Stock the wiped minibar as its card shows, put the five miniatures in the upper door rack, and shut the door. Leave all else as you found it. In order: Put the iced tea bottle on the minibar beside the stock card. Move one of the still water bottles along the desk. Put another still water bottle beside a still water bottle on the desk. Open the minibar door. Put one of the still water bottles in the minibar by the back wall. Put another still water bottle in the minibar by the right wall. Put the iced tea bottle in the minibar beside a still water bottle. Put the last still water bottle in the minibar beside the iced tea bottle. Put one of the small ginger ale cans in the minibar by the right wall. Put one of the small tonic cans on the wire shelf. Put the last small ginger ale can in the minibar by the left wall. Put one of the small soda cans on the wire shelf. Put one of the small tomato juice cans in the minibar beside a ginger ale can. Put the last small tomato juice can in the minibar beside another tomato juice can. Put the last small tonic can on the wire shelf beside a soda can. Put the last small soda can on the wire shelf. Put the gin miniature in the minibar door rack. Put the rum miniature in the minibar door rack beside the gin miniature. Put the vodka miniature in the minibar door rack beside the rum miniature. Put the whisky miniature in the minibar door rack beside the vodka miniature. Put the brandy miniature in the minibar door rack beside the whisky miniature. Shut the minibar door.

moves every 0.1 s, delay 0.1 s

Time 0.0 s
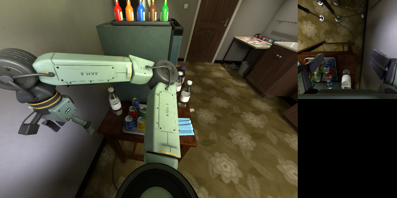C543 R432584299500600500402500517120e513547332

hold
R500497500
R500490500e500491500
R500482500e500482500
R500476500e500476500
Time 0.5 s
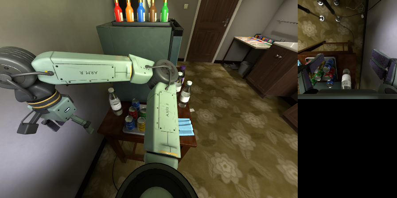C543 R432583299500600500402500517120e512546331

R500478500e500477500
R500482500e500480500
R500490500
hold
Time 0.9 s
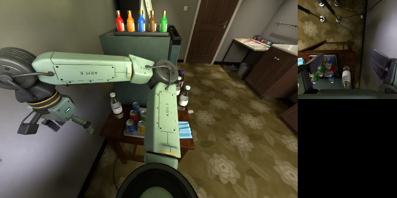C543 R432584299500600500402500517120e513546332

hold
hold
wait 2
B501498500
B502496501
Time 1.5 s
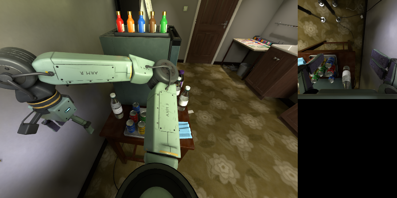C543 R432583299500600500402500517120e513546332

B503493502
B505490503
B506488503
B507485504
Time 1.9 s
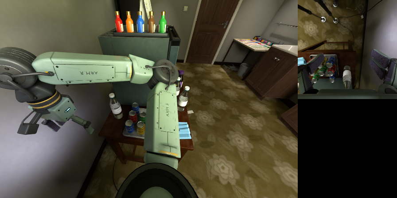C543 R432583299500600500402500517120e513546332

B508483504
B509480505
B510479505
B512476506
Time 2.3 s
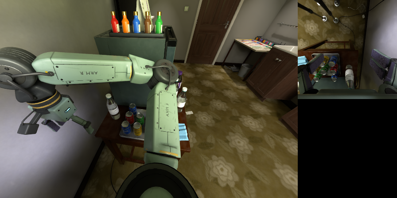C543 R432583299500600500402500517120e513546332

B513474507
B514472508
B514470508
B515468508
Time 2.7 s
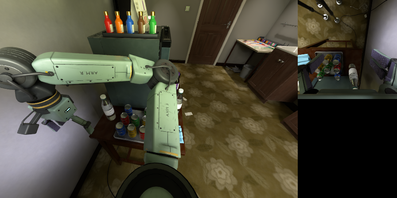C543 R432583299500600500402500517120e514546332

B516465508
B518464509
B519462510
B519461510
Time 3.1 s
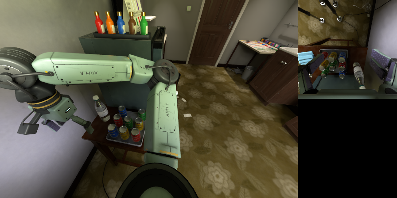C543 R432583299500600500402500517120e514546332

B519459510
B520459511
B521457512
B522456511
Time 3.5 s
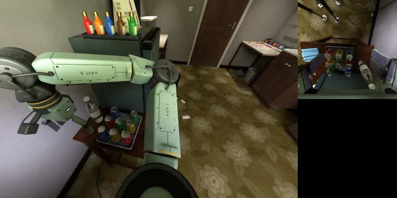C543 R432583299500600500402500517120e514546332

B522455511
R500500500 B523454512
B523453512
B523453512
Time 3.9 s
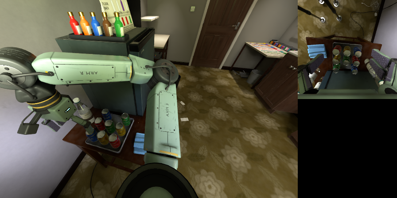C543 R432583299500600500402500517120e515546332

B523452512
B523452513
B524451513
B524451512
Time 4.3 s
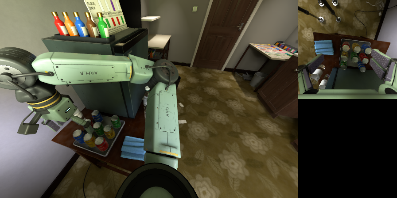C543 R432583299500600500402500517120e515546332

B524452512
B523452512
B524451513
B523452512
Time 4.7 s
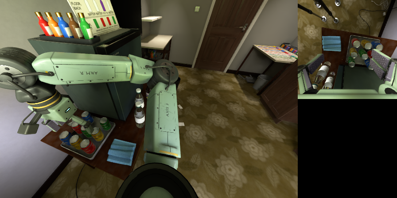C543 R432583299500600500402500517120e515546332

B523453512
B523453512
B523454512
B522454512
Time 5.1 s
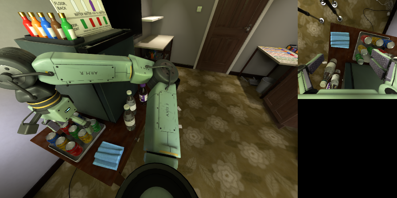C543 R432583299500600500402500517120e512546332

B521455512
B521457511
B521458511
B520460510
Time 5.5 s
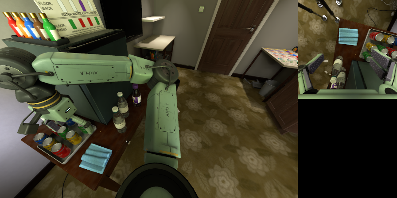C543 R432583299500600500402500517120e514546332

B519461510
B518462510
B517465509
B516467508
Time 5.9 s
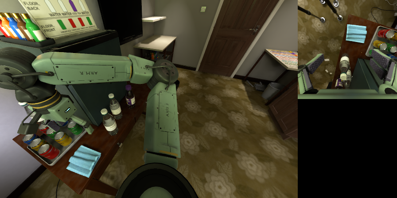C543 R432583299500600500402500517120e514546332

B515468508
B514470508
B514471507
B513474506
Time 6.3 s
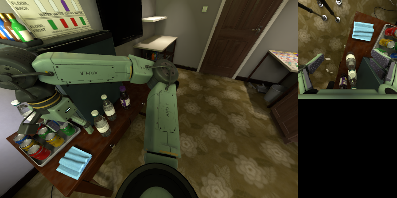C543 R432583299500600500402500517120e514546332

B512476506
B510479506
B509481505
B507484504
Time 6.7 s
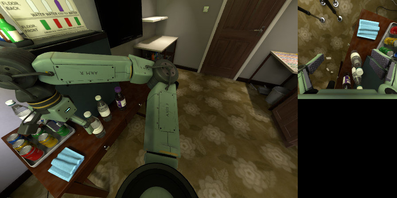C543 R432583299500600500402500517120e512546332

B507486504
B506488503
B505491502
B503493502
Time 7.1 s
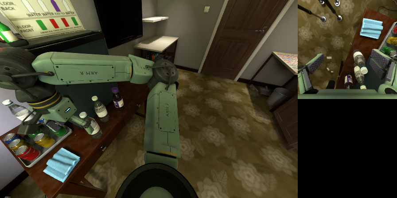C543 R432583299500600500402500517120e513546332

hold
B500498500
hold
hold
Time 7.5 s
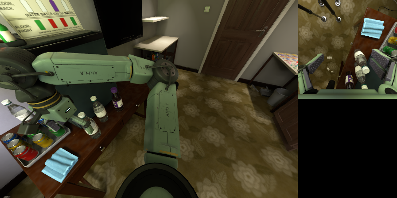C543 R432583299500600500402500517120e513546332

hold
R500499502
R504496509497503500500
R510491520494505500500
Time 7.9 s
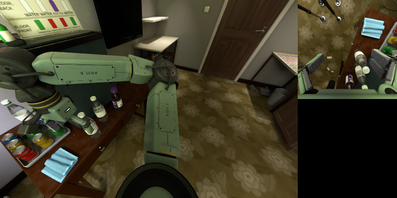C543 R432583300500600499402500518120e514547332

R517486533489509500500e531498494
R522483540486511500500e537498492
R526482543486512502500e537505493
R528485542486511504500e538505491
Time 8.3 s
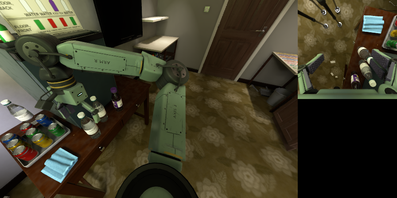C543 R439577313499599484405503530120e526548330

R531487541486512506500e539506489
R531490538487512508500e538505487
R530495536489513509500e537505485
R528500533490513509500e533511487
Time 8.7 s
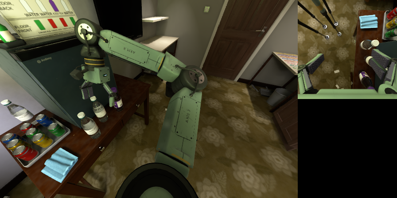C543 R452572330484593466411502545120e543550324

R525507529491513510500
R521514527492514510500
R515522523493514510500
R511527520494515510500
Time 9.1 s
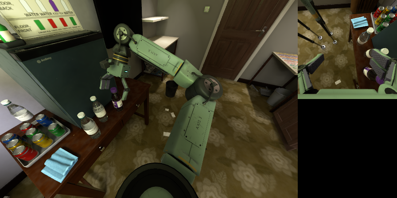C543 R461576341465584460421496562120e554561320

R509529516495515511500
R508528514495515511500
R507526512495515512500
R506524511495515512500
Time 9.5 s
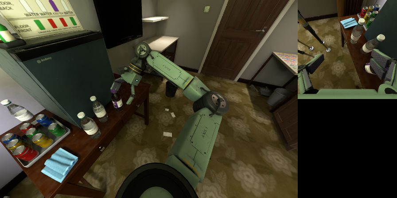C543 R465587348444574463437491577120e564576314

R506522510495515512500
R506519510496514512500e519532477
R505517509496514512500
R505516509496515513500
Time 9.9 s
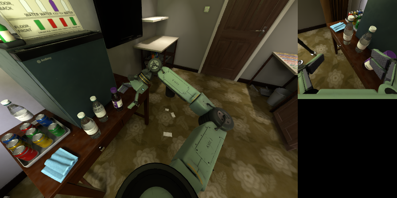C543 R467596352426561472456487589120e572590305

R503515510497514513500
R502516513497515512500
R500517515496515512500
R500519517496515512500
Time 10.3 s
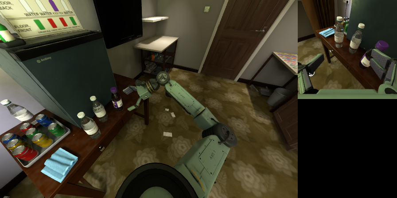C543 R468603358410543489481486597120e575605296

R499521519497515512500
R498523521497515511500
R497525522496516510500
R496527522496516510500
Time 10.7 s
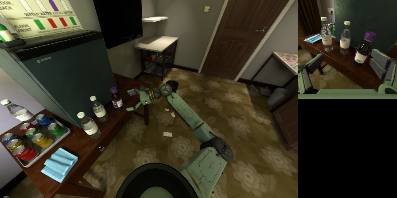C543 R468611365404529504501489599120e573619288

R495531522496517510500
R494533521496516509500
R495529518496513507500
R496523513497510505500
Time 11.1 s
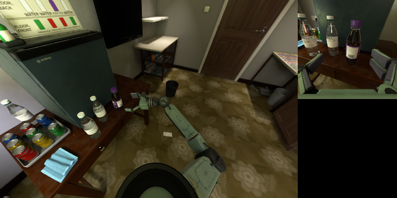C543 R466623374405517525524497597120e567632281

R498513507498506502500
hold
hold
hold
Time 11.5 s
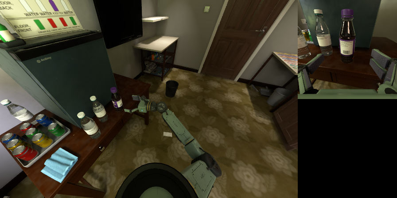C543 R465628376406515531531500595120e566634280

R501491495501504502500
R503483491502508504500
R504479489502509504500
R503482491501507503500
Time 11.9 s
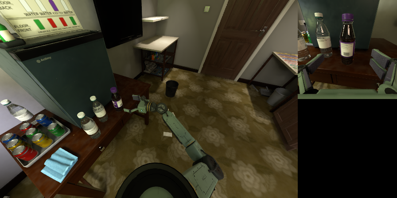C543 R466624374408511538538500593120e569634274

R501490495501504502500
hold
R500500500
hold
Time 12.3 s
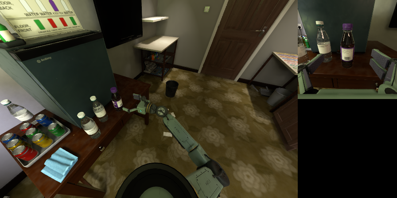C543 R466620372410509543543499590120e570634272

R499500500500500500468
R493503503
R485506506
R481507509
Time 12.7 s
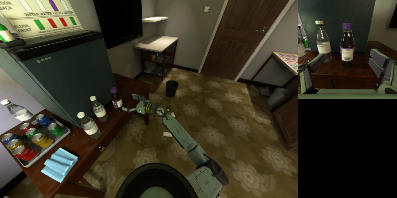C543 R463621373410509542543499590108e569634274

R479508510
R475509512
R471511513499500500500
R471511513
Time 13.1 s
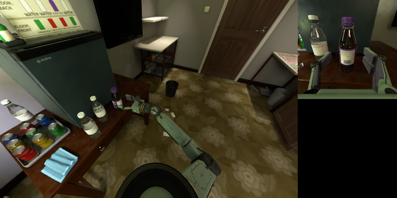C543 R452625379410509542542500591088e564634283

R474511512
R478509510
R484507508
R492503504
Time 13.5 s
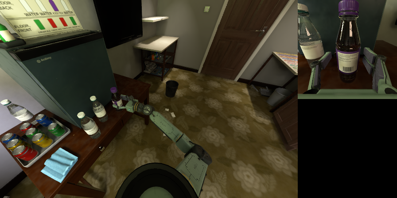C543 R444628382410509542542500591088e559634290

hold
R500500500
hold
R500500500500500500471
hold
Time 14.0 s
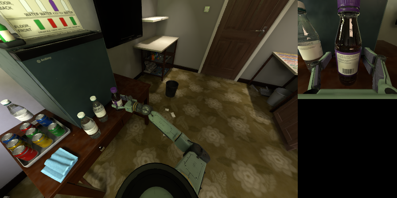C543 R443629383410509542542500591088e559634290

hold
hold
hold
hold
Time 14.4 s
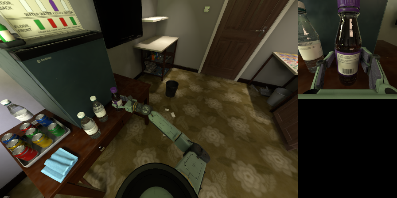C543 R443629383410509542543500591065e559634290

hold
hold
R500499500
R500488500
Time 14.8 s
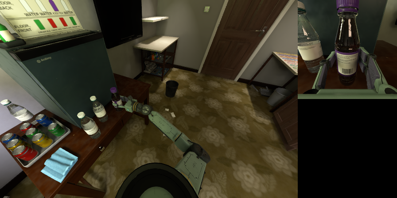C543 R443628383410509542543500590061e559634290

R499476500
R500468500
R500472499
R501483500
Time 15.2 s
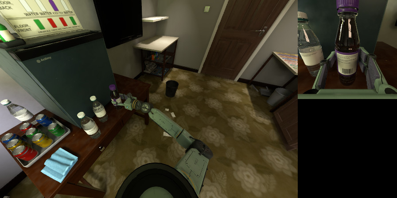C543 R443620382410509542542500591061e563626295

hold
R500498500
hold
R500499500501500501500
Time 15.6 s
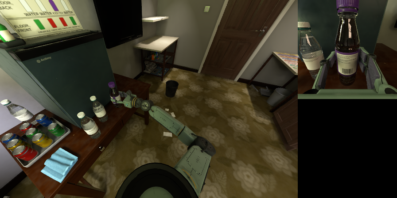C543 R443617383410509542542500591061e563625295

hold
R498492499
R495478498500501500500
R492462496500502500500
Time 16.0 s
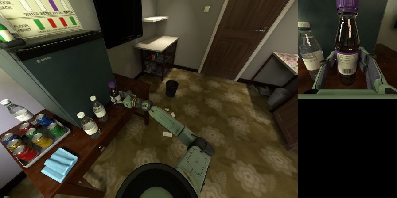C543 R443616382410509542542500591061e564622297

R491451495e512451521
R490445493e505463517
R491442493500501501500e499475514
R493443492e496481513
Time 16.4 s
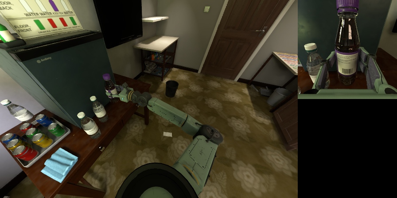C543 R439597380411509544544500590061e567606304

R494442493e497479513
R494441492501501501500e496476514
R495441493
R495441492
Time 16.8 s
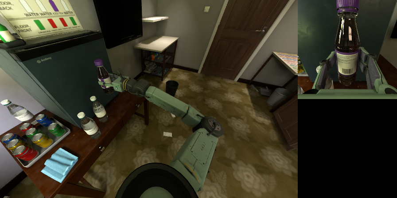C543 R436573377411509545546500589061e566596310

R495442493
R494441492
R495443493
R494442493500501501500
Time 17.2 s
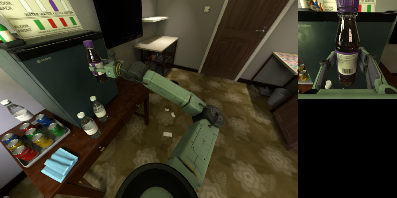C543 R434550374411509545546500589061e563581315

R494442493e491459507
R493443492501501501500
R492441492501502501500
R490444493
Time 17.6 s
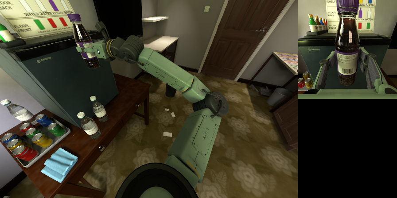C543 R431524371412509547547500588061e559564318

R488443494501502501500
R484446495501504501500
R476450496501507500500
R465457500501509501500e461458506
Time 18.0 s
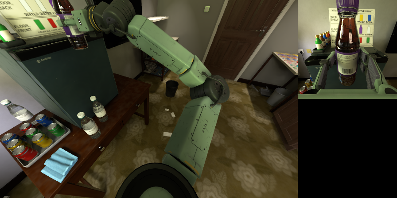C543 R425505369414509550551500586061e549546319

R456469506500510501500e447475517
R450481512500512501500e434492525
R448489515501513501500e428502525
R454494512501511501500e436503518
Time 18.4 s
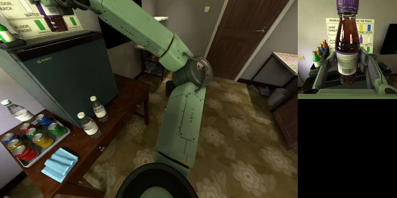C543 R407493372422509562563500578061e525540326

R464497509501508501500e451504511
R480500507501505500500e470503505
R492501504501503500500
hold
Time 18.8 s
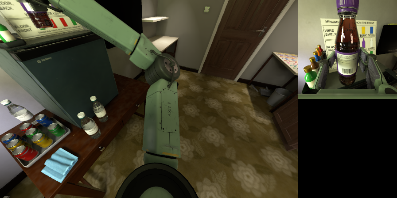C543 R395492376429509570570500571061e511540329

hold
hold
hold
R494506505
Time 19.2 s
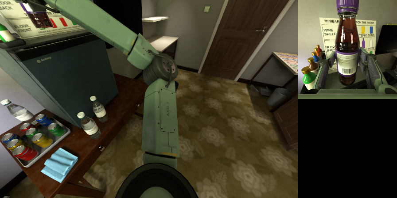C543 R394492376430508571571500571061e511540329

R489513511
R485519515
R486519515
R490517509
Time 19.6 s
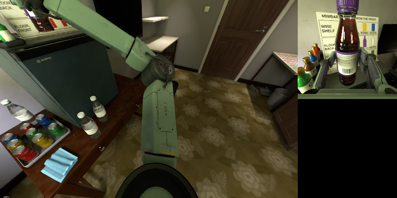C543 R390498381430508571571500571061e507544331

R496512504
R499506500
hold
R500499499
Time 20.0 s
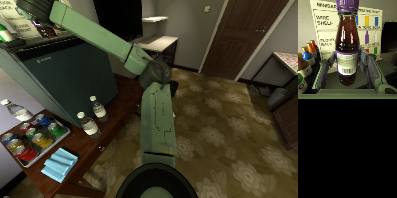C543 R388503383430508571571500571061e507546332

hold
R500500499499500500519
hold
hold
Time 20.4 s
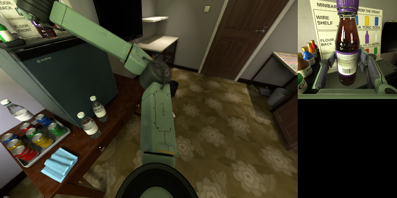C543 R388503382430509571571500571064e507546332

hold
hold
hold
R502500499
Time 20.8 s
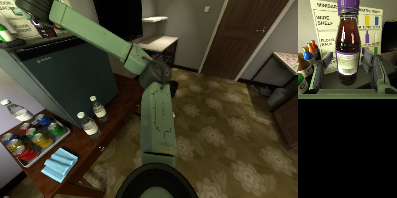C543 R388503382430509571571500571080e507546332

R510497491
R519493482
R527489474
R530489470
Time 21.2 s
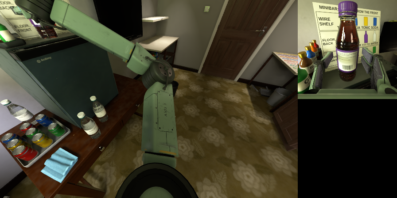C543 R393501377430509571571500570080e513545331

R533493467500498500500
R534501465500496500500
R533517468500494500500
R528533472500492500500
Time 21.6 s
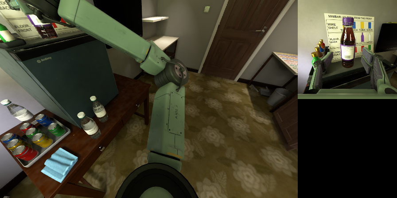C543 R406500364427508568569500573080e527548330

R523546477499491499500
R519551480499491499500
R516553483500491500500
R514553484500490500500
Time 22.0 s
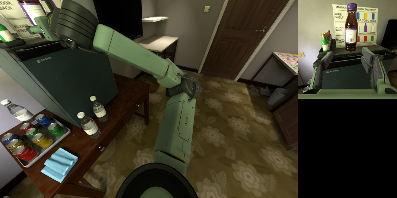C543 R416517354420508560560500580080e540566329

R515555484500490500500
R514554485499490499500
R514554485499489499500
R514555485500488499500e528551474
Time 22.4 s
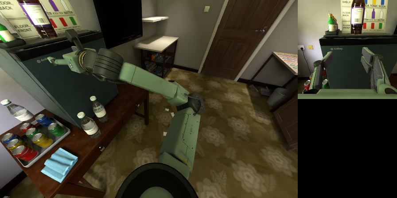C543 R422539348413508548548500588080e551588323

R515554485500488500500e529547468
R515554485500487499500
R514553485499487499500
R514553486499488499500
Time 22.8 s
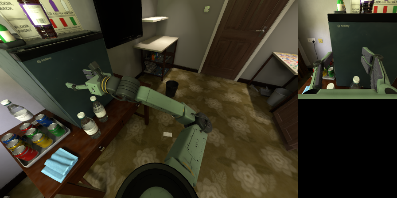C543 R428565341405508530530500595080e563607309

R514553486500489500500
R514554487500490500500
R513554487500492499500
R513553487500493498500
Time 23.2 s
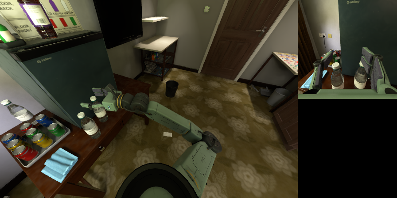C543 R433584336402507518519500598080e568622292

R513554486500494499500
R512555487500495499500
R511554487500496499500
R510550488
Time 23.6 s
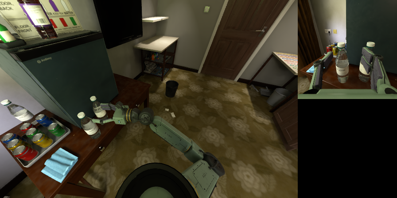C543 R439608330401508511511500599080e567636273

R509541490500498499500
R506528493
R503515497
hold
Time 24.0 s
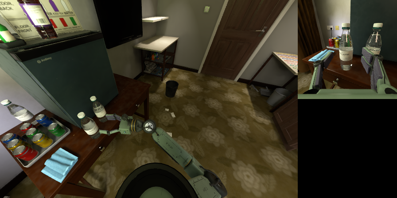C543 R442620327401508509509500600080e566641262

hold
hold
R487504499500500499508e494504508
R474508499
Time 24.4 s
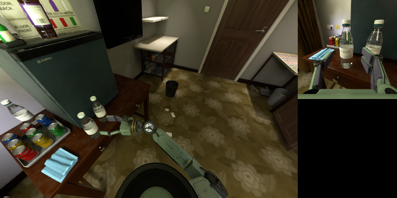C543 R441621327401508509509500600080e566641263

R463512500
R460514501
R463513501
R470511502501500500500
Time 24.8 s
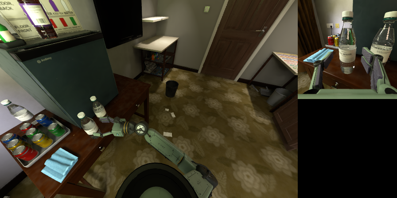C543 R427626327401509509509500600082e559644273

R477508502e483509511
R482506502
R490504501
hold
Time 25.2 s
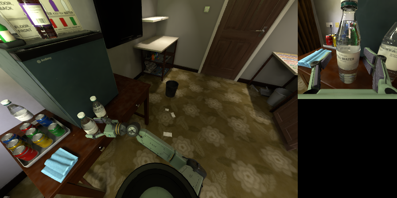C543 R417629328401509508508500600088e553647277

R500500500
hold
R500500500500500500469
hold
hold
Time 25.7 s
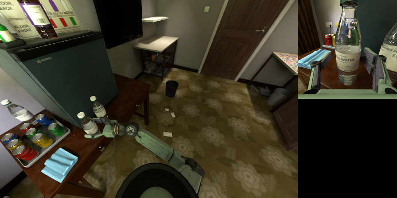C543 R417629328401509509509500600087e553647277

hold
hold
hold
hold
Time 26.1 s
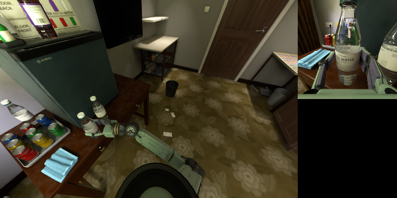C543 R417629328401509509509500600062e553647277

hold
R500498500
R500487500
R500475500
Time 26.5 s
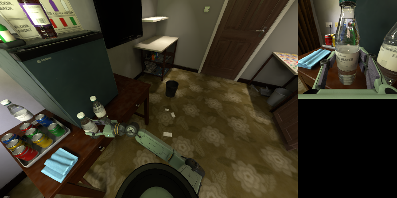C543 R417629328401509509509500600059e553647278

R500470500
R500474499
R500484500
hold
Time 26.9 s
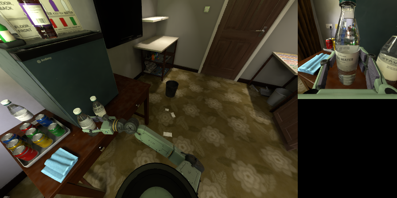C543 R417619328401509509509500600059e553644283

hold
hold
R488499496e489507502
R475500492
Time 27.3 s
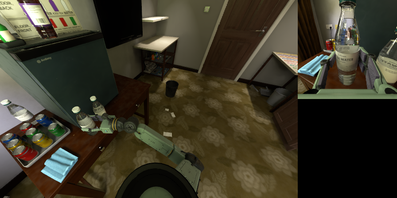C543 R417618328401509509509500600059e552645283

R462500487
R459500487
R464500488
R475500492500501501500
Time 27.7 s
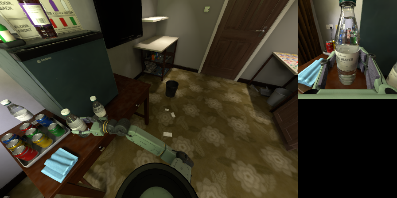C543 R401619323401509508508500600059e538651287

R487500495
hold
hold
hold
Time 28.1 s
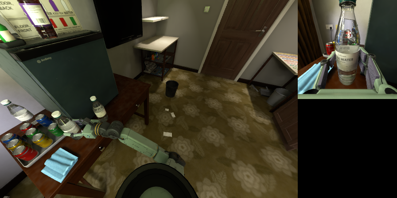C543 R397619322401509509509500600059e534652287

R493505501
R485513502
R480518502
R481519501
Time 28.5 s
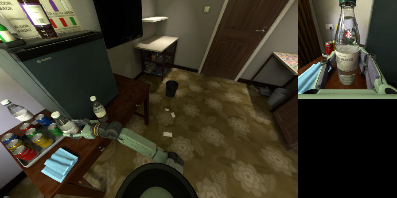C543 R393622322401509509509500600059e531654287

R487516501
R494513501
hold
R501501500
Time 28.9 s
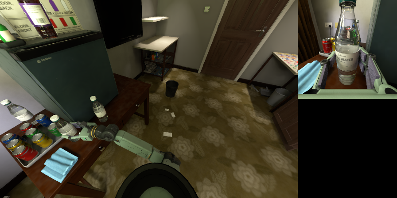C543 R389629323401509509509500600059e529654287

hold
hold
R500500500500500500511
hold
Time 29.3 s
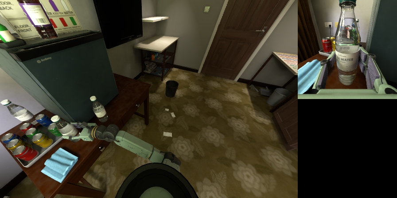C543 R389629323401509509509500600059e529654287

hold
hold
R502500500
R513497499
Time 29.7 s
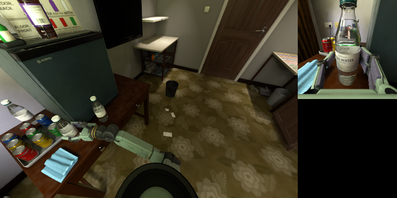C543 R389629323401508509509500600070e529654287

R525493497
R535490496
R541489496
R545489498499501500500
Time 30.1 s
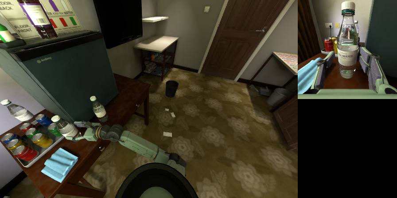C543 R400626322401508510510500600070e542651284

R548488501499503500500
R549490510500508500500
R547492521500512499500
R544495532500515500500e518499467
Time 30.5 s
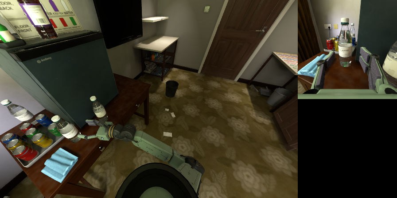C543 R419622324402508518518500598070e558645274

R541498540500517500500e508503470
R536501542500515500500e504502481
R533501543500512500500
R526501535500507500500
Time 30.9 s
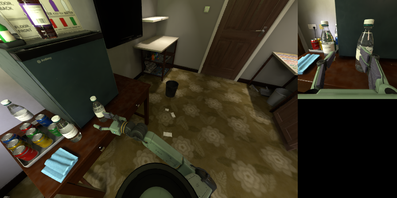C543 R435621339408509538538500593070e561645266

R518500525500504500500
R509500513
hold
hold
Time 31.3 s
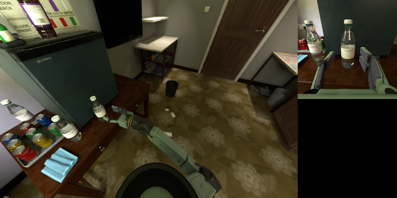C543 R441621348410509542542500591070e564642267

hold
hold
R491504503500500500517
R482507508
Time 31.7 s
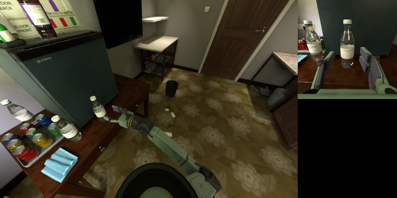C543 R440621349410509542543500590070e562643268

R475510511
R474510512
R473511511
R474510511
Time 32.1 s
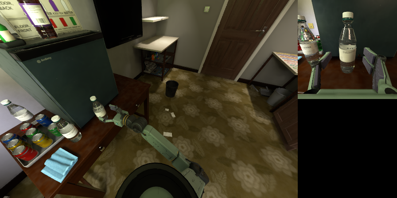C543 R429626354410509542542500591087e553648274

R477510510
R480508509
R484507508
R487505506
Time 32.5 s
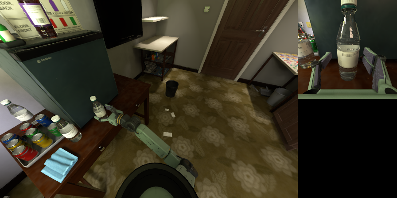C543 R421629357410509542542500591087e544652279

R493503503
hold
R500500500
hold
R500500500500500500469
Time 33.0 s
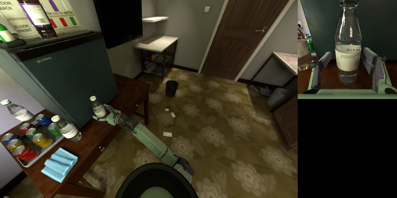C543 R419630358410509542542500591087e543652279

hold
hold
hold
hold
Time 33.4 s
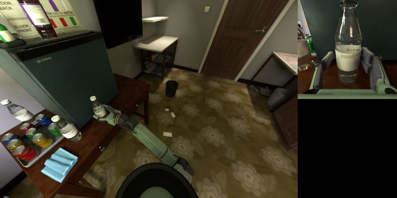C543 R419630358410509542542500591069e543652279

hold
hold
hold
R499498500
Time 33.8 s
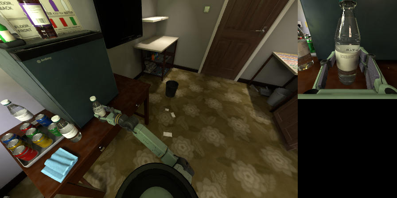C543 R420629358410509542543500590059e543652279

R499487500
R500475500
R501470500
R501474499
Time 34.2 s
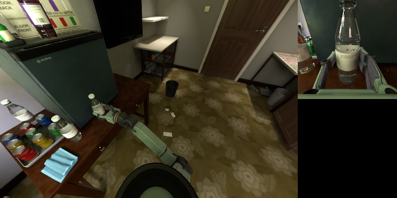C543 R419621358410509542542500591058e541652282

R500483500
hold
hold
hold
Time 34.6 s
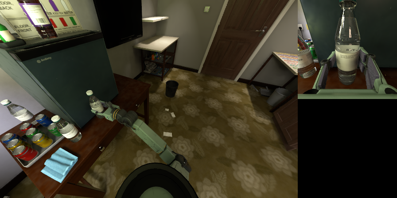C543 R419618358410509542542500591058e540652283

R500499494500495501500
R500499488500490500500
R500500483500486500500
R499500479500483500500
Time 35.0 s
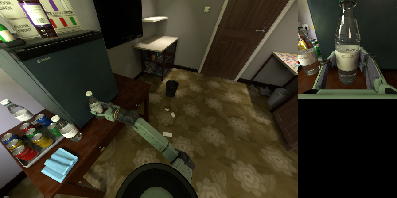C543 R419618354405509531532500595058e547645287

R500500479500482500500
R500500479500482500500
R500500478500482501500
R499499477500481501500
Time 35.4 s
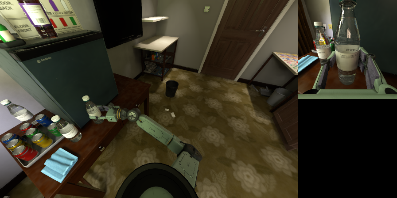C543 R419619344400509503503501600058e552639292

R500499478501481501500
R500499478501481500500
R500500477500481500500
R500499478500482500500
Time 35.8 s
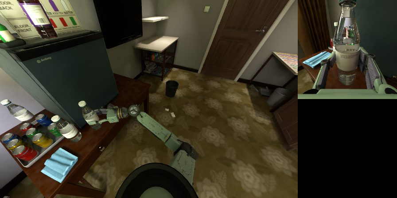C543 R419619335403509477477500597058e548639296

R500500478500482500500
R500499478500482500500
R500500478500482500500
R500500480500483501500
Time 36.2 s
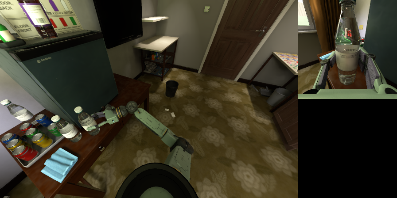C543 R419619327411509456456500590058e543638301

R500499484500486501500
R500499490500491500500
R501499495500496500500
hold
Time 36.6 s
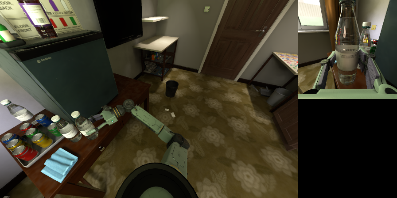C543 R419619322418509443443500582058e540636305

hold
hold
R493506495499500500500
R487513490
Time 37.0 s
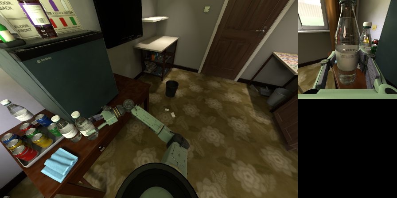C543 R418621321418508443443500582058e539637305

R482519486
R483519488
R489517491
R495513496
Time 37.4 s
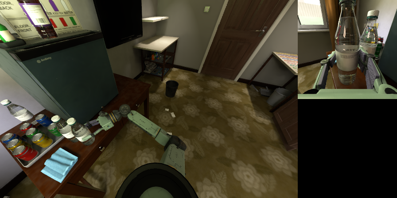C543 R412627317418508443443500582058e536641303

R499506499
hold
hold
R500500500500499500520
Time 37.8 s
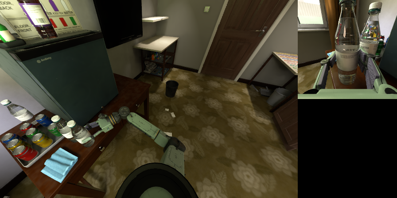C543 R412629317418508443443500582058e536641302

hold
R500500500500500500500
hold
hold
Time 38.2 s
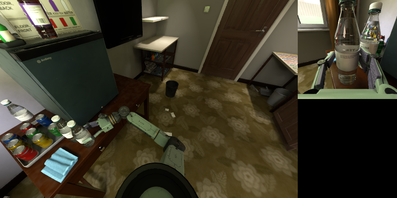C543 R412629317418508443443500582077e536641302

hold
R502499501
R511496507
R521493515
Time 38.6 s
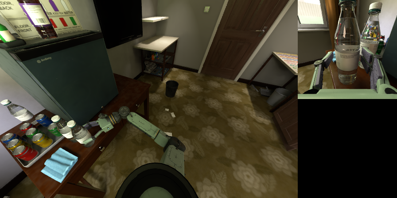C543 R413629318418508443443500582078e536641302

R529491521
R531490522
R527491520
R520494514
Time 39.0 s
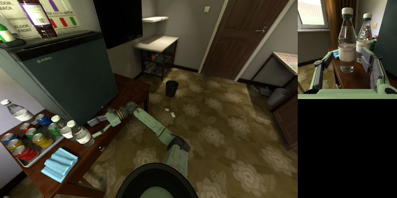C543 R425625326418508443443500582078e542638302

R510497507
hold
hold
hold
R497492500499503497540
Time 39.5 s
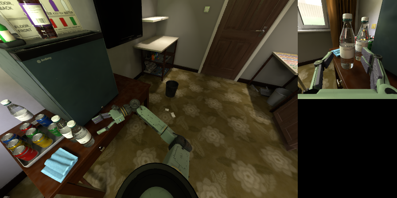C543 R428624328418508443443500582078e543637303

R495482500497507493540
R493471498495511490540
R492466497494514489538
R491461496494515489500
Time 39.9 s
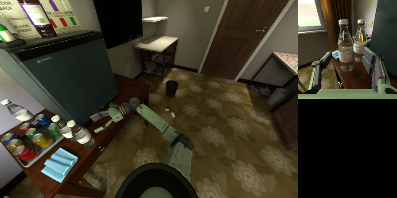C543 R425614327413516454455512589096e548631305

R490460495493516490500
R490460494493516491500
R491459493492516492500
R491459493492516492500
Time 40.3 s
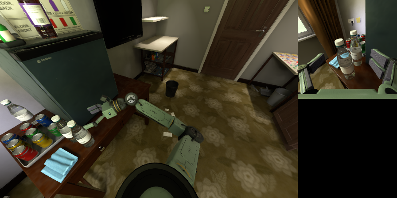C543 R421600325408524470475524594119e557613311

R492460493492516492500
R492460494491516493500e513419512
R493461495491516494500e510415506
R493463497490516493500e504414500
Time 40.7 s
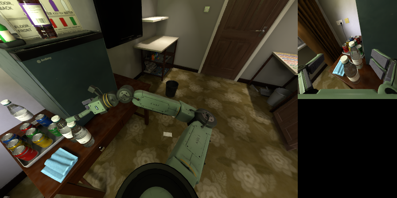C543 R418584323406532487500536593119e562582316

R494463498490516493500
R495464501490516494500
R496466502489516494500
R496468504489516494500e490443483
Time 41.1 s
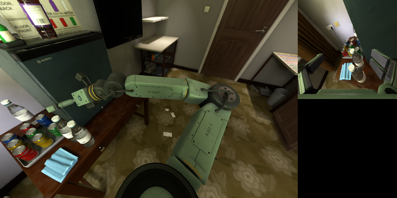C543 R416569322409541504525547585119e561548311

R497469505489515495500e488463490
R498469507489515495500e487478498
R499470508489515495500e486487504
R499472510489515495500e483492508
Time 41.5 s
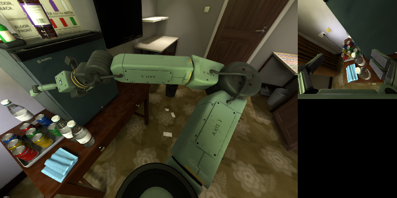C543 R415556324415550515545556569119e555537309

R499472511488516496500e481494511
R500474512488516496500e479496513
R500475512488516496500e477496513
R499478512488515496500e474496513
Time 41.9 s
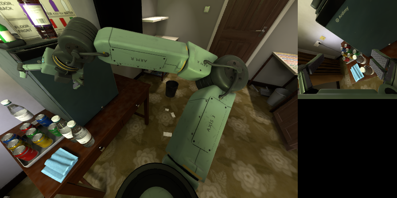C543 R415545329423558524562563547119e547535314

R497479512489515496500e472496514
R496481512489516496500e470496514
R495483511489516497500e468497513
R494485511489516497500e466498513
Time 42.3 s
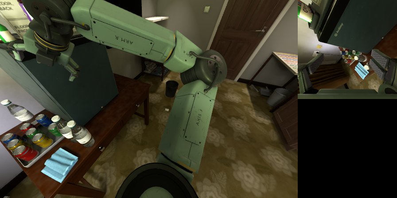C543 R413536334433568530574565518119e535534320

R493487510489516497500e465499512
R492488509489516497500e464499511
R491489510489517498500e462500510
R490491510490517498500e460502509
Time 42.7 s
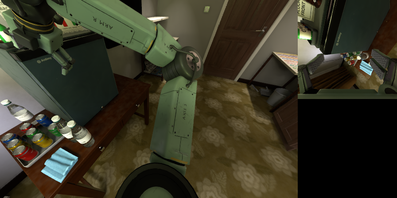C543 R411531338442575532578563493119e520534325

R489493509490517498500e460502506
R488494508490516497500e466494500
R487495508490517497500e471487494
R488496508491517498500
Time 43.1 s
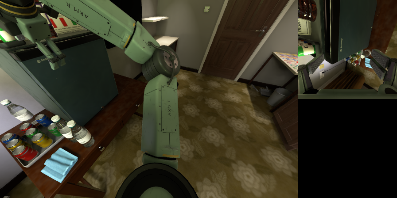C543 R406528341453582533575557466119e506532325

R488497507492516499500
R490497506494512499500
R493498504496508499500
hold
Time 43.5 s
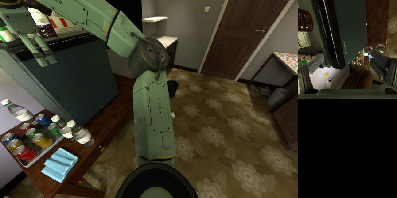C543 R402527344461586532567551446119e498527322

hold
R500500500500500500500
hold
hold
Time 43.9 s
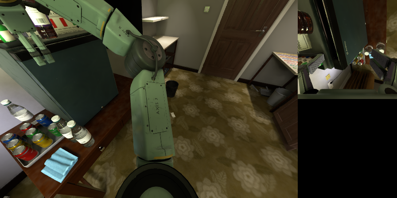C543 R401527344462587532566550444119e497527322

R500512500
R500523500
R500527501
R501521500
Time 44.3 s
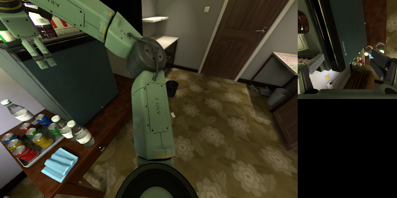C543 R401532344462587532566550444119e500530324

R505513497
R510508494500501500500
R516504492500502500500
R521502490499502500500e517504502
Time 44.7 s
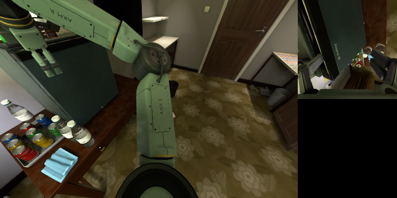C543 R404537343462586533565551444120e505532325

R532501486499503499500e524505502
R537501486500503500500
R540501488500504500500
R547501488499504500500
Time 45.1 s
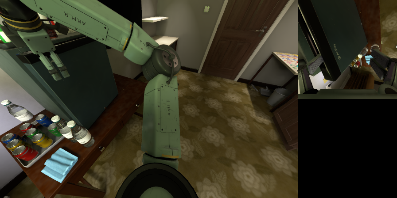C543 R415538339463586534564551442120e516534325

R555500490499504500500e542509495
R559500494499505499500e544512494
R559500499500505499500e545511490
R560500504500505499500e553505480
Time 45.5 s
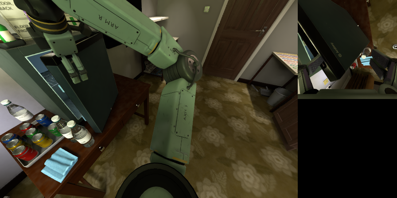C543 R437538335465586536559550437119e534538323

R561500509499505499500e552506477
R559499513499506499500e549505473
R556500518500505500500e544507472
R555500522500505499500e543505468
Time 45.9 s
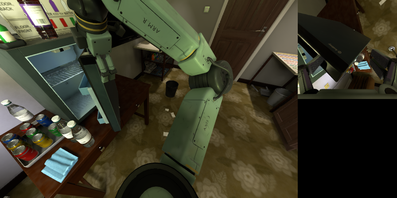C543 R462538339468586539555550433119e555541312

R554500527499505500500e536504470
R552500531499506500500
R547500536500506500500
R545500540501506499500e515500482
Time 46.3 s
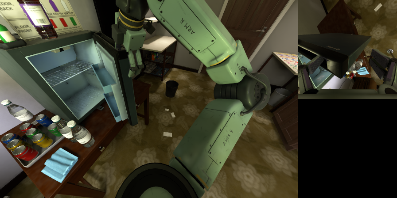C543 R483538350470587540550550429119e567544303

R542500544500506499500e510496485
R538500546500505499500
R534500550501505500500
R530501552501506500500
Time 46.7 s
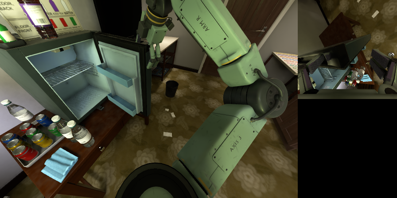C543 R500538368474587542545549426120e569543300

R524500551501506500500
R517500548501505500500
R512500542501504499500
R508500536501503499500
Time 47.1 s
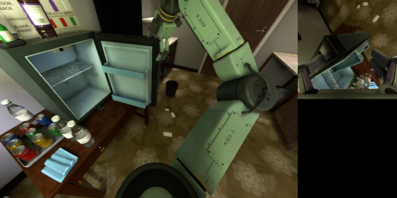C543 R510538388476587544540550423119e563542305

R504499530501503500500
R502499525501503500500e486499512
R501499520e487500511
R501500516
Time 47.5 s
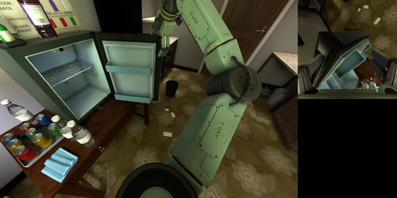C543 R512538400478587544537549421119e557541310

R500500510501501500500
hold
hold
hold
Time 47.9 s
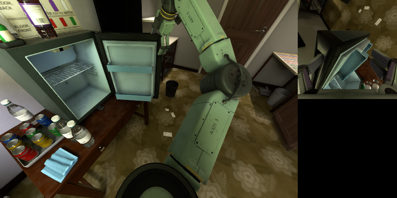C543 R512538404479587545536550421119e556540311

R500490500
R500479500500501500500
R499468499
R497465498501500499500
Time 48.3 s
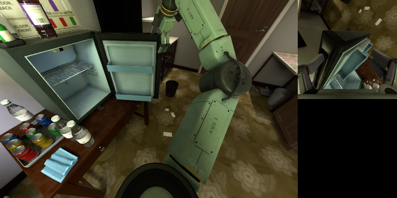C543 R512531403479587545536550421119e552536312

R484466493503497499500
R469474488506495498500
R459494483508493496500
R454513482509493495500
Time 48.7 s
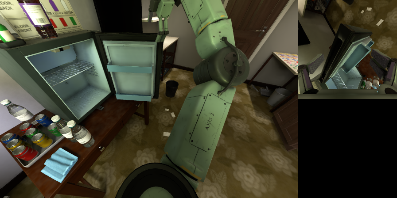C543 R504520400479584549541553426119e548530310

R457528483508496496500
R461532484507498497500e514516501
R472527488505500497500e509513502
R481519492503500498500
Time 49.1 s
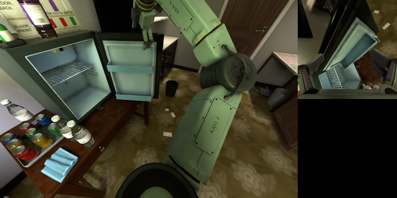C543 R487531393481580557548558434119e554536310

R491510496
R497504499500500500500
hold
hold
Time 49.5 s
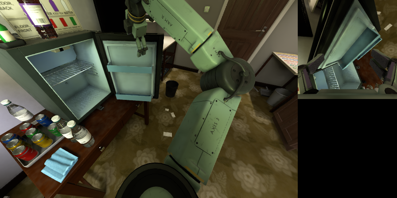C543 R483535392483579559548559435119e554537310

B499500501
B493502508
B480504522
B465506538
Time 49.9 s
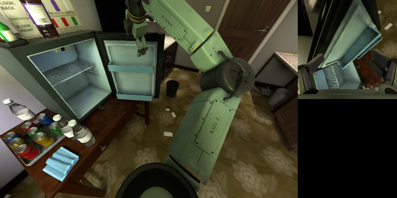C544 R483535392482579559548559435119e553536310

B452507552
B443509561
B437509568
B436509569
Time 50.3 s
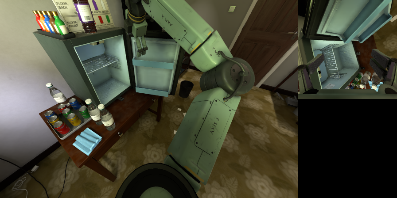C543 R483535392483579559548559435119e554537310

B439509566
B448508557
B459507545
B471505532
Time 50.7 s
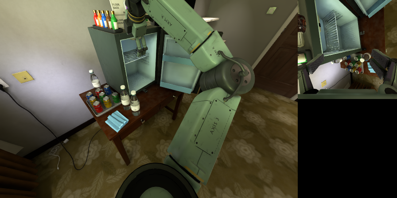C543 R483535392483579559548559435119e554536311

B487502516
B501503511
B513510519
B522519536
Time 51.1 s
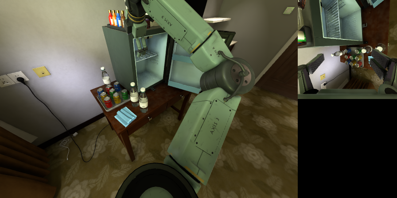C543 R484534392483579559548559435119e553537311

B529528552
B533533563
B535536569
R499500500 B535536569
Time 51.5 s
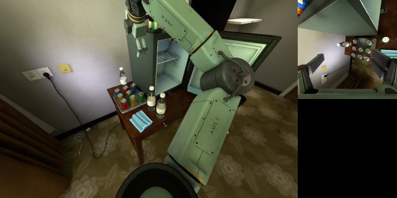C543 R483535392482579559548559435119e554537310

B533533562
B529528554
B521520539
B511511522
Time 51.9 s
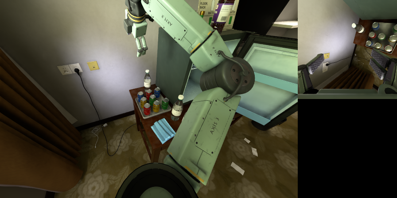C544 R483535392483579559548559435119e556536309

hold
hold
hold
hold
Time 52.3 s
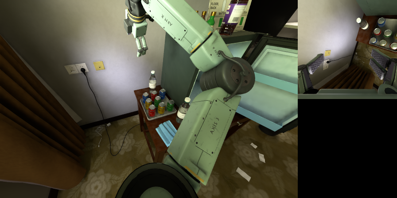C543 R483534392483579559548559435119e554536310

hold
hold
hold
R504513508504500497500
R510526517507499494500
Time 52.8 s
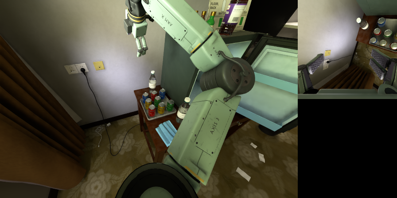C543 R484538394485577562550560437119e555537310

R519535526510496492500
R525536531511494490500
R529538535511493489500
R528537536511494489500
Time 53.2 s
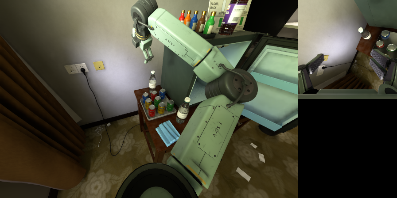C543 R493551405489570570561560449119e562546309

R526538536511497487500
R522539536511500486500
R516540535510504484500
R510540533509507484500
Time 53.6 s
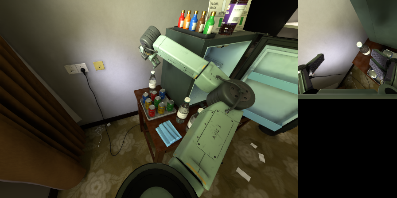C543 R502567420501561579573554458119e564554310

R505536528508509484500
R502535525507511484500
R498535520505513485500
R494535514504513485500
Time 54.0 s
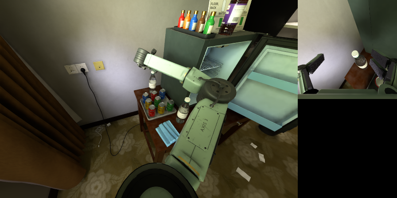C543 R504582430525551583577541451119e555557319

R491536508502513485500
R489537503501514485500
R487537499500515485500
R485538497499515486500
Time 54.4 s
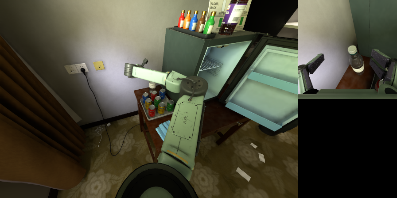C543 R499599432553540575573524436119e539562329

R483539494498515486500e446513520
R483538491497515487500e441505516
R481537489496515487500e437509513
R482534488495515488500e442522509
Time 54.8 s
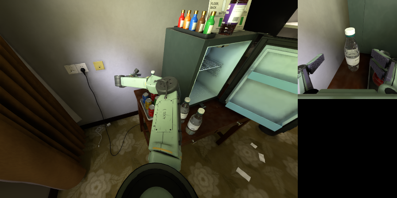C543 R493612429571532562563510423119e516566336

R485529489495512491500e455525505
R489520492496508494500
R495509496498504497500
R498504498
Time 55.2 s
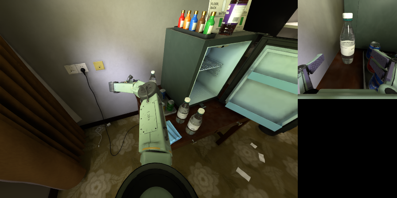C543 R488621426582528551553500415119e501575337

hold
R500500500
R501500501500500500468
R506503504
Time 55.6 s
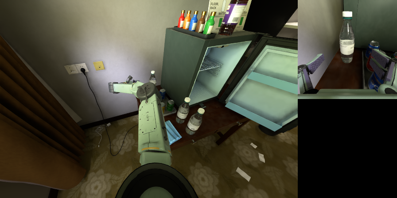C543 R489622426582528551553500415119e502575337

R512506508
R516507511
R518507511
R517507511
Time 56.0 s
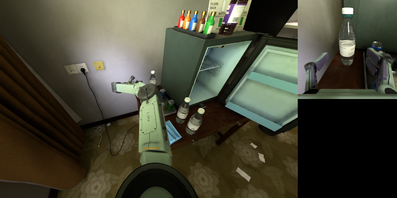C543 R494624429582528550553500415093e503576337

R517508511
R515508511
R516507510
R517507510
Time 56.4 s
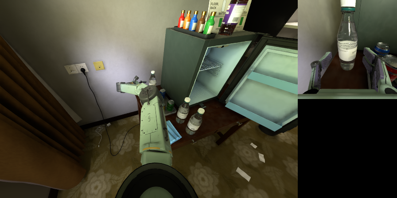C543 R501627434582528550553499415087e505579337

R517507511
R515507510
R513506509
R508504505
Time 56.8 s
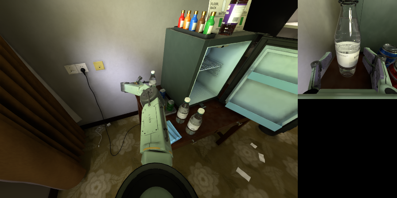C543 R508630438582528550553500415087e505582337

hold
R500500500
hold
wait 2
R501500500500500500469
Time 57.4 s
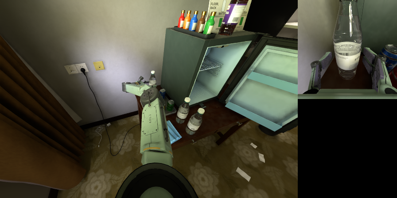C543 R508630438582528551553500415087e506582337

R501500501
hold
R500500500
hold
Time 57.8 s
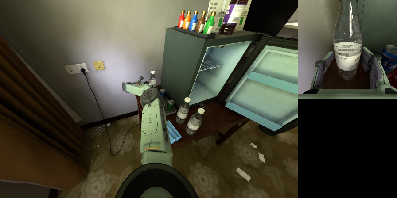C543 R508630439582528551553500415067e506582337

hold
hold
hold
hold
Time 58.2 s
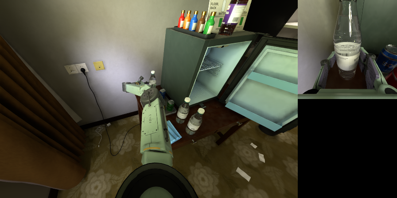C543 R508630438582528551553500415058e506582337

R500498501
R500487501
R500475500
R501468500501500500500
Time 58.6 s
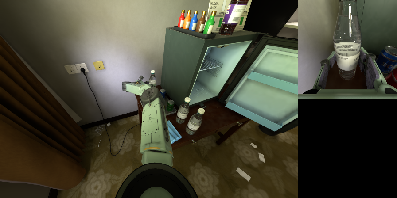C543 R508624438582528551553500415058e507579337

R500472499
R500484500
R500493500
hold
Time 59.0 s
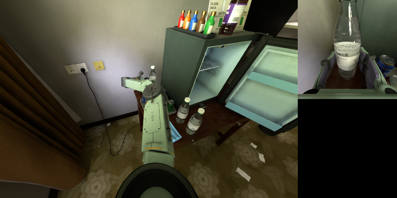C543 R508619438582528551553500415058e509575337

hold
hold
hold
R500498499
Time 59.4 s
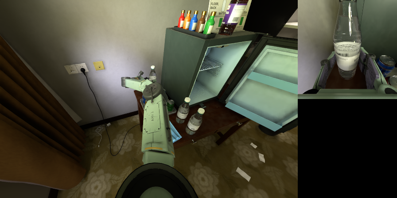C543 R508619438582528551553500415058e509575337

hold
hold
hold
R487493495501496500500
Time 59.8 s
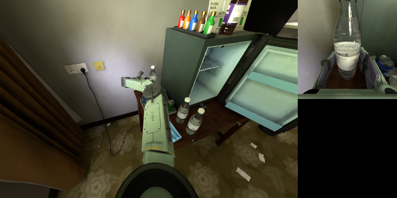C543 R509619438582528551553500415058e509574337

R474486489501491500500
R463475483500486500500
R463469479500483500500
R463464477500482500500
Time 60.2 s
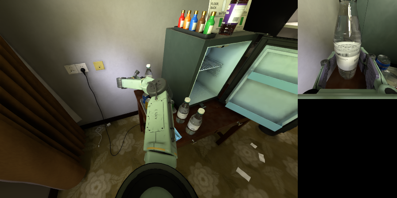C543 R496611432571528564567500426058e516564336

R464461475500481499500
R464459475500481499500
R465460476500480500500
R463462477500481500500e514466485
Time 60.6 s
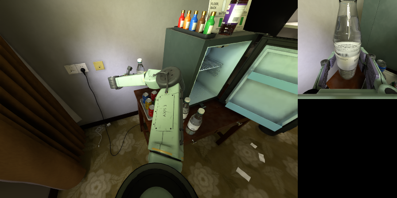C543 R481595423551527581585500447058e524550331

R459465477500482500500e511478489
R453470478500483500500e506491495
R449477481500484500500
R447488486500487500500
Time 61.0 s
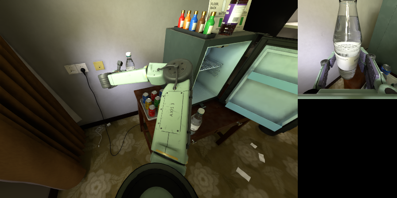C543 R463584414530528591595500468058e527544328

R443497490501490500500
R444508494501494500500
R445515496
R450521498e452515509
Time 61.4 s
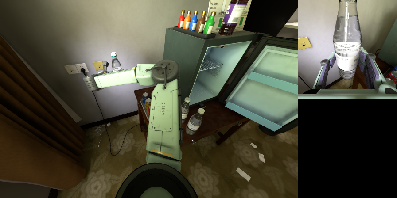C543 R438587411521528594598500478058e513548332

R452523499500501500500e449512505
R462519501
R474513501500501500500
R489506500
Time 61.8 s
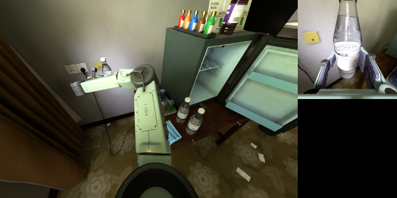C543 R425594411523528593597500476058e496553334

hold
hold
hold
hold
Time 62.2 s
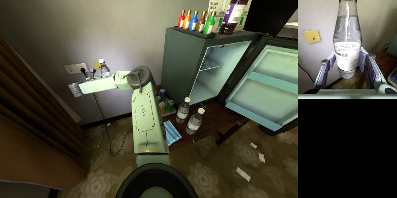C543 R424595411523528593597500476058e495554334

B501497497
B504491487
B509481474
B514472461
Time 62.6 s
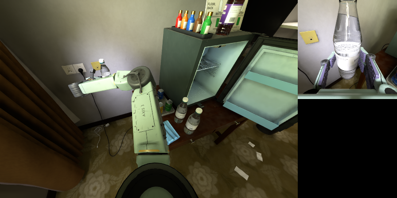C543 R424595411523528593597500476058e495554334

B517465454
B518463451
B517465452
B515469457
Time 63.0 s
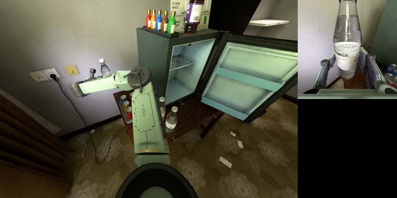C543 R424595411523528593597500476058e495554334

B511477468
B506486482
hold
hold
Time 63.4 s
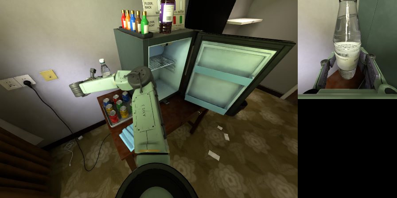C543 R424595411522528593597500477058e495554334

hold
hold
hold
hold
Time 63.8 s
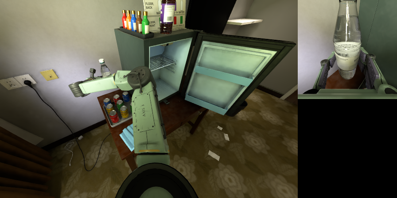C543 R424595411523528593597500476058e495554334

R500499500
hold
hold
hold
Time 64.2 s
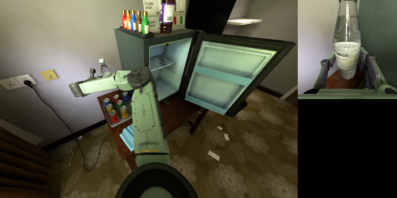C543 R424595411523528593597500476058e495554334

R513495493500495500500
R525490485500490500500
R534478476501486500500
R532470469500483500500e570474484
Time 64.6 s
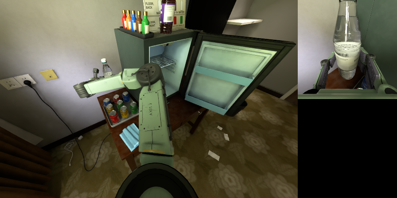C543 R431591406511528595599500488058e509548332

R530463464500482500500e577489482
R526459463500482500500e573502480
R524456463501483500500e569508477
R522455464501483500500e561502471
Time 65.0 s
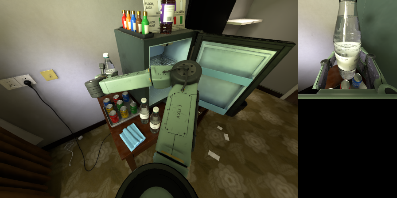C543 R442576391487528595599500513058e539545324

R521454463501483500500e558505468
R521454463501484500500e554509467
R525457464501484500500e552511462
R529460465501485500500e551506454
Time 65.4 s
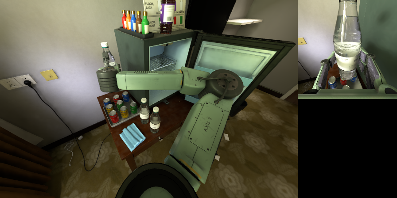C543 R451558377466528590593500536058e562548310

R536467466501486500500
R542473467501487501500
R549482471501490501500
R553492476500493501500
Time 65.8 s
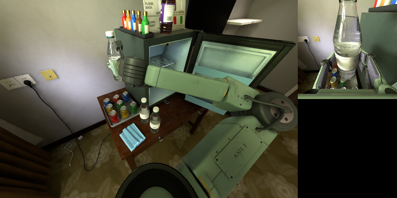C543 R467548364451528582586500551058e581554288

R556502482500496500500
R557510487e526539441
R557518493501501500500e519541444
R556523497501502501500e513544447
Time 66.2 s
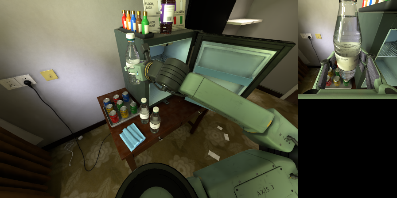C543 R490552358449528581584500554058e592570264

R554528500500503501500
R552531502500503500500
R547534506
R545538510
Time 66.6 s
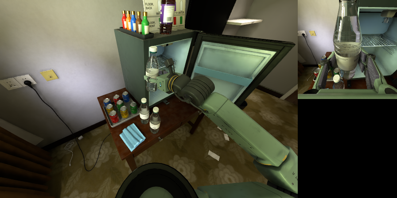C543 R513567360451527583586500551058e593588247

R539540513500499500500
R536543516500498500500
R529545520500496500500
R524547523500494500500
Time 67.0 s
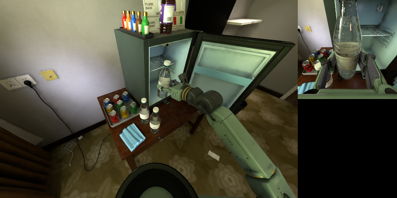C543 R526583366448527581584500554058e589605241

R517548525500492500500
R513548527500491500500
R508549530500490499500
R504547530500490499500
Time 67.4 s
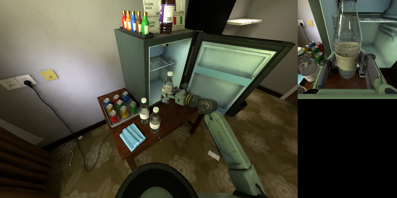C543 R532605379437527572575500566058e584619249

R501536523500492500500
R500525516500495500500
R500511508
R500502502500499499500
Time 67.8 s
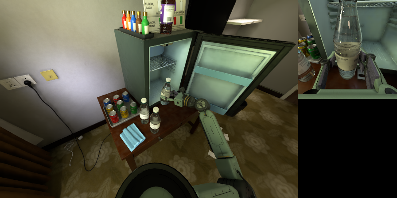C543 R532615384432527568571500571058e580624256

hold
R500498499500500500500
R498499502
R490500511500497500500
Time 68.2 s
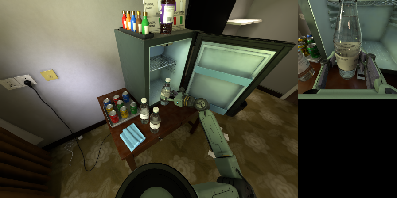C543 R532615385432528568570500571058e581624257

R480500521500493500500
R471501531500490500500
R468501535501490501500
R466501537501489501500
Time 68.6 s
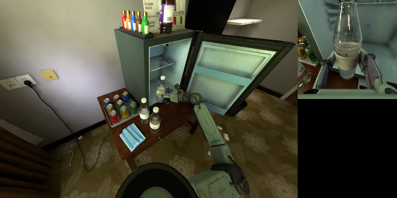C543 R521615396424528558561500579058e578621273

R466501537500489500500
R466499538500489500500
R468499536501489500500
R469499535501490500500
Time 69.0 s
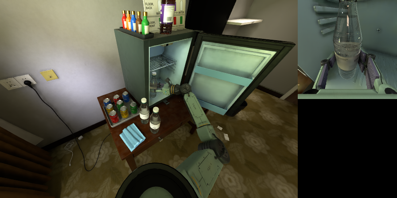C543 R508616411415527545547500588058e569616296

R470499534500490500500
R470498533500491500500
R470498529501492500500
R471498523501495500500
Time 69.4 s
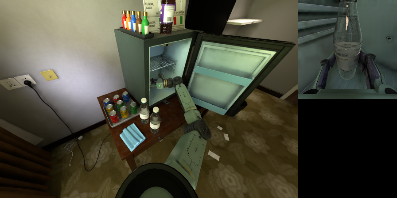C543 R495616425409527532534500594058e555608315

R473499516500498500500
R475499511
R476499509
R482501506
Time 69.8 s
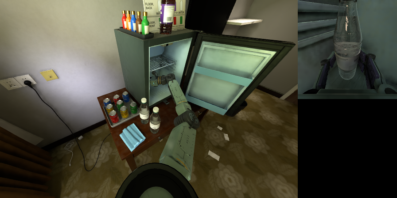C543 R484616430409528530532500595058e547605322

R488502503
R495502502
hold
hold
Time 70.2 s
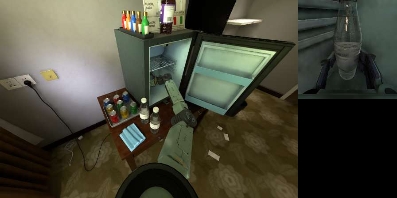C543 R481618431409528531532500595058e545605323

hold
R500499499500500500510
hold
hold
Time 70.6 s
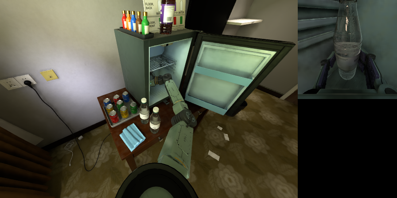C543 R481617431409528531532500595062e545605323

hold
hold
R500501500
R506500498
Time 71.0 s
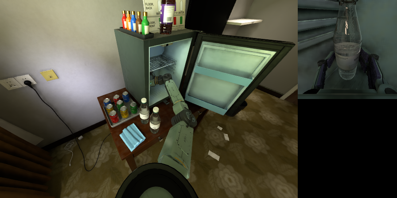C543 R481617431409528531532500595068e545605323

R518499494
R530499489
R537498484500502500500
R539499476500505500500
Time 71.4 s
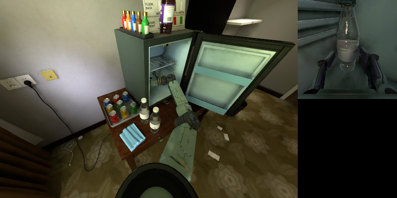C543 R491617427409528532533500594068e551607318

R540498467500509500500
R538498461500511500500
R537497458500512500500
R536498458500512501500
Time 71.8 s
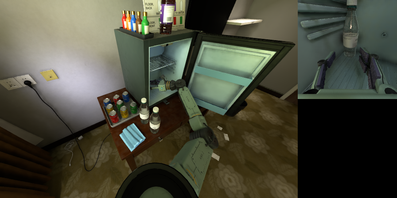C543 R507616413415528545547500588068e569616297

R537498457500512501500
R537498457500512500500
R537498458500512500500
R537498458500511500500e514508443
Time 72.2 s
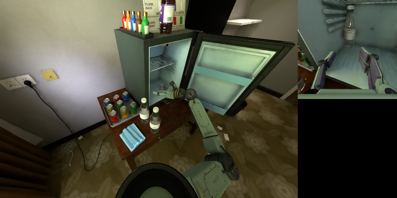C543 R522615395425527560562500578068e578623272

R538498458499508500500
R534499459499501501500
R528500462500491501500
R520501467501483502500
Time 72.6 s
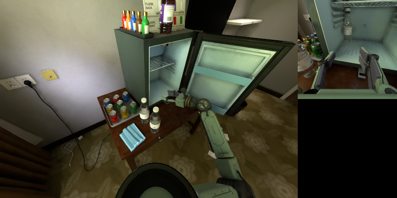C543 R535614378426526562565500576068e580625254

R512502475501480502500
R506502480501479502500
R503502482501479502500
R501503481501480503500
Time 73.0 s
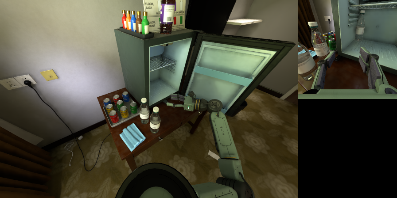C543 R539615368410523538539500592068e580625258

R500504479501480503500
R499506474501480504500
R498508467501480505500
R495510462501481506500
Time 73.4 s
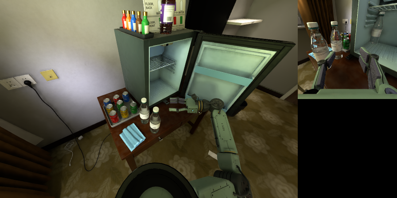C543 R538617358403517515516500599068e579625262

R493511457500482507500
R492511459500484506500
R493509467500487504500
R496506479500491502500
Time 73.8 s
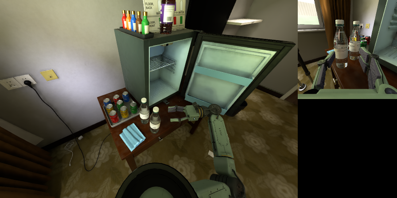C543 R536621342401509494494500600068e576630259

hold
hold
hold
hold
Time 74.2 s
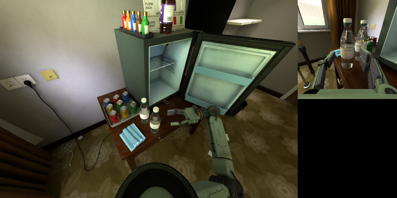C543 R535622340401509490490500600068e576631259

hold
R499500500
R499501501
hold
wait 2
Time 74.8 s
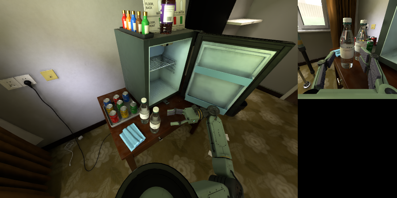C543 R535622340401509490490500600068e576631259

R491503498500500500519e499502496
R481507497
R474510496
R474510497
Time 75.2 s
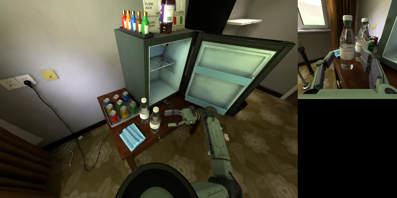C543 R529624339401509490490500600080e574633257

R475510496
R474509496
R476509497
R478508498
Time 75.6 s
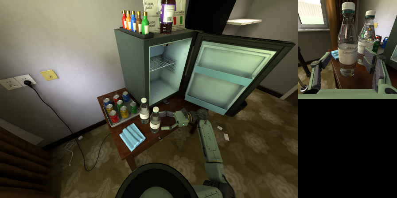C543 R518628338401509490490500600087e570638255

R482507498
R486505498
R492503499
hold
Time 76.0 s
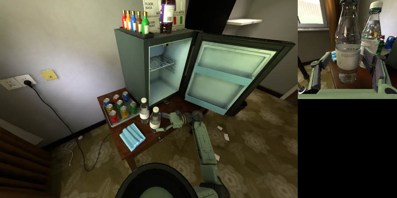C543 R512630337401509490490500600087e567641254

hold
hold
R499500500500500500469
R498500500
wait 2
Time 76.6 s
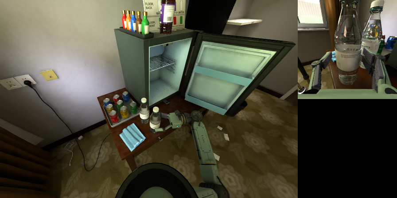C543 R512630337401509490490500600075e567641254

hold
hold
hold
hold
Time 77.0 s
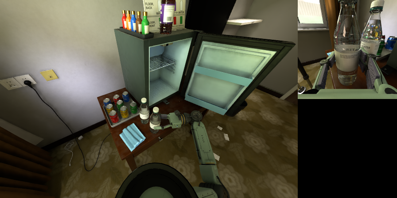C543 R512630337401509490490500600059e567641254

hold
R500498500
R500488500
R500475500
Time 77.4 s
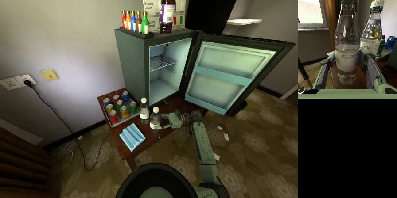C543 R512630337401509490490500600058e568641254

R500470499
R500474499e510490502
R500484500
hold
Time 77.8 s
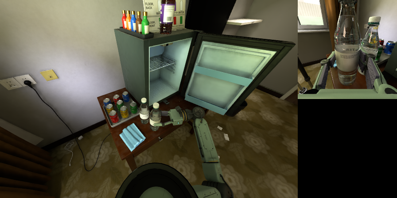C543 R512620337401509490490500600058e571637256

hold
hold
R512501500500504501500
R525503500500508501500
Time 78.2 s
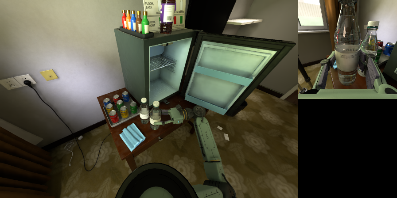C543 R513619337401509492492500600058e571637255

R541505494500508500500
R548507487500505500500
R553509482500503500500
R554510479
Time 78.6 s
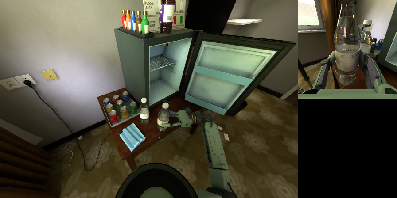C543 R529621334400509500500500600058e572637246

R553509478e514482484
R553509477e523468482
R552509477e527459483
R554509477e527454487
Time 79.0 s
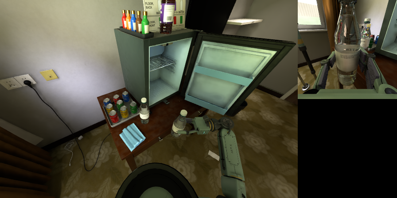C543 R553626323400508501501500600058e579626240

R554506481500501500500e523458494
R554503486500503500500e518463500
R555498496500509500500e514471505
R549491508500513499500
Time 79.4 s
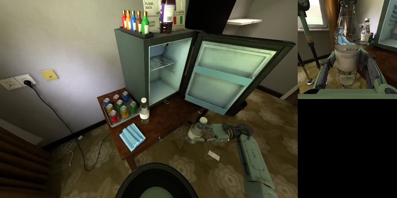C543 R575628318401508507507500600058e587611239

R536485521499517499500
R523480531500519500500
R511478537500520500500
R503476540500520500500
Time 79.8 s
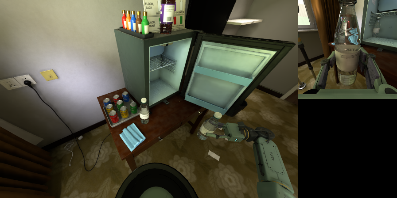C543 R586623326404508528528500596058e588608239

R497475542500520500500e499498486
R493474544500521500500e499498486
R490473545500521501500e499498487
R487474545500521501500
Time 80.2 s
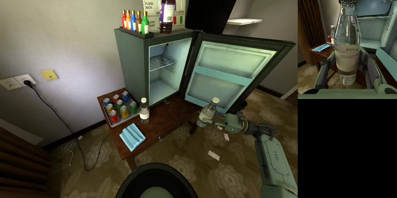C543 R585612346418509557557500582058e588607234

R484477545500521501500
R483479543501520500500
R480482541501520500500
R477485540501521500500
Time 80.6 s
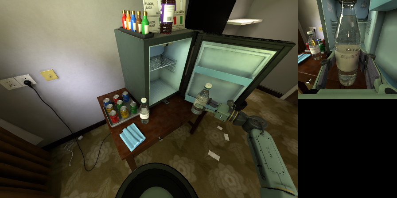C543 R579605361434509575575500566058e588607231

R474489538501521501500
R471493536501520501500
R467497534501520500500
R462502531501520500500
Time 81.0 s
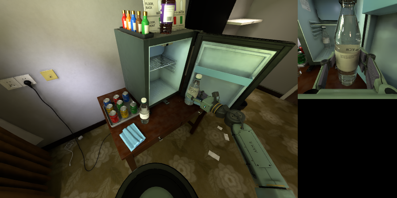C543 R569602377458509590591501542058e590600232

R456508528501520500500e515430534
R453515523501519501500e511431551
R452521518500518501500e503451560
R454524513500515500500e497480561
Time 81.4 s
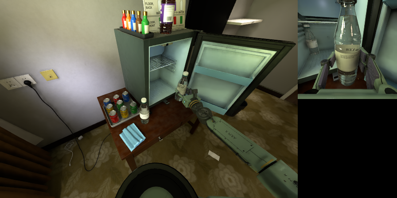C543 R553607388485509598599501515058e594576250

R464521507500511499500
R473515504500507500500
R486507501
hold
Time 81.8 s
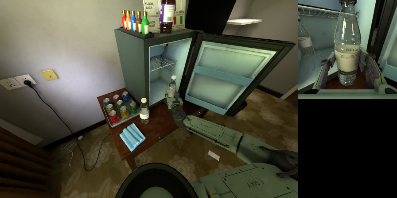C543 R540615391499509600600501501058e593577264

hold
hold
R499499500
hold
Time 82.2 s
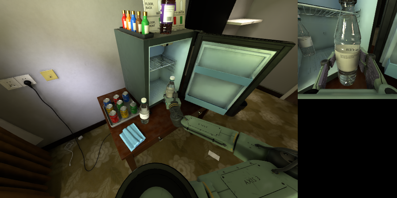C543 R539615391499509600600501501058e593577264

hold
R499498500
hold
hold
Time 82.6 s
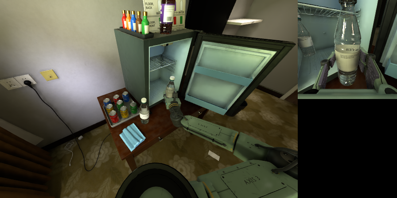C543 R539615391499509600600501501058e592577264

hold
R497499513501501499500
R494500527501502499500
R491501540500503500500
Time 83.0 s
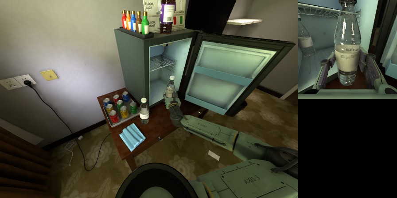C543 R538615396500509600600500500058e591577270

R490501545500503500500
R489500546500503500500
R489501547501503500500
R489500547501503500500
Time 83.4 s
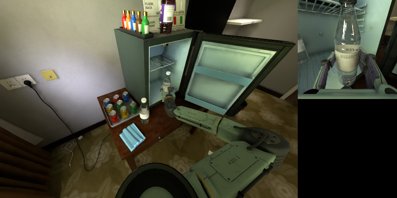C543 R534616412504509600600500496058e584580287

R489500545500503500500
R490499543500503500500
R490499543500503500500e473501537
R490498544500503500500
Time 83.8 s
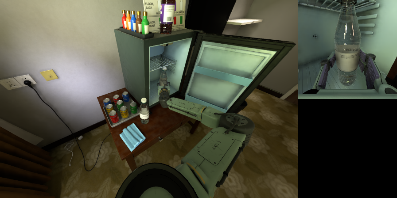C543 R530617431508509599600500492058e575582303

R490497543501503500500
R492498540
R495499537500502500500
R498499532
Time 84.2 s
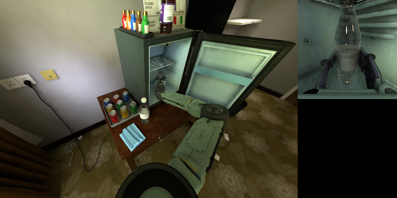C543 R527617448511508599599500489058e563583315

R500498528
R503498526
R504498524
R503501518
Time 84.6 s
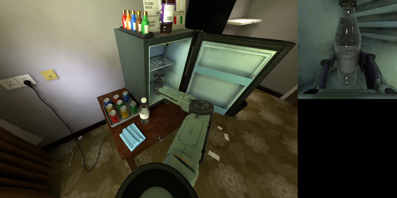C543 R527616460512509599599500488058e555585321

R501503511
R501504505
hold
hold
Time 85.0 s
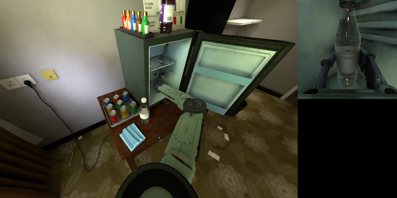C543 R527616464512508599599500488058e552586323

R500505501500500501512
hold
hold
hold
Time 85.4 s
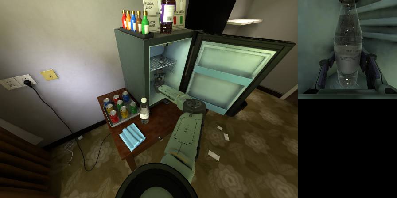C543 R527618464512508599599500488071e552587323

R500499497
R499499487
R498498474e520490488
R498498463e528488480
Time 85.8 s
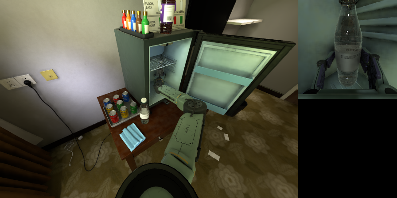C543 R527617461512508599599500488070e556585320

R500498455500499500500e532490476
R505499450500498500500e536493469
R510498446500497500500e538493463
R512497443500497500500e538493458
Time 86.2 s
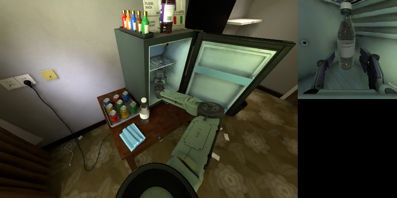C543 R528616439510509599600500490070e570581308

R513497443500496500500
R513499443500496500500
R513498444500496500500
R513498443500497500500
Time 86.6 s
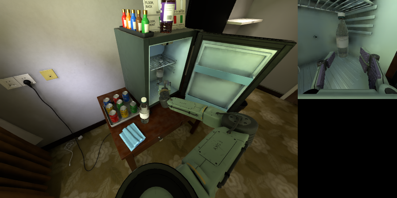C543 R533615419506509599600500494070e584578289

R513497442500497499500
R513498443500496500500
R512496444
R510484449500499500500
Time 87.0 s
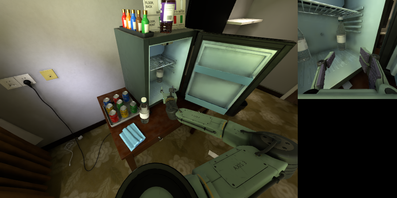C543 R538614396501509600600500499070e592576267

R506469457500502500500
R501455471500505500500
R498447483500506500500e494448491
R495443493500507500500e489445502
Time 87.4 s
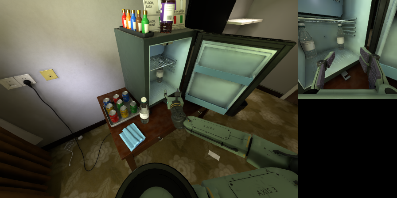C543 R540600380505509599600500495070e592560256

R494443498501507500500e489456503
R492441499501506500500e493476499
R493441500500504500500e499494494
R495441500e499496492
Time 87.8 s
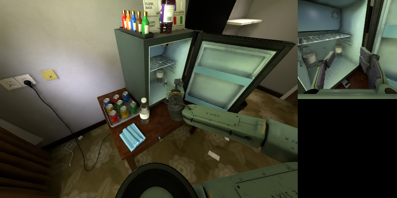C543 R537578379514509599599500486070e589549255

R496441501e499493492
R496441502501498499500e498493493
R497442503501496500500e498493493
R497442503501494500500e497493493
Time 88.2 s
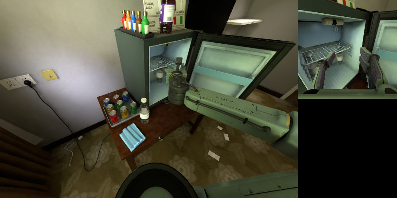C543 R536554380513509599599500487070e588546252

R496441503500493500500e498494495
R495443504500491500500e500499500
R495442505500489500500e498495501
R495444505501488500500e498497505
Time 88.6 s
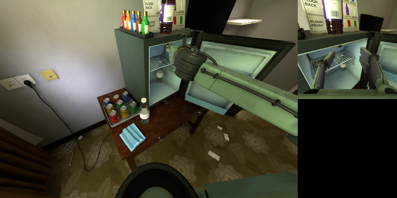C543 R534530381502510600600500498070e587543251

R494442505501487500500e500502513
R494444505501486500500e500504521
R494447505500486500500e498500522
R495457504501488500500e496497518
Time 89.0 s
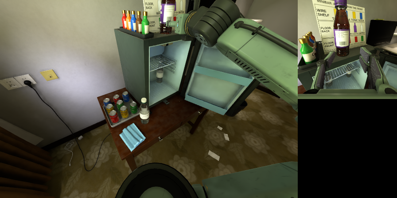C543 R531507383484509598599500516070e587543258

R496471502501492500500
R498485501501496500500
hold
hold
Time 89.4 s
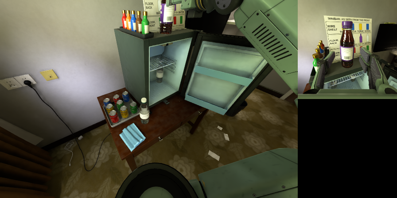C543 R530496384474509596597500526070e586542262

hold
hold
hold
R501501500
hold
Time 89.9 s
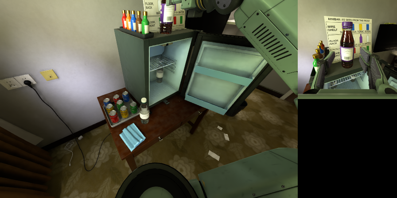C543 R530496384474508596597500526070e586542262

hold
hold
R497504510500500500517
R494507519
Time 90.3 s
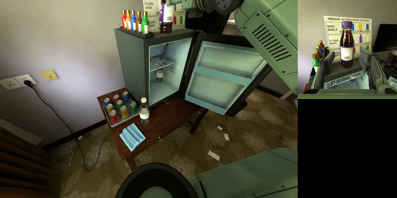C543 R530496385474508596597500526070e586542263

R492510527
R492510527e494496519
R492510527e493496519
R492510526e493497519
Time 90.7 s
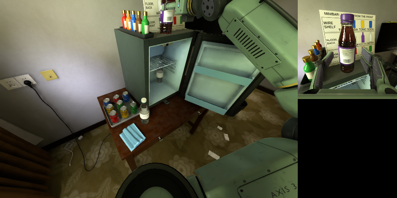C543 R527501396474508596597500526085e583541270

R493510525
R494508522
R495506517
R496506514
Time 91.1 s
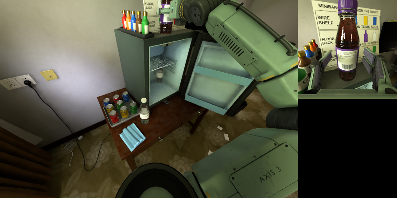C543 R524504405474508596597500526087e581541278

R498503508
hold
hold
hold
hold
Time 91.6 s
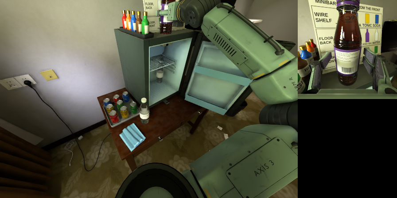C543 R524505407474508596597500526087e580542279

hold
hold
R500499500
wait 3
R500500501500500500471
hold
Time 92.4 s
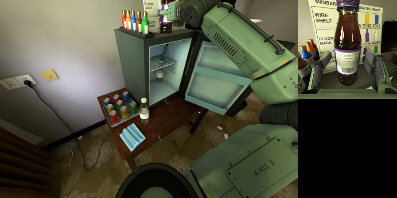C543 R524505407474508596597500526087e580542280

hold
hold
hold
hold
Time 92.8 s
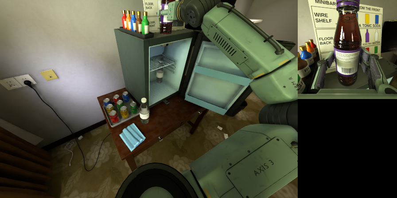C543 R524505408474508596597500526065e580542280

hold
hold
hold
R500498501
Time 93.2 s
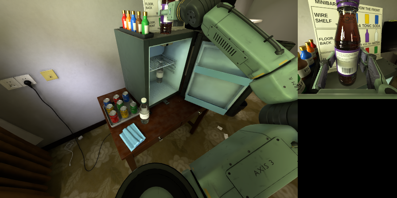C543 R524505408474508596597500526061e580542280

R499487501
R499475500e493498513
R499469498e492497514
R500474499500500500500
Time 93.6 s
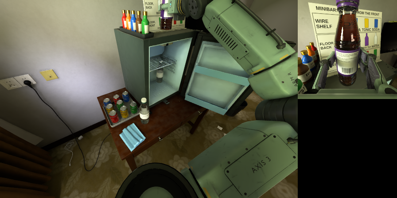C543 R524496408474509596597500526061e578541283

R501483500
R500492499
R500498499
hold
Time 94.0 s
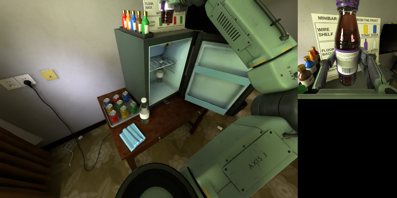C543 R524493408474509596597500526061e577539284

R500501498
R503511492501501500500
R509519484501503500500
R518511470500506500500
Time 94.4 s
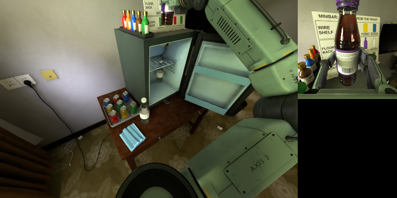C543 R526499403477509597597500523061e580541280

R524498459500508500500e514497459
R525500455500509500500e514499454
R522515460500508500500e514507457
R516536472500505500500
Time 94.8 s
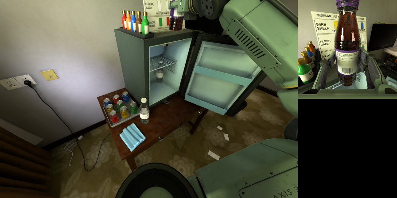C543 R535501388488509599599500512061e585542263

R509549483500503500500
R504557491
R501559495
R500559497
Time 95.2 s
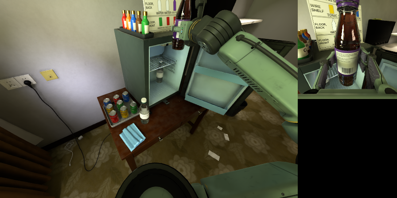C543 R537522383490508599600500510061e591556256

R499559497
R498557498
R497557499
R496558500
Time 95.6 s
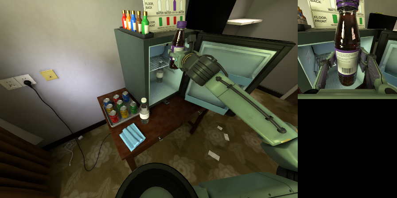C543 R536547382490508599600500510061e594575255

R496559500
R496558500
R496558501
R495557501
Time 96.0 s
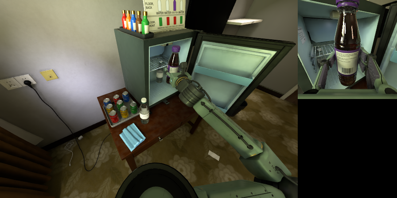C543 R535571382490508599600500510061e592596253

R494558502
R494558502500501500500
R494557502
R493557502e478546488
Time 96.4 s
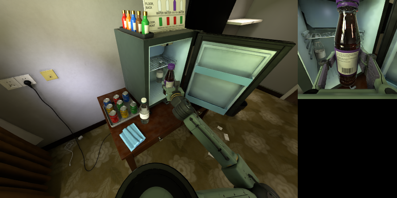C543 R532595383491508599600500509061e585616250

R495554502e477541488
R495542502e481531490
R497530501e487520493
R498514500e493509497
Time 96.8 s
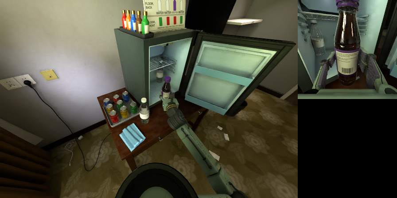C543 R530613384491508599600500509061e577630246

hold
hold
hold
hold
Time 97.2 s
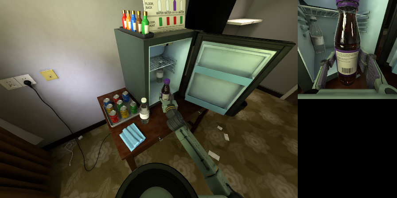C543 R530614384491508599600500509061e576631245

hold
R495500514
R491501529
R487502542
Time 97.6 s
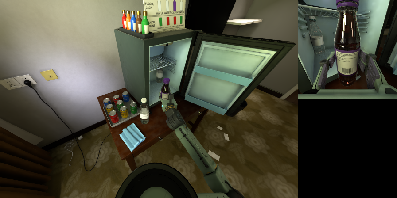C543 R529615390491509599600500509061e576631252

R486502547
R484501549e487502550
R485501548e485500548
R486500547e485498545
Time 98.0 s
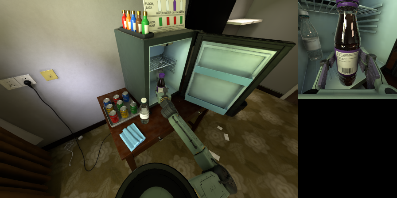C543 R522616412491509599600500509061e572631272

R486499547e484495544
R486499546e483493542
R487498546e482490541
R488498543e482490537
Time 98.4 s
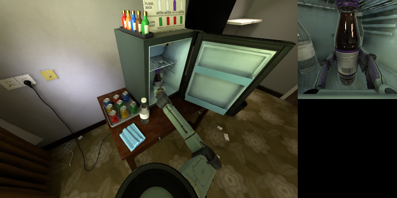C543 R517616428491509599600500509061e565628290

R490498539e483489533
R493498534e485490528
R496498530e486490524
R498498526e487491520
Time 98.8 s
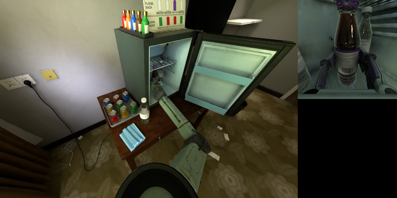C543 R514616443491509599600500509061e559624301

R498498524e488491518
R499502517e490496512
R500503509500500500500e493500506
R500503503
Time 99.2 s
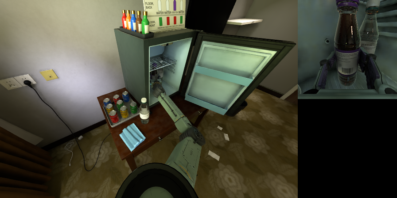C543 R513618450491509599600500509061e554622307

hold
hold
R500500500500500500520
hold
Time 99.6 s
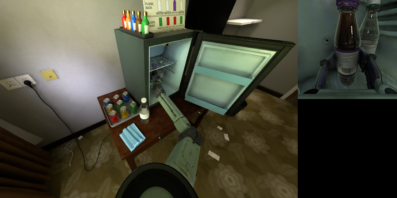C543 R513618451491509599600500509061e554622307

hold
hold
hold
hold
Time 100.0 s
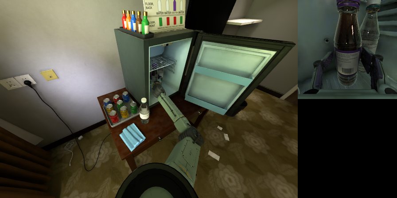C543 R513618451491509599600500509081e554622307

R501500493
R502499480
R505499466
R507498457
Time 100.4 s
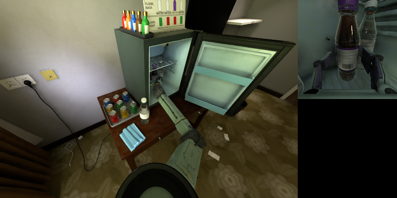C543 R514618443491509599600500509081e558625302

R510498451
R513497447
R515497444
R517497443
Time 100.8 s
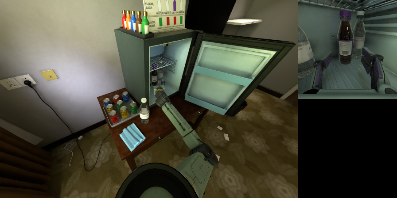C543 R520616419491509599600500509081e567630284

R517497442e518509446
R518497442
R517497442
R517497442
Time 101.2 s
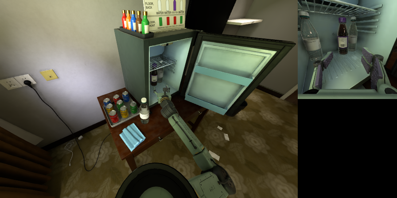C543 R527615395491508599600500509081e574632261

R516494445500497500500
R516487449500491500500
R514479460499486500500
R510470476499482500500
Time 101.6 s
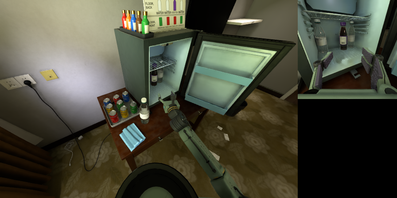C543 R532610378481508598598500519081e583619238

R506463490499479500500
R505459498500478500500
R502460499500479500500
R501464497500479500500
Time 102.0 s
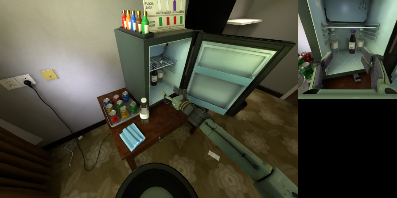C543 R534592375451509587587500549081e594579237

R499471489500479500500e494424509
R497477480500479500500e491441504
R494488469500479500500e491461498
R492499458500479500500e493477491
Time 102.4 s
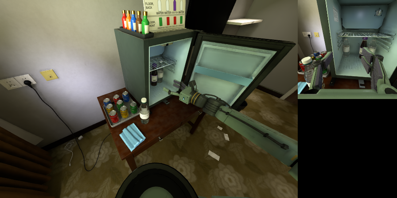C543 R533585368431509571572500570081e591553239

R489513453501479500500e497492491
R485527455501479501500e502506498
R482542465500479501500e506516513
R480552477500480500500e509527525
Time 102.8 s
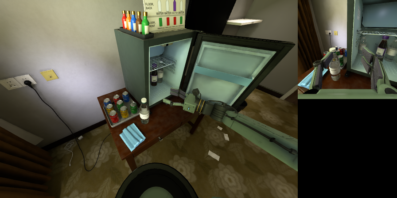C543 R528594351413508549550500587081e591554238

R479557488500482500500e509532536
R480557497500485500500e507535539
R483549501500488499500e503529538
R487538503500491499500
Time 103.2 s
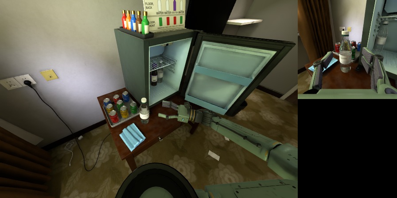C543 R520616348405508529529500596081e593567253

R492522502
R496511501
hold
hold
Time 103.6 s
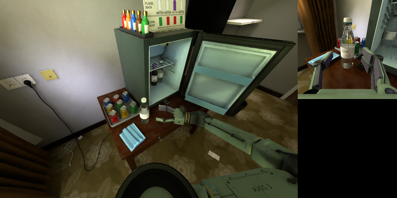C543 R518622349404508526526500597081e593571257

hold
R489503503500499500507
R476508507
R465513509e498513519
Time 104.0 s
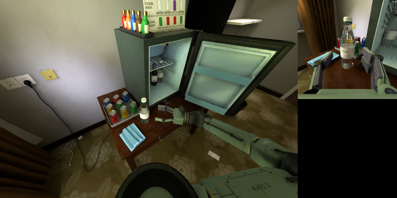C543 R513623350403508525525500597085e593573259

R463514510e497512521
R466513509e497512520
R472511507
R479508505
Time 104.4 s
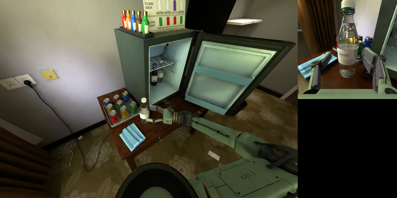C543 R499629354403508525525500597088e592578267

R484505504
R491503503
hold
hold
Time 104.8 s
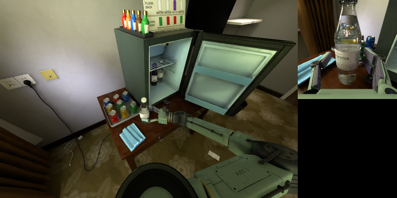C543 R496630355404508525525500597088e591581270

hold
R500500500500500500469
hold
hold
hold
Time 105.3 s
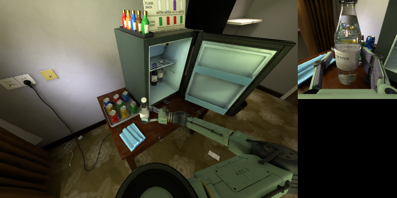C543 R496630355404508525525500597072e591581270

hold
hold
hold
hold
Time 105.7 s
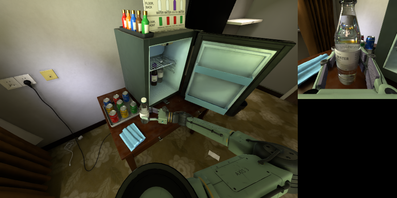C543 R496630355403508525525500597059e591581270

R500493500
R500481500
R499472500
R500471499e501480495
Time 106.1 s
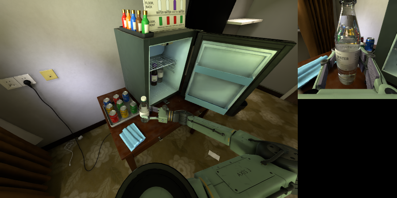C543 R495624355404509525525500597059e592577268

R500479499500501500500
R500489500
hold
R500499500
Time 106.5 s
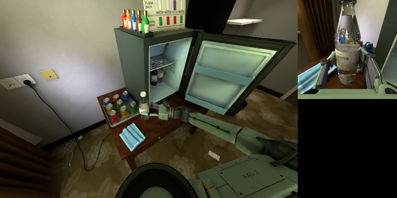C543 R495618355404509526526500597059e592572267

hold
R504499503500502501500
R511498509500506501500
R521497515500512500500
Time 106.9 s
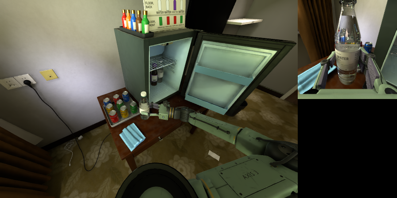C543 R497618356405509529529500596059e592573266

R530496519500516500500
R535495520500518500500
R538494521500519500500
R537494521500519500500e503506476
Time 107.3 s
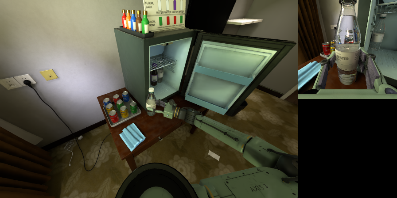C543 R511617364414509551551500586059e594576255

R533495523500519501500e501511482
R528495524501519501500e500515487
R526496527501520500500e500521487
R523496526500519500500e498527492
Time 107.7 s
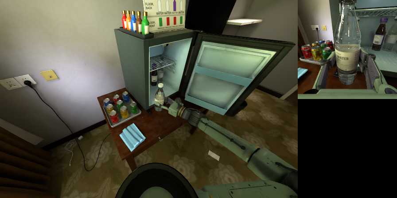C543 R523616374431509572572500569059e594582249

R520496526500518500500e497532494
R517497523500516500500e496531498
R512498517501512500500e496525500
R506498510501507501500e497517501
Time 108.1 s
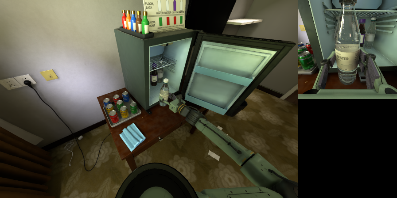C543 R530615384449509586586500551059e593593248

Re498510500
R499499501
hold
R500499500
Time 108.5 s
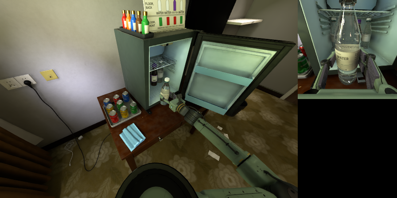C543 R531615385451509587587501549059e592595248

R496499506
R490500516
R482501528
R478502536
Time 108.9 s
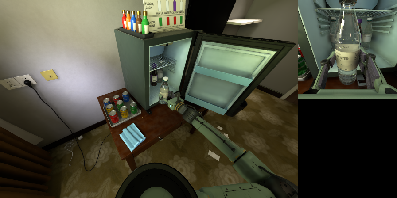C543 R527615391451509587587500549059e591597255

R475501540
R475501539
R475500539
R476500538
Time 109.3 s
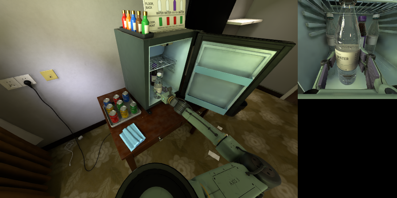C543 R516617409451509587587501549059e587602273

R476500538
R476499538
R478499535
R480498533
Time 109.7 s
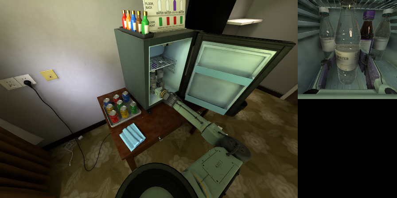C543 R507617424451509587587501549059e579604289

R482498529
R485499526500501499500
R487498523
R488498521
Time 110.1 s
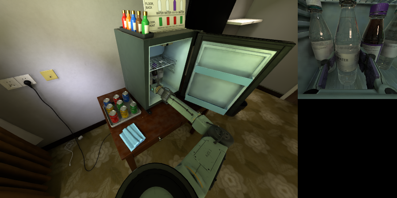C543 R500617435451510587587500549059e572603300

R490499517
R493502512
R497503506
R499503503
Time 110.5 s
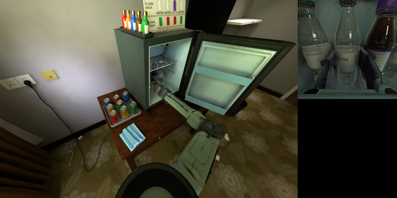C543 R498617439451509587587500549059e568604305

R500503502500500500500
hold
hold
R500504501500500499508
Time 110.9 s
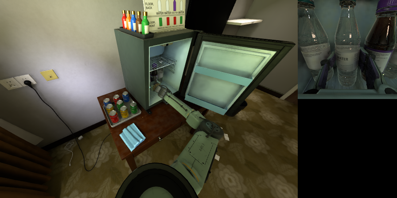C543 R498617439451508587587500549059e567604305

hold
R500502500500500500500
hold
R504499494
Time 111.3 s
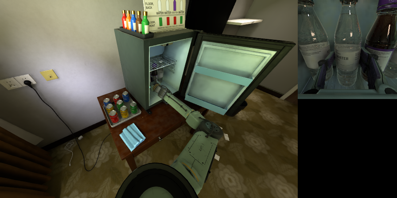C543 R498618439451509587587500549067e567605305

R510499483
R516498472
R520498465
R523498461
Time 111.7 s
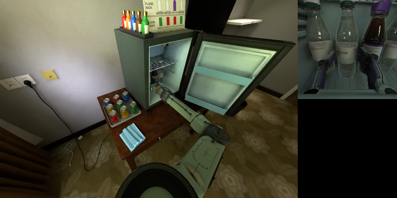C543 R503617430451509587587500549067e574605296

R528498455
R529498453
R529497453
R530497452
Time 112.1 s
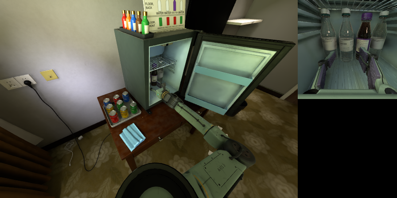C543 R516616409452509587587500549067e585604277

R531497451
R530498451
R530498451
R525499451499498500500
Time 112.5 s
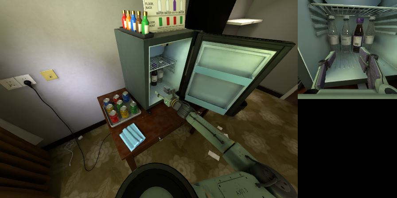C543 R527615391452508587587500549067e591599255

R518500449499496499500e507470451
R501504450499494499500
R480508456498492499500
R462511463498491499500
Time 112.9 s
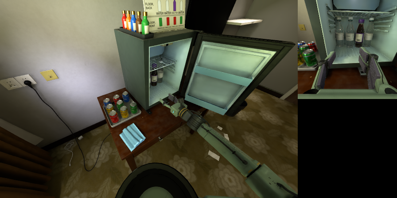C543 R528617371446510584584500554067e593591238

R453512469498491499500
R449512475498493499500
R446512480498494498500
R446512486498495498500
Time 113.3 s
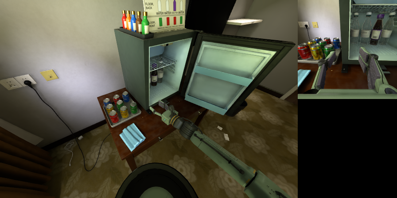C543 R508621361439514578578500562067e592595237

R445511493497494498500
R453509500497493498500
R463506505497492497500
R479504506498494498500
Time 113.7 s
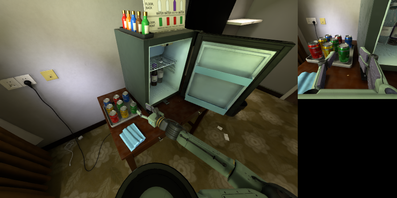C543 R488625360431519570572500570067e591600251

R490501504
hold
hold
R501500500
hold
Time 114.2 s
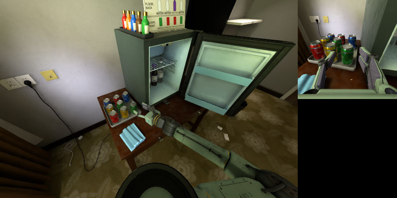C543 R486625361430519569571500571067e591598255

R500502501500499500500
R494508506500497500500
R488515513500496500500
R481520519500496500500
R479522520
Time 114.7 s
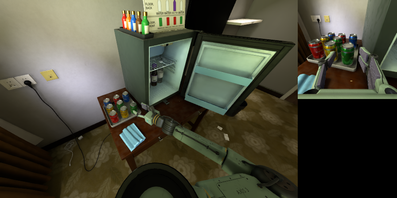C543 R483630364428519566568500574067e590601263

R481519517500499500500
R485515514
R488511511
R490509508
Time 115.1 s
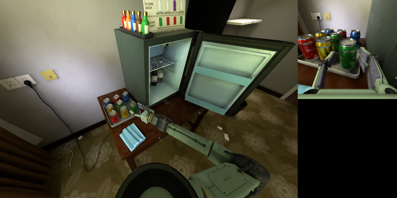C543 R476637371426519565566500575067e585608271

R495506505
hold
hold
hold
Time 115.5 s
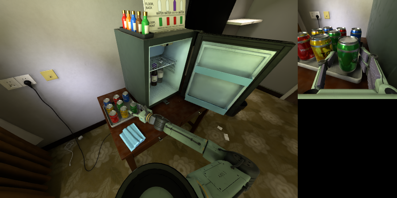C543 R474639373427519565566500575067e584610273

R500500500500500500481
hold
hold
hold
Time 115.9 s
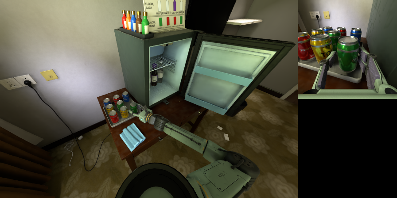C543 R474639373427519565566500575055e584610273

hold
hold
R500493500
R500480500
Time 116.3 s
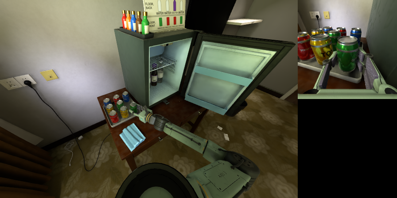C543 R474638373427519565566500575052e584610273

R500471500e505484503
R499472499e505485502
R500480500e503490501
Re502494501
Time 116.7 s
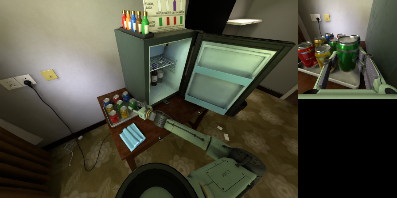C543 R474628373427520565566500575052e586603274

R500497500
hold
hold
R512499495500502500500
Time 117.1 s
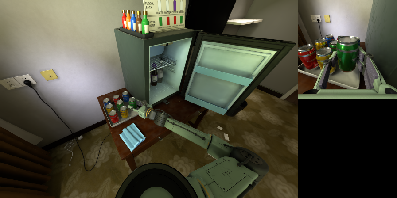C543 R474627373427519565566500575052e586603274

R521499488500503500500
R515499470500498500500
R500500452500490500500
R490499443500486500500
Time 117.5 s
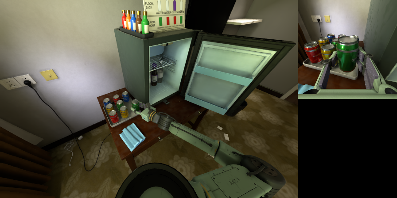C543 R478627359423519561562500579052e590598263

R490497444500486500500
R507489461500494500500
R528481480500503500500
R543476502500512500500
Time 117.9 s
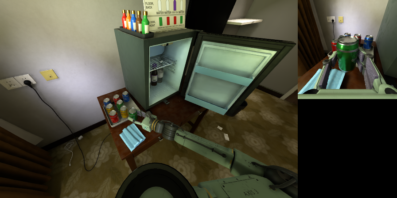C543 R482623345420519557558500582052e594586251

R547477518500517500500
R549479529500519501500
R548480532500520501500
R547482533501520500500
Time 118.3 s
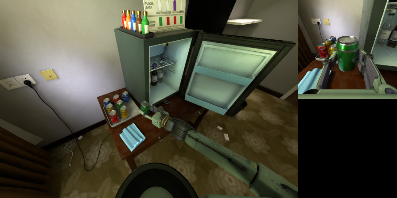C543 R501614355436520574576500565052e593584238

R547485535501520500500e497521492
R548489537501520500500e496528498
R547494538500521500500
R545500539500520500500
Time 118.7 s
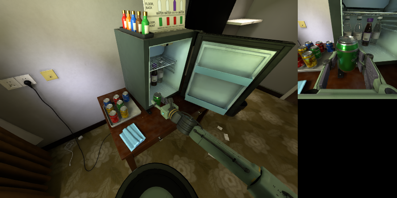C543 R520610369459519589591500542052e592593238

R545505540500520500500
R542512540501518500500
R539517540501518500500
R535524540500516500500e483546527
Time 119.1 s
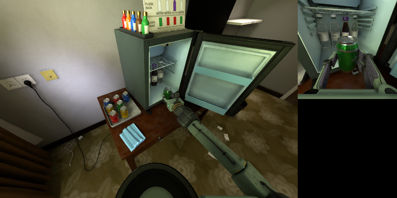C543 R539615387486519597599500514052e589608246

R530527537500514500500e481543526
R523525529500511500500e483534521
R515519521501508500500
R506510510
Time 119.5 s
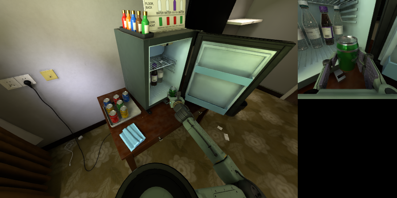C543 R548624398499519598600500501052e583621254

R501504503500501500500
hold
hold
R496500514
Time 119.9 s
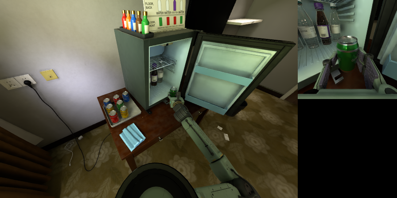C543 R548624398500519598600500500052e582622255

R493501528
R490502539500501500500
R489502544
R488502545
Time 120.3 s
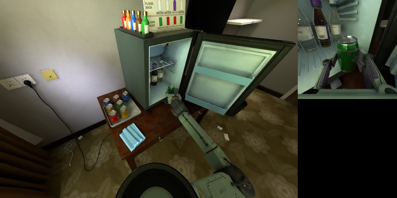C543 R544625415500520598600500500052e579622269

R489502544
R491502541501501499500
R494501538e483499534
R496500533500501500500e485498529
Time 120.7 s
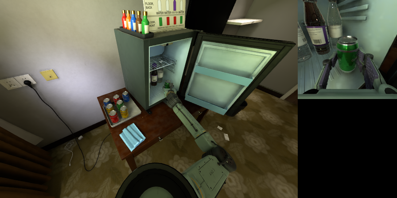C543 R541626430501519598600500499052e573620285

R498499529e488495525
R499499526e490493523
R500499524
R500502517
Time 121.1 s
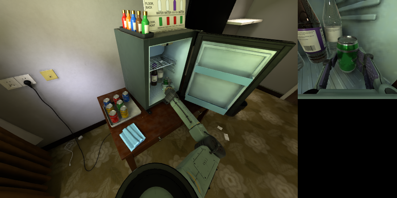C543 R541626441501520598600500499052e569618295

R500504511
R500504505
hold
hold
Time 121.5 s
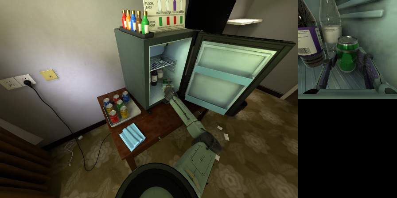C543 R541627444501519598600500499052e567617297

hold
hold
R500501500500500500511
hold
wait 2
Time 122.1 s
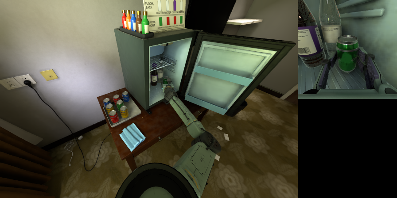C543 R541627444501519598600500499063e567618297

hold
hold
R500499492
R500498479
R501498466
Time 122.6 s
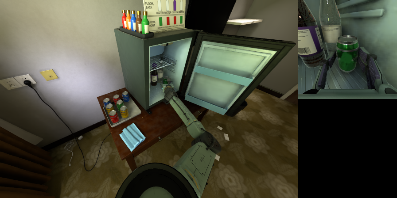C543 R541627442501519598600500499063e569619294

R502497458
R505498452
R510497446500499500500
R512496443
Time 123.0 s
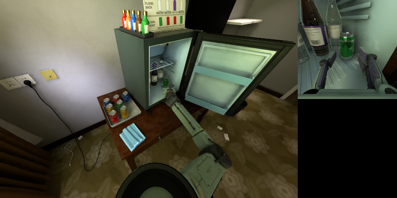C543 R543626421501519598600500499063e576622277

R513495441e517501442
R510496442499497500500e516495441
R507497442499493500500e517485440
R498500444499488500500
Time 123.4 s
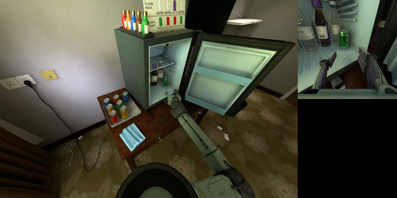C543 R547624400499519598600500501063e582621253

R485504448498483500500
R473507454497480500500
R465509461497479500500
R461509467498479500500
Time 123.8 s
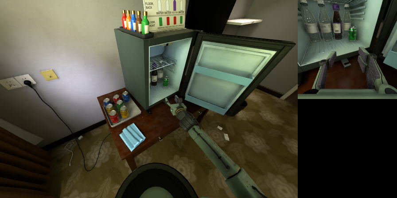C543 R540626380477521595597500523063e589606238

R457508469498478499500
R455506471498478499500
R450504472497478499500
R447502474497478499500
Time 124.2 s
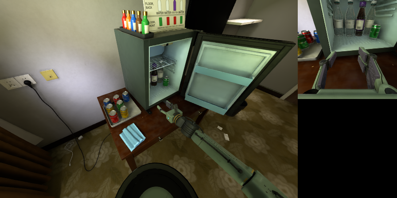C543 R520629366448524582584500554063e593590239

R444500475497478498500
R443498479498479498500
R441496483498479498500
R442495489498479498500
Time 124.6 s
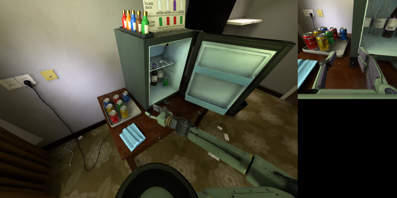C543 R497628358428528563566500576063e594579253

R441494493498479497500e489467563
R450494498498482497500
R463495501499487498500
R478496501499492499500
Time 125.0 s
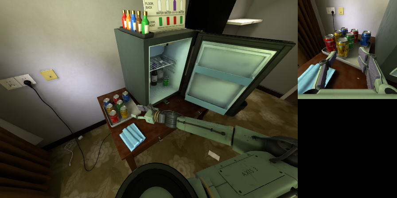C543 R478626356416532544546500589063e589567275

R490498501
hold
hold
hold
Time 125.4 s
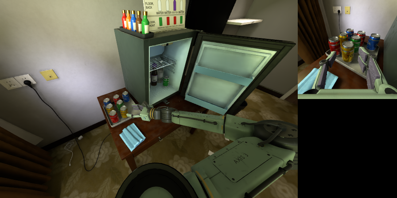C543 R473625356414533539542500591063e588566279

R493508504500500500503
R484516508
R476521511
R474522512
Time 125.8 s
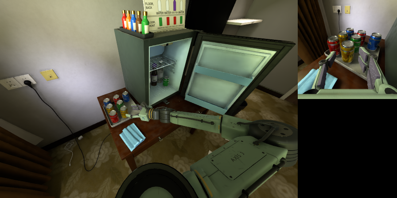C543 R469629358414533539542500591066e586572285

R476519510
R482515509
R486510507
R489508505
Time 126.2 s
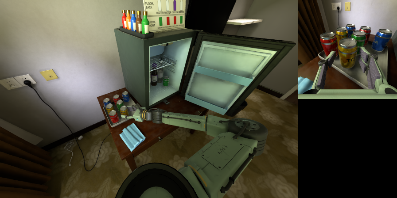C543 R461636363414533539541500591066e582581292

R493505503
R498502501
hold
hold
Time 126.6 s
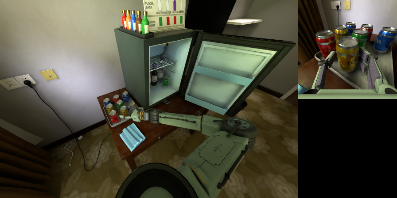C543 R458638363414533539542500591066e581583294

R500500500500500500482
hold
hold
hold
hold
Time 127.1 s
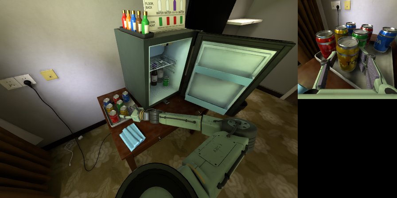C543 R458638363414533539542500591052e581583294

hold
R500493500
R500481500
R500472500
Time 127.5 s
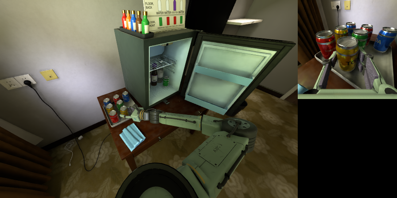C543 R458636363414533539542500591052e581581294

R500472500
R500479500501500501500
hold
hold
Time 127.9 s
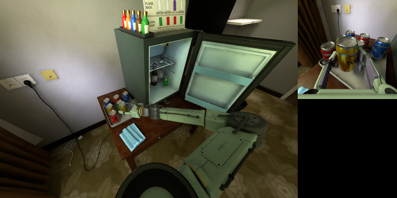C543 R458627364414533540542500591052e581574293

hold
hold
R511489501
R521477501
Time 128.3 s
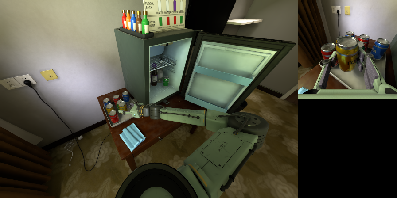C543 R458627363414532540542500591052e582573292

R531465499500497500500e503447480
R533459495500493500500
R536454492500490500500
R535453488500488500500e494447472
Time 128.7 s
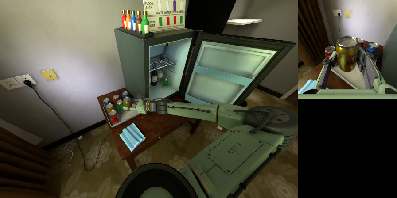C543 R471612363412533535537500593052e582549283

R535453487500486501500e498467472
R533455487500486501500e504487474
R536455490500488500500e509500473
R538455494500492500500e512509475
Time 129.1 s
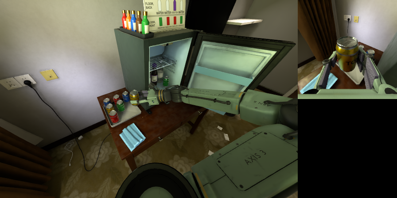C543 R484594357407533518519500598052e583540271

R541458501500498501500e513515476
R543461508500503501500e514520477
R544466516500510501500e510514477
R543471522500516501500e507509478
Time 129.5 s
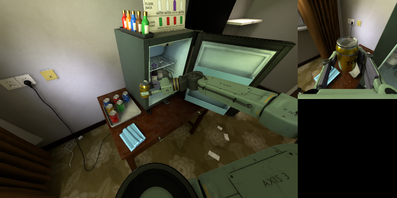C543 R501578358407533517518500598052e587546262

R538477526500519500500e504504481
R533482527500520500500e501498485
R527488528500520500500e498491488
R523491528501520500500e498492491
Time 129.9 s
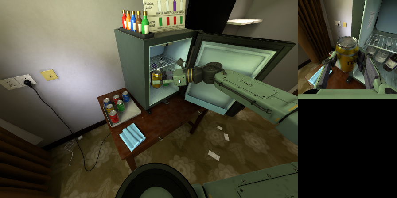C543 R516569368415533540543500590052e588545255

R520494529501520500500e499496494
R516495527501519500500
R512497521500515501500
R508498514500511500500
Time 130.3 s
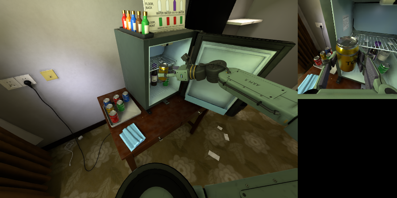C543 R524566380428533562565500576052e587542253

R504500507
hold
R500500500
hold
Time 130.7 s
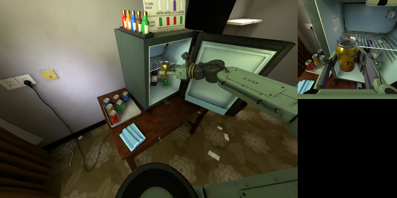C543 R525566382433533566570500571052e586540253

R498499502
R491500510500499500500
R483501520500497500500
R475501529500495500500
R472502532500495500500
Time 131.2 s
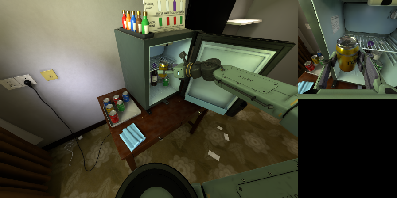C543 R519567389430533564567500574052e585541263

R469502534500494500500
R470502533500495500500
R472501531501496501500e486504540
R474501526501497500500
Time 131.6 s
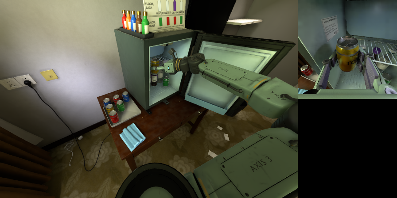C543 R509568401426533558562500579052e580543281

R477500521
R479500517
R480499515500500500500
R482500514
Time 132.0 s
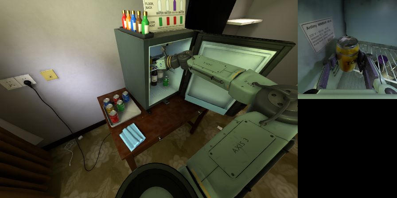C543 R499568410424533557560500580052e575543291

R487502510
R492504506
R497503502
hold
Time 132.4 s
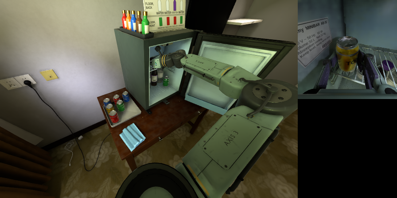C543 R494569414424533557560500580052e573544295

hold
R500500500500500500510
R500500500500500500509
hold
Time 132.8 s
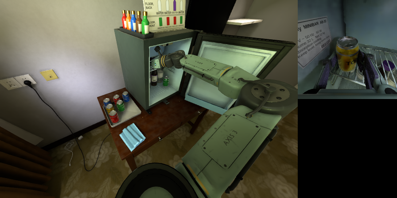C543 R494569414424533557560500580058e573544295

hold
R502500498
R511499492
R522499483
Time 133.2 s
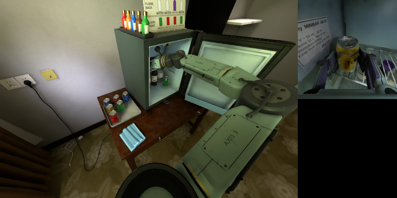C543 R496569413424533557560500580061e574544293

R531498475500501500500
R535497469500502500500
R538496463500504500500e519494452
R539496458500506500500e517491445
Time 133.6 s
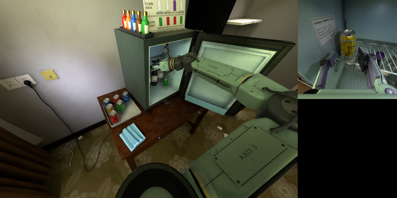C543 R509568401426533559563500578061e581543278

R540495455500507501500e514491440
R538496454500507501500e511495439
R529503453
R517511453500499500500
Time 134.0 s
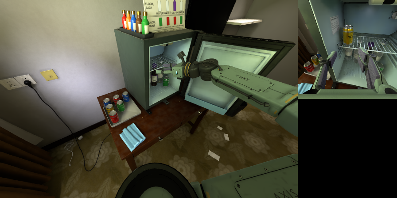C543 R524567382432532566570500571061e586541254

R497523457501495501500
R479533463501494502500
R465539469501493502500
R460540474501493501500
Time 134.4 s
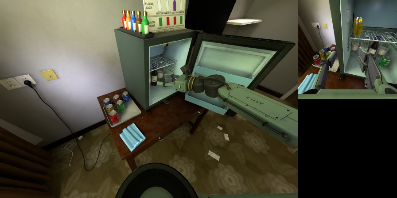C543 R518579366427529562565500576061e590551242

R459538479501494501500
R458539481500494501500
R456539484501495502500
R456538489501497502500
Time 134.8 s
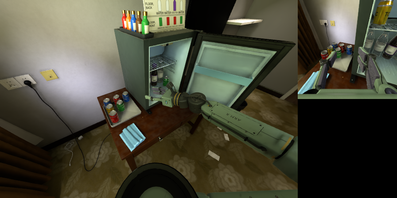C543 R501595358422527557559500581061e593562247

R455537496502498502500
R455536503502499502500
R454536511501500503500
R454535516501500502500
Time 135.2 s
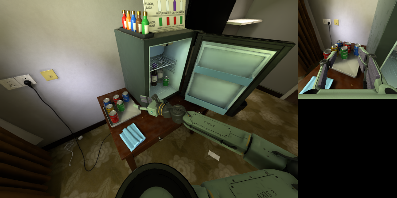C543 R480612360420522556557500582061e593576262

R457534520501500502500
R459533521
R467527518501500501500
R477518513
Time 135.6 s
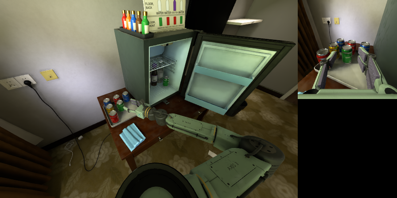C543 R464624367419519556557500582061e586590281

R490509507
hold
hold
hold
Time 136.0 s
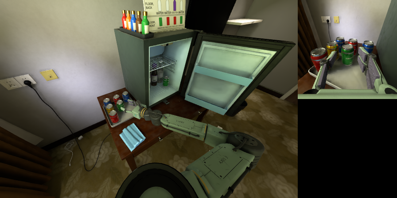C543 R463625368419519556557500582061e585593284

R493507505500500500505
R485515510
R479521514
R478521516
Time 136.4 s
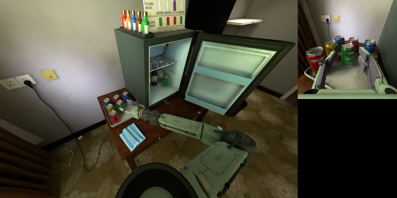C543 R458630372419519556557500582066e581597290

R479519515
R483515512
R487511509e488516509
R490509507e490513507
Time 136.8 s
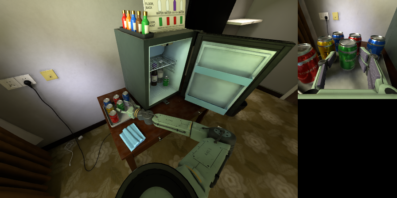C543 R450637377419519556557500582066e574604296

R494505504e495506504
Re498501502
hold
hold
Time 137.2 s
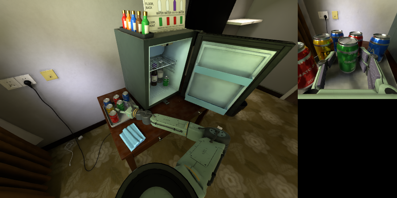C543 R449638378419519556557500582066e573606297

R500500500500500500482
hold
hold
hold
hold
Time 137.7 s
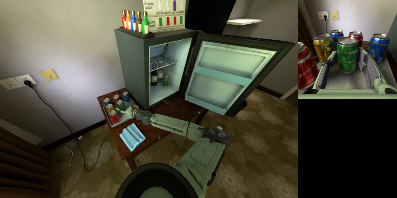C543 R449638378419519556557500582052e573606297

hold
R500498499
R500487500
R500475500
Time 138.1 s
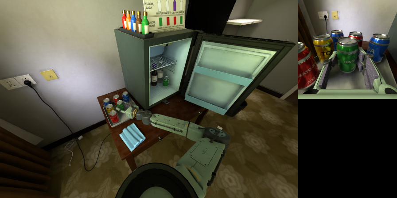C543 R449638378419519556557500582052e573605298

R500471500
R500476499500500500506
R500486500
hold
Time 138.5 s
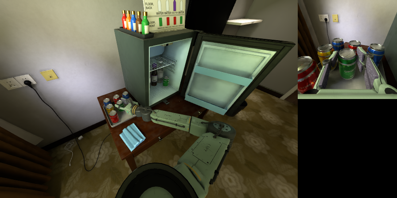C543 R449627378419519556557500582052e575595300

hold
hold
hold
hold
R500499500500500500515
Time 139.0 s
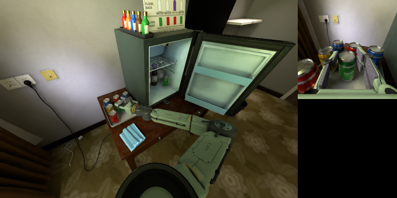C543 R449627378419519556557500582051e575595300

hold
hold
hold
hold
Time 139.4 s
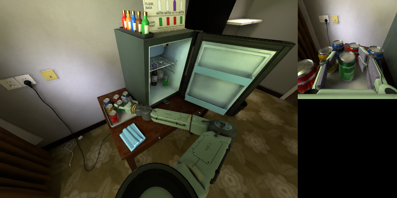C543 R449627378419519556557500582066e575595300

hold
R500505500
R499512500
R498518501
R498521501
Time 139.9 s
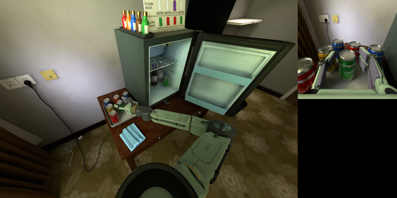C543 R448630378419519556557500582066e574599300

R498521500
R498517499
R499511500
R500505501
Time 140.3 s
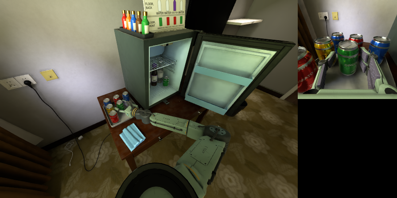C543 R448638378419519556557500582066e572606298

hold
hold
hold
R500500499500500501482
hold
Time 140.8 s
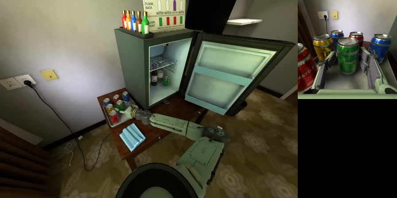C543 R448638378419519556557500582066e572606298

R500500500500500500500
hold
hold
hold
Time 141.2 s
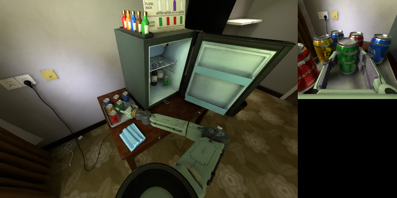C543 R448638378419519556557500582051e572606298

R500493500
R500481500
R500472500
R500472500
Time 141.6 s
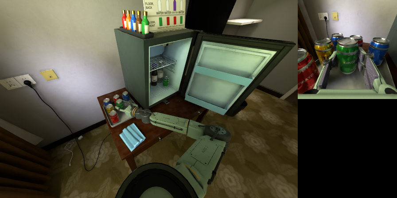C543 R448632378419519556557500582051e573600300

R500480500
R500490500
R500497500
hold
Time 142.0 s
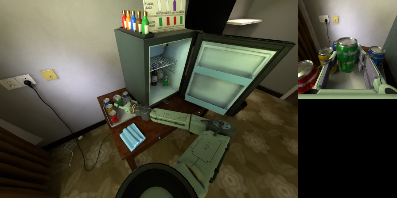C543 R448627378419519556557500582051e574595301

hold
R515498499500501500500
R531497496500503500500
R545496488500504500500
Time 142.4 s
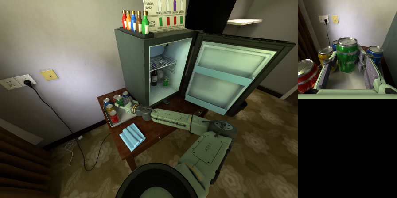C543 R454626378420519557559500581051e578594296

R547495479500505500500
R549494471500506500500
R547493466500506500500
R547493466500505500500
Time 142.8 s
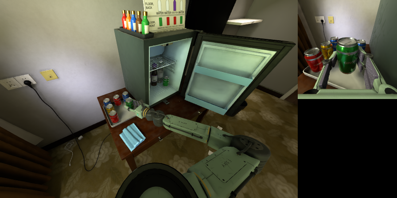C543 R473624367425519564565500576051e589592274

R548494471500504500500
R552494481
R555495493500501501500
R554497510500501500500
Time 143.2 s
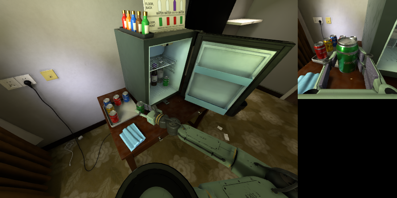C543 R493622359428519567568500573051e593590249

R552500524
R547502534501501500500
R544503538
R541504539500502500500
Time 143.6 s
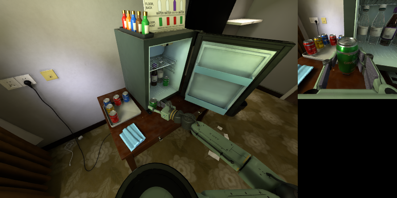C543 R513622370428519567568500573051e593594248

R539503539500503500500e499502520
R530503532e498503520
R520502523
R510501511
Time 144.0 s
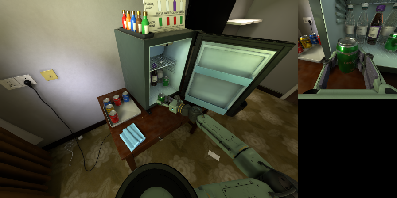C543 R526624383430519569570500572051e592595256

hold
hold
hold
R492500509500496500500
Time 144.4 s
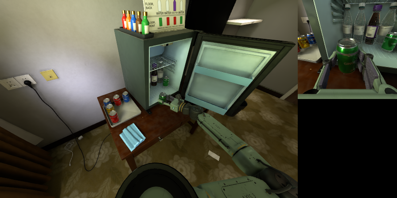C543 R527624384430519569570500571051e592595256

R483500520500491500500
R474501529500487500500
R471501532500486500500
R471501532500486500500
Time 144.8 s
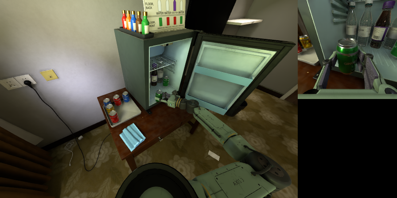C543 R518624394420519557558500582051e588597273

R472501531500487500500
R473502527500489500500
R473501523500492500500
R475500517500496500500
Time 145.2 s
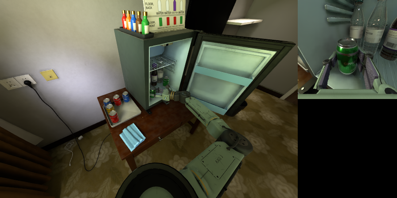C543 R505625407411519542542500591051e579598293

R477499513e489497519
R479500511
R480500510
R485502507
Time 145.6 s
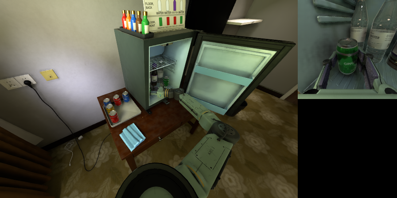C543 R498625411411519541542500591051e574597300

R491504504
hold
hold
hold
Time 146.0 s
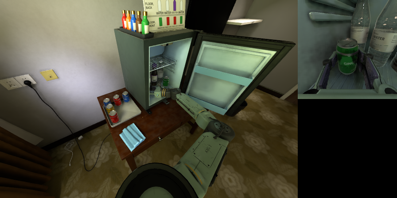C543 R495626412411519542542500591051e573598301

R500501500500499500510
hold
hold
hold
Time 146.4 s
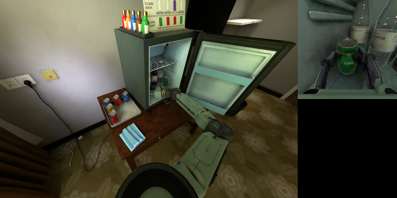C543 R495626412411519541541500591061e573598301

R507500497
R519499491
R530498485500502500500
R536497479500504500500
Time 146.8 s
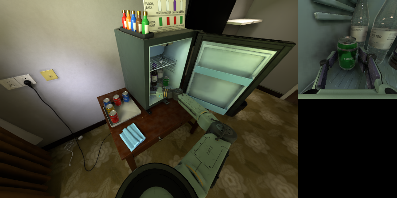C543 R502626409411519542543500591062e576598297

R538497472500508500500e526496458
R539496464500513500500e530494443
R538495459500517500500e529493432
R538495457500519500500
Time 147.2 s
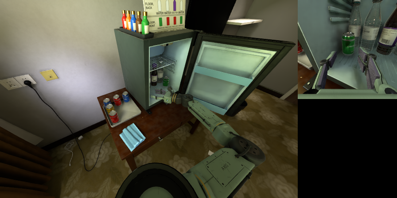C543 R517624395420519556557500582061e588596274

R534495454500517500500
R525495451500511500500
R506496451500506500500
R484497453500503500500
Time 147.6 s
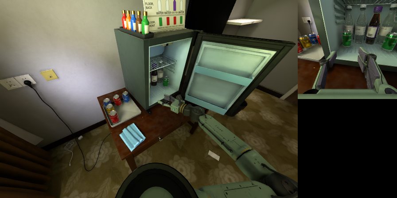C543 R526622373432519571572500569062e593594247

R464498457500501500500
R454498464500501500500
R450499472
R447499479
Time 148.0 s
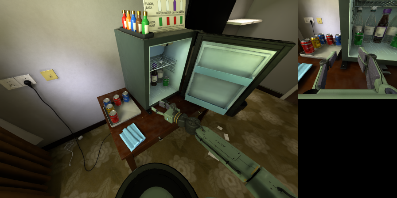C543 R508621360434519573574500567062e593591238

R443499487
R443500496
R442501507500500500500e498499560
R446502518500501500500e492503569
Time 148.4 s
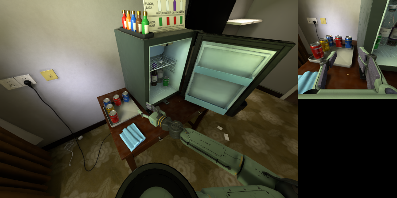C543 R487621359434519572574500568061e593589255

R453503529500502500500e485507571
R460504540500504500500
R466505547500506500500
R474506551500507500500
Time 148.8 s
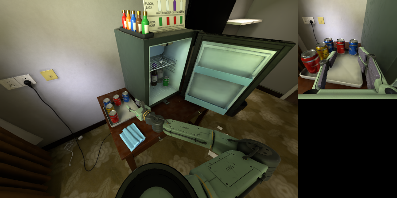C543 R470623373437519576577500564062e585592283

R481506546500507500500
R488504535500505500500
R494502523500504500500
R499501512
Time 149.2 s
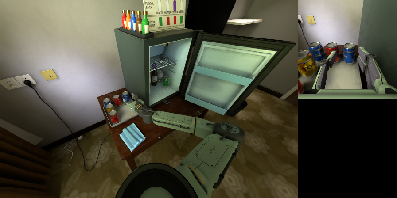C543 R464625388443519580581500558062e577594297

hold
hold
hold
R495507507500500500504
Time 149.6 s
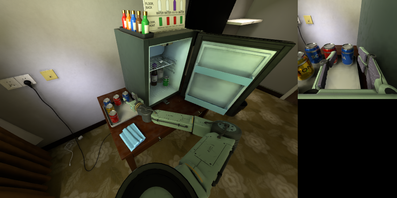C543 R464625389444519580582500558062e577594298

R490514515
R485521521
R484522524
R485520521
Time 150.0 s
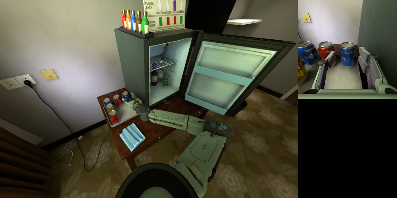C543 R459632396443519580582500558066e570600304

R488516517
R491511513
R493509510
R496505506
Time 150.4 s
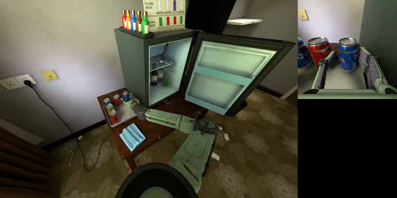C543 R455637402443519580582500558066e565605308

hold
hold
hold
R499500501500500500482
R498500502
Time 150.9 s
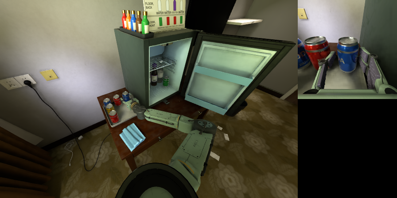C543 R454638403443519580582500558065e564606308

R499500502
hold
hold
hold
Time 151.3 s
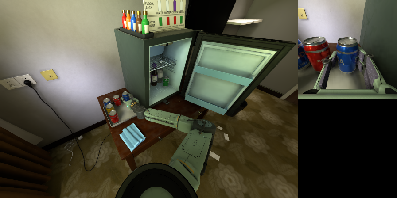C543 R454638403443519580582500558052e564606308

hold
R500498500
R500487500
R500475500
R500470500
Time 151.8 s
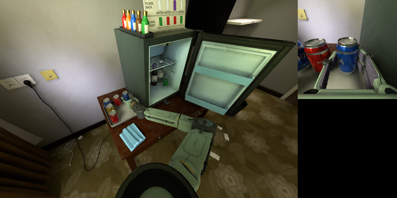C543 R454633403444519580582500557052e565601309

R499475500
R499485500
hold
hold
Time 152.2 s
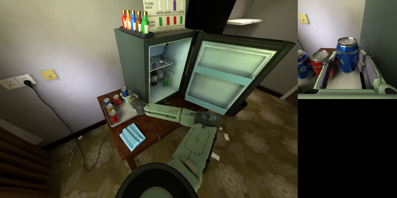C543 R454627403443519580582500558052e565595311

hold
R511491494500499501500
R519483485
R519478469500495500500
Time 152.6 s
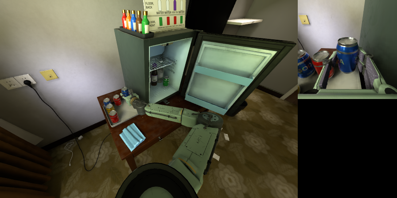C543 R459622399442519580581501559052e569592308

R510480455500491500500
R502483447500488500500
R497485444500487500500
R497486442501487500500
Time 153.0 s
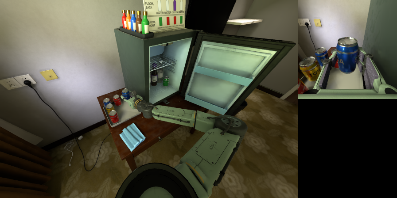C543 R460616381432519571572500569052e579585296

R502485445501488500500
R515482451500492500500
R530479461500498500500
R542479476500504500500
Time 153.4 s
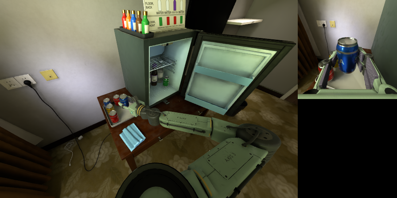C543 R465610361425519564565500576052e588578279

R550480488500508500500
R554481499500511501500
R557481505500513501500
R556483510500514500500e503487456
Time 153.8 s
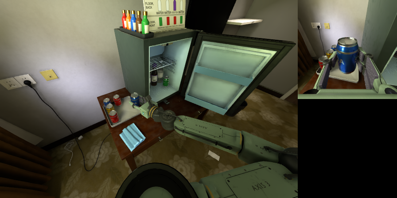C543 R489601359437519575577501564052e593570257

R556483514500515500500
R554482517501515500500
R552482519501514500500
R552480522500514500500
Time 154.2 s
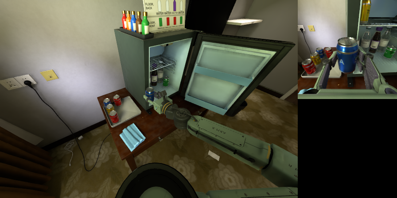C543 R509595365451519585587500550052e593564244

R550479524500513500500
R548477527500512500500
R545477529501510500500
R542475531501509500500
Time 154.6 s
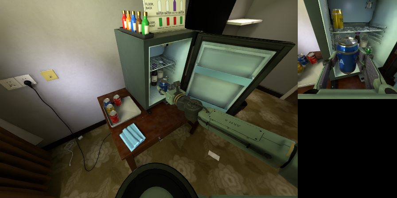C543 R528586376466519592594500535052e591555242

R539475533500508500500
R537473535500508500500
R536472538500507500500
R532472538500506500500
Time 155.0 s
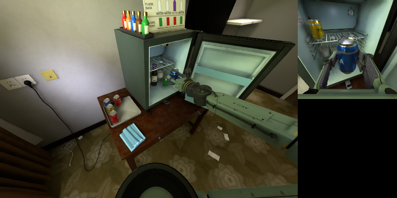C543 R544576390475519595597500525052e588545249

R528474535500505500500
R522479529501504500500
R514486520
R506494510
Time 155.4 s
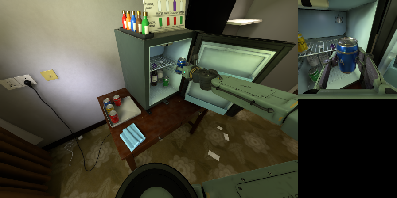C543 R553567402480519596598500520052e585539257

hold
R500500499
hold
hold
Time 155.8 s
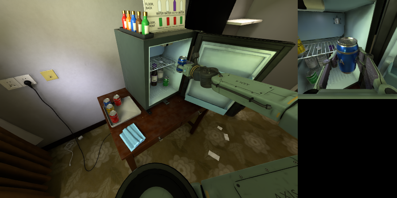C543 R554567403480519596598500520052e585539257

hold
R494500512
R488501525
R483501537
R482502541500501500500
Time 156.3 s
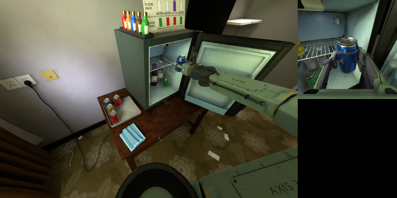C543 R551567410480519596598500520052e583539266

R482501542
R483502542
R487502539
R489501536
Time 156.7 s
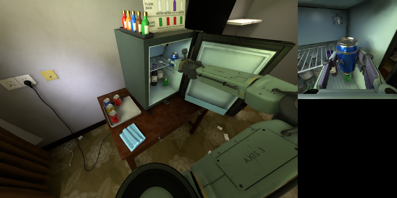C543 R544568427480519596598500520052e577539284

R491500531
R493500527
R495499525
R496499523
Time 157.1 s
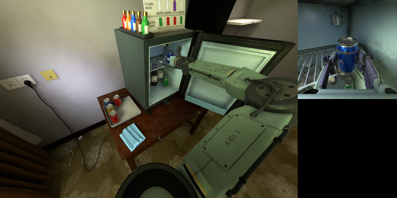C543 R540568439480519596598501520052e571541295

R497502516
R498505510
R500504504
hold
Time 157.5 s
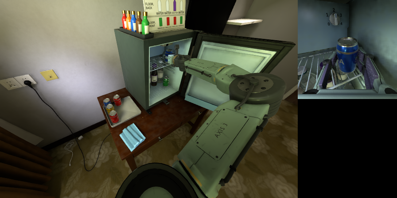C543 R539569446481519596598500520052e569543299

hold
R500501500499500500510
R500501500499500500509
hold
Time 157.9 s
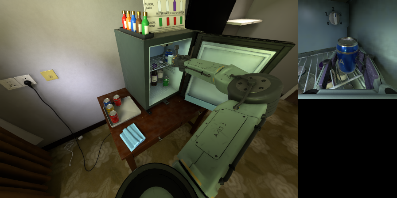C543 R539570446481519596598500520059e568542300

hold
hold
hold
R501499493
R504499480
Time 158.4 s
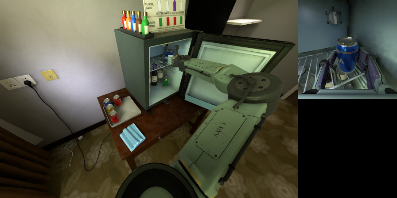C543 R539570445481519596598500520061e569541299

R508498467e520499470
R511498458e524499461
R514497452e523496455
R517496448
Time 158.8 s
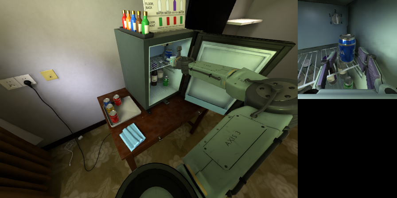C543 R542569432481519596598500519061e577540284

R520495444
R521495444
R517499445500497500500
R511505445500494500500
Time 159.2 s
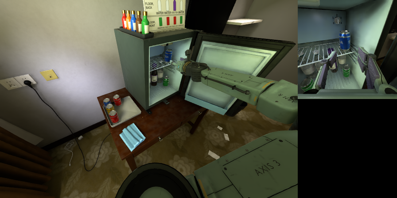C543 R550567410481519596598500519061e584538262

R498516451500489500500
R482529462499484500500
R469540472499480500500
R462544480500479500500
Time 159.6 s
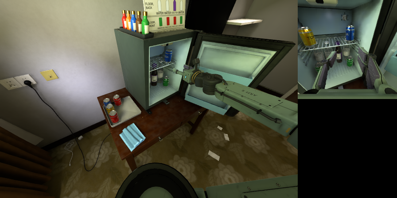C543 R547575391466520592594500535061e590550248

R460545484500479500500
R458546486499479500500
R459543485499480499500
R459542483499482499500e502526515
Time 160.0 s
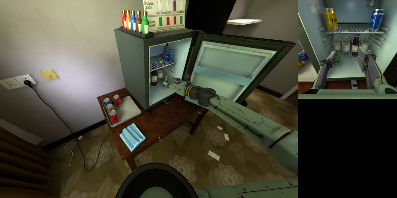C543 R531593385441520578580501560061e593567253

R460539479499484499500
R459536474499486499500
R461529467498490499500
R464521459498494498500
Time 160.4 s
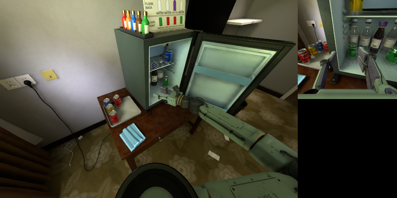C543 R514608376426521564565500576061e594575255

R463515456498498497500
R460511460497500497500
R453510472497501496500
R448510489497500497500
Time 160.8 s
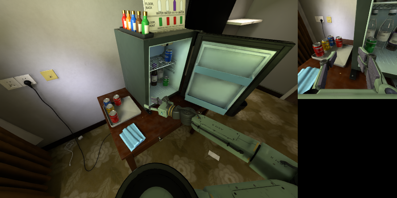C543 R498614359425526561564500577061e594572252

R446511508498499497500
R449512521498498498500
R450511530499497498500
R453511535499497499500
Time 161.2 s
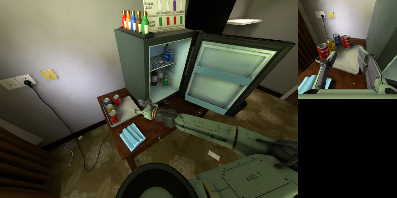C543 R477619363426531559562500578061e589571277

R455511537499497499500
R457511538499497499500
R464509534500497500500
R473507525500498500500
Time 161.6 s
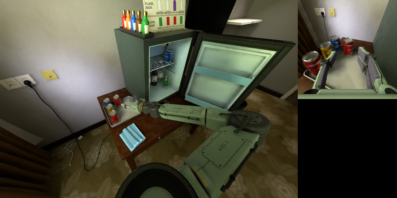C543 R458623378423533555558500581061e576573301

R485504516500499500500
R493501508
hold
hold
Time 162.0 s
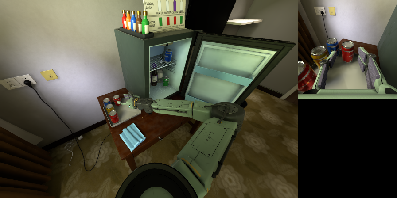C543 R453625384422532554557500582061e573574306

R493507505500500500505
R485515511
R478521515
R477522517e480524519
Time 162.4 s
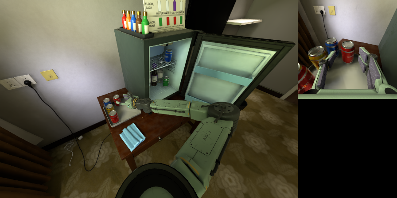C543 R449629386422532554557500582066e568579310

R479520515e480523517
R483515512e485516512
R487511509
R489509507
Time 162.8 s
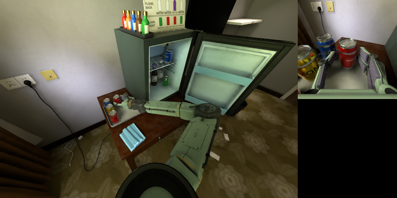C543 R441636392422532554557500582066e561587316

R494506504
hold
hold
hold
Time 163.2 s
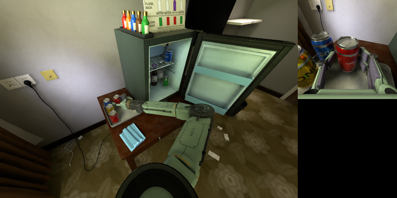C543 R438638394422532554557500582066e560588317

R500500500500500500482
hold
hold
hold
hold
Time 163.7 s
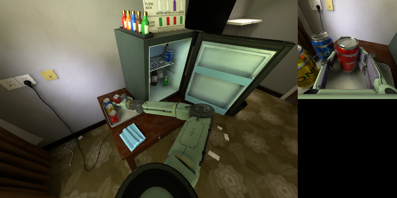C543 R438638394422532554557500582052e560588317

hold
R500498500
R500487500
R500475500
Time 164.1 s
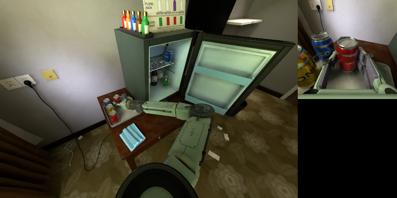C543 R439638394422533554557500582052e560587317

R500470500
R500475500
R500486500
R500494500
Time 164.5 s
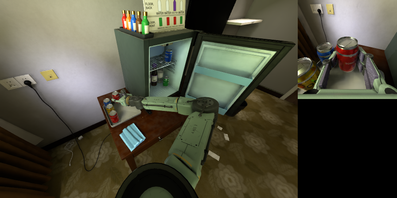C543 R438627393422533554557500582052e560577318

hold
hold
R515499496500503500500
R530498491500506500500
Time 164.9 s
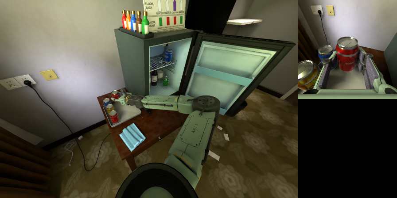C543 R439627393422532554557500582052e561577317

R543497480500507500500
R545496471500506500500
R545496463500504500500
R543496458500502500500
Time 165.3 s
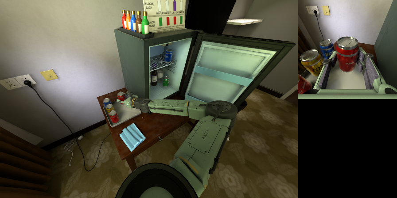C543 R456626384428533561565500576052e576575302

R540497457500501500500
R540498457500501500500
R542498461500503500500
R547499465500505500500
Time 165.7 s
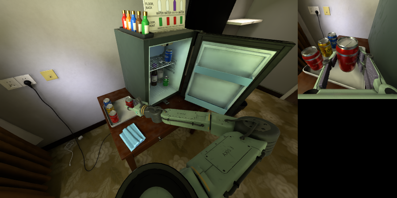C543 R472625367430533563567500575052e588574279

R552500475500509500500e519503432
R556501486500512500500
R556502501500516501500
R556502514500519500500
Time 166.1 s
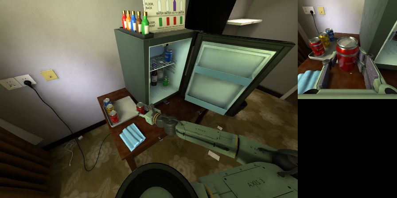C543 R494625358439533572576500564052e594575254

R554501525500520500500
R551500533500520500500
R548499538500521500500
R544497541500521500500
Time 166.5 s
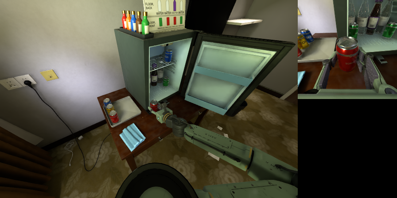C543 R515625369461533586591500541052e594576251

R541496542500520500500
R538496541501518500500
R530497533501514500500
R520498523500510500500
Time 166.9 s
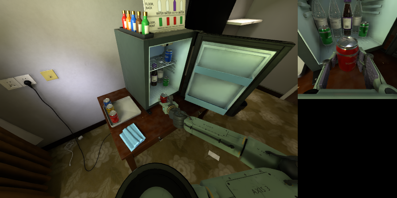C543 R532624385485532593599500516052e593575261

R510498512
hold
hold
hold
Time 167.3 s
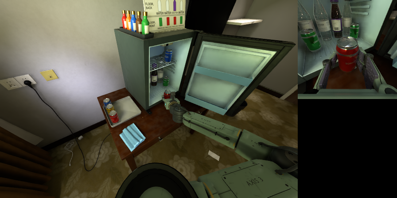C543 R536624390491533594600500509052e593575264

hold
R496501513e497507513
R492501527e493507528
R488502539
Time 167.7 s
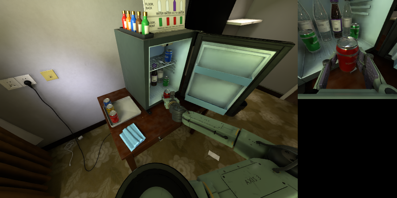C543 R534624397491533594600500510052e591576269

R488502542500501500500
R487502543
R487502542
R489501539
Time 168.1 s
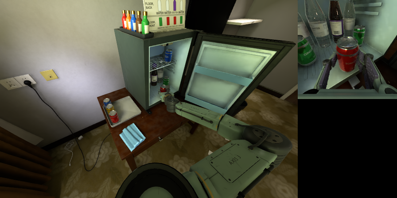C543 R529625412492533594600500509052e586577285

R492501536
R494500531
R496500528
R497499525
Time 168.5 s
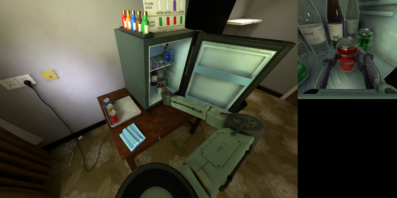C543 R526625426492533594600500509052e579578296

R498500523
R498501517
R499504510
R500503504
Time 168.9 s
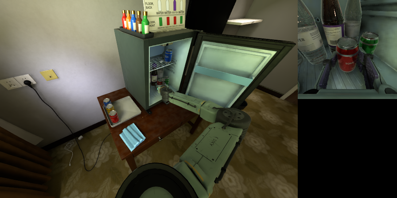C543 R526626433492533594600500509052e576578302

hold
hold
R500500500500500500510
R500500500500500500509
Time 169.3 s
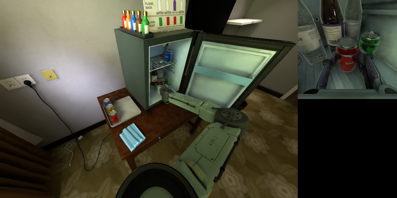C543 R526626433492533594600500509056e576579302

hold
hold
R501500493
R502499481
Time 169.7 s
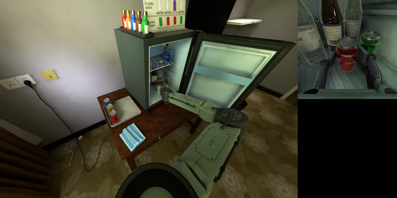C543 R526627432492533594600500509061e576579301

R504498469
R505498461
R508498454
R512497450
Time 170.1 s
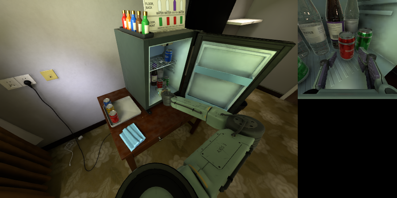C543 R528626418492532594600500509061e583578290

R515496447
R515496447
R514496445500498500500
R511496444501496500500
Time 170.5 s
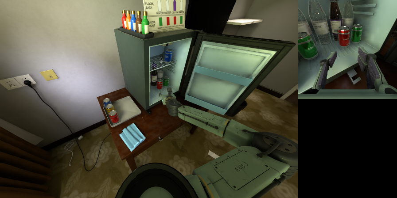C543 R534624395491532594600500509061e591576269

R500497447501492500500
R483499451501486500500
R467500458502482500500
R456501464502481501500
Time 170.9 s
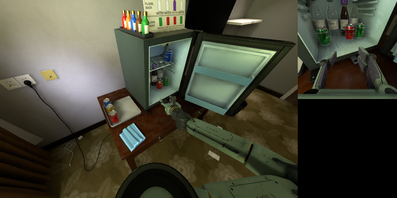C543 R526623374473530591596500529061e594576250

R450502470502480501500
R447502473502480501500
R445503474502480501500
R446503477502480502500
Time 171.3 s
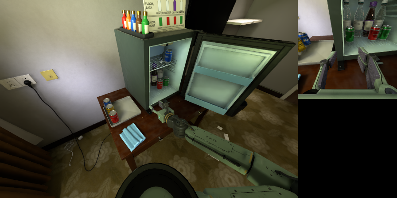C543 R508624364452527583587500550061e594581248

R446503479502480502500
R446503480502480502500
R446502480502480502500
R445502480502480502500
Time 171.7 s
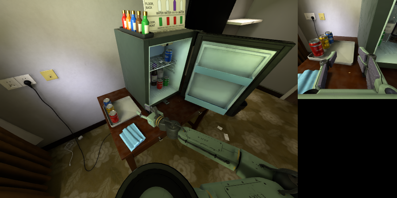C543 R483625354427523565567500575061e593587256

R445502481502480502500
R446501482501481502500
R453501484501483502500
R465501488501487501500
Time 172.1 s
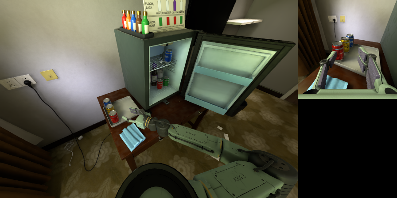C543 R464625348414520547548500588061e590592271

R480500493500493501500
R491499497500497500500
hold
R501500500500500500500
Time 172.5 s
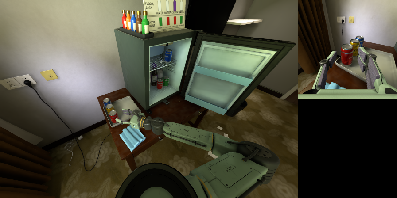C543 R458625346411519541542500591061e588592275

hold
R496505502500500500505
R487512504
R479518508
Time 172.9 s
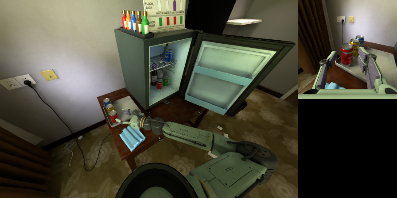C543 R456627347411519541542500591066e587595278

R475521511
R476520511500500500500
R479517509
R484513507
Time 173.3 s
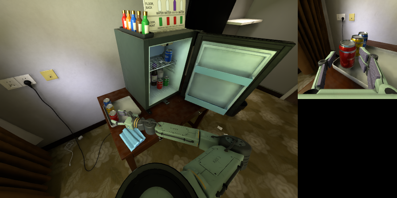C543 R447635351411519541542500591066e580603287

R487510506
R491507504
R496503502
hold
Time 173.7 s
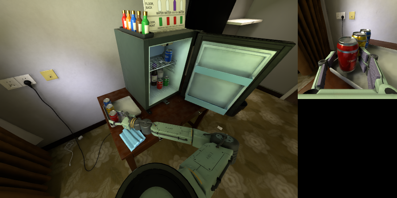C543 R443638353411519541542500591066e577606291

hold
R499500501500500500482
R498500501
R498500501
hold
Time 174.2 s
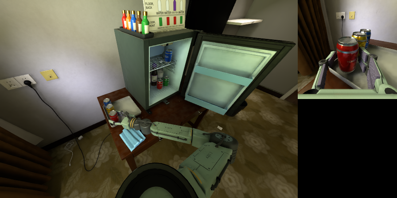C543 R442638353411519541542500591058e577606292

hold
hold
hold
R500498500
R500487500
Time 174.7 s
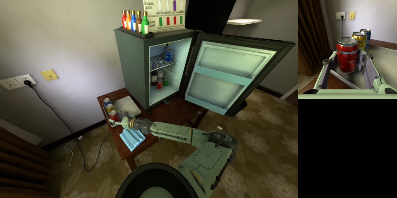C543 R442638353411519541542500591051e577606292

R500475500
R500471499
R500475500e502482504
R500485500e500493501
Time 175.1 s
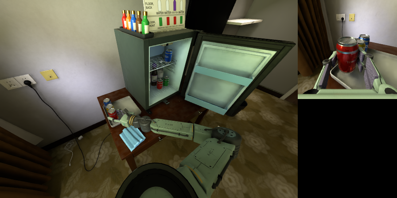C543 R442630353411520541542500591051e578596295

hold
hold
hold
R514499504500502500500
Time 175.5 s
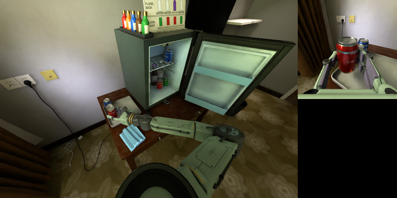C543 R442627353411519541542500591051e578596294

R530499508500505500500
R546498508500509500500
R554497506500512501500
R557497502500513501500
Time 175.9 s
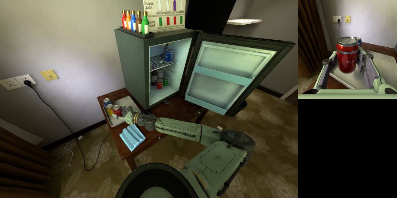C543 R456627356415519549550500587051e586595280

R557497499500514500500
R558496499500514500500
R559495502500513500500
R558494508500511500500
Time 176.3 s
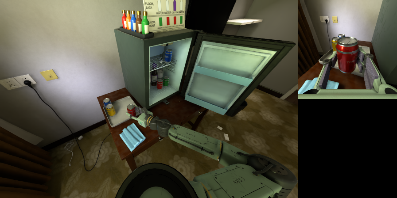C543 R479625356426519565566500575051e592593256

R556494513500508500500
R555493519500505500500
R554493523500503500500
R550494528
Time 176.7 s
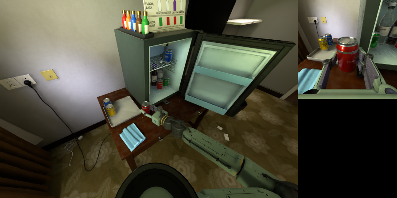C543 R502622362433519571573500569051e593590245

R548497532500502500500
R544500536
R543503539e499504521
R540504540500502500500e499503523
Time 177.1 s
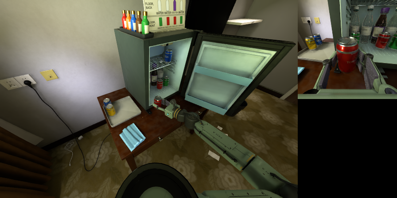C543 R524622377434519572574500568051e593591249

R537505539e498504525
R529504532e497506522
R520504523e497506517
R509502511e499502507
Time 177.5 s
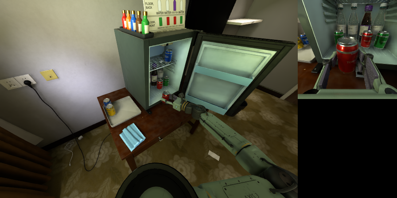C543 R535624389434519573574500567051e592593258

Re500500501
R500499500
hold
R498500502
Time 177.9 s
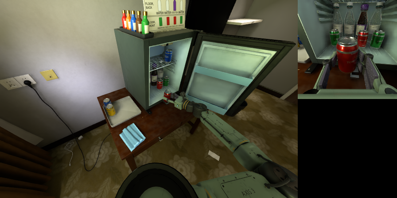C543 R537624391435519574575500566051e592593259

R490500511
R481500523
R473501533
R470502538
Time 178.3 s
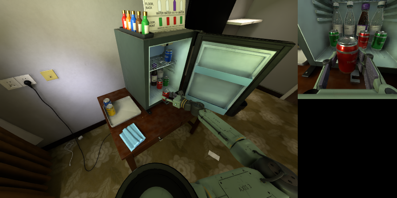C543 R532624397435519573575500567051e590594268

R470502536
R472502533501501500500
R475501530
R478500526
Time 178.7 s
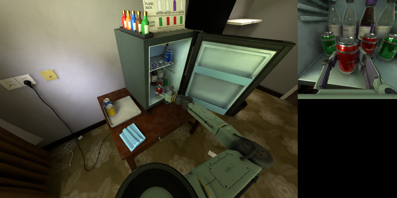C543 R520625412435519573575500567051e584596284

R482499522
R484500519
R487502515
R492504509
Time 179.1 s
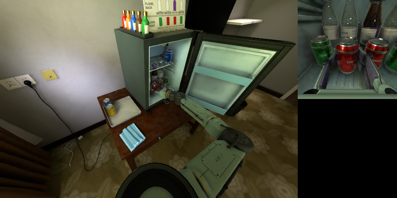C543 R512626421435519574575500566051e580596292

R497503504
R499501501
hold
hold
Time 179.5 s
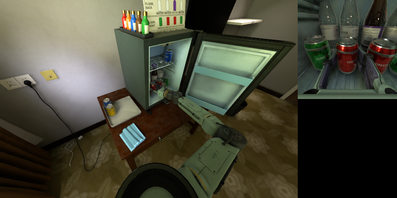C543 R511627422435519574575500566051e579597293

R500500500500500500510
R500500500500500500509
hold
hold
hold
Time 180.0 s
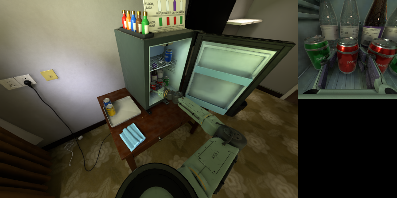C543 R511627423435519574575500566061e579597293

hold
R505500495
R513499485
R521498476e515495475
R527498469e518494467
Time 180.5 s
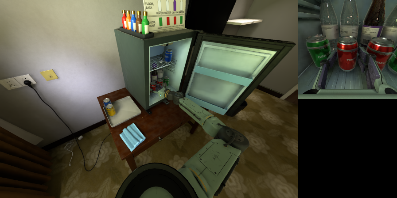C543 R515627417435519574575500566061e582597288

R531497464
R533497460
R535495458
R535495456
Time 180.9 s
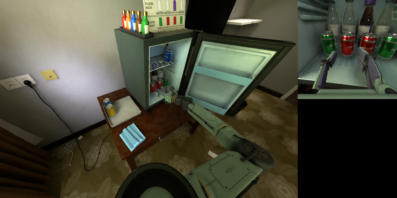C543 R527625404436519574575500566061e589595270

R530495454
R522495450
R503496451500498501500e505493455
R481498455
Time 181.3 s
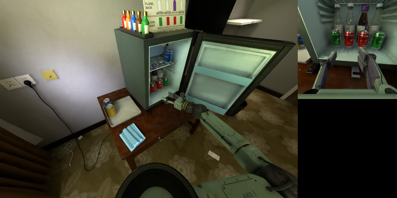C543 R537623384436519574576500565061e593592250

R463500460499498500500
R453501465
R451501470500498500500
R450501473
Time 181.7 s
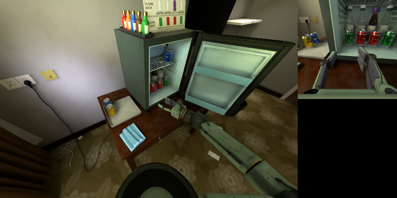C543 R522623369435519573575500567061e593591241

R448501475500497500500
R446501478500495500500
R445502483500494500500
R444502487500494500500
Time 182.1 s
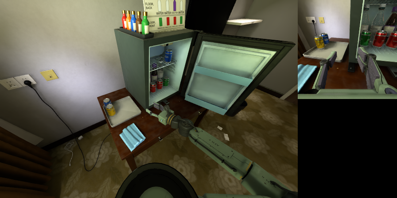C543 R501624359431519570571500570061e593592245

R444501492500494500500
R443502495500494500500
R443502498500494500500
R443501501500494500500
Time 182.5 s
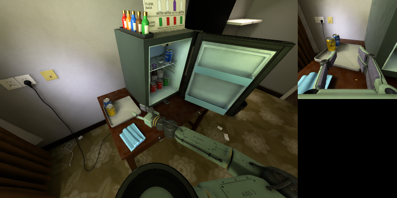C543 R478625356426519564565500576061e591593264

R443501502500494500500e482508558
R446501504500495500500
R453501504500495500500
R463500503
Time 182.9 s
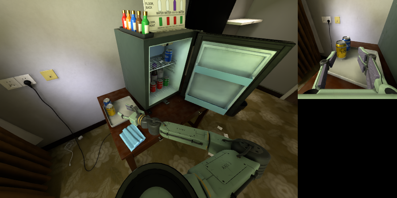C543 R455625357421519558559500581061e583596287

R479501502500498500500
hold
hold
R500499500
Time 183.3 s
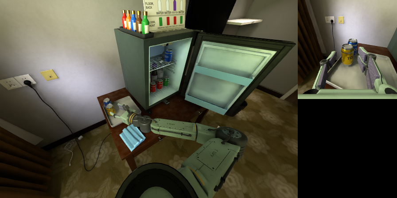C543 R447625358419519556557500582061e580596292

hold
R496504503500500500505
R489511508
R481517513
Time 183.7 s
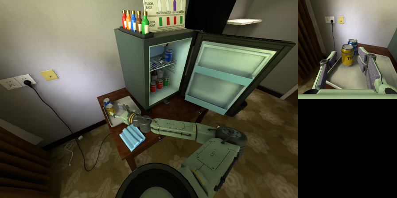C543 R445627360419519556557500582064e578598294

R477521516
R477521516
R480518513
R485514510
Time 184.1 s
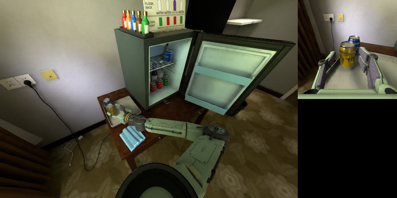C543 R437634365419519556557500582066e570606302

R488511508
R492507506
R496503503
hold
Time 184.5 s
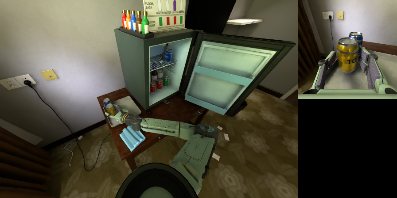C543 R433638368419519556557500582066e566610304

hold
R500500499499500500482
hold
R500500500500500500500
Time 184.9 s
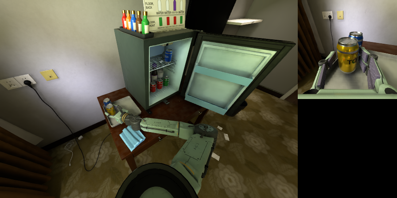C543 R433638368419519556557500582061e566609305

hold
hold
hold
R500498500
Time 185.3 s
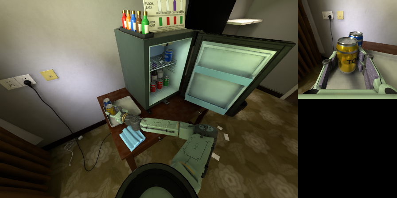C543 R433638368419519556557500582052e566609304

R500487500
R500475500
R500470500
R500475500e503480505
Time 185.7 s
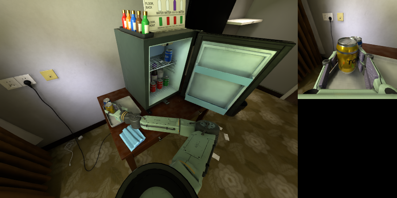C543 R433630368419519556557500582052e567602307

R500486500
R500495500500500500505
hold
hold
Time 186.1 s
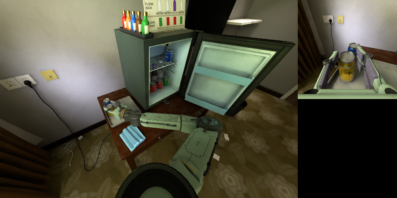C543 R433627368419519556557500582050e567599308

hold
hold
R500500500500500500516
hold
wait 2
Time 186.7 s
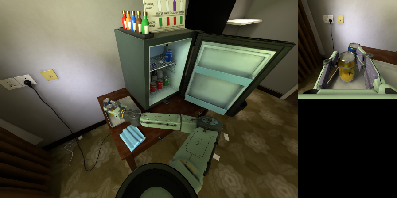C543 R433627368419519556557500582057e567599308

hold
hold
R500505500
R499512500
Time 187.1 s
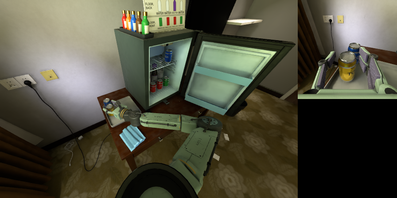C543 R433627368419519556557500582066e567600308

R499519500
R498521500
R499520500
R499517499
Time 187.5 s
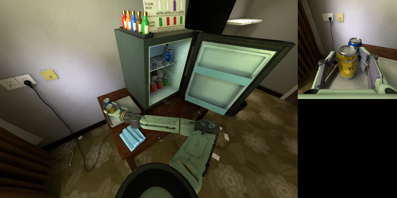C543 R432635368419519556557500582066e566607306

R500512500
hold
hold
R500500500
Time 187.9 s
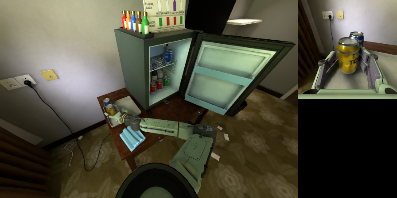C543 R432638368419519556557500582066e565610305

hold
R500500500500500500482
hold
hold
hold
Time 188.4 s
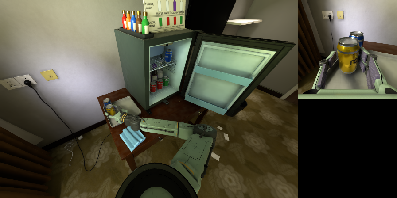C543 R432638368419519556557500582056e565610305

hold
hold
R500493500
R500481500
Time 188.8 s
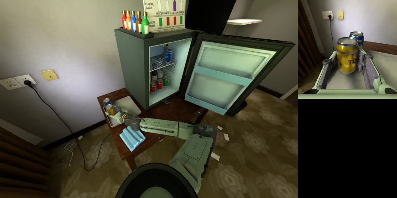C543 R432638368419519556557500582051e565609305

R500472500
R500472499
R499480499
R499490500
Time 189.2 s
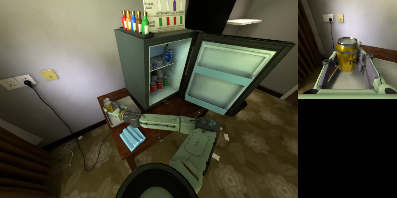C543 R432628368419520556557500582051e566599308

hold
hold
R514493501500501501500
R528485502500502501500
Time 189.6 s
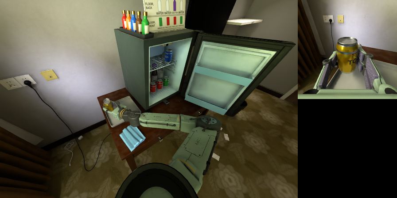C543 R433626368419519556557500582051e568598307

R541476499500502500500
R547472495500502500500
R550471491
R550471488
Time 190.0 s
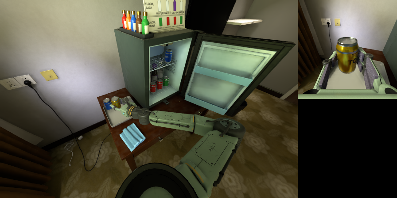C543 R451616366421519558560501580051e581587294

R550470486
R549470485
R548470485
R549470487
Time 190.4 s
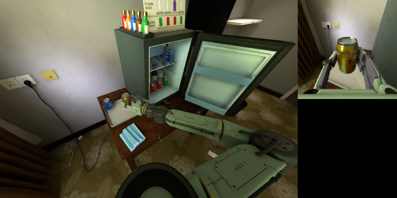C543 R472604360421519558560501580051e591574271

R551469491501501500500
R550469494501502500500
R550468500500503500500
R551467505500504501500e498479460
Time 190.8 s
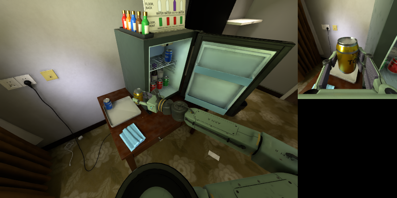C543 R495590358423520561562500578051e593564249

R551467512500505501500
R548469518501506501500
R548471526500507500500
R545475531500509500500
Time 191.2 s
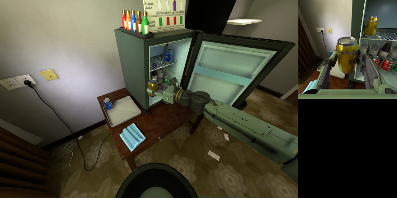C543 R512579364428519566568500574051e591556241

R543479535501510500500
R543482538501511500500
R543485540500511500500
R541487542500511500500
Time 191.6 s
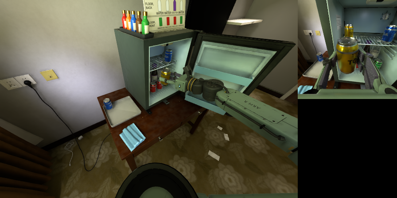C543 R530571379437519576577500564051e590551245

R540488543500512500500e496489523
R536490540500511500500e496490523
R529493532501509500500e496492519
R520496523501507500500e497496514
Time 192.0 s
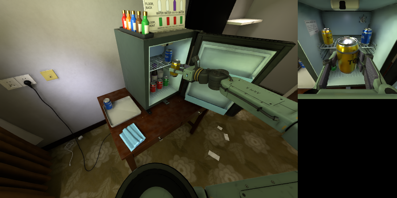C543 R545567395449519584585500552051e589548254

R510498512
R503499504500502500500
hold
hold
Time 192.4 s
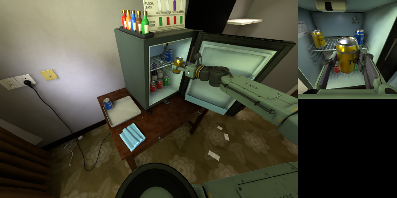C543 R547567398452519586587500549051e588547256

R493500511
R485500522
R478501533
R476501536
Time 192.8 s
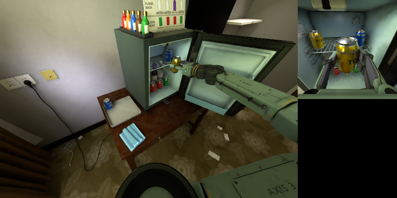C543 R542567406452519585587500549051e587547265

R476501537500501500500
R477502536
R480501533
R482501531
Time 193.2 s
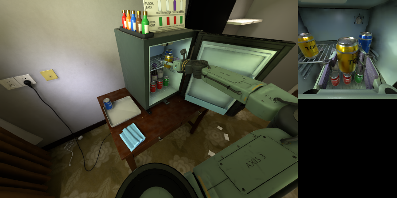C543 R533568421452519586587501549051e582547280

R484500527
R487500523
R488499520
R489500519
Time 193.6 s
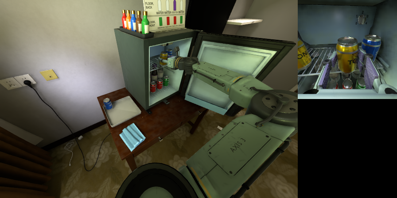C543 R527568431452519586587501549051e577547291

R492502514
R495504509
hold
R500501501
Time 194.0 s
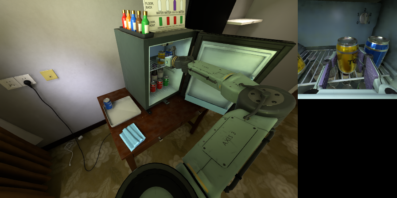C543 R525569435452519586587500548051e575549295

hold
hold
R500501500500500500510
R500501500500500500507
hold
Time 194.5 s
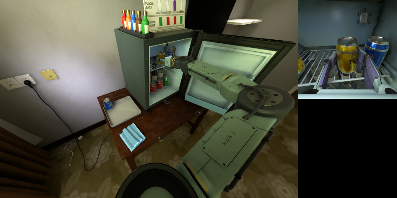C543 R525569435452519586587500548057e575549295

hold
R501499498
R506499488
R513498477
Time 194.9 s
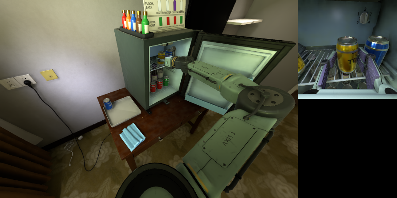C543 R525569434452519586587500548059e576548294

R519498467
R522498462
R525497457
R528496453
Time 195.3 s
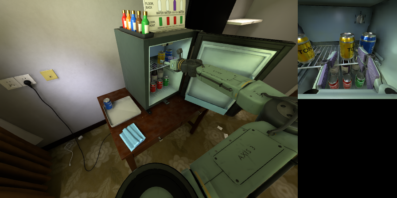C543 R534568418453519586588500548059e583547278

R530495452e514495449
R530496450e512497447
R522499449500497500500e510502448
R512505448500495500500
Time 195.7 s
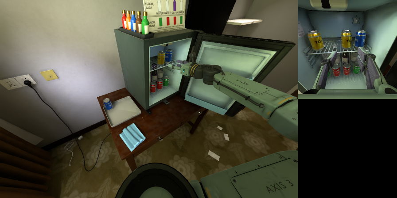C543 R545567398452519586587500549059e588547257

R493513452500493500500
R475520457500491500500
R462524462500490500500
R459526466500490500500
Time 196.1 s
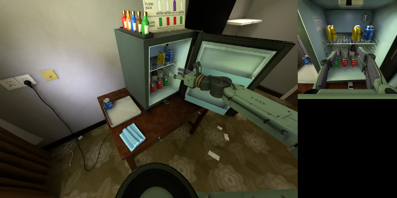C543 R538574380444519580582500557059e591553243

R457526469499490500500
R454527470499490500500
R454526473500490500500
R454527474500490500500
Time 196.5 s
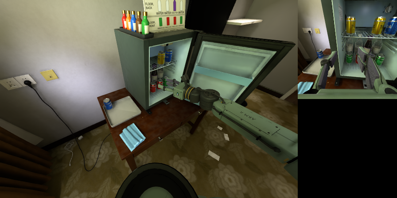C543 R520585368434519572574500568059e592561240

R454526476500491500500
R452526477500492500500
R451526481500493500500
R450527486499494500500
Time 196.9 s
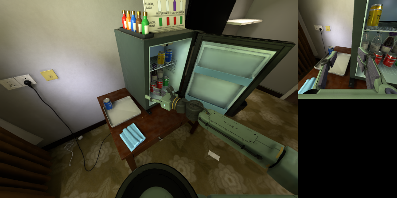C543 R500595359426518564566500576059e594569245

R450525494499495500500
R448524501500496500500
R448524508
R450524512500498499500
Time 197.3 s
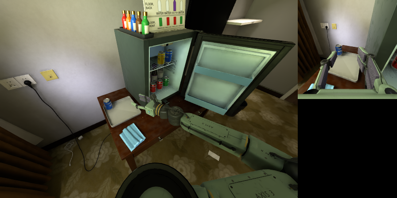C543 R479606359422518560561500579059e593577263

R451523515e484522558
R450524517500498500500e479525558
R450524518e474527556
R451524519499499500500e469524554
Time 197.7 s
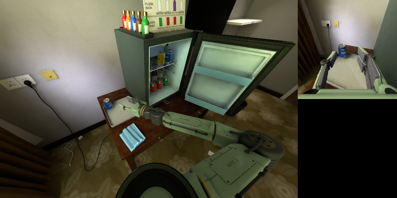C543 R456616366420518558559500581059e585586286

R452523519499499499500e467524549
R454521519500499499500e466523543
R464517515500499500500e472519531
R476511510e480512520
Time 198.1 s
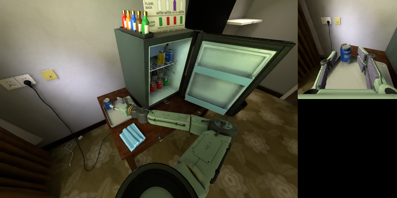C543 R440624372419519556557500582059e572596304

R489506506e490505510
hold
hold
hold
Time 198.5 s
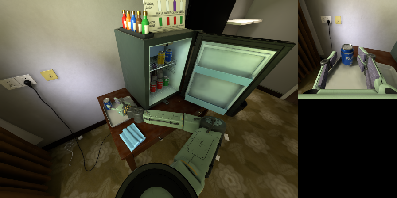C543 R437625374419519556557500582059e569597306

R493507506500500500507
R484514511
R477520515
R476522516
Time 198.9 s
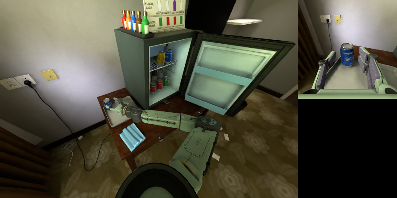C543 R431631378419519556557500582066e564602310

R479519514
R483516511
R487511509
R490509507
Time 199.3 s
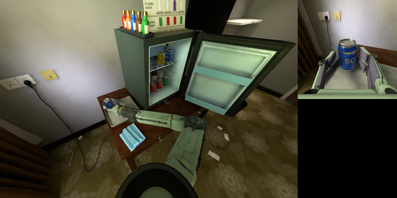C543 R424637382419519556557500582066e556608314

R494505504
hold
hold
hold
R500500500500500500482
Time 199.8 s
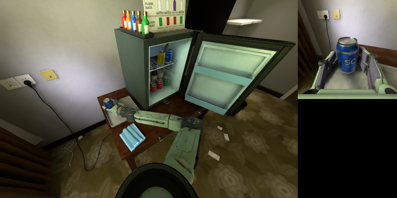C543 R423638384419519556557500582066e554609315

hold
hold
hold
hold
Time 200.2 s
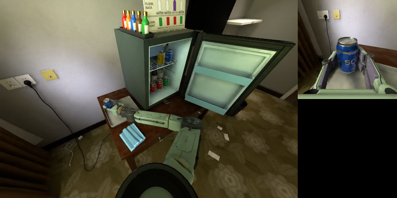C543 R423638384419519556557500582052e554609315

hold
R500493500
R500480500
R500471500
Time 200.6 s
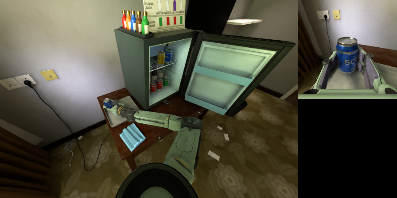C543 R423637383419519556557500582052e555606316

R500472500
R500481500
R500490501
R500497500
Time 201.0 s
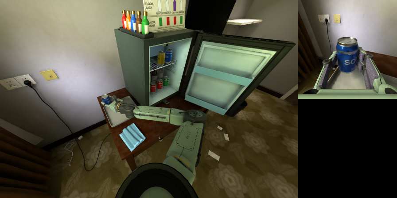C543 R423627384420519556557500582052e555598318

hold
hold
R514492498
R528484495501501500500
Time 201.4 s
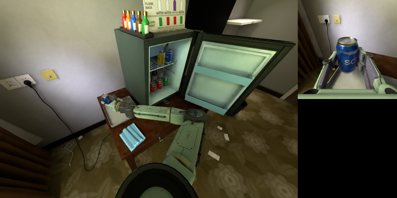C543 R423627383419519556557500582052e557598317

R542476490
R546473484
R548472481
R547472478
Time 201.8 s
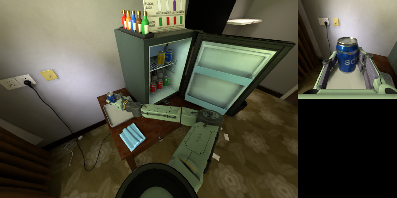C543 R440617379420519557558500581052e572587305

R547472476500499500500
R547472475
R547471474
R548471475
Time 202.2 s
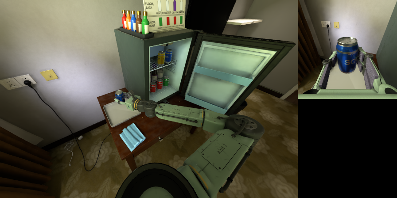C543 R459606369420519557558500582052e586575285

R548471477
R548471481
R549469485500501501500
R551468488500502501500
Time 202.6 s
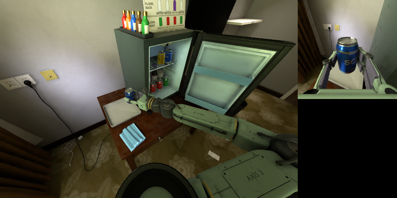C543 R479594360420519557558500582052e592565260

R550468494500503500500e500476449
R552467501500504500500
R551467510500506500500
R550468518500507501500
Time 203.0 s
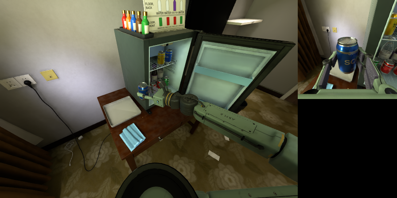C543 R499581358423519561562500579051e591555242

R548470525501508501500
R546474530501508501500
R544479535500507500500e497488511
R543483540500506500500e497488519
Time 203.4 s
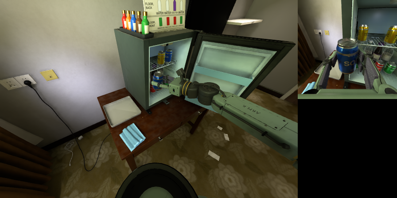C543 R521569370430519569570500571051e590550242

R538489543500506500500
R534494545501505500500
R526498538501504500500
R517501526
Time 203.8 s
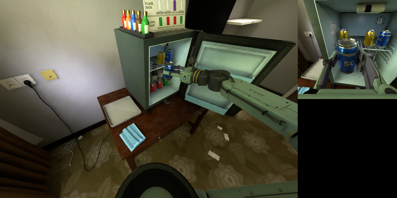C543 R534566386434519573574500567051e589549253

R508501514
hold
R500500500
hold
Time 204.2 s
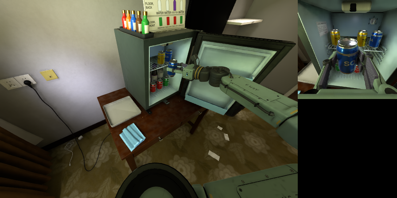C543 R537566391435519574575500566051e589550256

hold
hold
R492500510
R483500521
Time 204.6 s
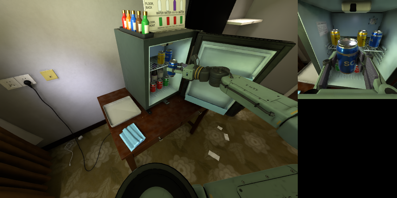C543 R536566392435519574575500566051e589550257

R475501530
R472501533
R471501535
R473502533e487495537
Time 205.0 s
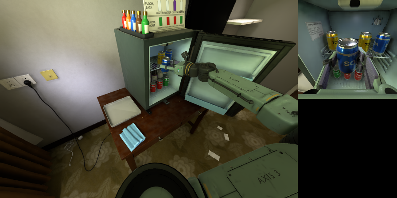C543 R524567407435519574575500566051e586550272

R475502530e486494533
R477500527e487497529
R480500524e488500526
R483500520e489500522
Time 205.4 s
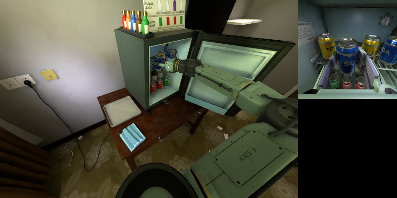C543 R516568417435519574575500566051e581549285

R485500518e490500519
R485499516e490500518
R489501513e493502513
R493504507e496503509
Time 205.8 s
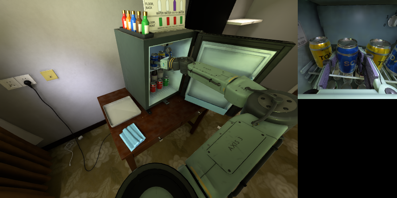C543 R510568423435519574575500566051e577549292

R498504503e499503504
Re500502501
hold
hold
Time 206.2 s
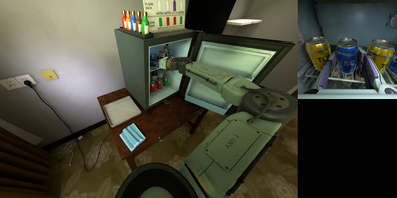C543 R510568424435518574575500566051e576550293

R500502500499500500510
R500502500499500500507
hold
hold
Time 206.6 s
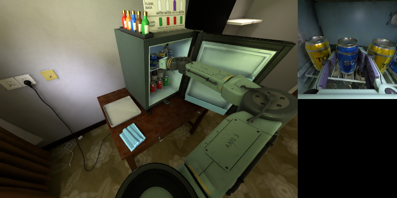C543 R509569424435519574575500566059e576549293

R500500500
Re504510499
Re505517502
Re506520501
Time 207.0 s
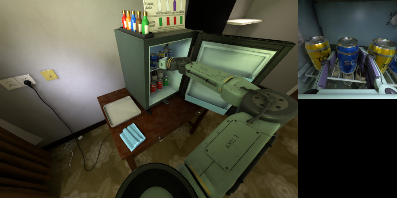C543 R509569424435519574575500566059e577553293

Re505519501
Re505521501
Re504521502
Re503522503
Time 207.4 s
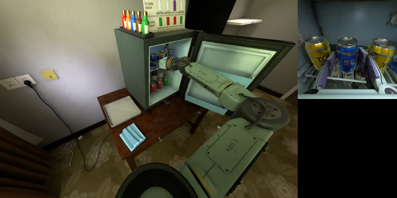C543 R509569424435519574575500566059e579561294

Re502524504
Re502525502
Re501529503
Re499532506
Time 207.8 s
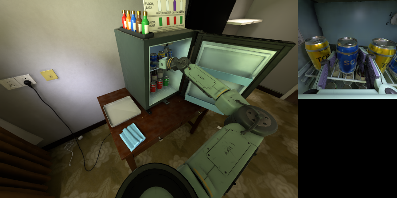C543 R509569424435519574575500566059e580571295

hold
R500500500
R500500499
R507499492
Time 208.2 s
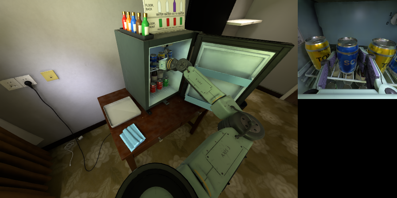C543 R509570424435519574575500566059e580577296

R516499483
R525498473
R528497467
R531497463e507557475
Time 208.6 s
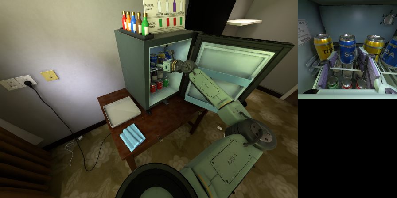C543 R518570414436519574575500566059e586579286

R533496460e505561475
R539498458
R537493455
R536493454500500499500
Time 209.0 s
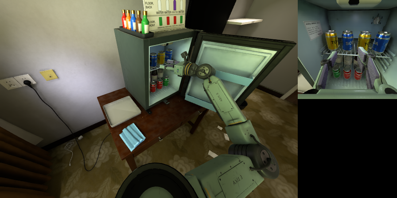C543 R532566397436519574576500565059e589594273

R535494455498499499500
R530487456497495498500
R524479456497490497500
R515470457496489496500
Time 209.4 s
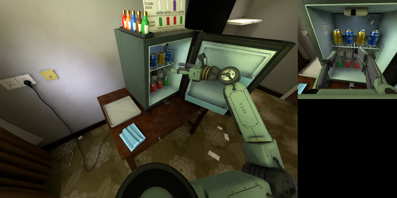C543 R544561379432523570572500569059e591595260

R507464457496489496500
R500460457496491496500
R498460457497493496500
R498459457497494496500
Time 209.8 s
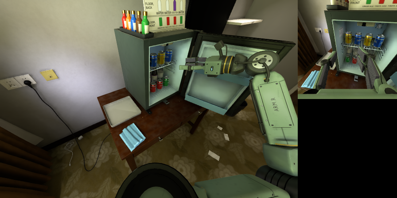C543 R546546361426530561564500577059e594585254

R499459459497495496500
R504456465496498496500
R510454472496501495500
R520453487495505495500
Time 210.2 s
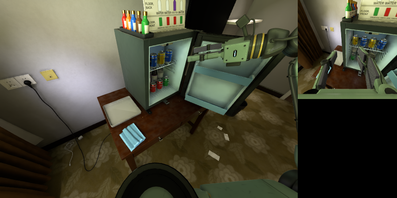C543 R548529347427538557561500579059e594571249

R529455503495509495500e493449501
R534462519496512496500e490450507
R537469530497514496500e489460516
R535475538497516497500e488465522
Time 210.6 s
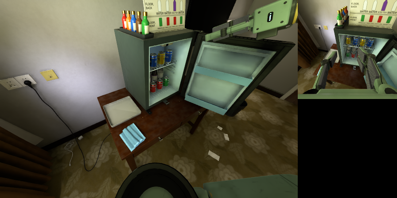C543 R561513352439546565573500569059e590552252

R529477543496518497500
R508480542496518497500
R484482538497518497500e484469515
R463486530497516498500e488481517
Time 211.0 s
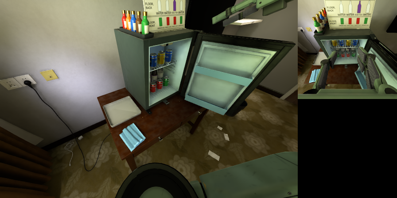C543 R565504368457552574587500550059e584538260

R451489522498513498500e491492522
R445493516499510499500e492496523
R443495511499508499500e491496525
R442496507499506500500e491500529
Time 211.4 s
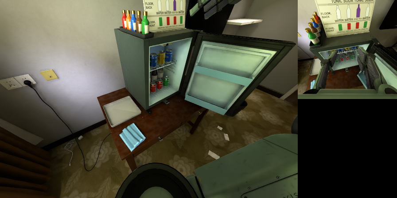C543 R541501375471555578594500535059e580534269

R441497505499505500500e488498531
R442499504499504500500e485499534
R443499502499504499500e482497535
R443499501499503500500e479498538
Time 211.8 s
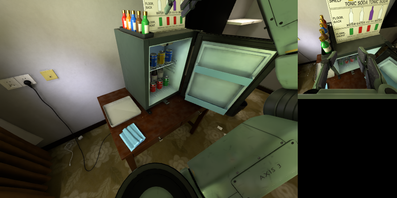C543 R518500377476557579596500529059e574534283

R445500501499503500500e476499540
R456500500e478499531
R467500500500501500500e484495518
R483500500500501500500e492495506
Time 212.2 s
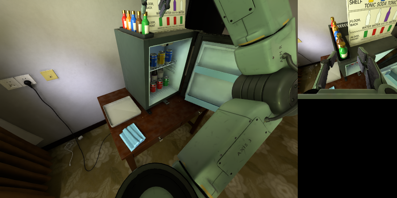C543 R502500377478557579596500527059e566532295

hold
hold
hold
R498506506500500500487
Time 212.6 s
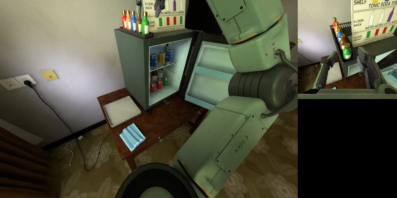C543 R501500377479557579597500526059e565532296

R496513512
R495518517
R495519518
R495518517
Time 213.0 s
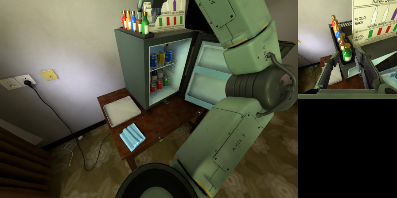C543 R499506383479557579597500526046e565535298

R496516514
R497513512
R498510510
R498506506
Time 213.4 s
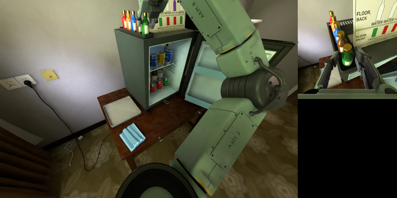C543 R497512388479557579597500526046e565537300

hold
hold
hold
R500500500500500500482
hold
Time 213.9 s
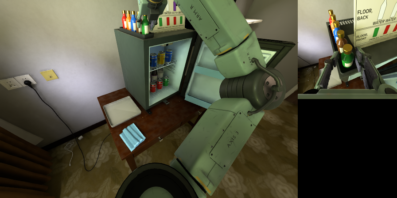C543 R497513389479557579597500526044e565538301

hold
hold
hold
hold
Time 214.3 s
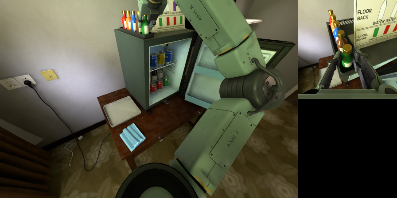C543 R497513389479557579597500526032e565538301

R500493500
R500480500e490492504
R500472499e484492511
R500472499e483493512
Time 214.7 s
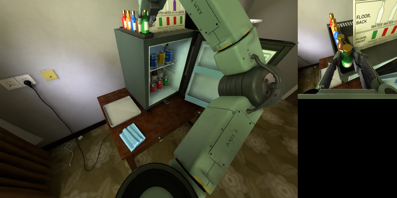C543 R497506389478558579596500526032e561535303

R500481500
R500491500
hold
hold
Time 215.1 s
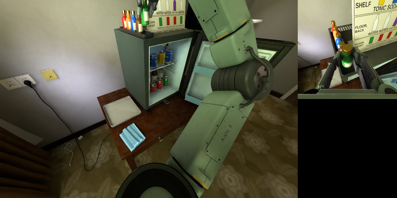C543 R497501389479557579597500526032e558533304

hold
hold
R514504501500503500500
R529506501500507500500
R544499502500508500500
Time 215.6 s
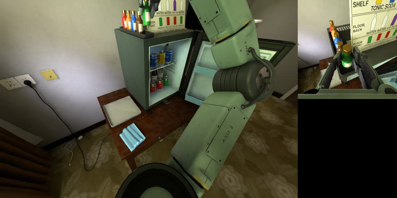C543 R503502389482557580598500522032e561535302

R550488501500508500500
R552485501500508500500
R553490501500509500500
R553505502500510500500e515508488
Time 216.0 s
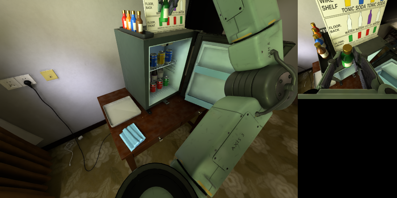C543 R523498389491557581599500511032e566533296

R552520502500511500500e521518488
R548532503500512500500
R546536502500513500500
R543537501500513500500
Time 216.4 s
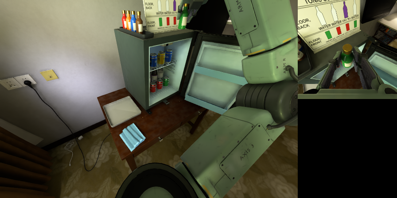C543 R544509390505557582600500494032e575542290

R543538502499514500500
R543540502499515500500
R542539502500516500500
R543540501500516499500e512522490
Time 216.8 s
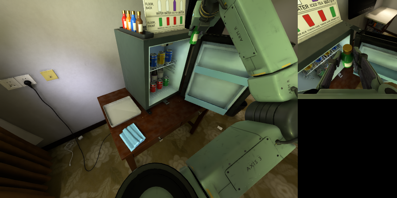C543 R561525391522557579596500473032e582550284

R543540501500517500500
R541539502500517500500
R538536501500516500500
R529528501499512500500
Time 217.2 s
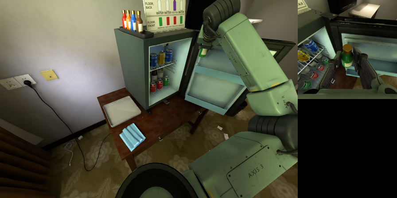C543 R578541392540557572588500452032e585558281

R520519500500509500500
R510509500500505500500
hold
R500500500
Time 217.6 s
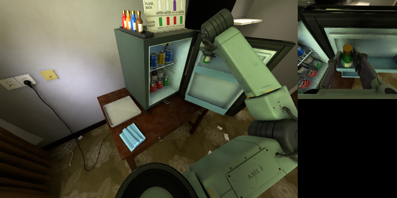C543 R584546392545557568583500445032e586560280

hold
R500501501
R504505507
R508511513
R507518512
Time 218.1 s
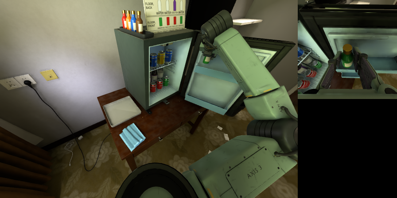C543 R585548394545558568583500445032e586561281

R503524507
R500525503
R499524502
R498520501
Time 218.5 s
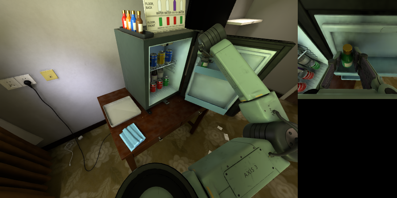C543 R586558396545557568583500445032e587567281

R498514501
hold
R500502500
hold
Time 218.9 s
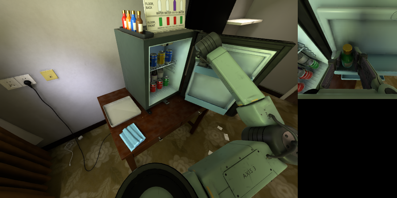C543 R586562397545557568583500445032e587569281

hold
R500501500500501500510
R500501500500501500505
hold
R500499500
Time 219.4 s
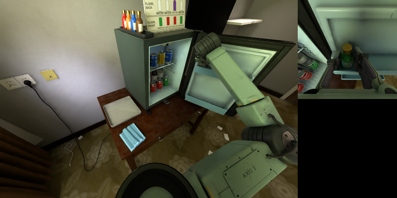C543 R586562397546557568583500444037e587569281

R498495497
R494488491
R490481482
R486477474
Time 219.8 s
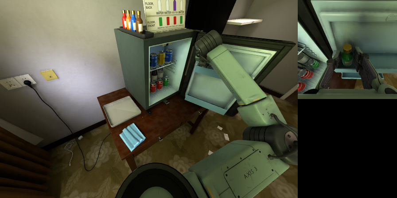C543 R583558393546557568583500444037e588567279

R482476469500499500500
R478476465500498500500
R472475467499496500500
R465472473499492500500
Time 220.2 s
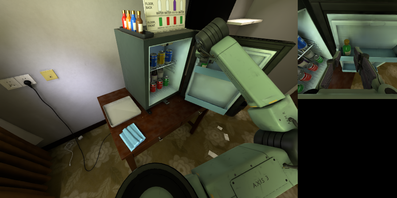C543 R574548380544557570584500447037e589562273

R458470483499489500500
R455470492500487500500
R452469499500486500500
R452470504500486501500
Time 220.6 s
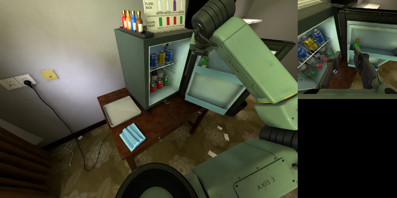C543 R556535375532557576592500462037e586555276

R452470505499486501500e486483523
R452470506500485500500
R452470506500484500500
R451470506500483500500
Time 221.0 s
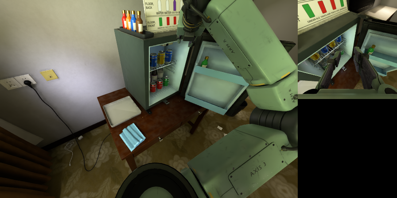C543 R537523377515558580598500482037e580547285

R452472507500483500500
R452473508501483500500
R451473510501484500500e477486525
R450473511501485500500e474485525
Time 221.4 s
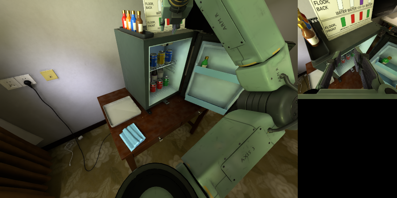C543 R517512381496557582600500505037e572541294

R450475513500486500500e471484525
R452477514500488500500
R460481513500490500500
R469485510501493500500
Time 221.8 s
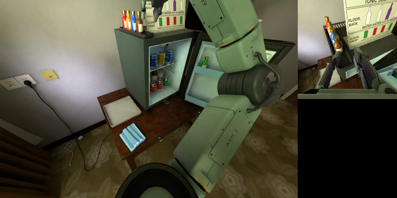C543 R498503386482558579597500522037e560533303

R481491506501496501500
hold
hold
hold
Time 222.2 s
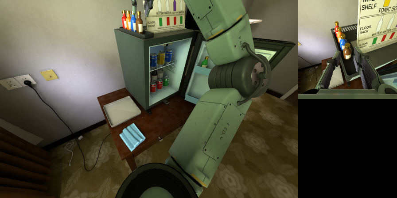C543 R493500388479558579597500526037e556532305

R500500500
R499501502500500500509
R497510509
R495519517
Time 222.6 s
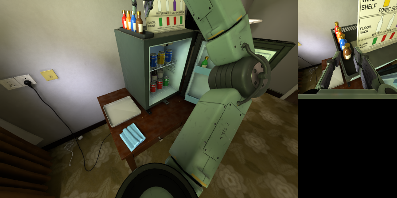C543 R493501389479557579597500526041e556532306

R493524522
R493523522
R494519518
R497514514
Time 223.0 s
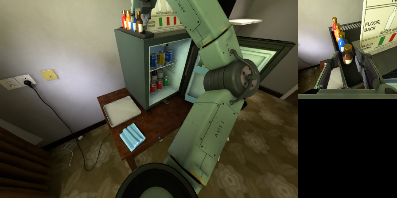C543 R490510397479558579597500526046e556537309

R498508507
hold
R500500500
hold
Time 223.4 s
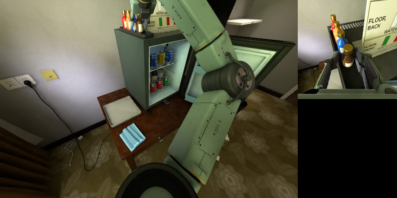C543 R489513399479557579597500526046e556538310

hold
hold
R500500500500499500482
hold
R500500500500500500500
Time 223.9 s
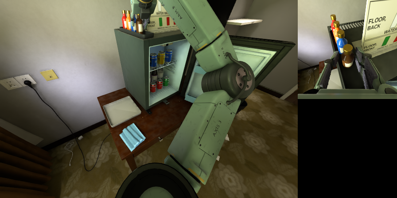C543 R490513399478557579596500527041e556538310

hold
hold
hold
R500493500500500500495
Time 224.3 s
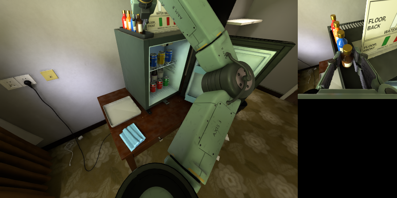C543 R490512399479557579597500526032e556538310

R500481500e490491502
R500472499e485488504
R500473499e483491507
R500481500e486496507
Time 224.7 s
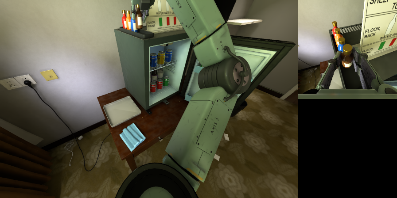C543 R490504399478558579596500526032e550534312

hold
R500498500
R500499500
hold
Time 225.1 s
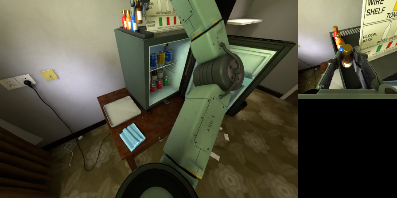C543 R490501399479557579597500526032e548534313

R505498493
R514496481
R529496473500504500500
R543501475500509500500
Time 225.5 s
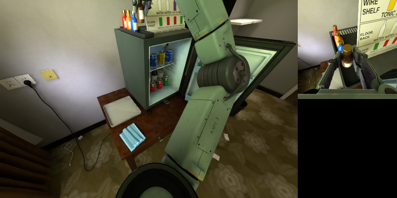C543 R495500393480557580597500524032e554534309

R552506481500512500500e529507479
R557510485499515500500e528509479
R558512488499516500500e526509479
R557513490499517499500e524508478
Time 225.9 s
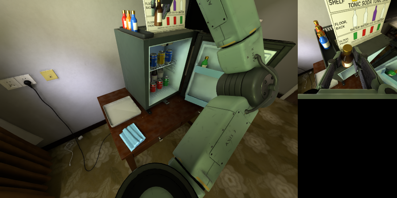C543 R517503386496557582600500505032e566538300

R556515491500516500500e523510478
R556517492500515500500e522513479
R555520493500514500500
R553523494499512500500
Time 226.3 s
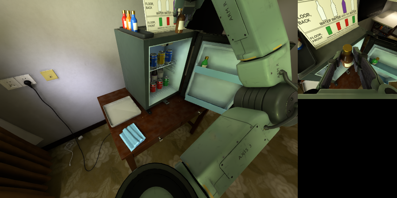C543 R540510383513557581599500484032e575543291

R552526495499511500500
R552528495500510500500
R551530496500509500500
R549532498500508500500e516528483
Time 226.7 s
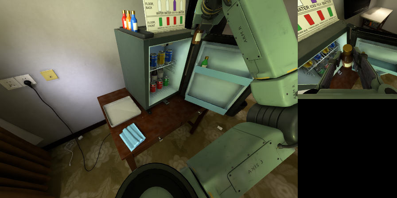C543 R561521381525557578595500470032e583552282

R548534500499507500500e514529485
R546534502500506500500e512528485
R546534504500505499500e510526486
R545535507500504499500e508528489
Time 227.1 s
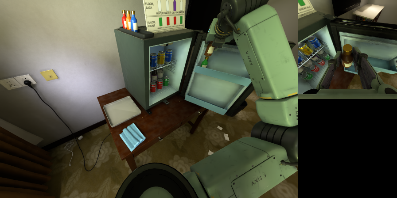C543 R581535381531557576592500462032e588564276

R538531509500503500500
R528523508500502500500
R517513505
R507506502
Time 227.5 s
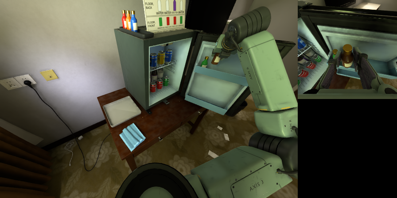C543 R593545384534557575591500459032e590571274

hold
hold
hold
hold
R505505507
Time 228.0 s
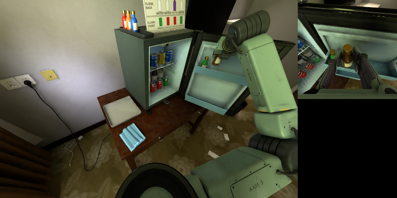C543 R594546384534557575591500459032e590572274

R510512512500501500500
R509520512
R504523507
R501525502
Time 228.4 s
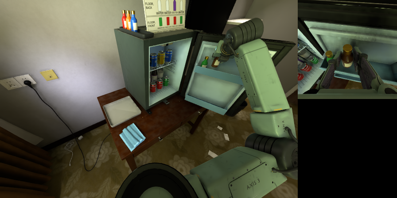C543 R596553388534557574591500458032e590576275

R500524501
R499520500
R499514500
hold
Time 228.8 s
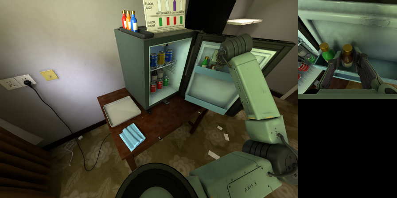C543 R596561389535557575591500458032e590581273

hold
hold
R499500500500500500510
R499500500500500500505
hold
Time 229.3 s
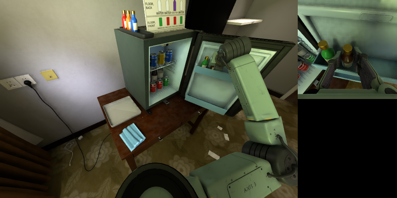C543 R596562389535557575591500458035e590582273

hold
R499496497
R496488490
R493481481
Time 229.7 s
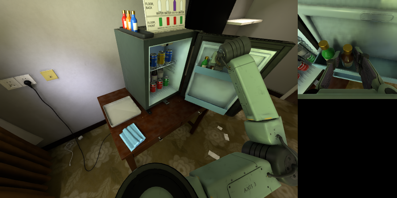C543 R596561388534557574591500458037e590581272

R490478473
R486477468
R482476463500499500500
R475475466500497501500
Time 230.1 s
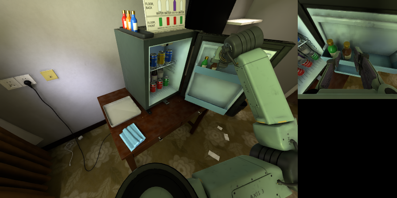C543 R591552377535557575591500458037e592577266

R466472473499494501500
R457471486499492500500
R452470496499492500500
R451471504500492500500e492476523
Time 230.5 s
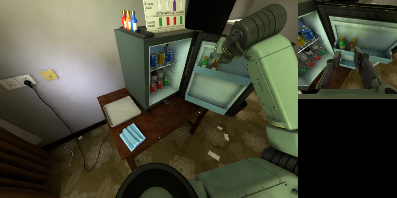C543 R576540367528557577594500466037e591569267

R451472508500492500500
R450473511500491500500
R450474512500491500500
R450475512500492500500
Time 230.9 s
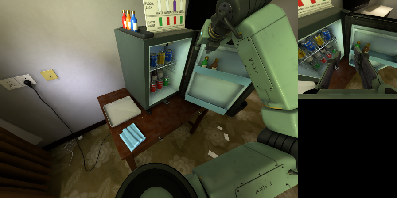C543 R556529371519557580597500477037e587558278

R451477512500492500500
R450477512500492500500e480477527
R449477512501492500500e478478528
R449478513501492501500
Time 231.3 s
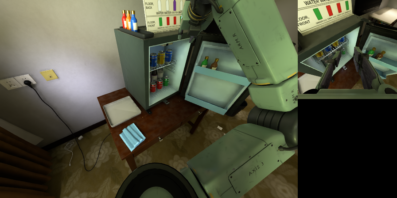C543 R536519376510558581599499488037e578547288

R450480513500492501500
R450480515500492500500
R450480517500491500500
R450481520501490500500
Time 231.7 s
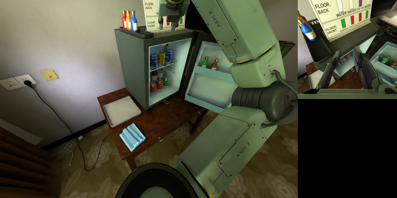C543 R513510382500558582600500501037e567538298

R452482522501489500500e468487525
R453483525501488500500e467490525
R456485527501488500500e466491524
R461486526501488500500e468495523
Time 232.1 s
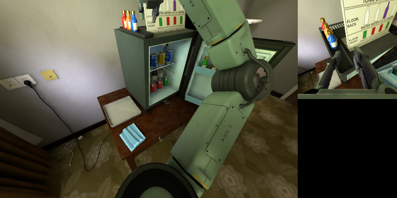C543 R496504391488558581599500514037e554532308

R471491521501491500500e473503522
R484495513501494500500e482506516
Re491505509
hold
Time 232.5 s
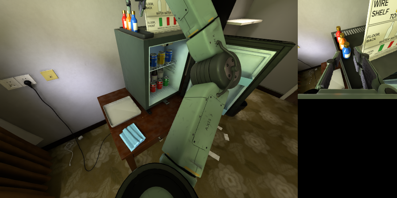C543 R485500398479558579597499526037e545533314

R501500500
hold
R499506505500500501509
R496515514
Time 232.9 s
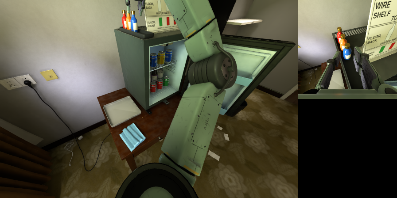C543 R485500398479557579597499526037e545534315

R494522521
R493524523
R494521520
R495517516
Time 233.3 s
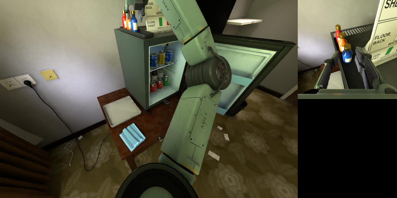C543 R483509406479557579597500526046e544539318

R497512511
hold
hold
hold
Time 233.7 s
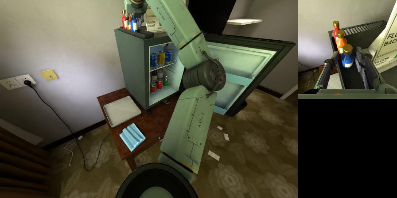C543 R482513410479557579597500526046e544541319

hold
R500500500500500500482
hold
hold
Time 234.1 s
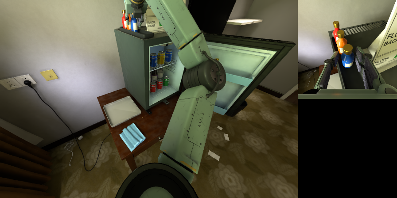C543 R482513410479557579597500526042e544541319

hold
hold
hold
R500498500
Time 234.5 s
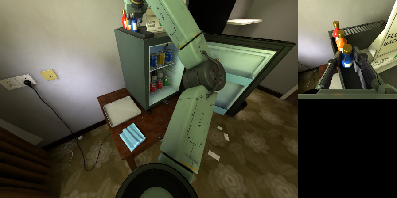C543 R482513410479557579597500526032e544541319

R500487500500500500495
R500475500
R499471499
R500476499
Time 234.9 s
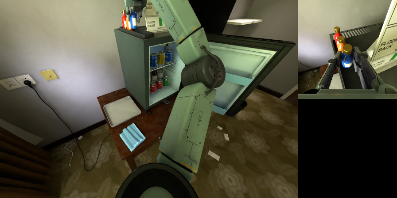C543 R482505410479557579597500526032e540535318

R500486500
hold
hold
hold
R502504487
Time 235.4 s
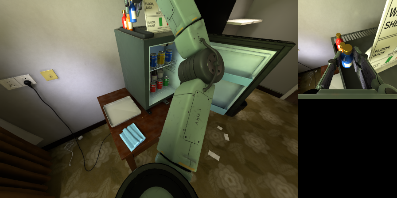C543 R482501410479557579597500526032e538533318

R501507474
R489506462500499500500e515507496
R474504456499497500500
R463502454499495499500
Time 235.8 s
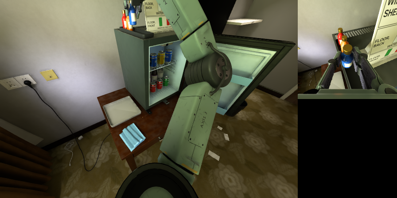C543 R479503399478557579596500527032e544535316

R461500455499495499500
R459498455499494500500
R458498456499494500500e487492502
R456498457500494500500e483491503
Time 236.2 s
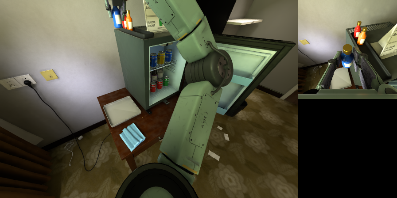C543 R464503381473557577594500533032e541532316

R456498457500494500500e481489503
R457499457499494500500e480488501
R459499457499494500500e480488500
R463501455500494500500e482489499
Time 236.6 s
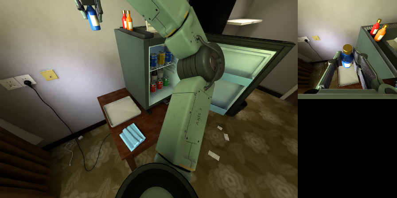C543 R444503361466558574591500542032e533527316

R470503452500494500500e487490498
R489509451500495500500e500497498
R511515456e514505498
R534519469499500500500e528515499
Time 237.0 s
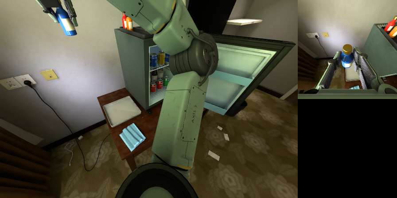C543 R437505343461557573588499547032e532525315

R548520483499502500500e536522498
R557520494499504500500e543526494
R558518500499505500500e551521482
R558517504499505499500e556517471
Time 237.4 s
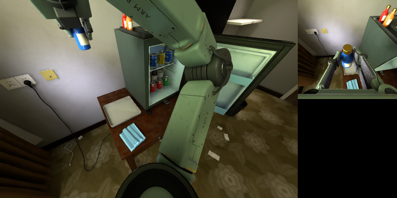C543 R456513337463557574590500544032e549534312

R558516506499505499500e556518465
R560516507499505500500e554521459
R558516508499505500500e546525462
R558515509500506500500e543525458
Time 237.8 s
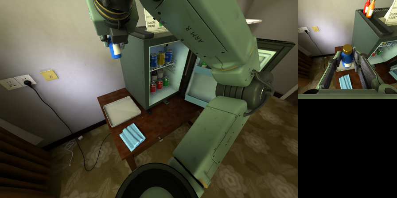C543 R480520339469557576592500538032e571543297

R556514510500506500500e535527463
R558515511500506499500e529531469
R558515512500506499500e522532475
R557514513500507500500e522525464
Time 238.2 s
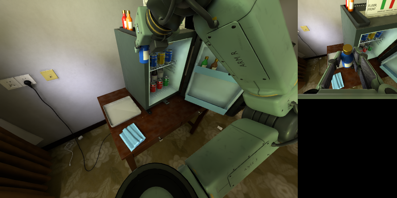C543 R503526343474557578595500531032e583556284

R557514513500508500500e520522461
R558513513500509500500e515523469
R557513514500509500500e510524479
R555513515500509500500e507523484
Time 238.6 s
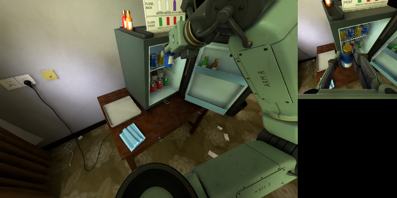C543 R526531348483557580598500521032e590566271

R555513515500510499500
R556512517500511499500
R556512518500511500500
R555511519500511500500
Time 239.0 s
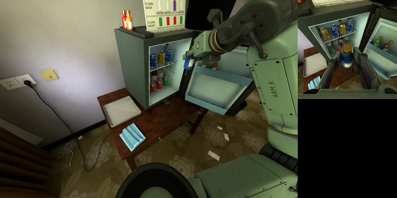C543 R549537355494557582600500507032e592574265

R555511520500512500500
R556510521500514499500
R555509522500515499500e500504501
R555509523501515500500e500504503
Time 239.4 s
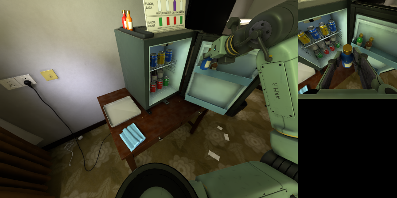C543 R572542363508558581599500490032e593576263

R553509525501515500500
R554508526501516500500
R549506526500516499500
R538504520500513499500
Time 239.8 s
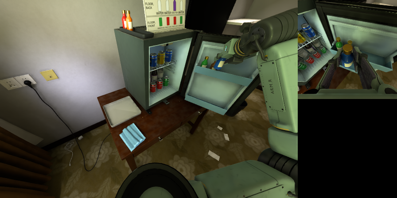C543 R594545373525558578595501469032e592576265

R525502514501510499500
R513500508
hold
hold
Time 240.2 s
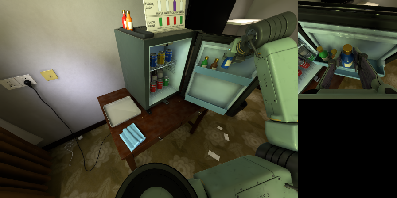C543 R604547378534557575591500459032e592574267

hold
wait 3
R499499500
hold
hold
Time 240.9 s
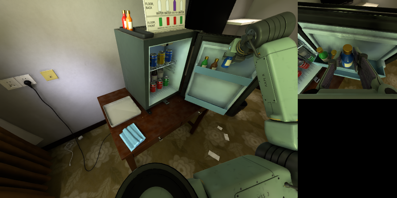C543 R603546378534557575591500459032e592574268

hold
R505506507
R510512512
R509520511
R505523506500501500500
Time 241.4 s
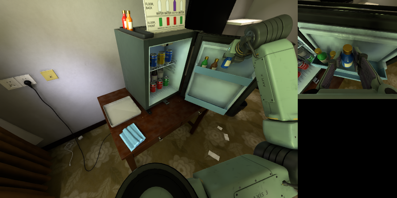C543 R606549381534557575591500459032e591576269

R502525502
R501524501
R500520500
R500514499
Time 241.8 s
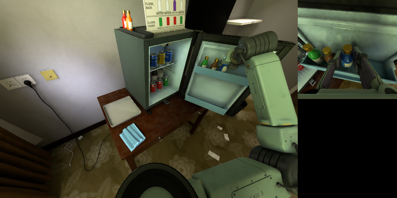C543 R607559382534557574591500458032e592583267

hold
R500502500
hold
hold
R500501501500500500510
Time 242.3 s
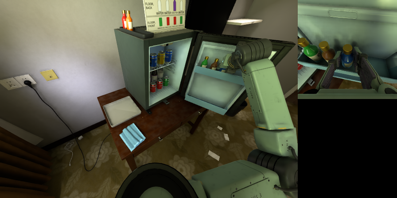C543 R607562382535557574591500458032e592584267

R500501501500500500505
hold
hold
R498495496
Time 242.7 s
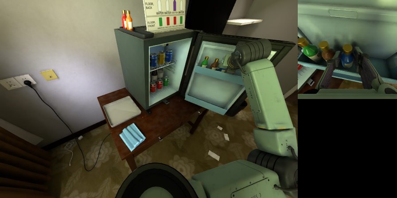C543 R607562382535557574591500458037e592584267

R495487489
R491480479
R487476470
R481474466500499500500
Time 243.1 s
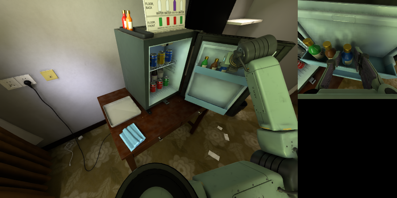C543 R604557376535557574591500458037e593581263

R474473465500498500500e502492488
R465473471500496501500e502488494
R456473484499495501500
R450474497499494500500
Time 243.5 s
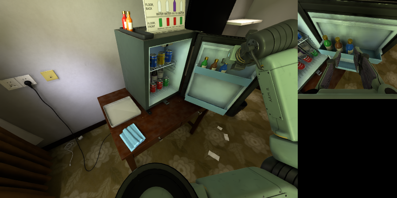C543 R592546364532557576592500461037e593576260

R446473505500494500500
R445474508500493500500
R446475510500493500500
R447476512500493500500
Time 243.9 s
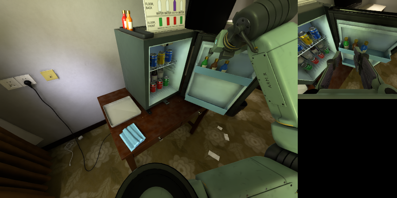C543 R571535365525557578595500469037e591564268

R446476514500494500500e485472532
R447477514500494501500
R447477515500493500500
R446476515500493500500
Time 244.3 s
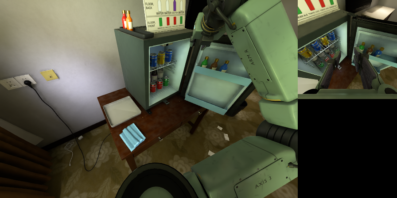C543 R549525371518557580597500478037e584553281

R446477515500493500500
R446478515500492500500
R447479516500491500500e473479528
R447479517501491500500e471481528
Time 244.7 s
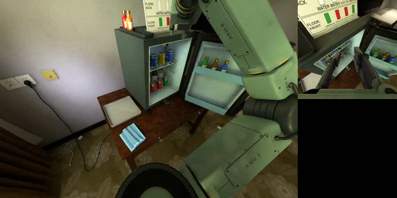C543 R527516377510558581599499488037e573541292

R447480517501490500500e471483526
R446481518501488500500
R446483520501486501500
R448485524500485501500
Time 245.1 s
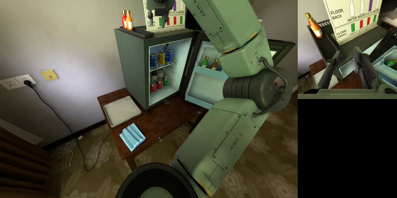C543 R504508385498558582600500503037e561534303

R451487529500486500500e465495527
R455488535501488500500e459502533
R460490542501490500500e455502532
R470492541501494500500e459501525
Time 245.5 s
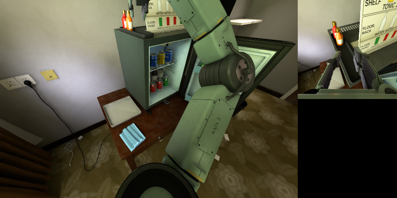C543 R485502397482558580598500522037e544533315

R481495533501497500500e467502518
R490497520e479505512
hold
hold
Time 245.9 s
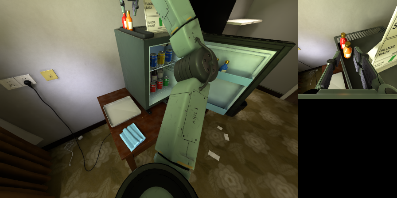C543 R477500409479558579597500526037e534533320

hold
hold
R500500501
R500501502500500500509
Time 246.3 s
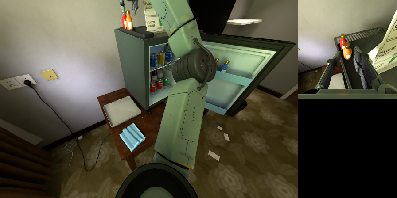C543 R478500409479557579597500526037e534533320

R498509509
R495519518
R494524523
R494523522
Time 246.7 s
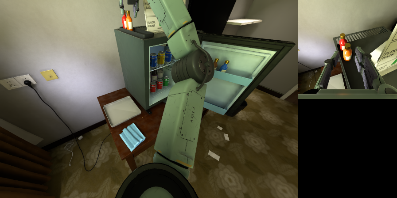C543 R476505413479558579597500526046e533536322

R495519518
R496514514
R498508508
hold
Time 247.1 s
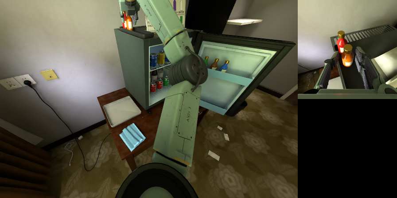C543 R474512420479558579597500526046e532540324

hold
hold
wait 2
R500500500500500500482
hold
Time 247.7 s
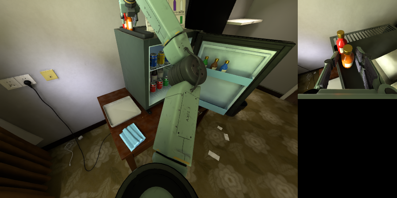C543 R474512421479557579597500526046e532540324

R500500500
hold
hold
hold
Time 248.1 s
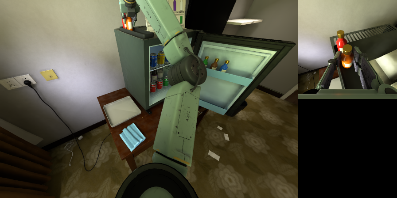C543 R474512421479557579597500526032e532540324

R500493500
R500481500
R500472499
R500472499
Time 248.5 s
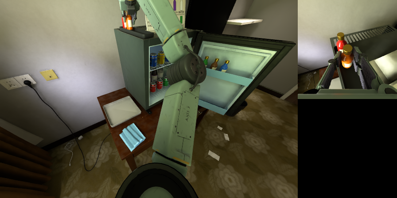C543 R474508421479558579597500526032e528535323

R500481499
R500491500
hold
hold
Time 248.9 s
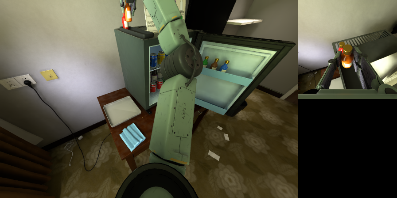C543 R474501421479558579597500526032e525531322

hold
hold
R505503488500501500500
R508506475500502500500e526511498
R498504461
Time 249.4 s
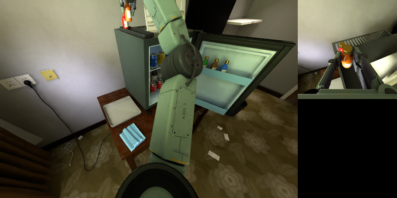C543 R475502417480557580597500525032e530533322

R481500455
R466497452499498500500
R462496453
R463496454499498500500e491493499
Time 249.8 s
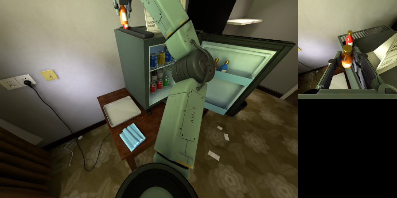C543 R467502400479557580597500525032e533533320

R467498453499498500500
R484502451500500500500
R506508451500502500500
R530513460499504501500
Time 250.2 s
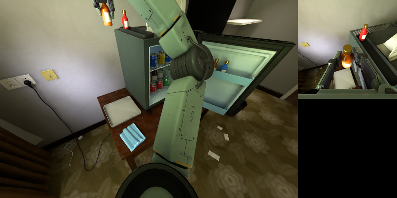C543 R458503378480556580597499525032e535531318

R545517471498506501500e536516491
R553518480499506500500e540518488
R555518485499506499500e546512477
R557517488499507499500e547509470
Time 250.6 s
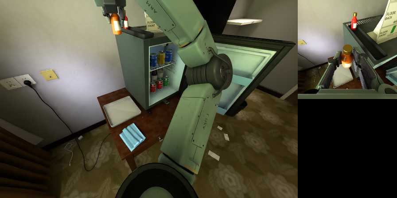C543 R475509369485556581598500519032e552537312

R557516490499507500500e547509464
R557517493499507500500e543513464
R556516495499506500500e541511459
R557516495499506500500e537516462
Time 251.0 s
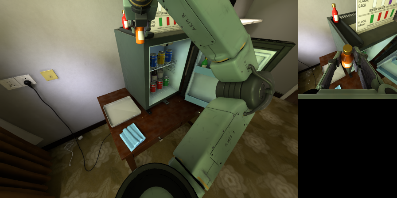C543 R501516365493557582600500508032e570542297

R558516495500507500500e534515459
R558517496500507500500e530517458
R557516498499507500500
R558515498499506500500
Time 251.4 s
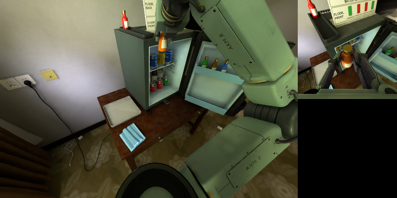C543 R522522363500557582600500500032e583549281

R556515498500506500500
R556516499500507499500
R557516499500508499500
R557516501500508500500
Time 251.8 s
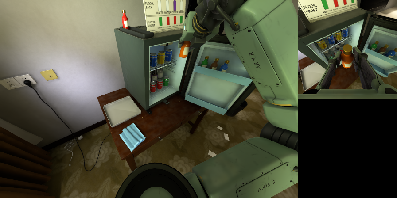C543 R545529363507557582600500491032e589559271

R557516501500507500500e509524481
R558516502500507500500e507524484
R557515503500508500500
R558515505500508500500
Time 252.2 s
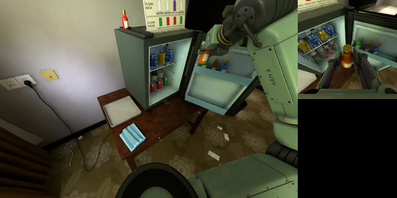C543 R571536363516557580598501480032e592569263

R557514506500508499500
R556514507500509499500
R557514509500509500500
R554513511500509500500
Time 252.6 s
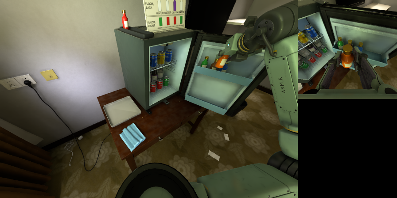C543 R592541366525558578595500470032e593573259

R551513513500509500500
R541509512501507499500
R528506510501505499500
R514502505
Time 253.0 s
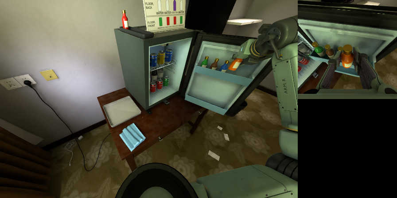C543 R611546370533558575592500460032e593575260

hold
hold
hold
R504504508
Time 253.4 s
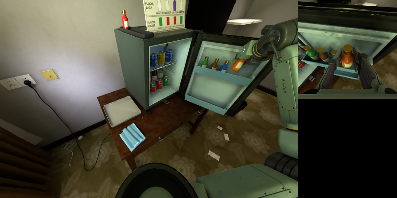C543 R613547371534557575591500459032e593574261

R509510514
R509518513
R506523506
R502525502e500521498
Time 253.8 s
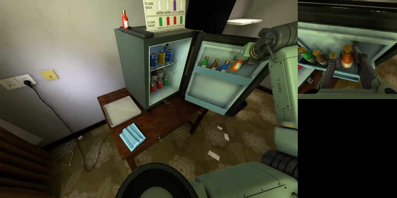C543 R616552375534557575591500459032e593578262

R501524500
R501519500
R501514499
R500507499
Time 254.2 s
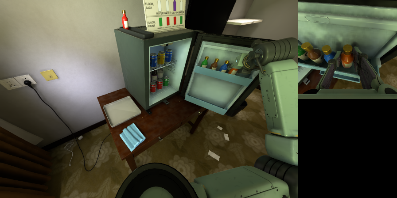C543 R617561376534557575591500459032e593585261

hold
hold
hold
R500500500500500501510
R500500500500500500505
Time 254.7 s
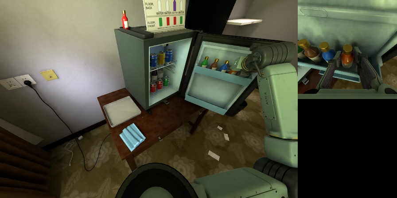C543 R617562375534557575591500459032e593585261

R500500500500500500500
hold
R498496496
R495488490
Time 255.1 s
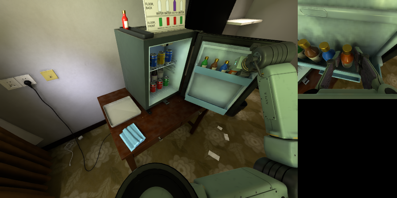C543 R617562375534557575591500459037e593585260

R490479480
R486476472
R480474465
R474474464500498500500
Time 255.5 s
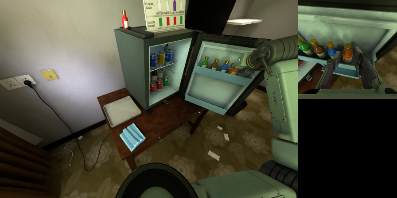C543 R611552364534557575591500459037e594581255

R465473472500496500500
R455472483499493500500
R448474497499491501500
R445474505499490501500
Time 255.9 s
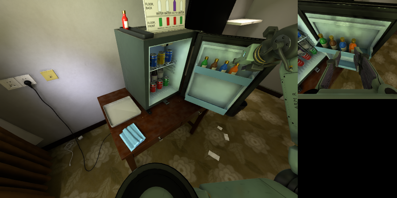C543 R594541357528557577594500466037e594575253

R446476510500489500500e497481522
R445476513500489500500e495480527
R446477514500490500500
R446477515500491500500
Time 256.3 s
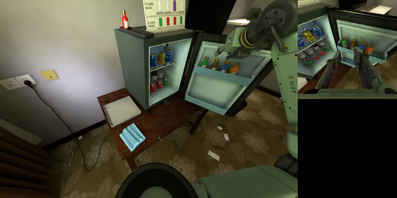C543 R574533361518557580598500478037e592565262

R446478516500491500500
R445479517500492501500
R446480517500493501500
R446480517501494500500e483475530
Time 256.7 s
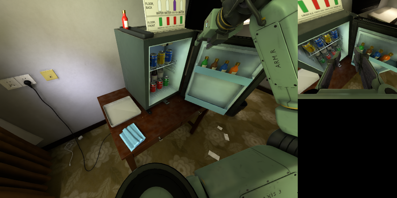C543 R552524367508558581599500490037e587554274

R446481517501495500500e480474531
R445481518e477472530
R445482518500498500500e473470529
R446482518e471471527
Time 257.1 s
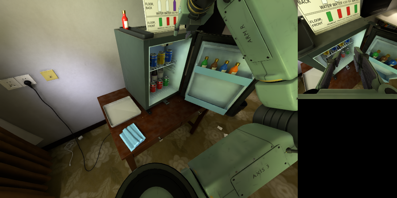C543 R530516374504558582600500495037e577542286

R447483519e468472526
R447484520e465473526
R447485522501499500500e461481532
R447484525e457487537
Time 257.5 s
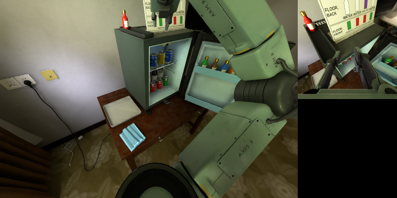C543 R508509382503558581600500496037e563531298

R450487529501498500500e454494539
R451488533500497500500e451496536
R455489536501497500500e450500533
R458490540501496500500e449501530
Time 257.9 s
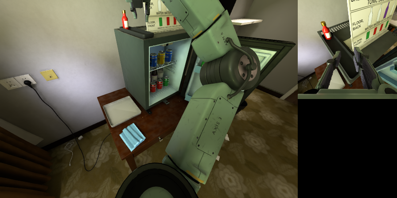C543 R488503394501558581600500499037e543529313

R460492544501495500500e447504528
R464494545501494500500e448505523
R471496541501495500500e452507517
R479498533501496500500e462505511
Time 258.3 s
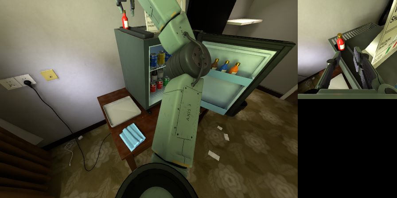C543 R472500412495558581600500506037e520530322

R489499520e479503505
R497499509502499500500
hold
hold
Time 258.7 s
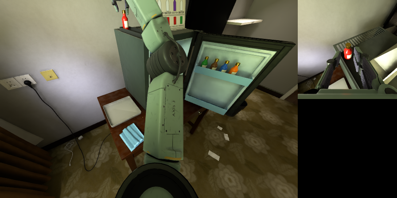C543 R467500419493557582600500509037e515530324

hold
hold
R500510510500500500509
R499520520
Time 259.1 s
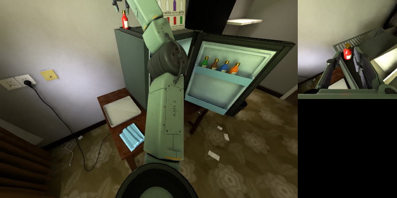C543 R468500419493557582600500509037e515531324

R499526525
R498524522
R498519518
R499515514
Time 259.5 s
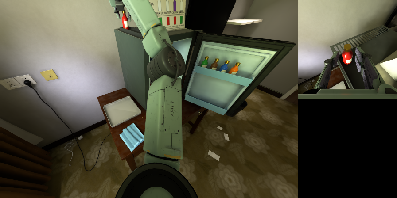C543 R467510428493557582600500509046e514536327

R500508508
hold
hold
R499500500
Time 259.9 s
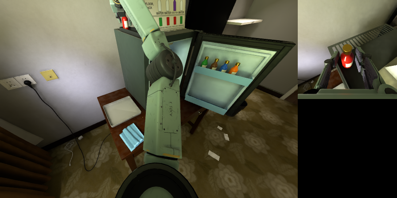C543 R467513431493557582600500509046e513537328

R500500501500500500482
R500500500
hold
hold
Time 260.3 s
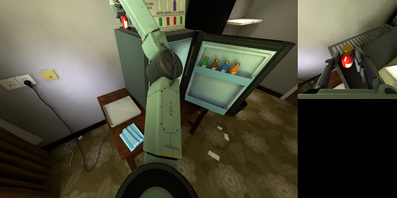C543 R467513431493557582600500509035e513537328

hold
hold
R500498501
R500487501500500500495
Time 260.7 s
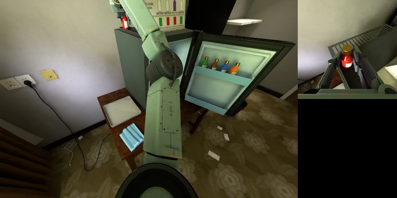C543 R467512432493557582600500509032e513537327

R500476500
R500471498500500500500
R499475499
R500486500
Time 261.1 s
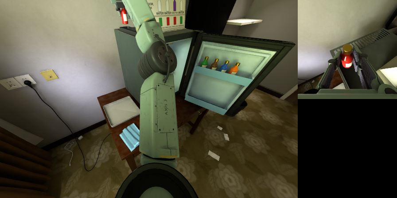C543 R467503431492558581600500509032e504529323

hold
hold
hold
R508502489
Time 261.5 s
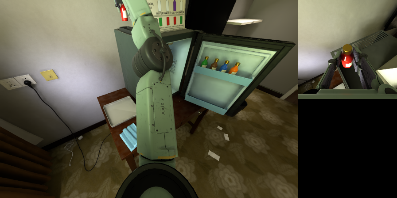C543 R467502431493557582600500509032e503528323

R515504475
R514503458500499500500
R503501447499497500500e542513500
R490498442499495500500e529509498
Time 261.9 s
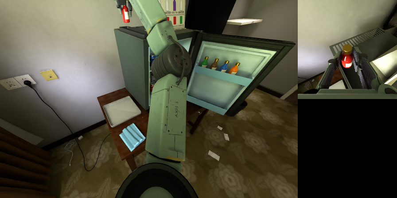C543 R471502417491556582599500511032e522533324

R484497441499494500500e520505497
R484496441498493500500e516501496
R488497442498493500500e514501496
R501501444499495500500e520504495
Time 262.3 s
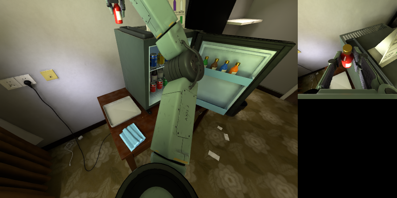C543 R465501390483557581598500521032e530535323

R516506447499497500500e527509494
R532510454e540509487
R542513462e552504475
R550515470499502500500e558503466
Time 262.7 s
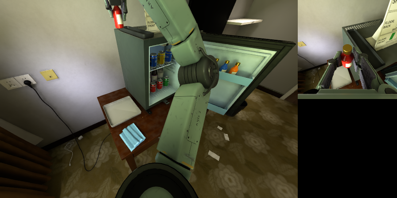C543 R476504374482556581598500522032e546538317

R553516476499503500500e555505462
R555517481499503500500e553509459
R556518484499504500500e548512459
R557517487499504500500e543513457
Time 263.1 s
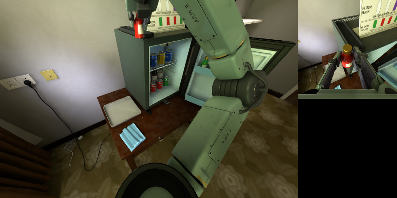C543 R497511366485557581598500518032e567542301

R557517488499505500500e539516457
R557517490499505500500e532521463
R557517492499505500500e529521462
R558518494499506499500e526519459
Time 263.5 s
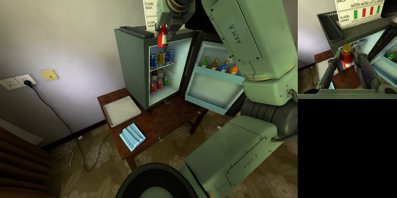C543 R520518361491557581599501511032e581550285

R557517494500507499500e522520462
R558517495500507500500
R558516496500508500500
R558517497499509500500
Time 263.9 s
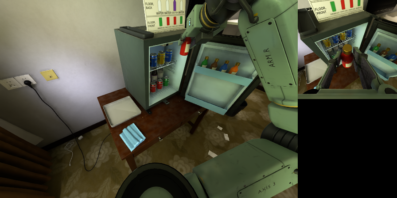C543 R547526359500557582600500500032e589559271

R557517498500509500500
R557516499500510500500e507520481
R558516500500511500500e506520482
R557515501500512499500e504514484
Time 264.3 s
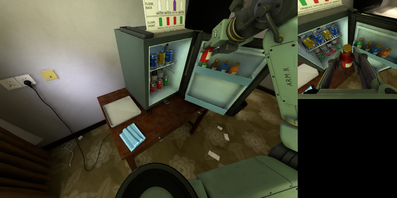C543 R568532359510557581599501488032e592568262

R557515502500512499500e503514487
R557515504500513500500e502510489
R558516505500514500500e502510489
R557515506500515500500e501506494
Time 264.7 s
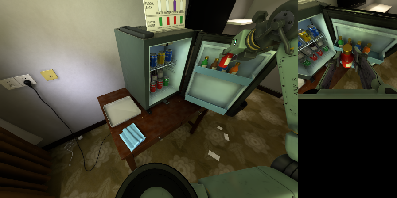C543 R591538360524558578595501470032e593573257

R558515506500515500500
R557514508500516500500
R555513509500516499500
R542510508500513499500
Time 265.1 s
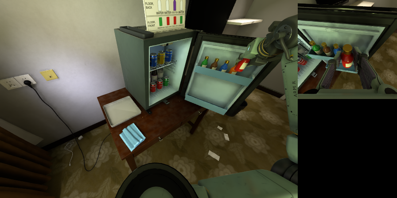C543 R615544363540558571587500451032e594574257

R529507506501510499500
R514502503
hold
R500499500
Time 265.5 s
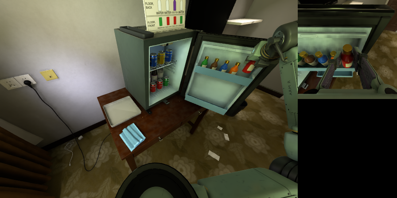C543 R623546364547557568582500443032e593574258

hold
R500501502
R504504508500498500500
R508509514500495500500
R509517513
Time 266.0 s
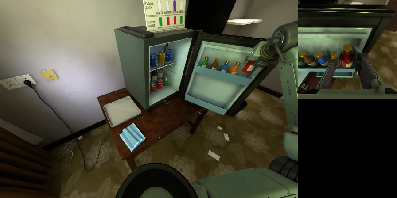C543 R624547366545557568583500445032e593575259

R506524507500497500500
R503526502
R502525499
R502520498
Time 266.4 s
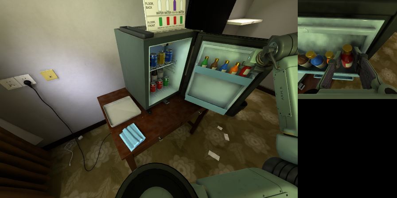C543 R626557369543557570585500448032e593582258

R501514499
R500507500
hold
hold
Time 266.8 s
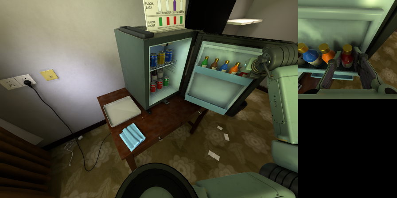C543 R627562369543557570585500448032e593584257

R501501500500500500510
R501501500500500500505
hold
hold
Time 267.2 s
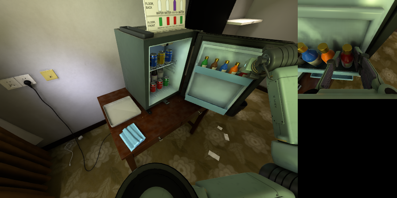C543 R627562369543557570585500448037e593585256

R497495496
R493487490
R488479482
R482476475
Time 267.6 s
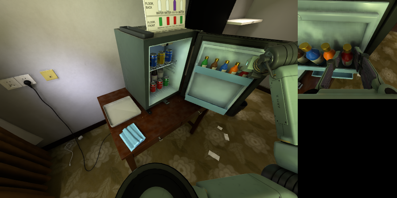C543 R624557365543557570585500448037e594582254

R481479474
R483484477
R489491485
R495497493
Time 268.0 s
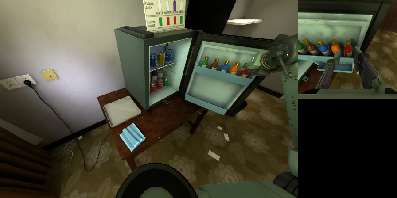C543 R618550356543557570585500448037e594580249

hold
hold
hold
hold
R493493503500500505540
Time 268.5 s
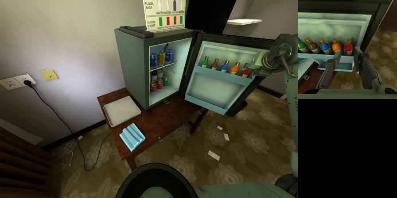C543 R617550355542557570585500448037e594580249

R485485507501500509540
R477477510502499513540
R474474511502499516540e497480526
R472471512501499517540
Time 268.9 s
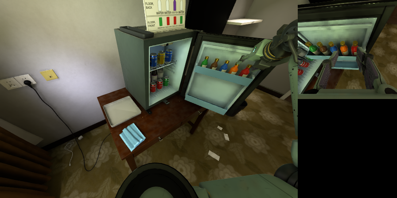C543 R609542359532562572584516449061e594573256

R471471512500499517540
R471470512499500517540
R472471512499500516540e492468519
R477477510499500513533e493470509
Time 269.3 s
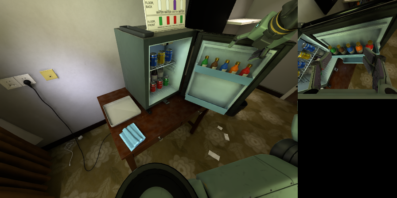C543 R596529364514569571578537449101e590561266

R484484506499500509500e494476506
R491492503499500505500
hold
hold
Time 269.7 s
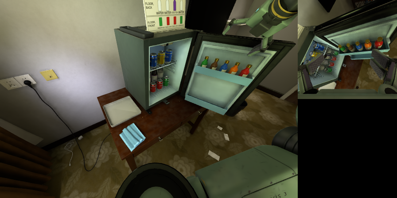C543 R593526365510571570575541448120e589555268

hold
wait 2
R501500500
hold
hold
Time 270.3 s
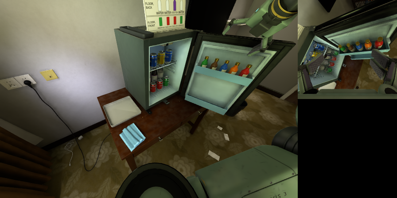C543 R593526365510570570576541449120e589555268

hold
B502499496
B507494486
R501501500 B514488471
B521481455
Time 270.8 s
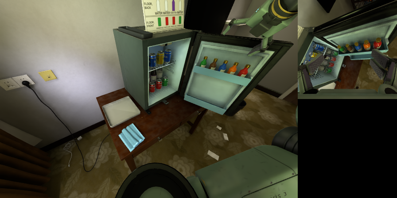C543 R593526365510570570576540449120e591555268

B526476442
B530472433
B532470430
B533469429
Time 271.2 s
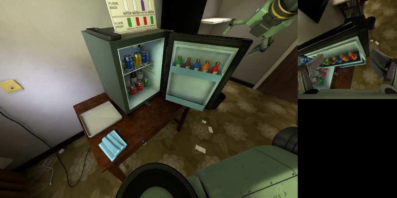C543 R593526365510570570575541448120e592555267

B531470430
B528474437
B523479448
B517485463
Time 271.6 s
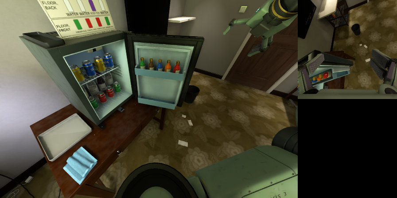C543 R593526365510571570575541449120e588555268

B510491479
hold
hold
hold
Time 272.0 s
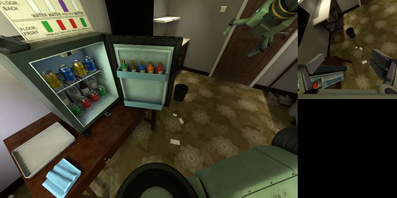C543 R593526365510570570576541449120e589555268

hold
hold
hold
hold
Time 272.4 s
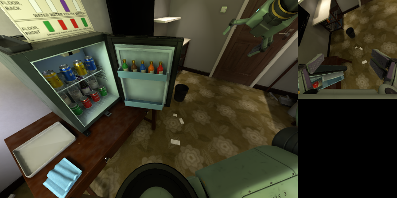C543 R593526365510570570576541449120e589555268

R486500504499499505500
R471501508497498510500e495490510
R457501513494497514500e492484512
R451501514493497515500
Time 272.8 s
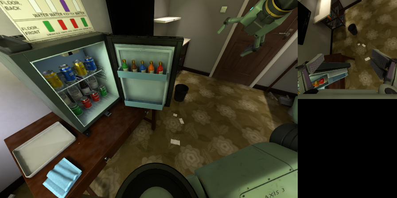C543 R583526368500574567571547448120e587552271

R447500514491497516500
R446501515490497515500e485482522
R445501516489497514500e483479523
R446501515488498513500e481483526
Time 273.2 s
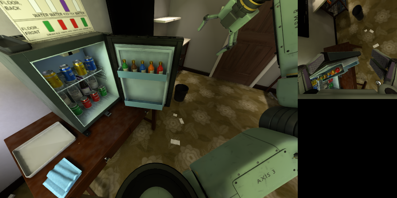C543 R559527375479581555562554443120e581545280

R447501514487499511500e477486533
R449501514487499509500
R457500512489499506500
R470500508492500504500
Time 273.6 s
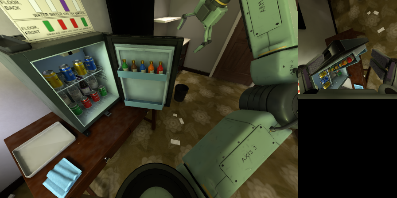C543 R540527380469586540556550434120e572539293

R484500504
hold
hold
hold
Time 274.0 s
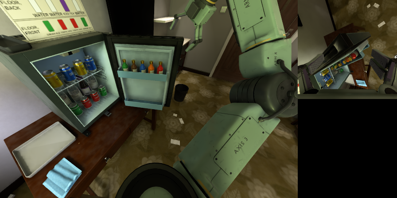C543 R537527381468587538555550433120e569538295

R499511499500499500500
R498522498
R499525498
R499520498
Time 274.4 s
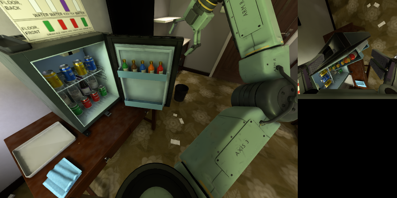C543 R536534380468587538556550434120e573543294

R498514492
R496512484499499500500
R493512475
R490511468e514500474
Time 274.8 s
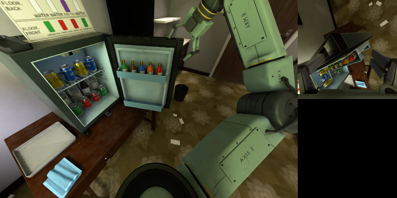C543 R535535375466585541555553436120e578547290

R485511460e514497470
R481510455496499497500
R476510451496498497500
R472510452
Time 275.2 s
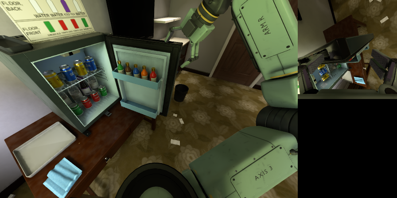C543 R527537357466585540556553436120e584548277

R465501452
R461499453498498499500
R459499457
R456500461499498500500e495487498
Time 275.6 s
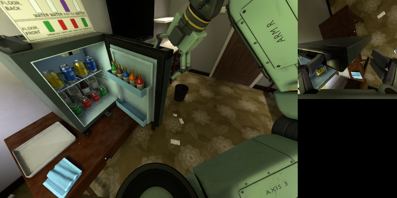C543 R512538338467586538557551436120e584544271

R453499465499498500500e492486505
R450500468e489485513
R448500472499498500500e485480515
R447500476e482475514
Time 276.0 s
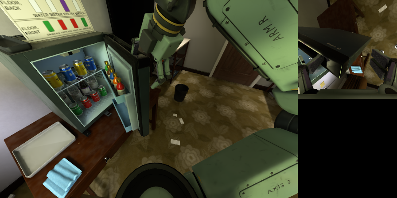C543 R492538325466587537558550436120e580538274

R444500480500498500500e477476523
R444500485e471484540
R442500489500498501500e462490555
R442500493e454493559
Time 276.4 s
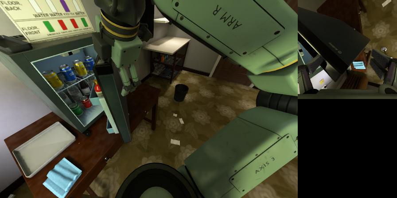C543 R469538318466587536560550437120e568529289

R444499498500498501500e450494554
R443499501e447493547
R448500505e448497540
R454501507500499500500e452501534
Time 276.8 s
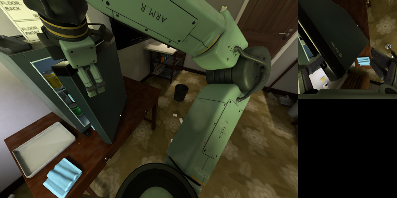C543 R447538319465587536561550438120e547527308

R461500509e460500523
R467500510e467501517
R472499510501499501500e470505517
R475500510e475504513
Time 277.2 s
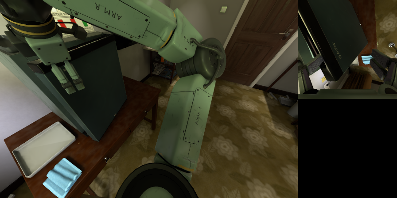C543 R432538322465587535561549438120e531527317

R478500509e480500507
R481500507e481503508
R484499507e481506510
R486501507e483507509
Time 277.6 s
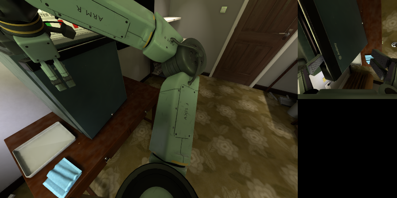C543 R423538326465587535561550439120e523529321

R488501507e488504505
R490500506
R491499505
R493500504500499500500
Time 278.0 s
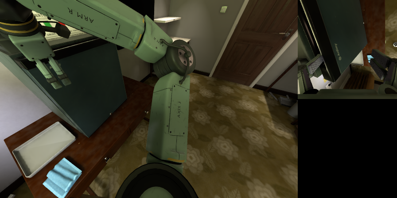C543 R419538329464587535561550439120e519529322

R493500504
R495499503
R496500502
hold
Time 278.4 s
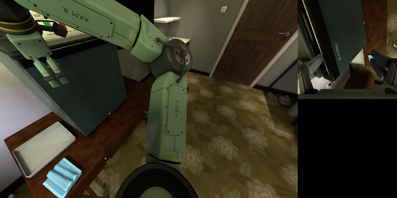C543 R417538329464587535562550439120e517529322

hold
R500492501
R500482500
R501473498
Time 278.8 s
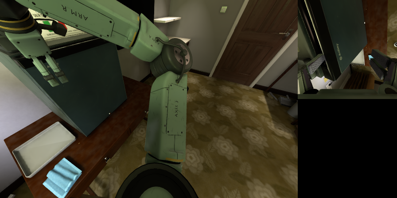C543 R417533329464587535562550439120e516527321

R505471494
R517479487e506493494
R529490478e518500497
R536496473e525503497
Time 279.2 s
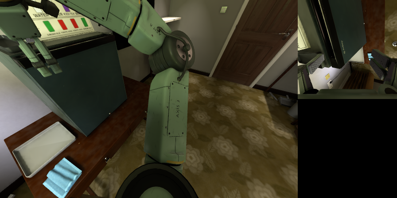C543 R423526325464587535562550439120e518524319

R536497471e526502495
R535498472e524502495
R533498474e521502495
R527499479e516502496
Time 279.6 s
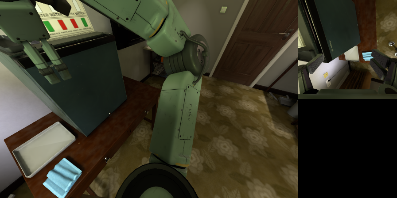C543 R439525312464586535562551440120e528525317

R519499485e510502497
R509500493
hold
hold
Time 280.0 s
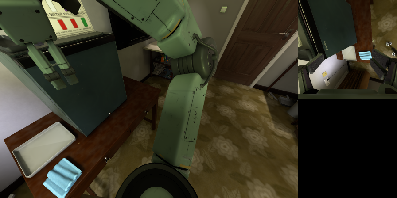C543 R443524309464586535562550439120e531526316

hold
hold
hold
hold
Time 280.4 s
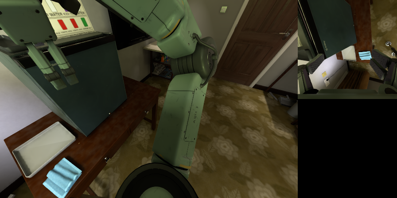C543 R442524309464587535562550439120e531525316

hold
hold
hold
hold
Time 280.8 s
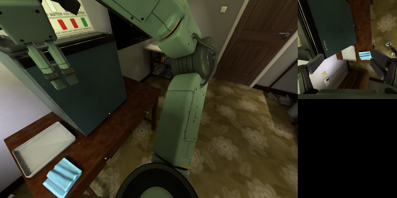C543 R442524309464587535562550439120e531525316

done
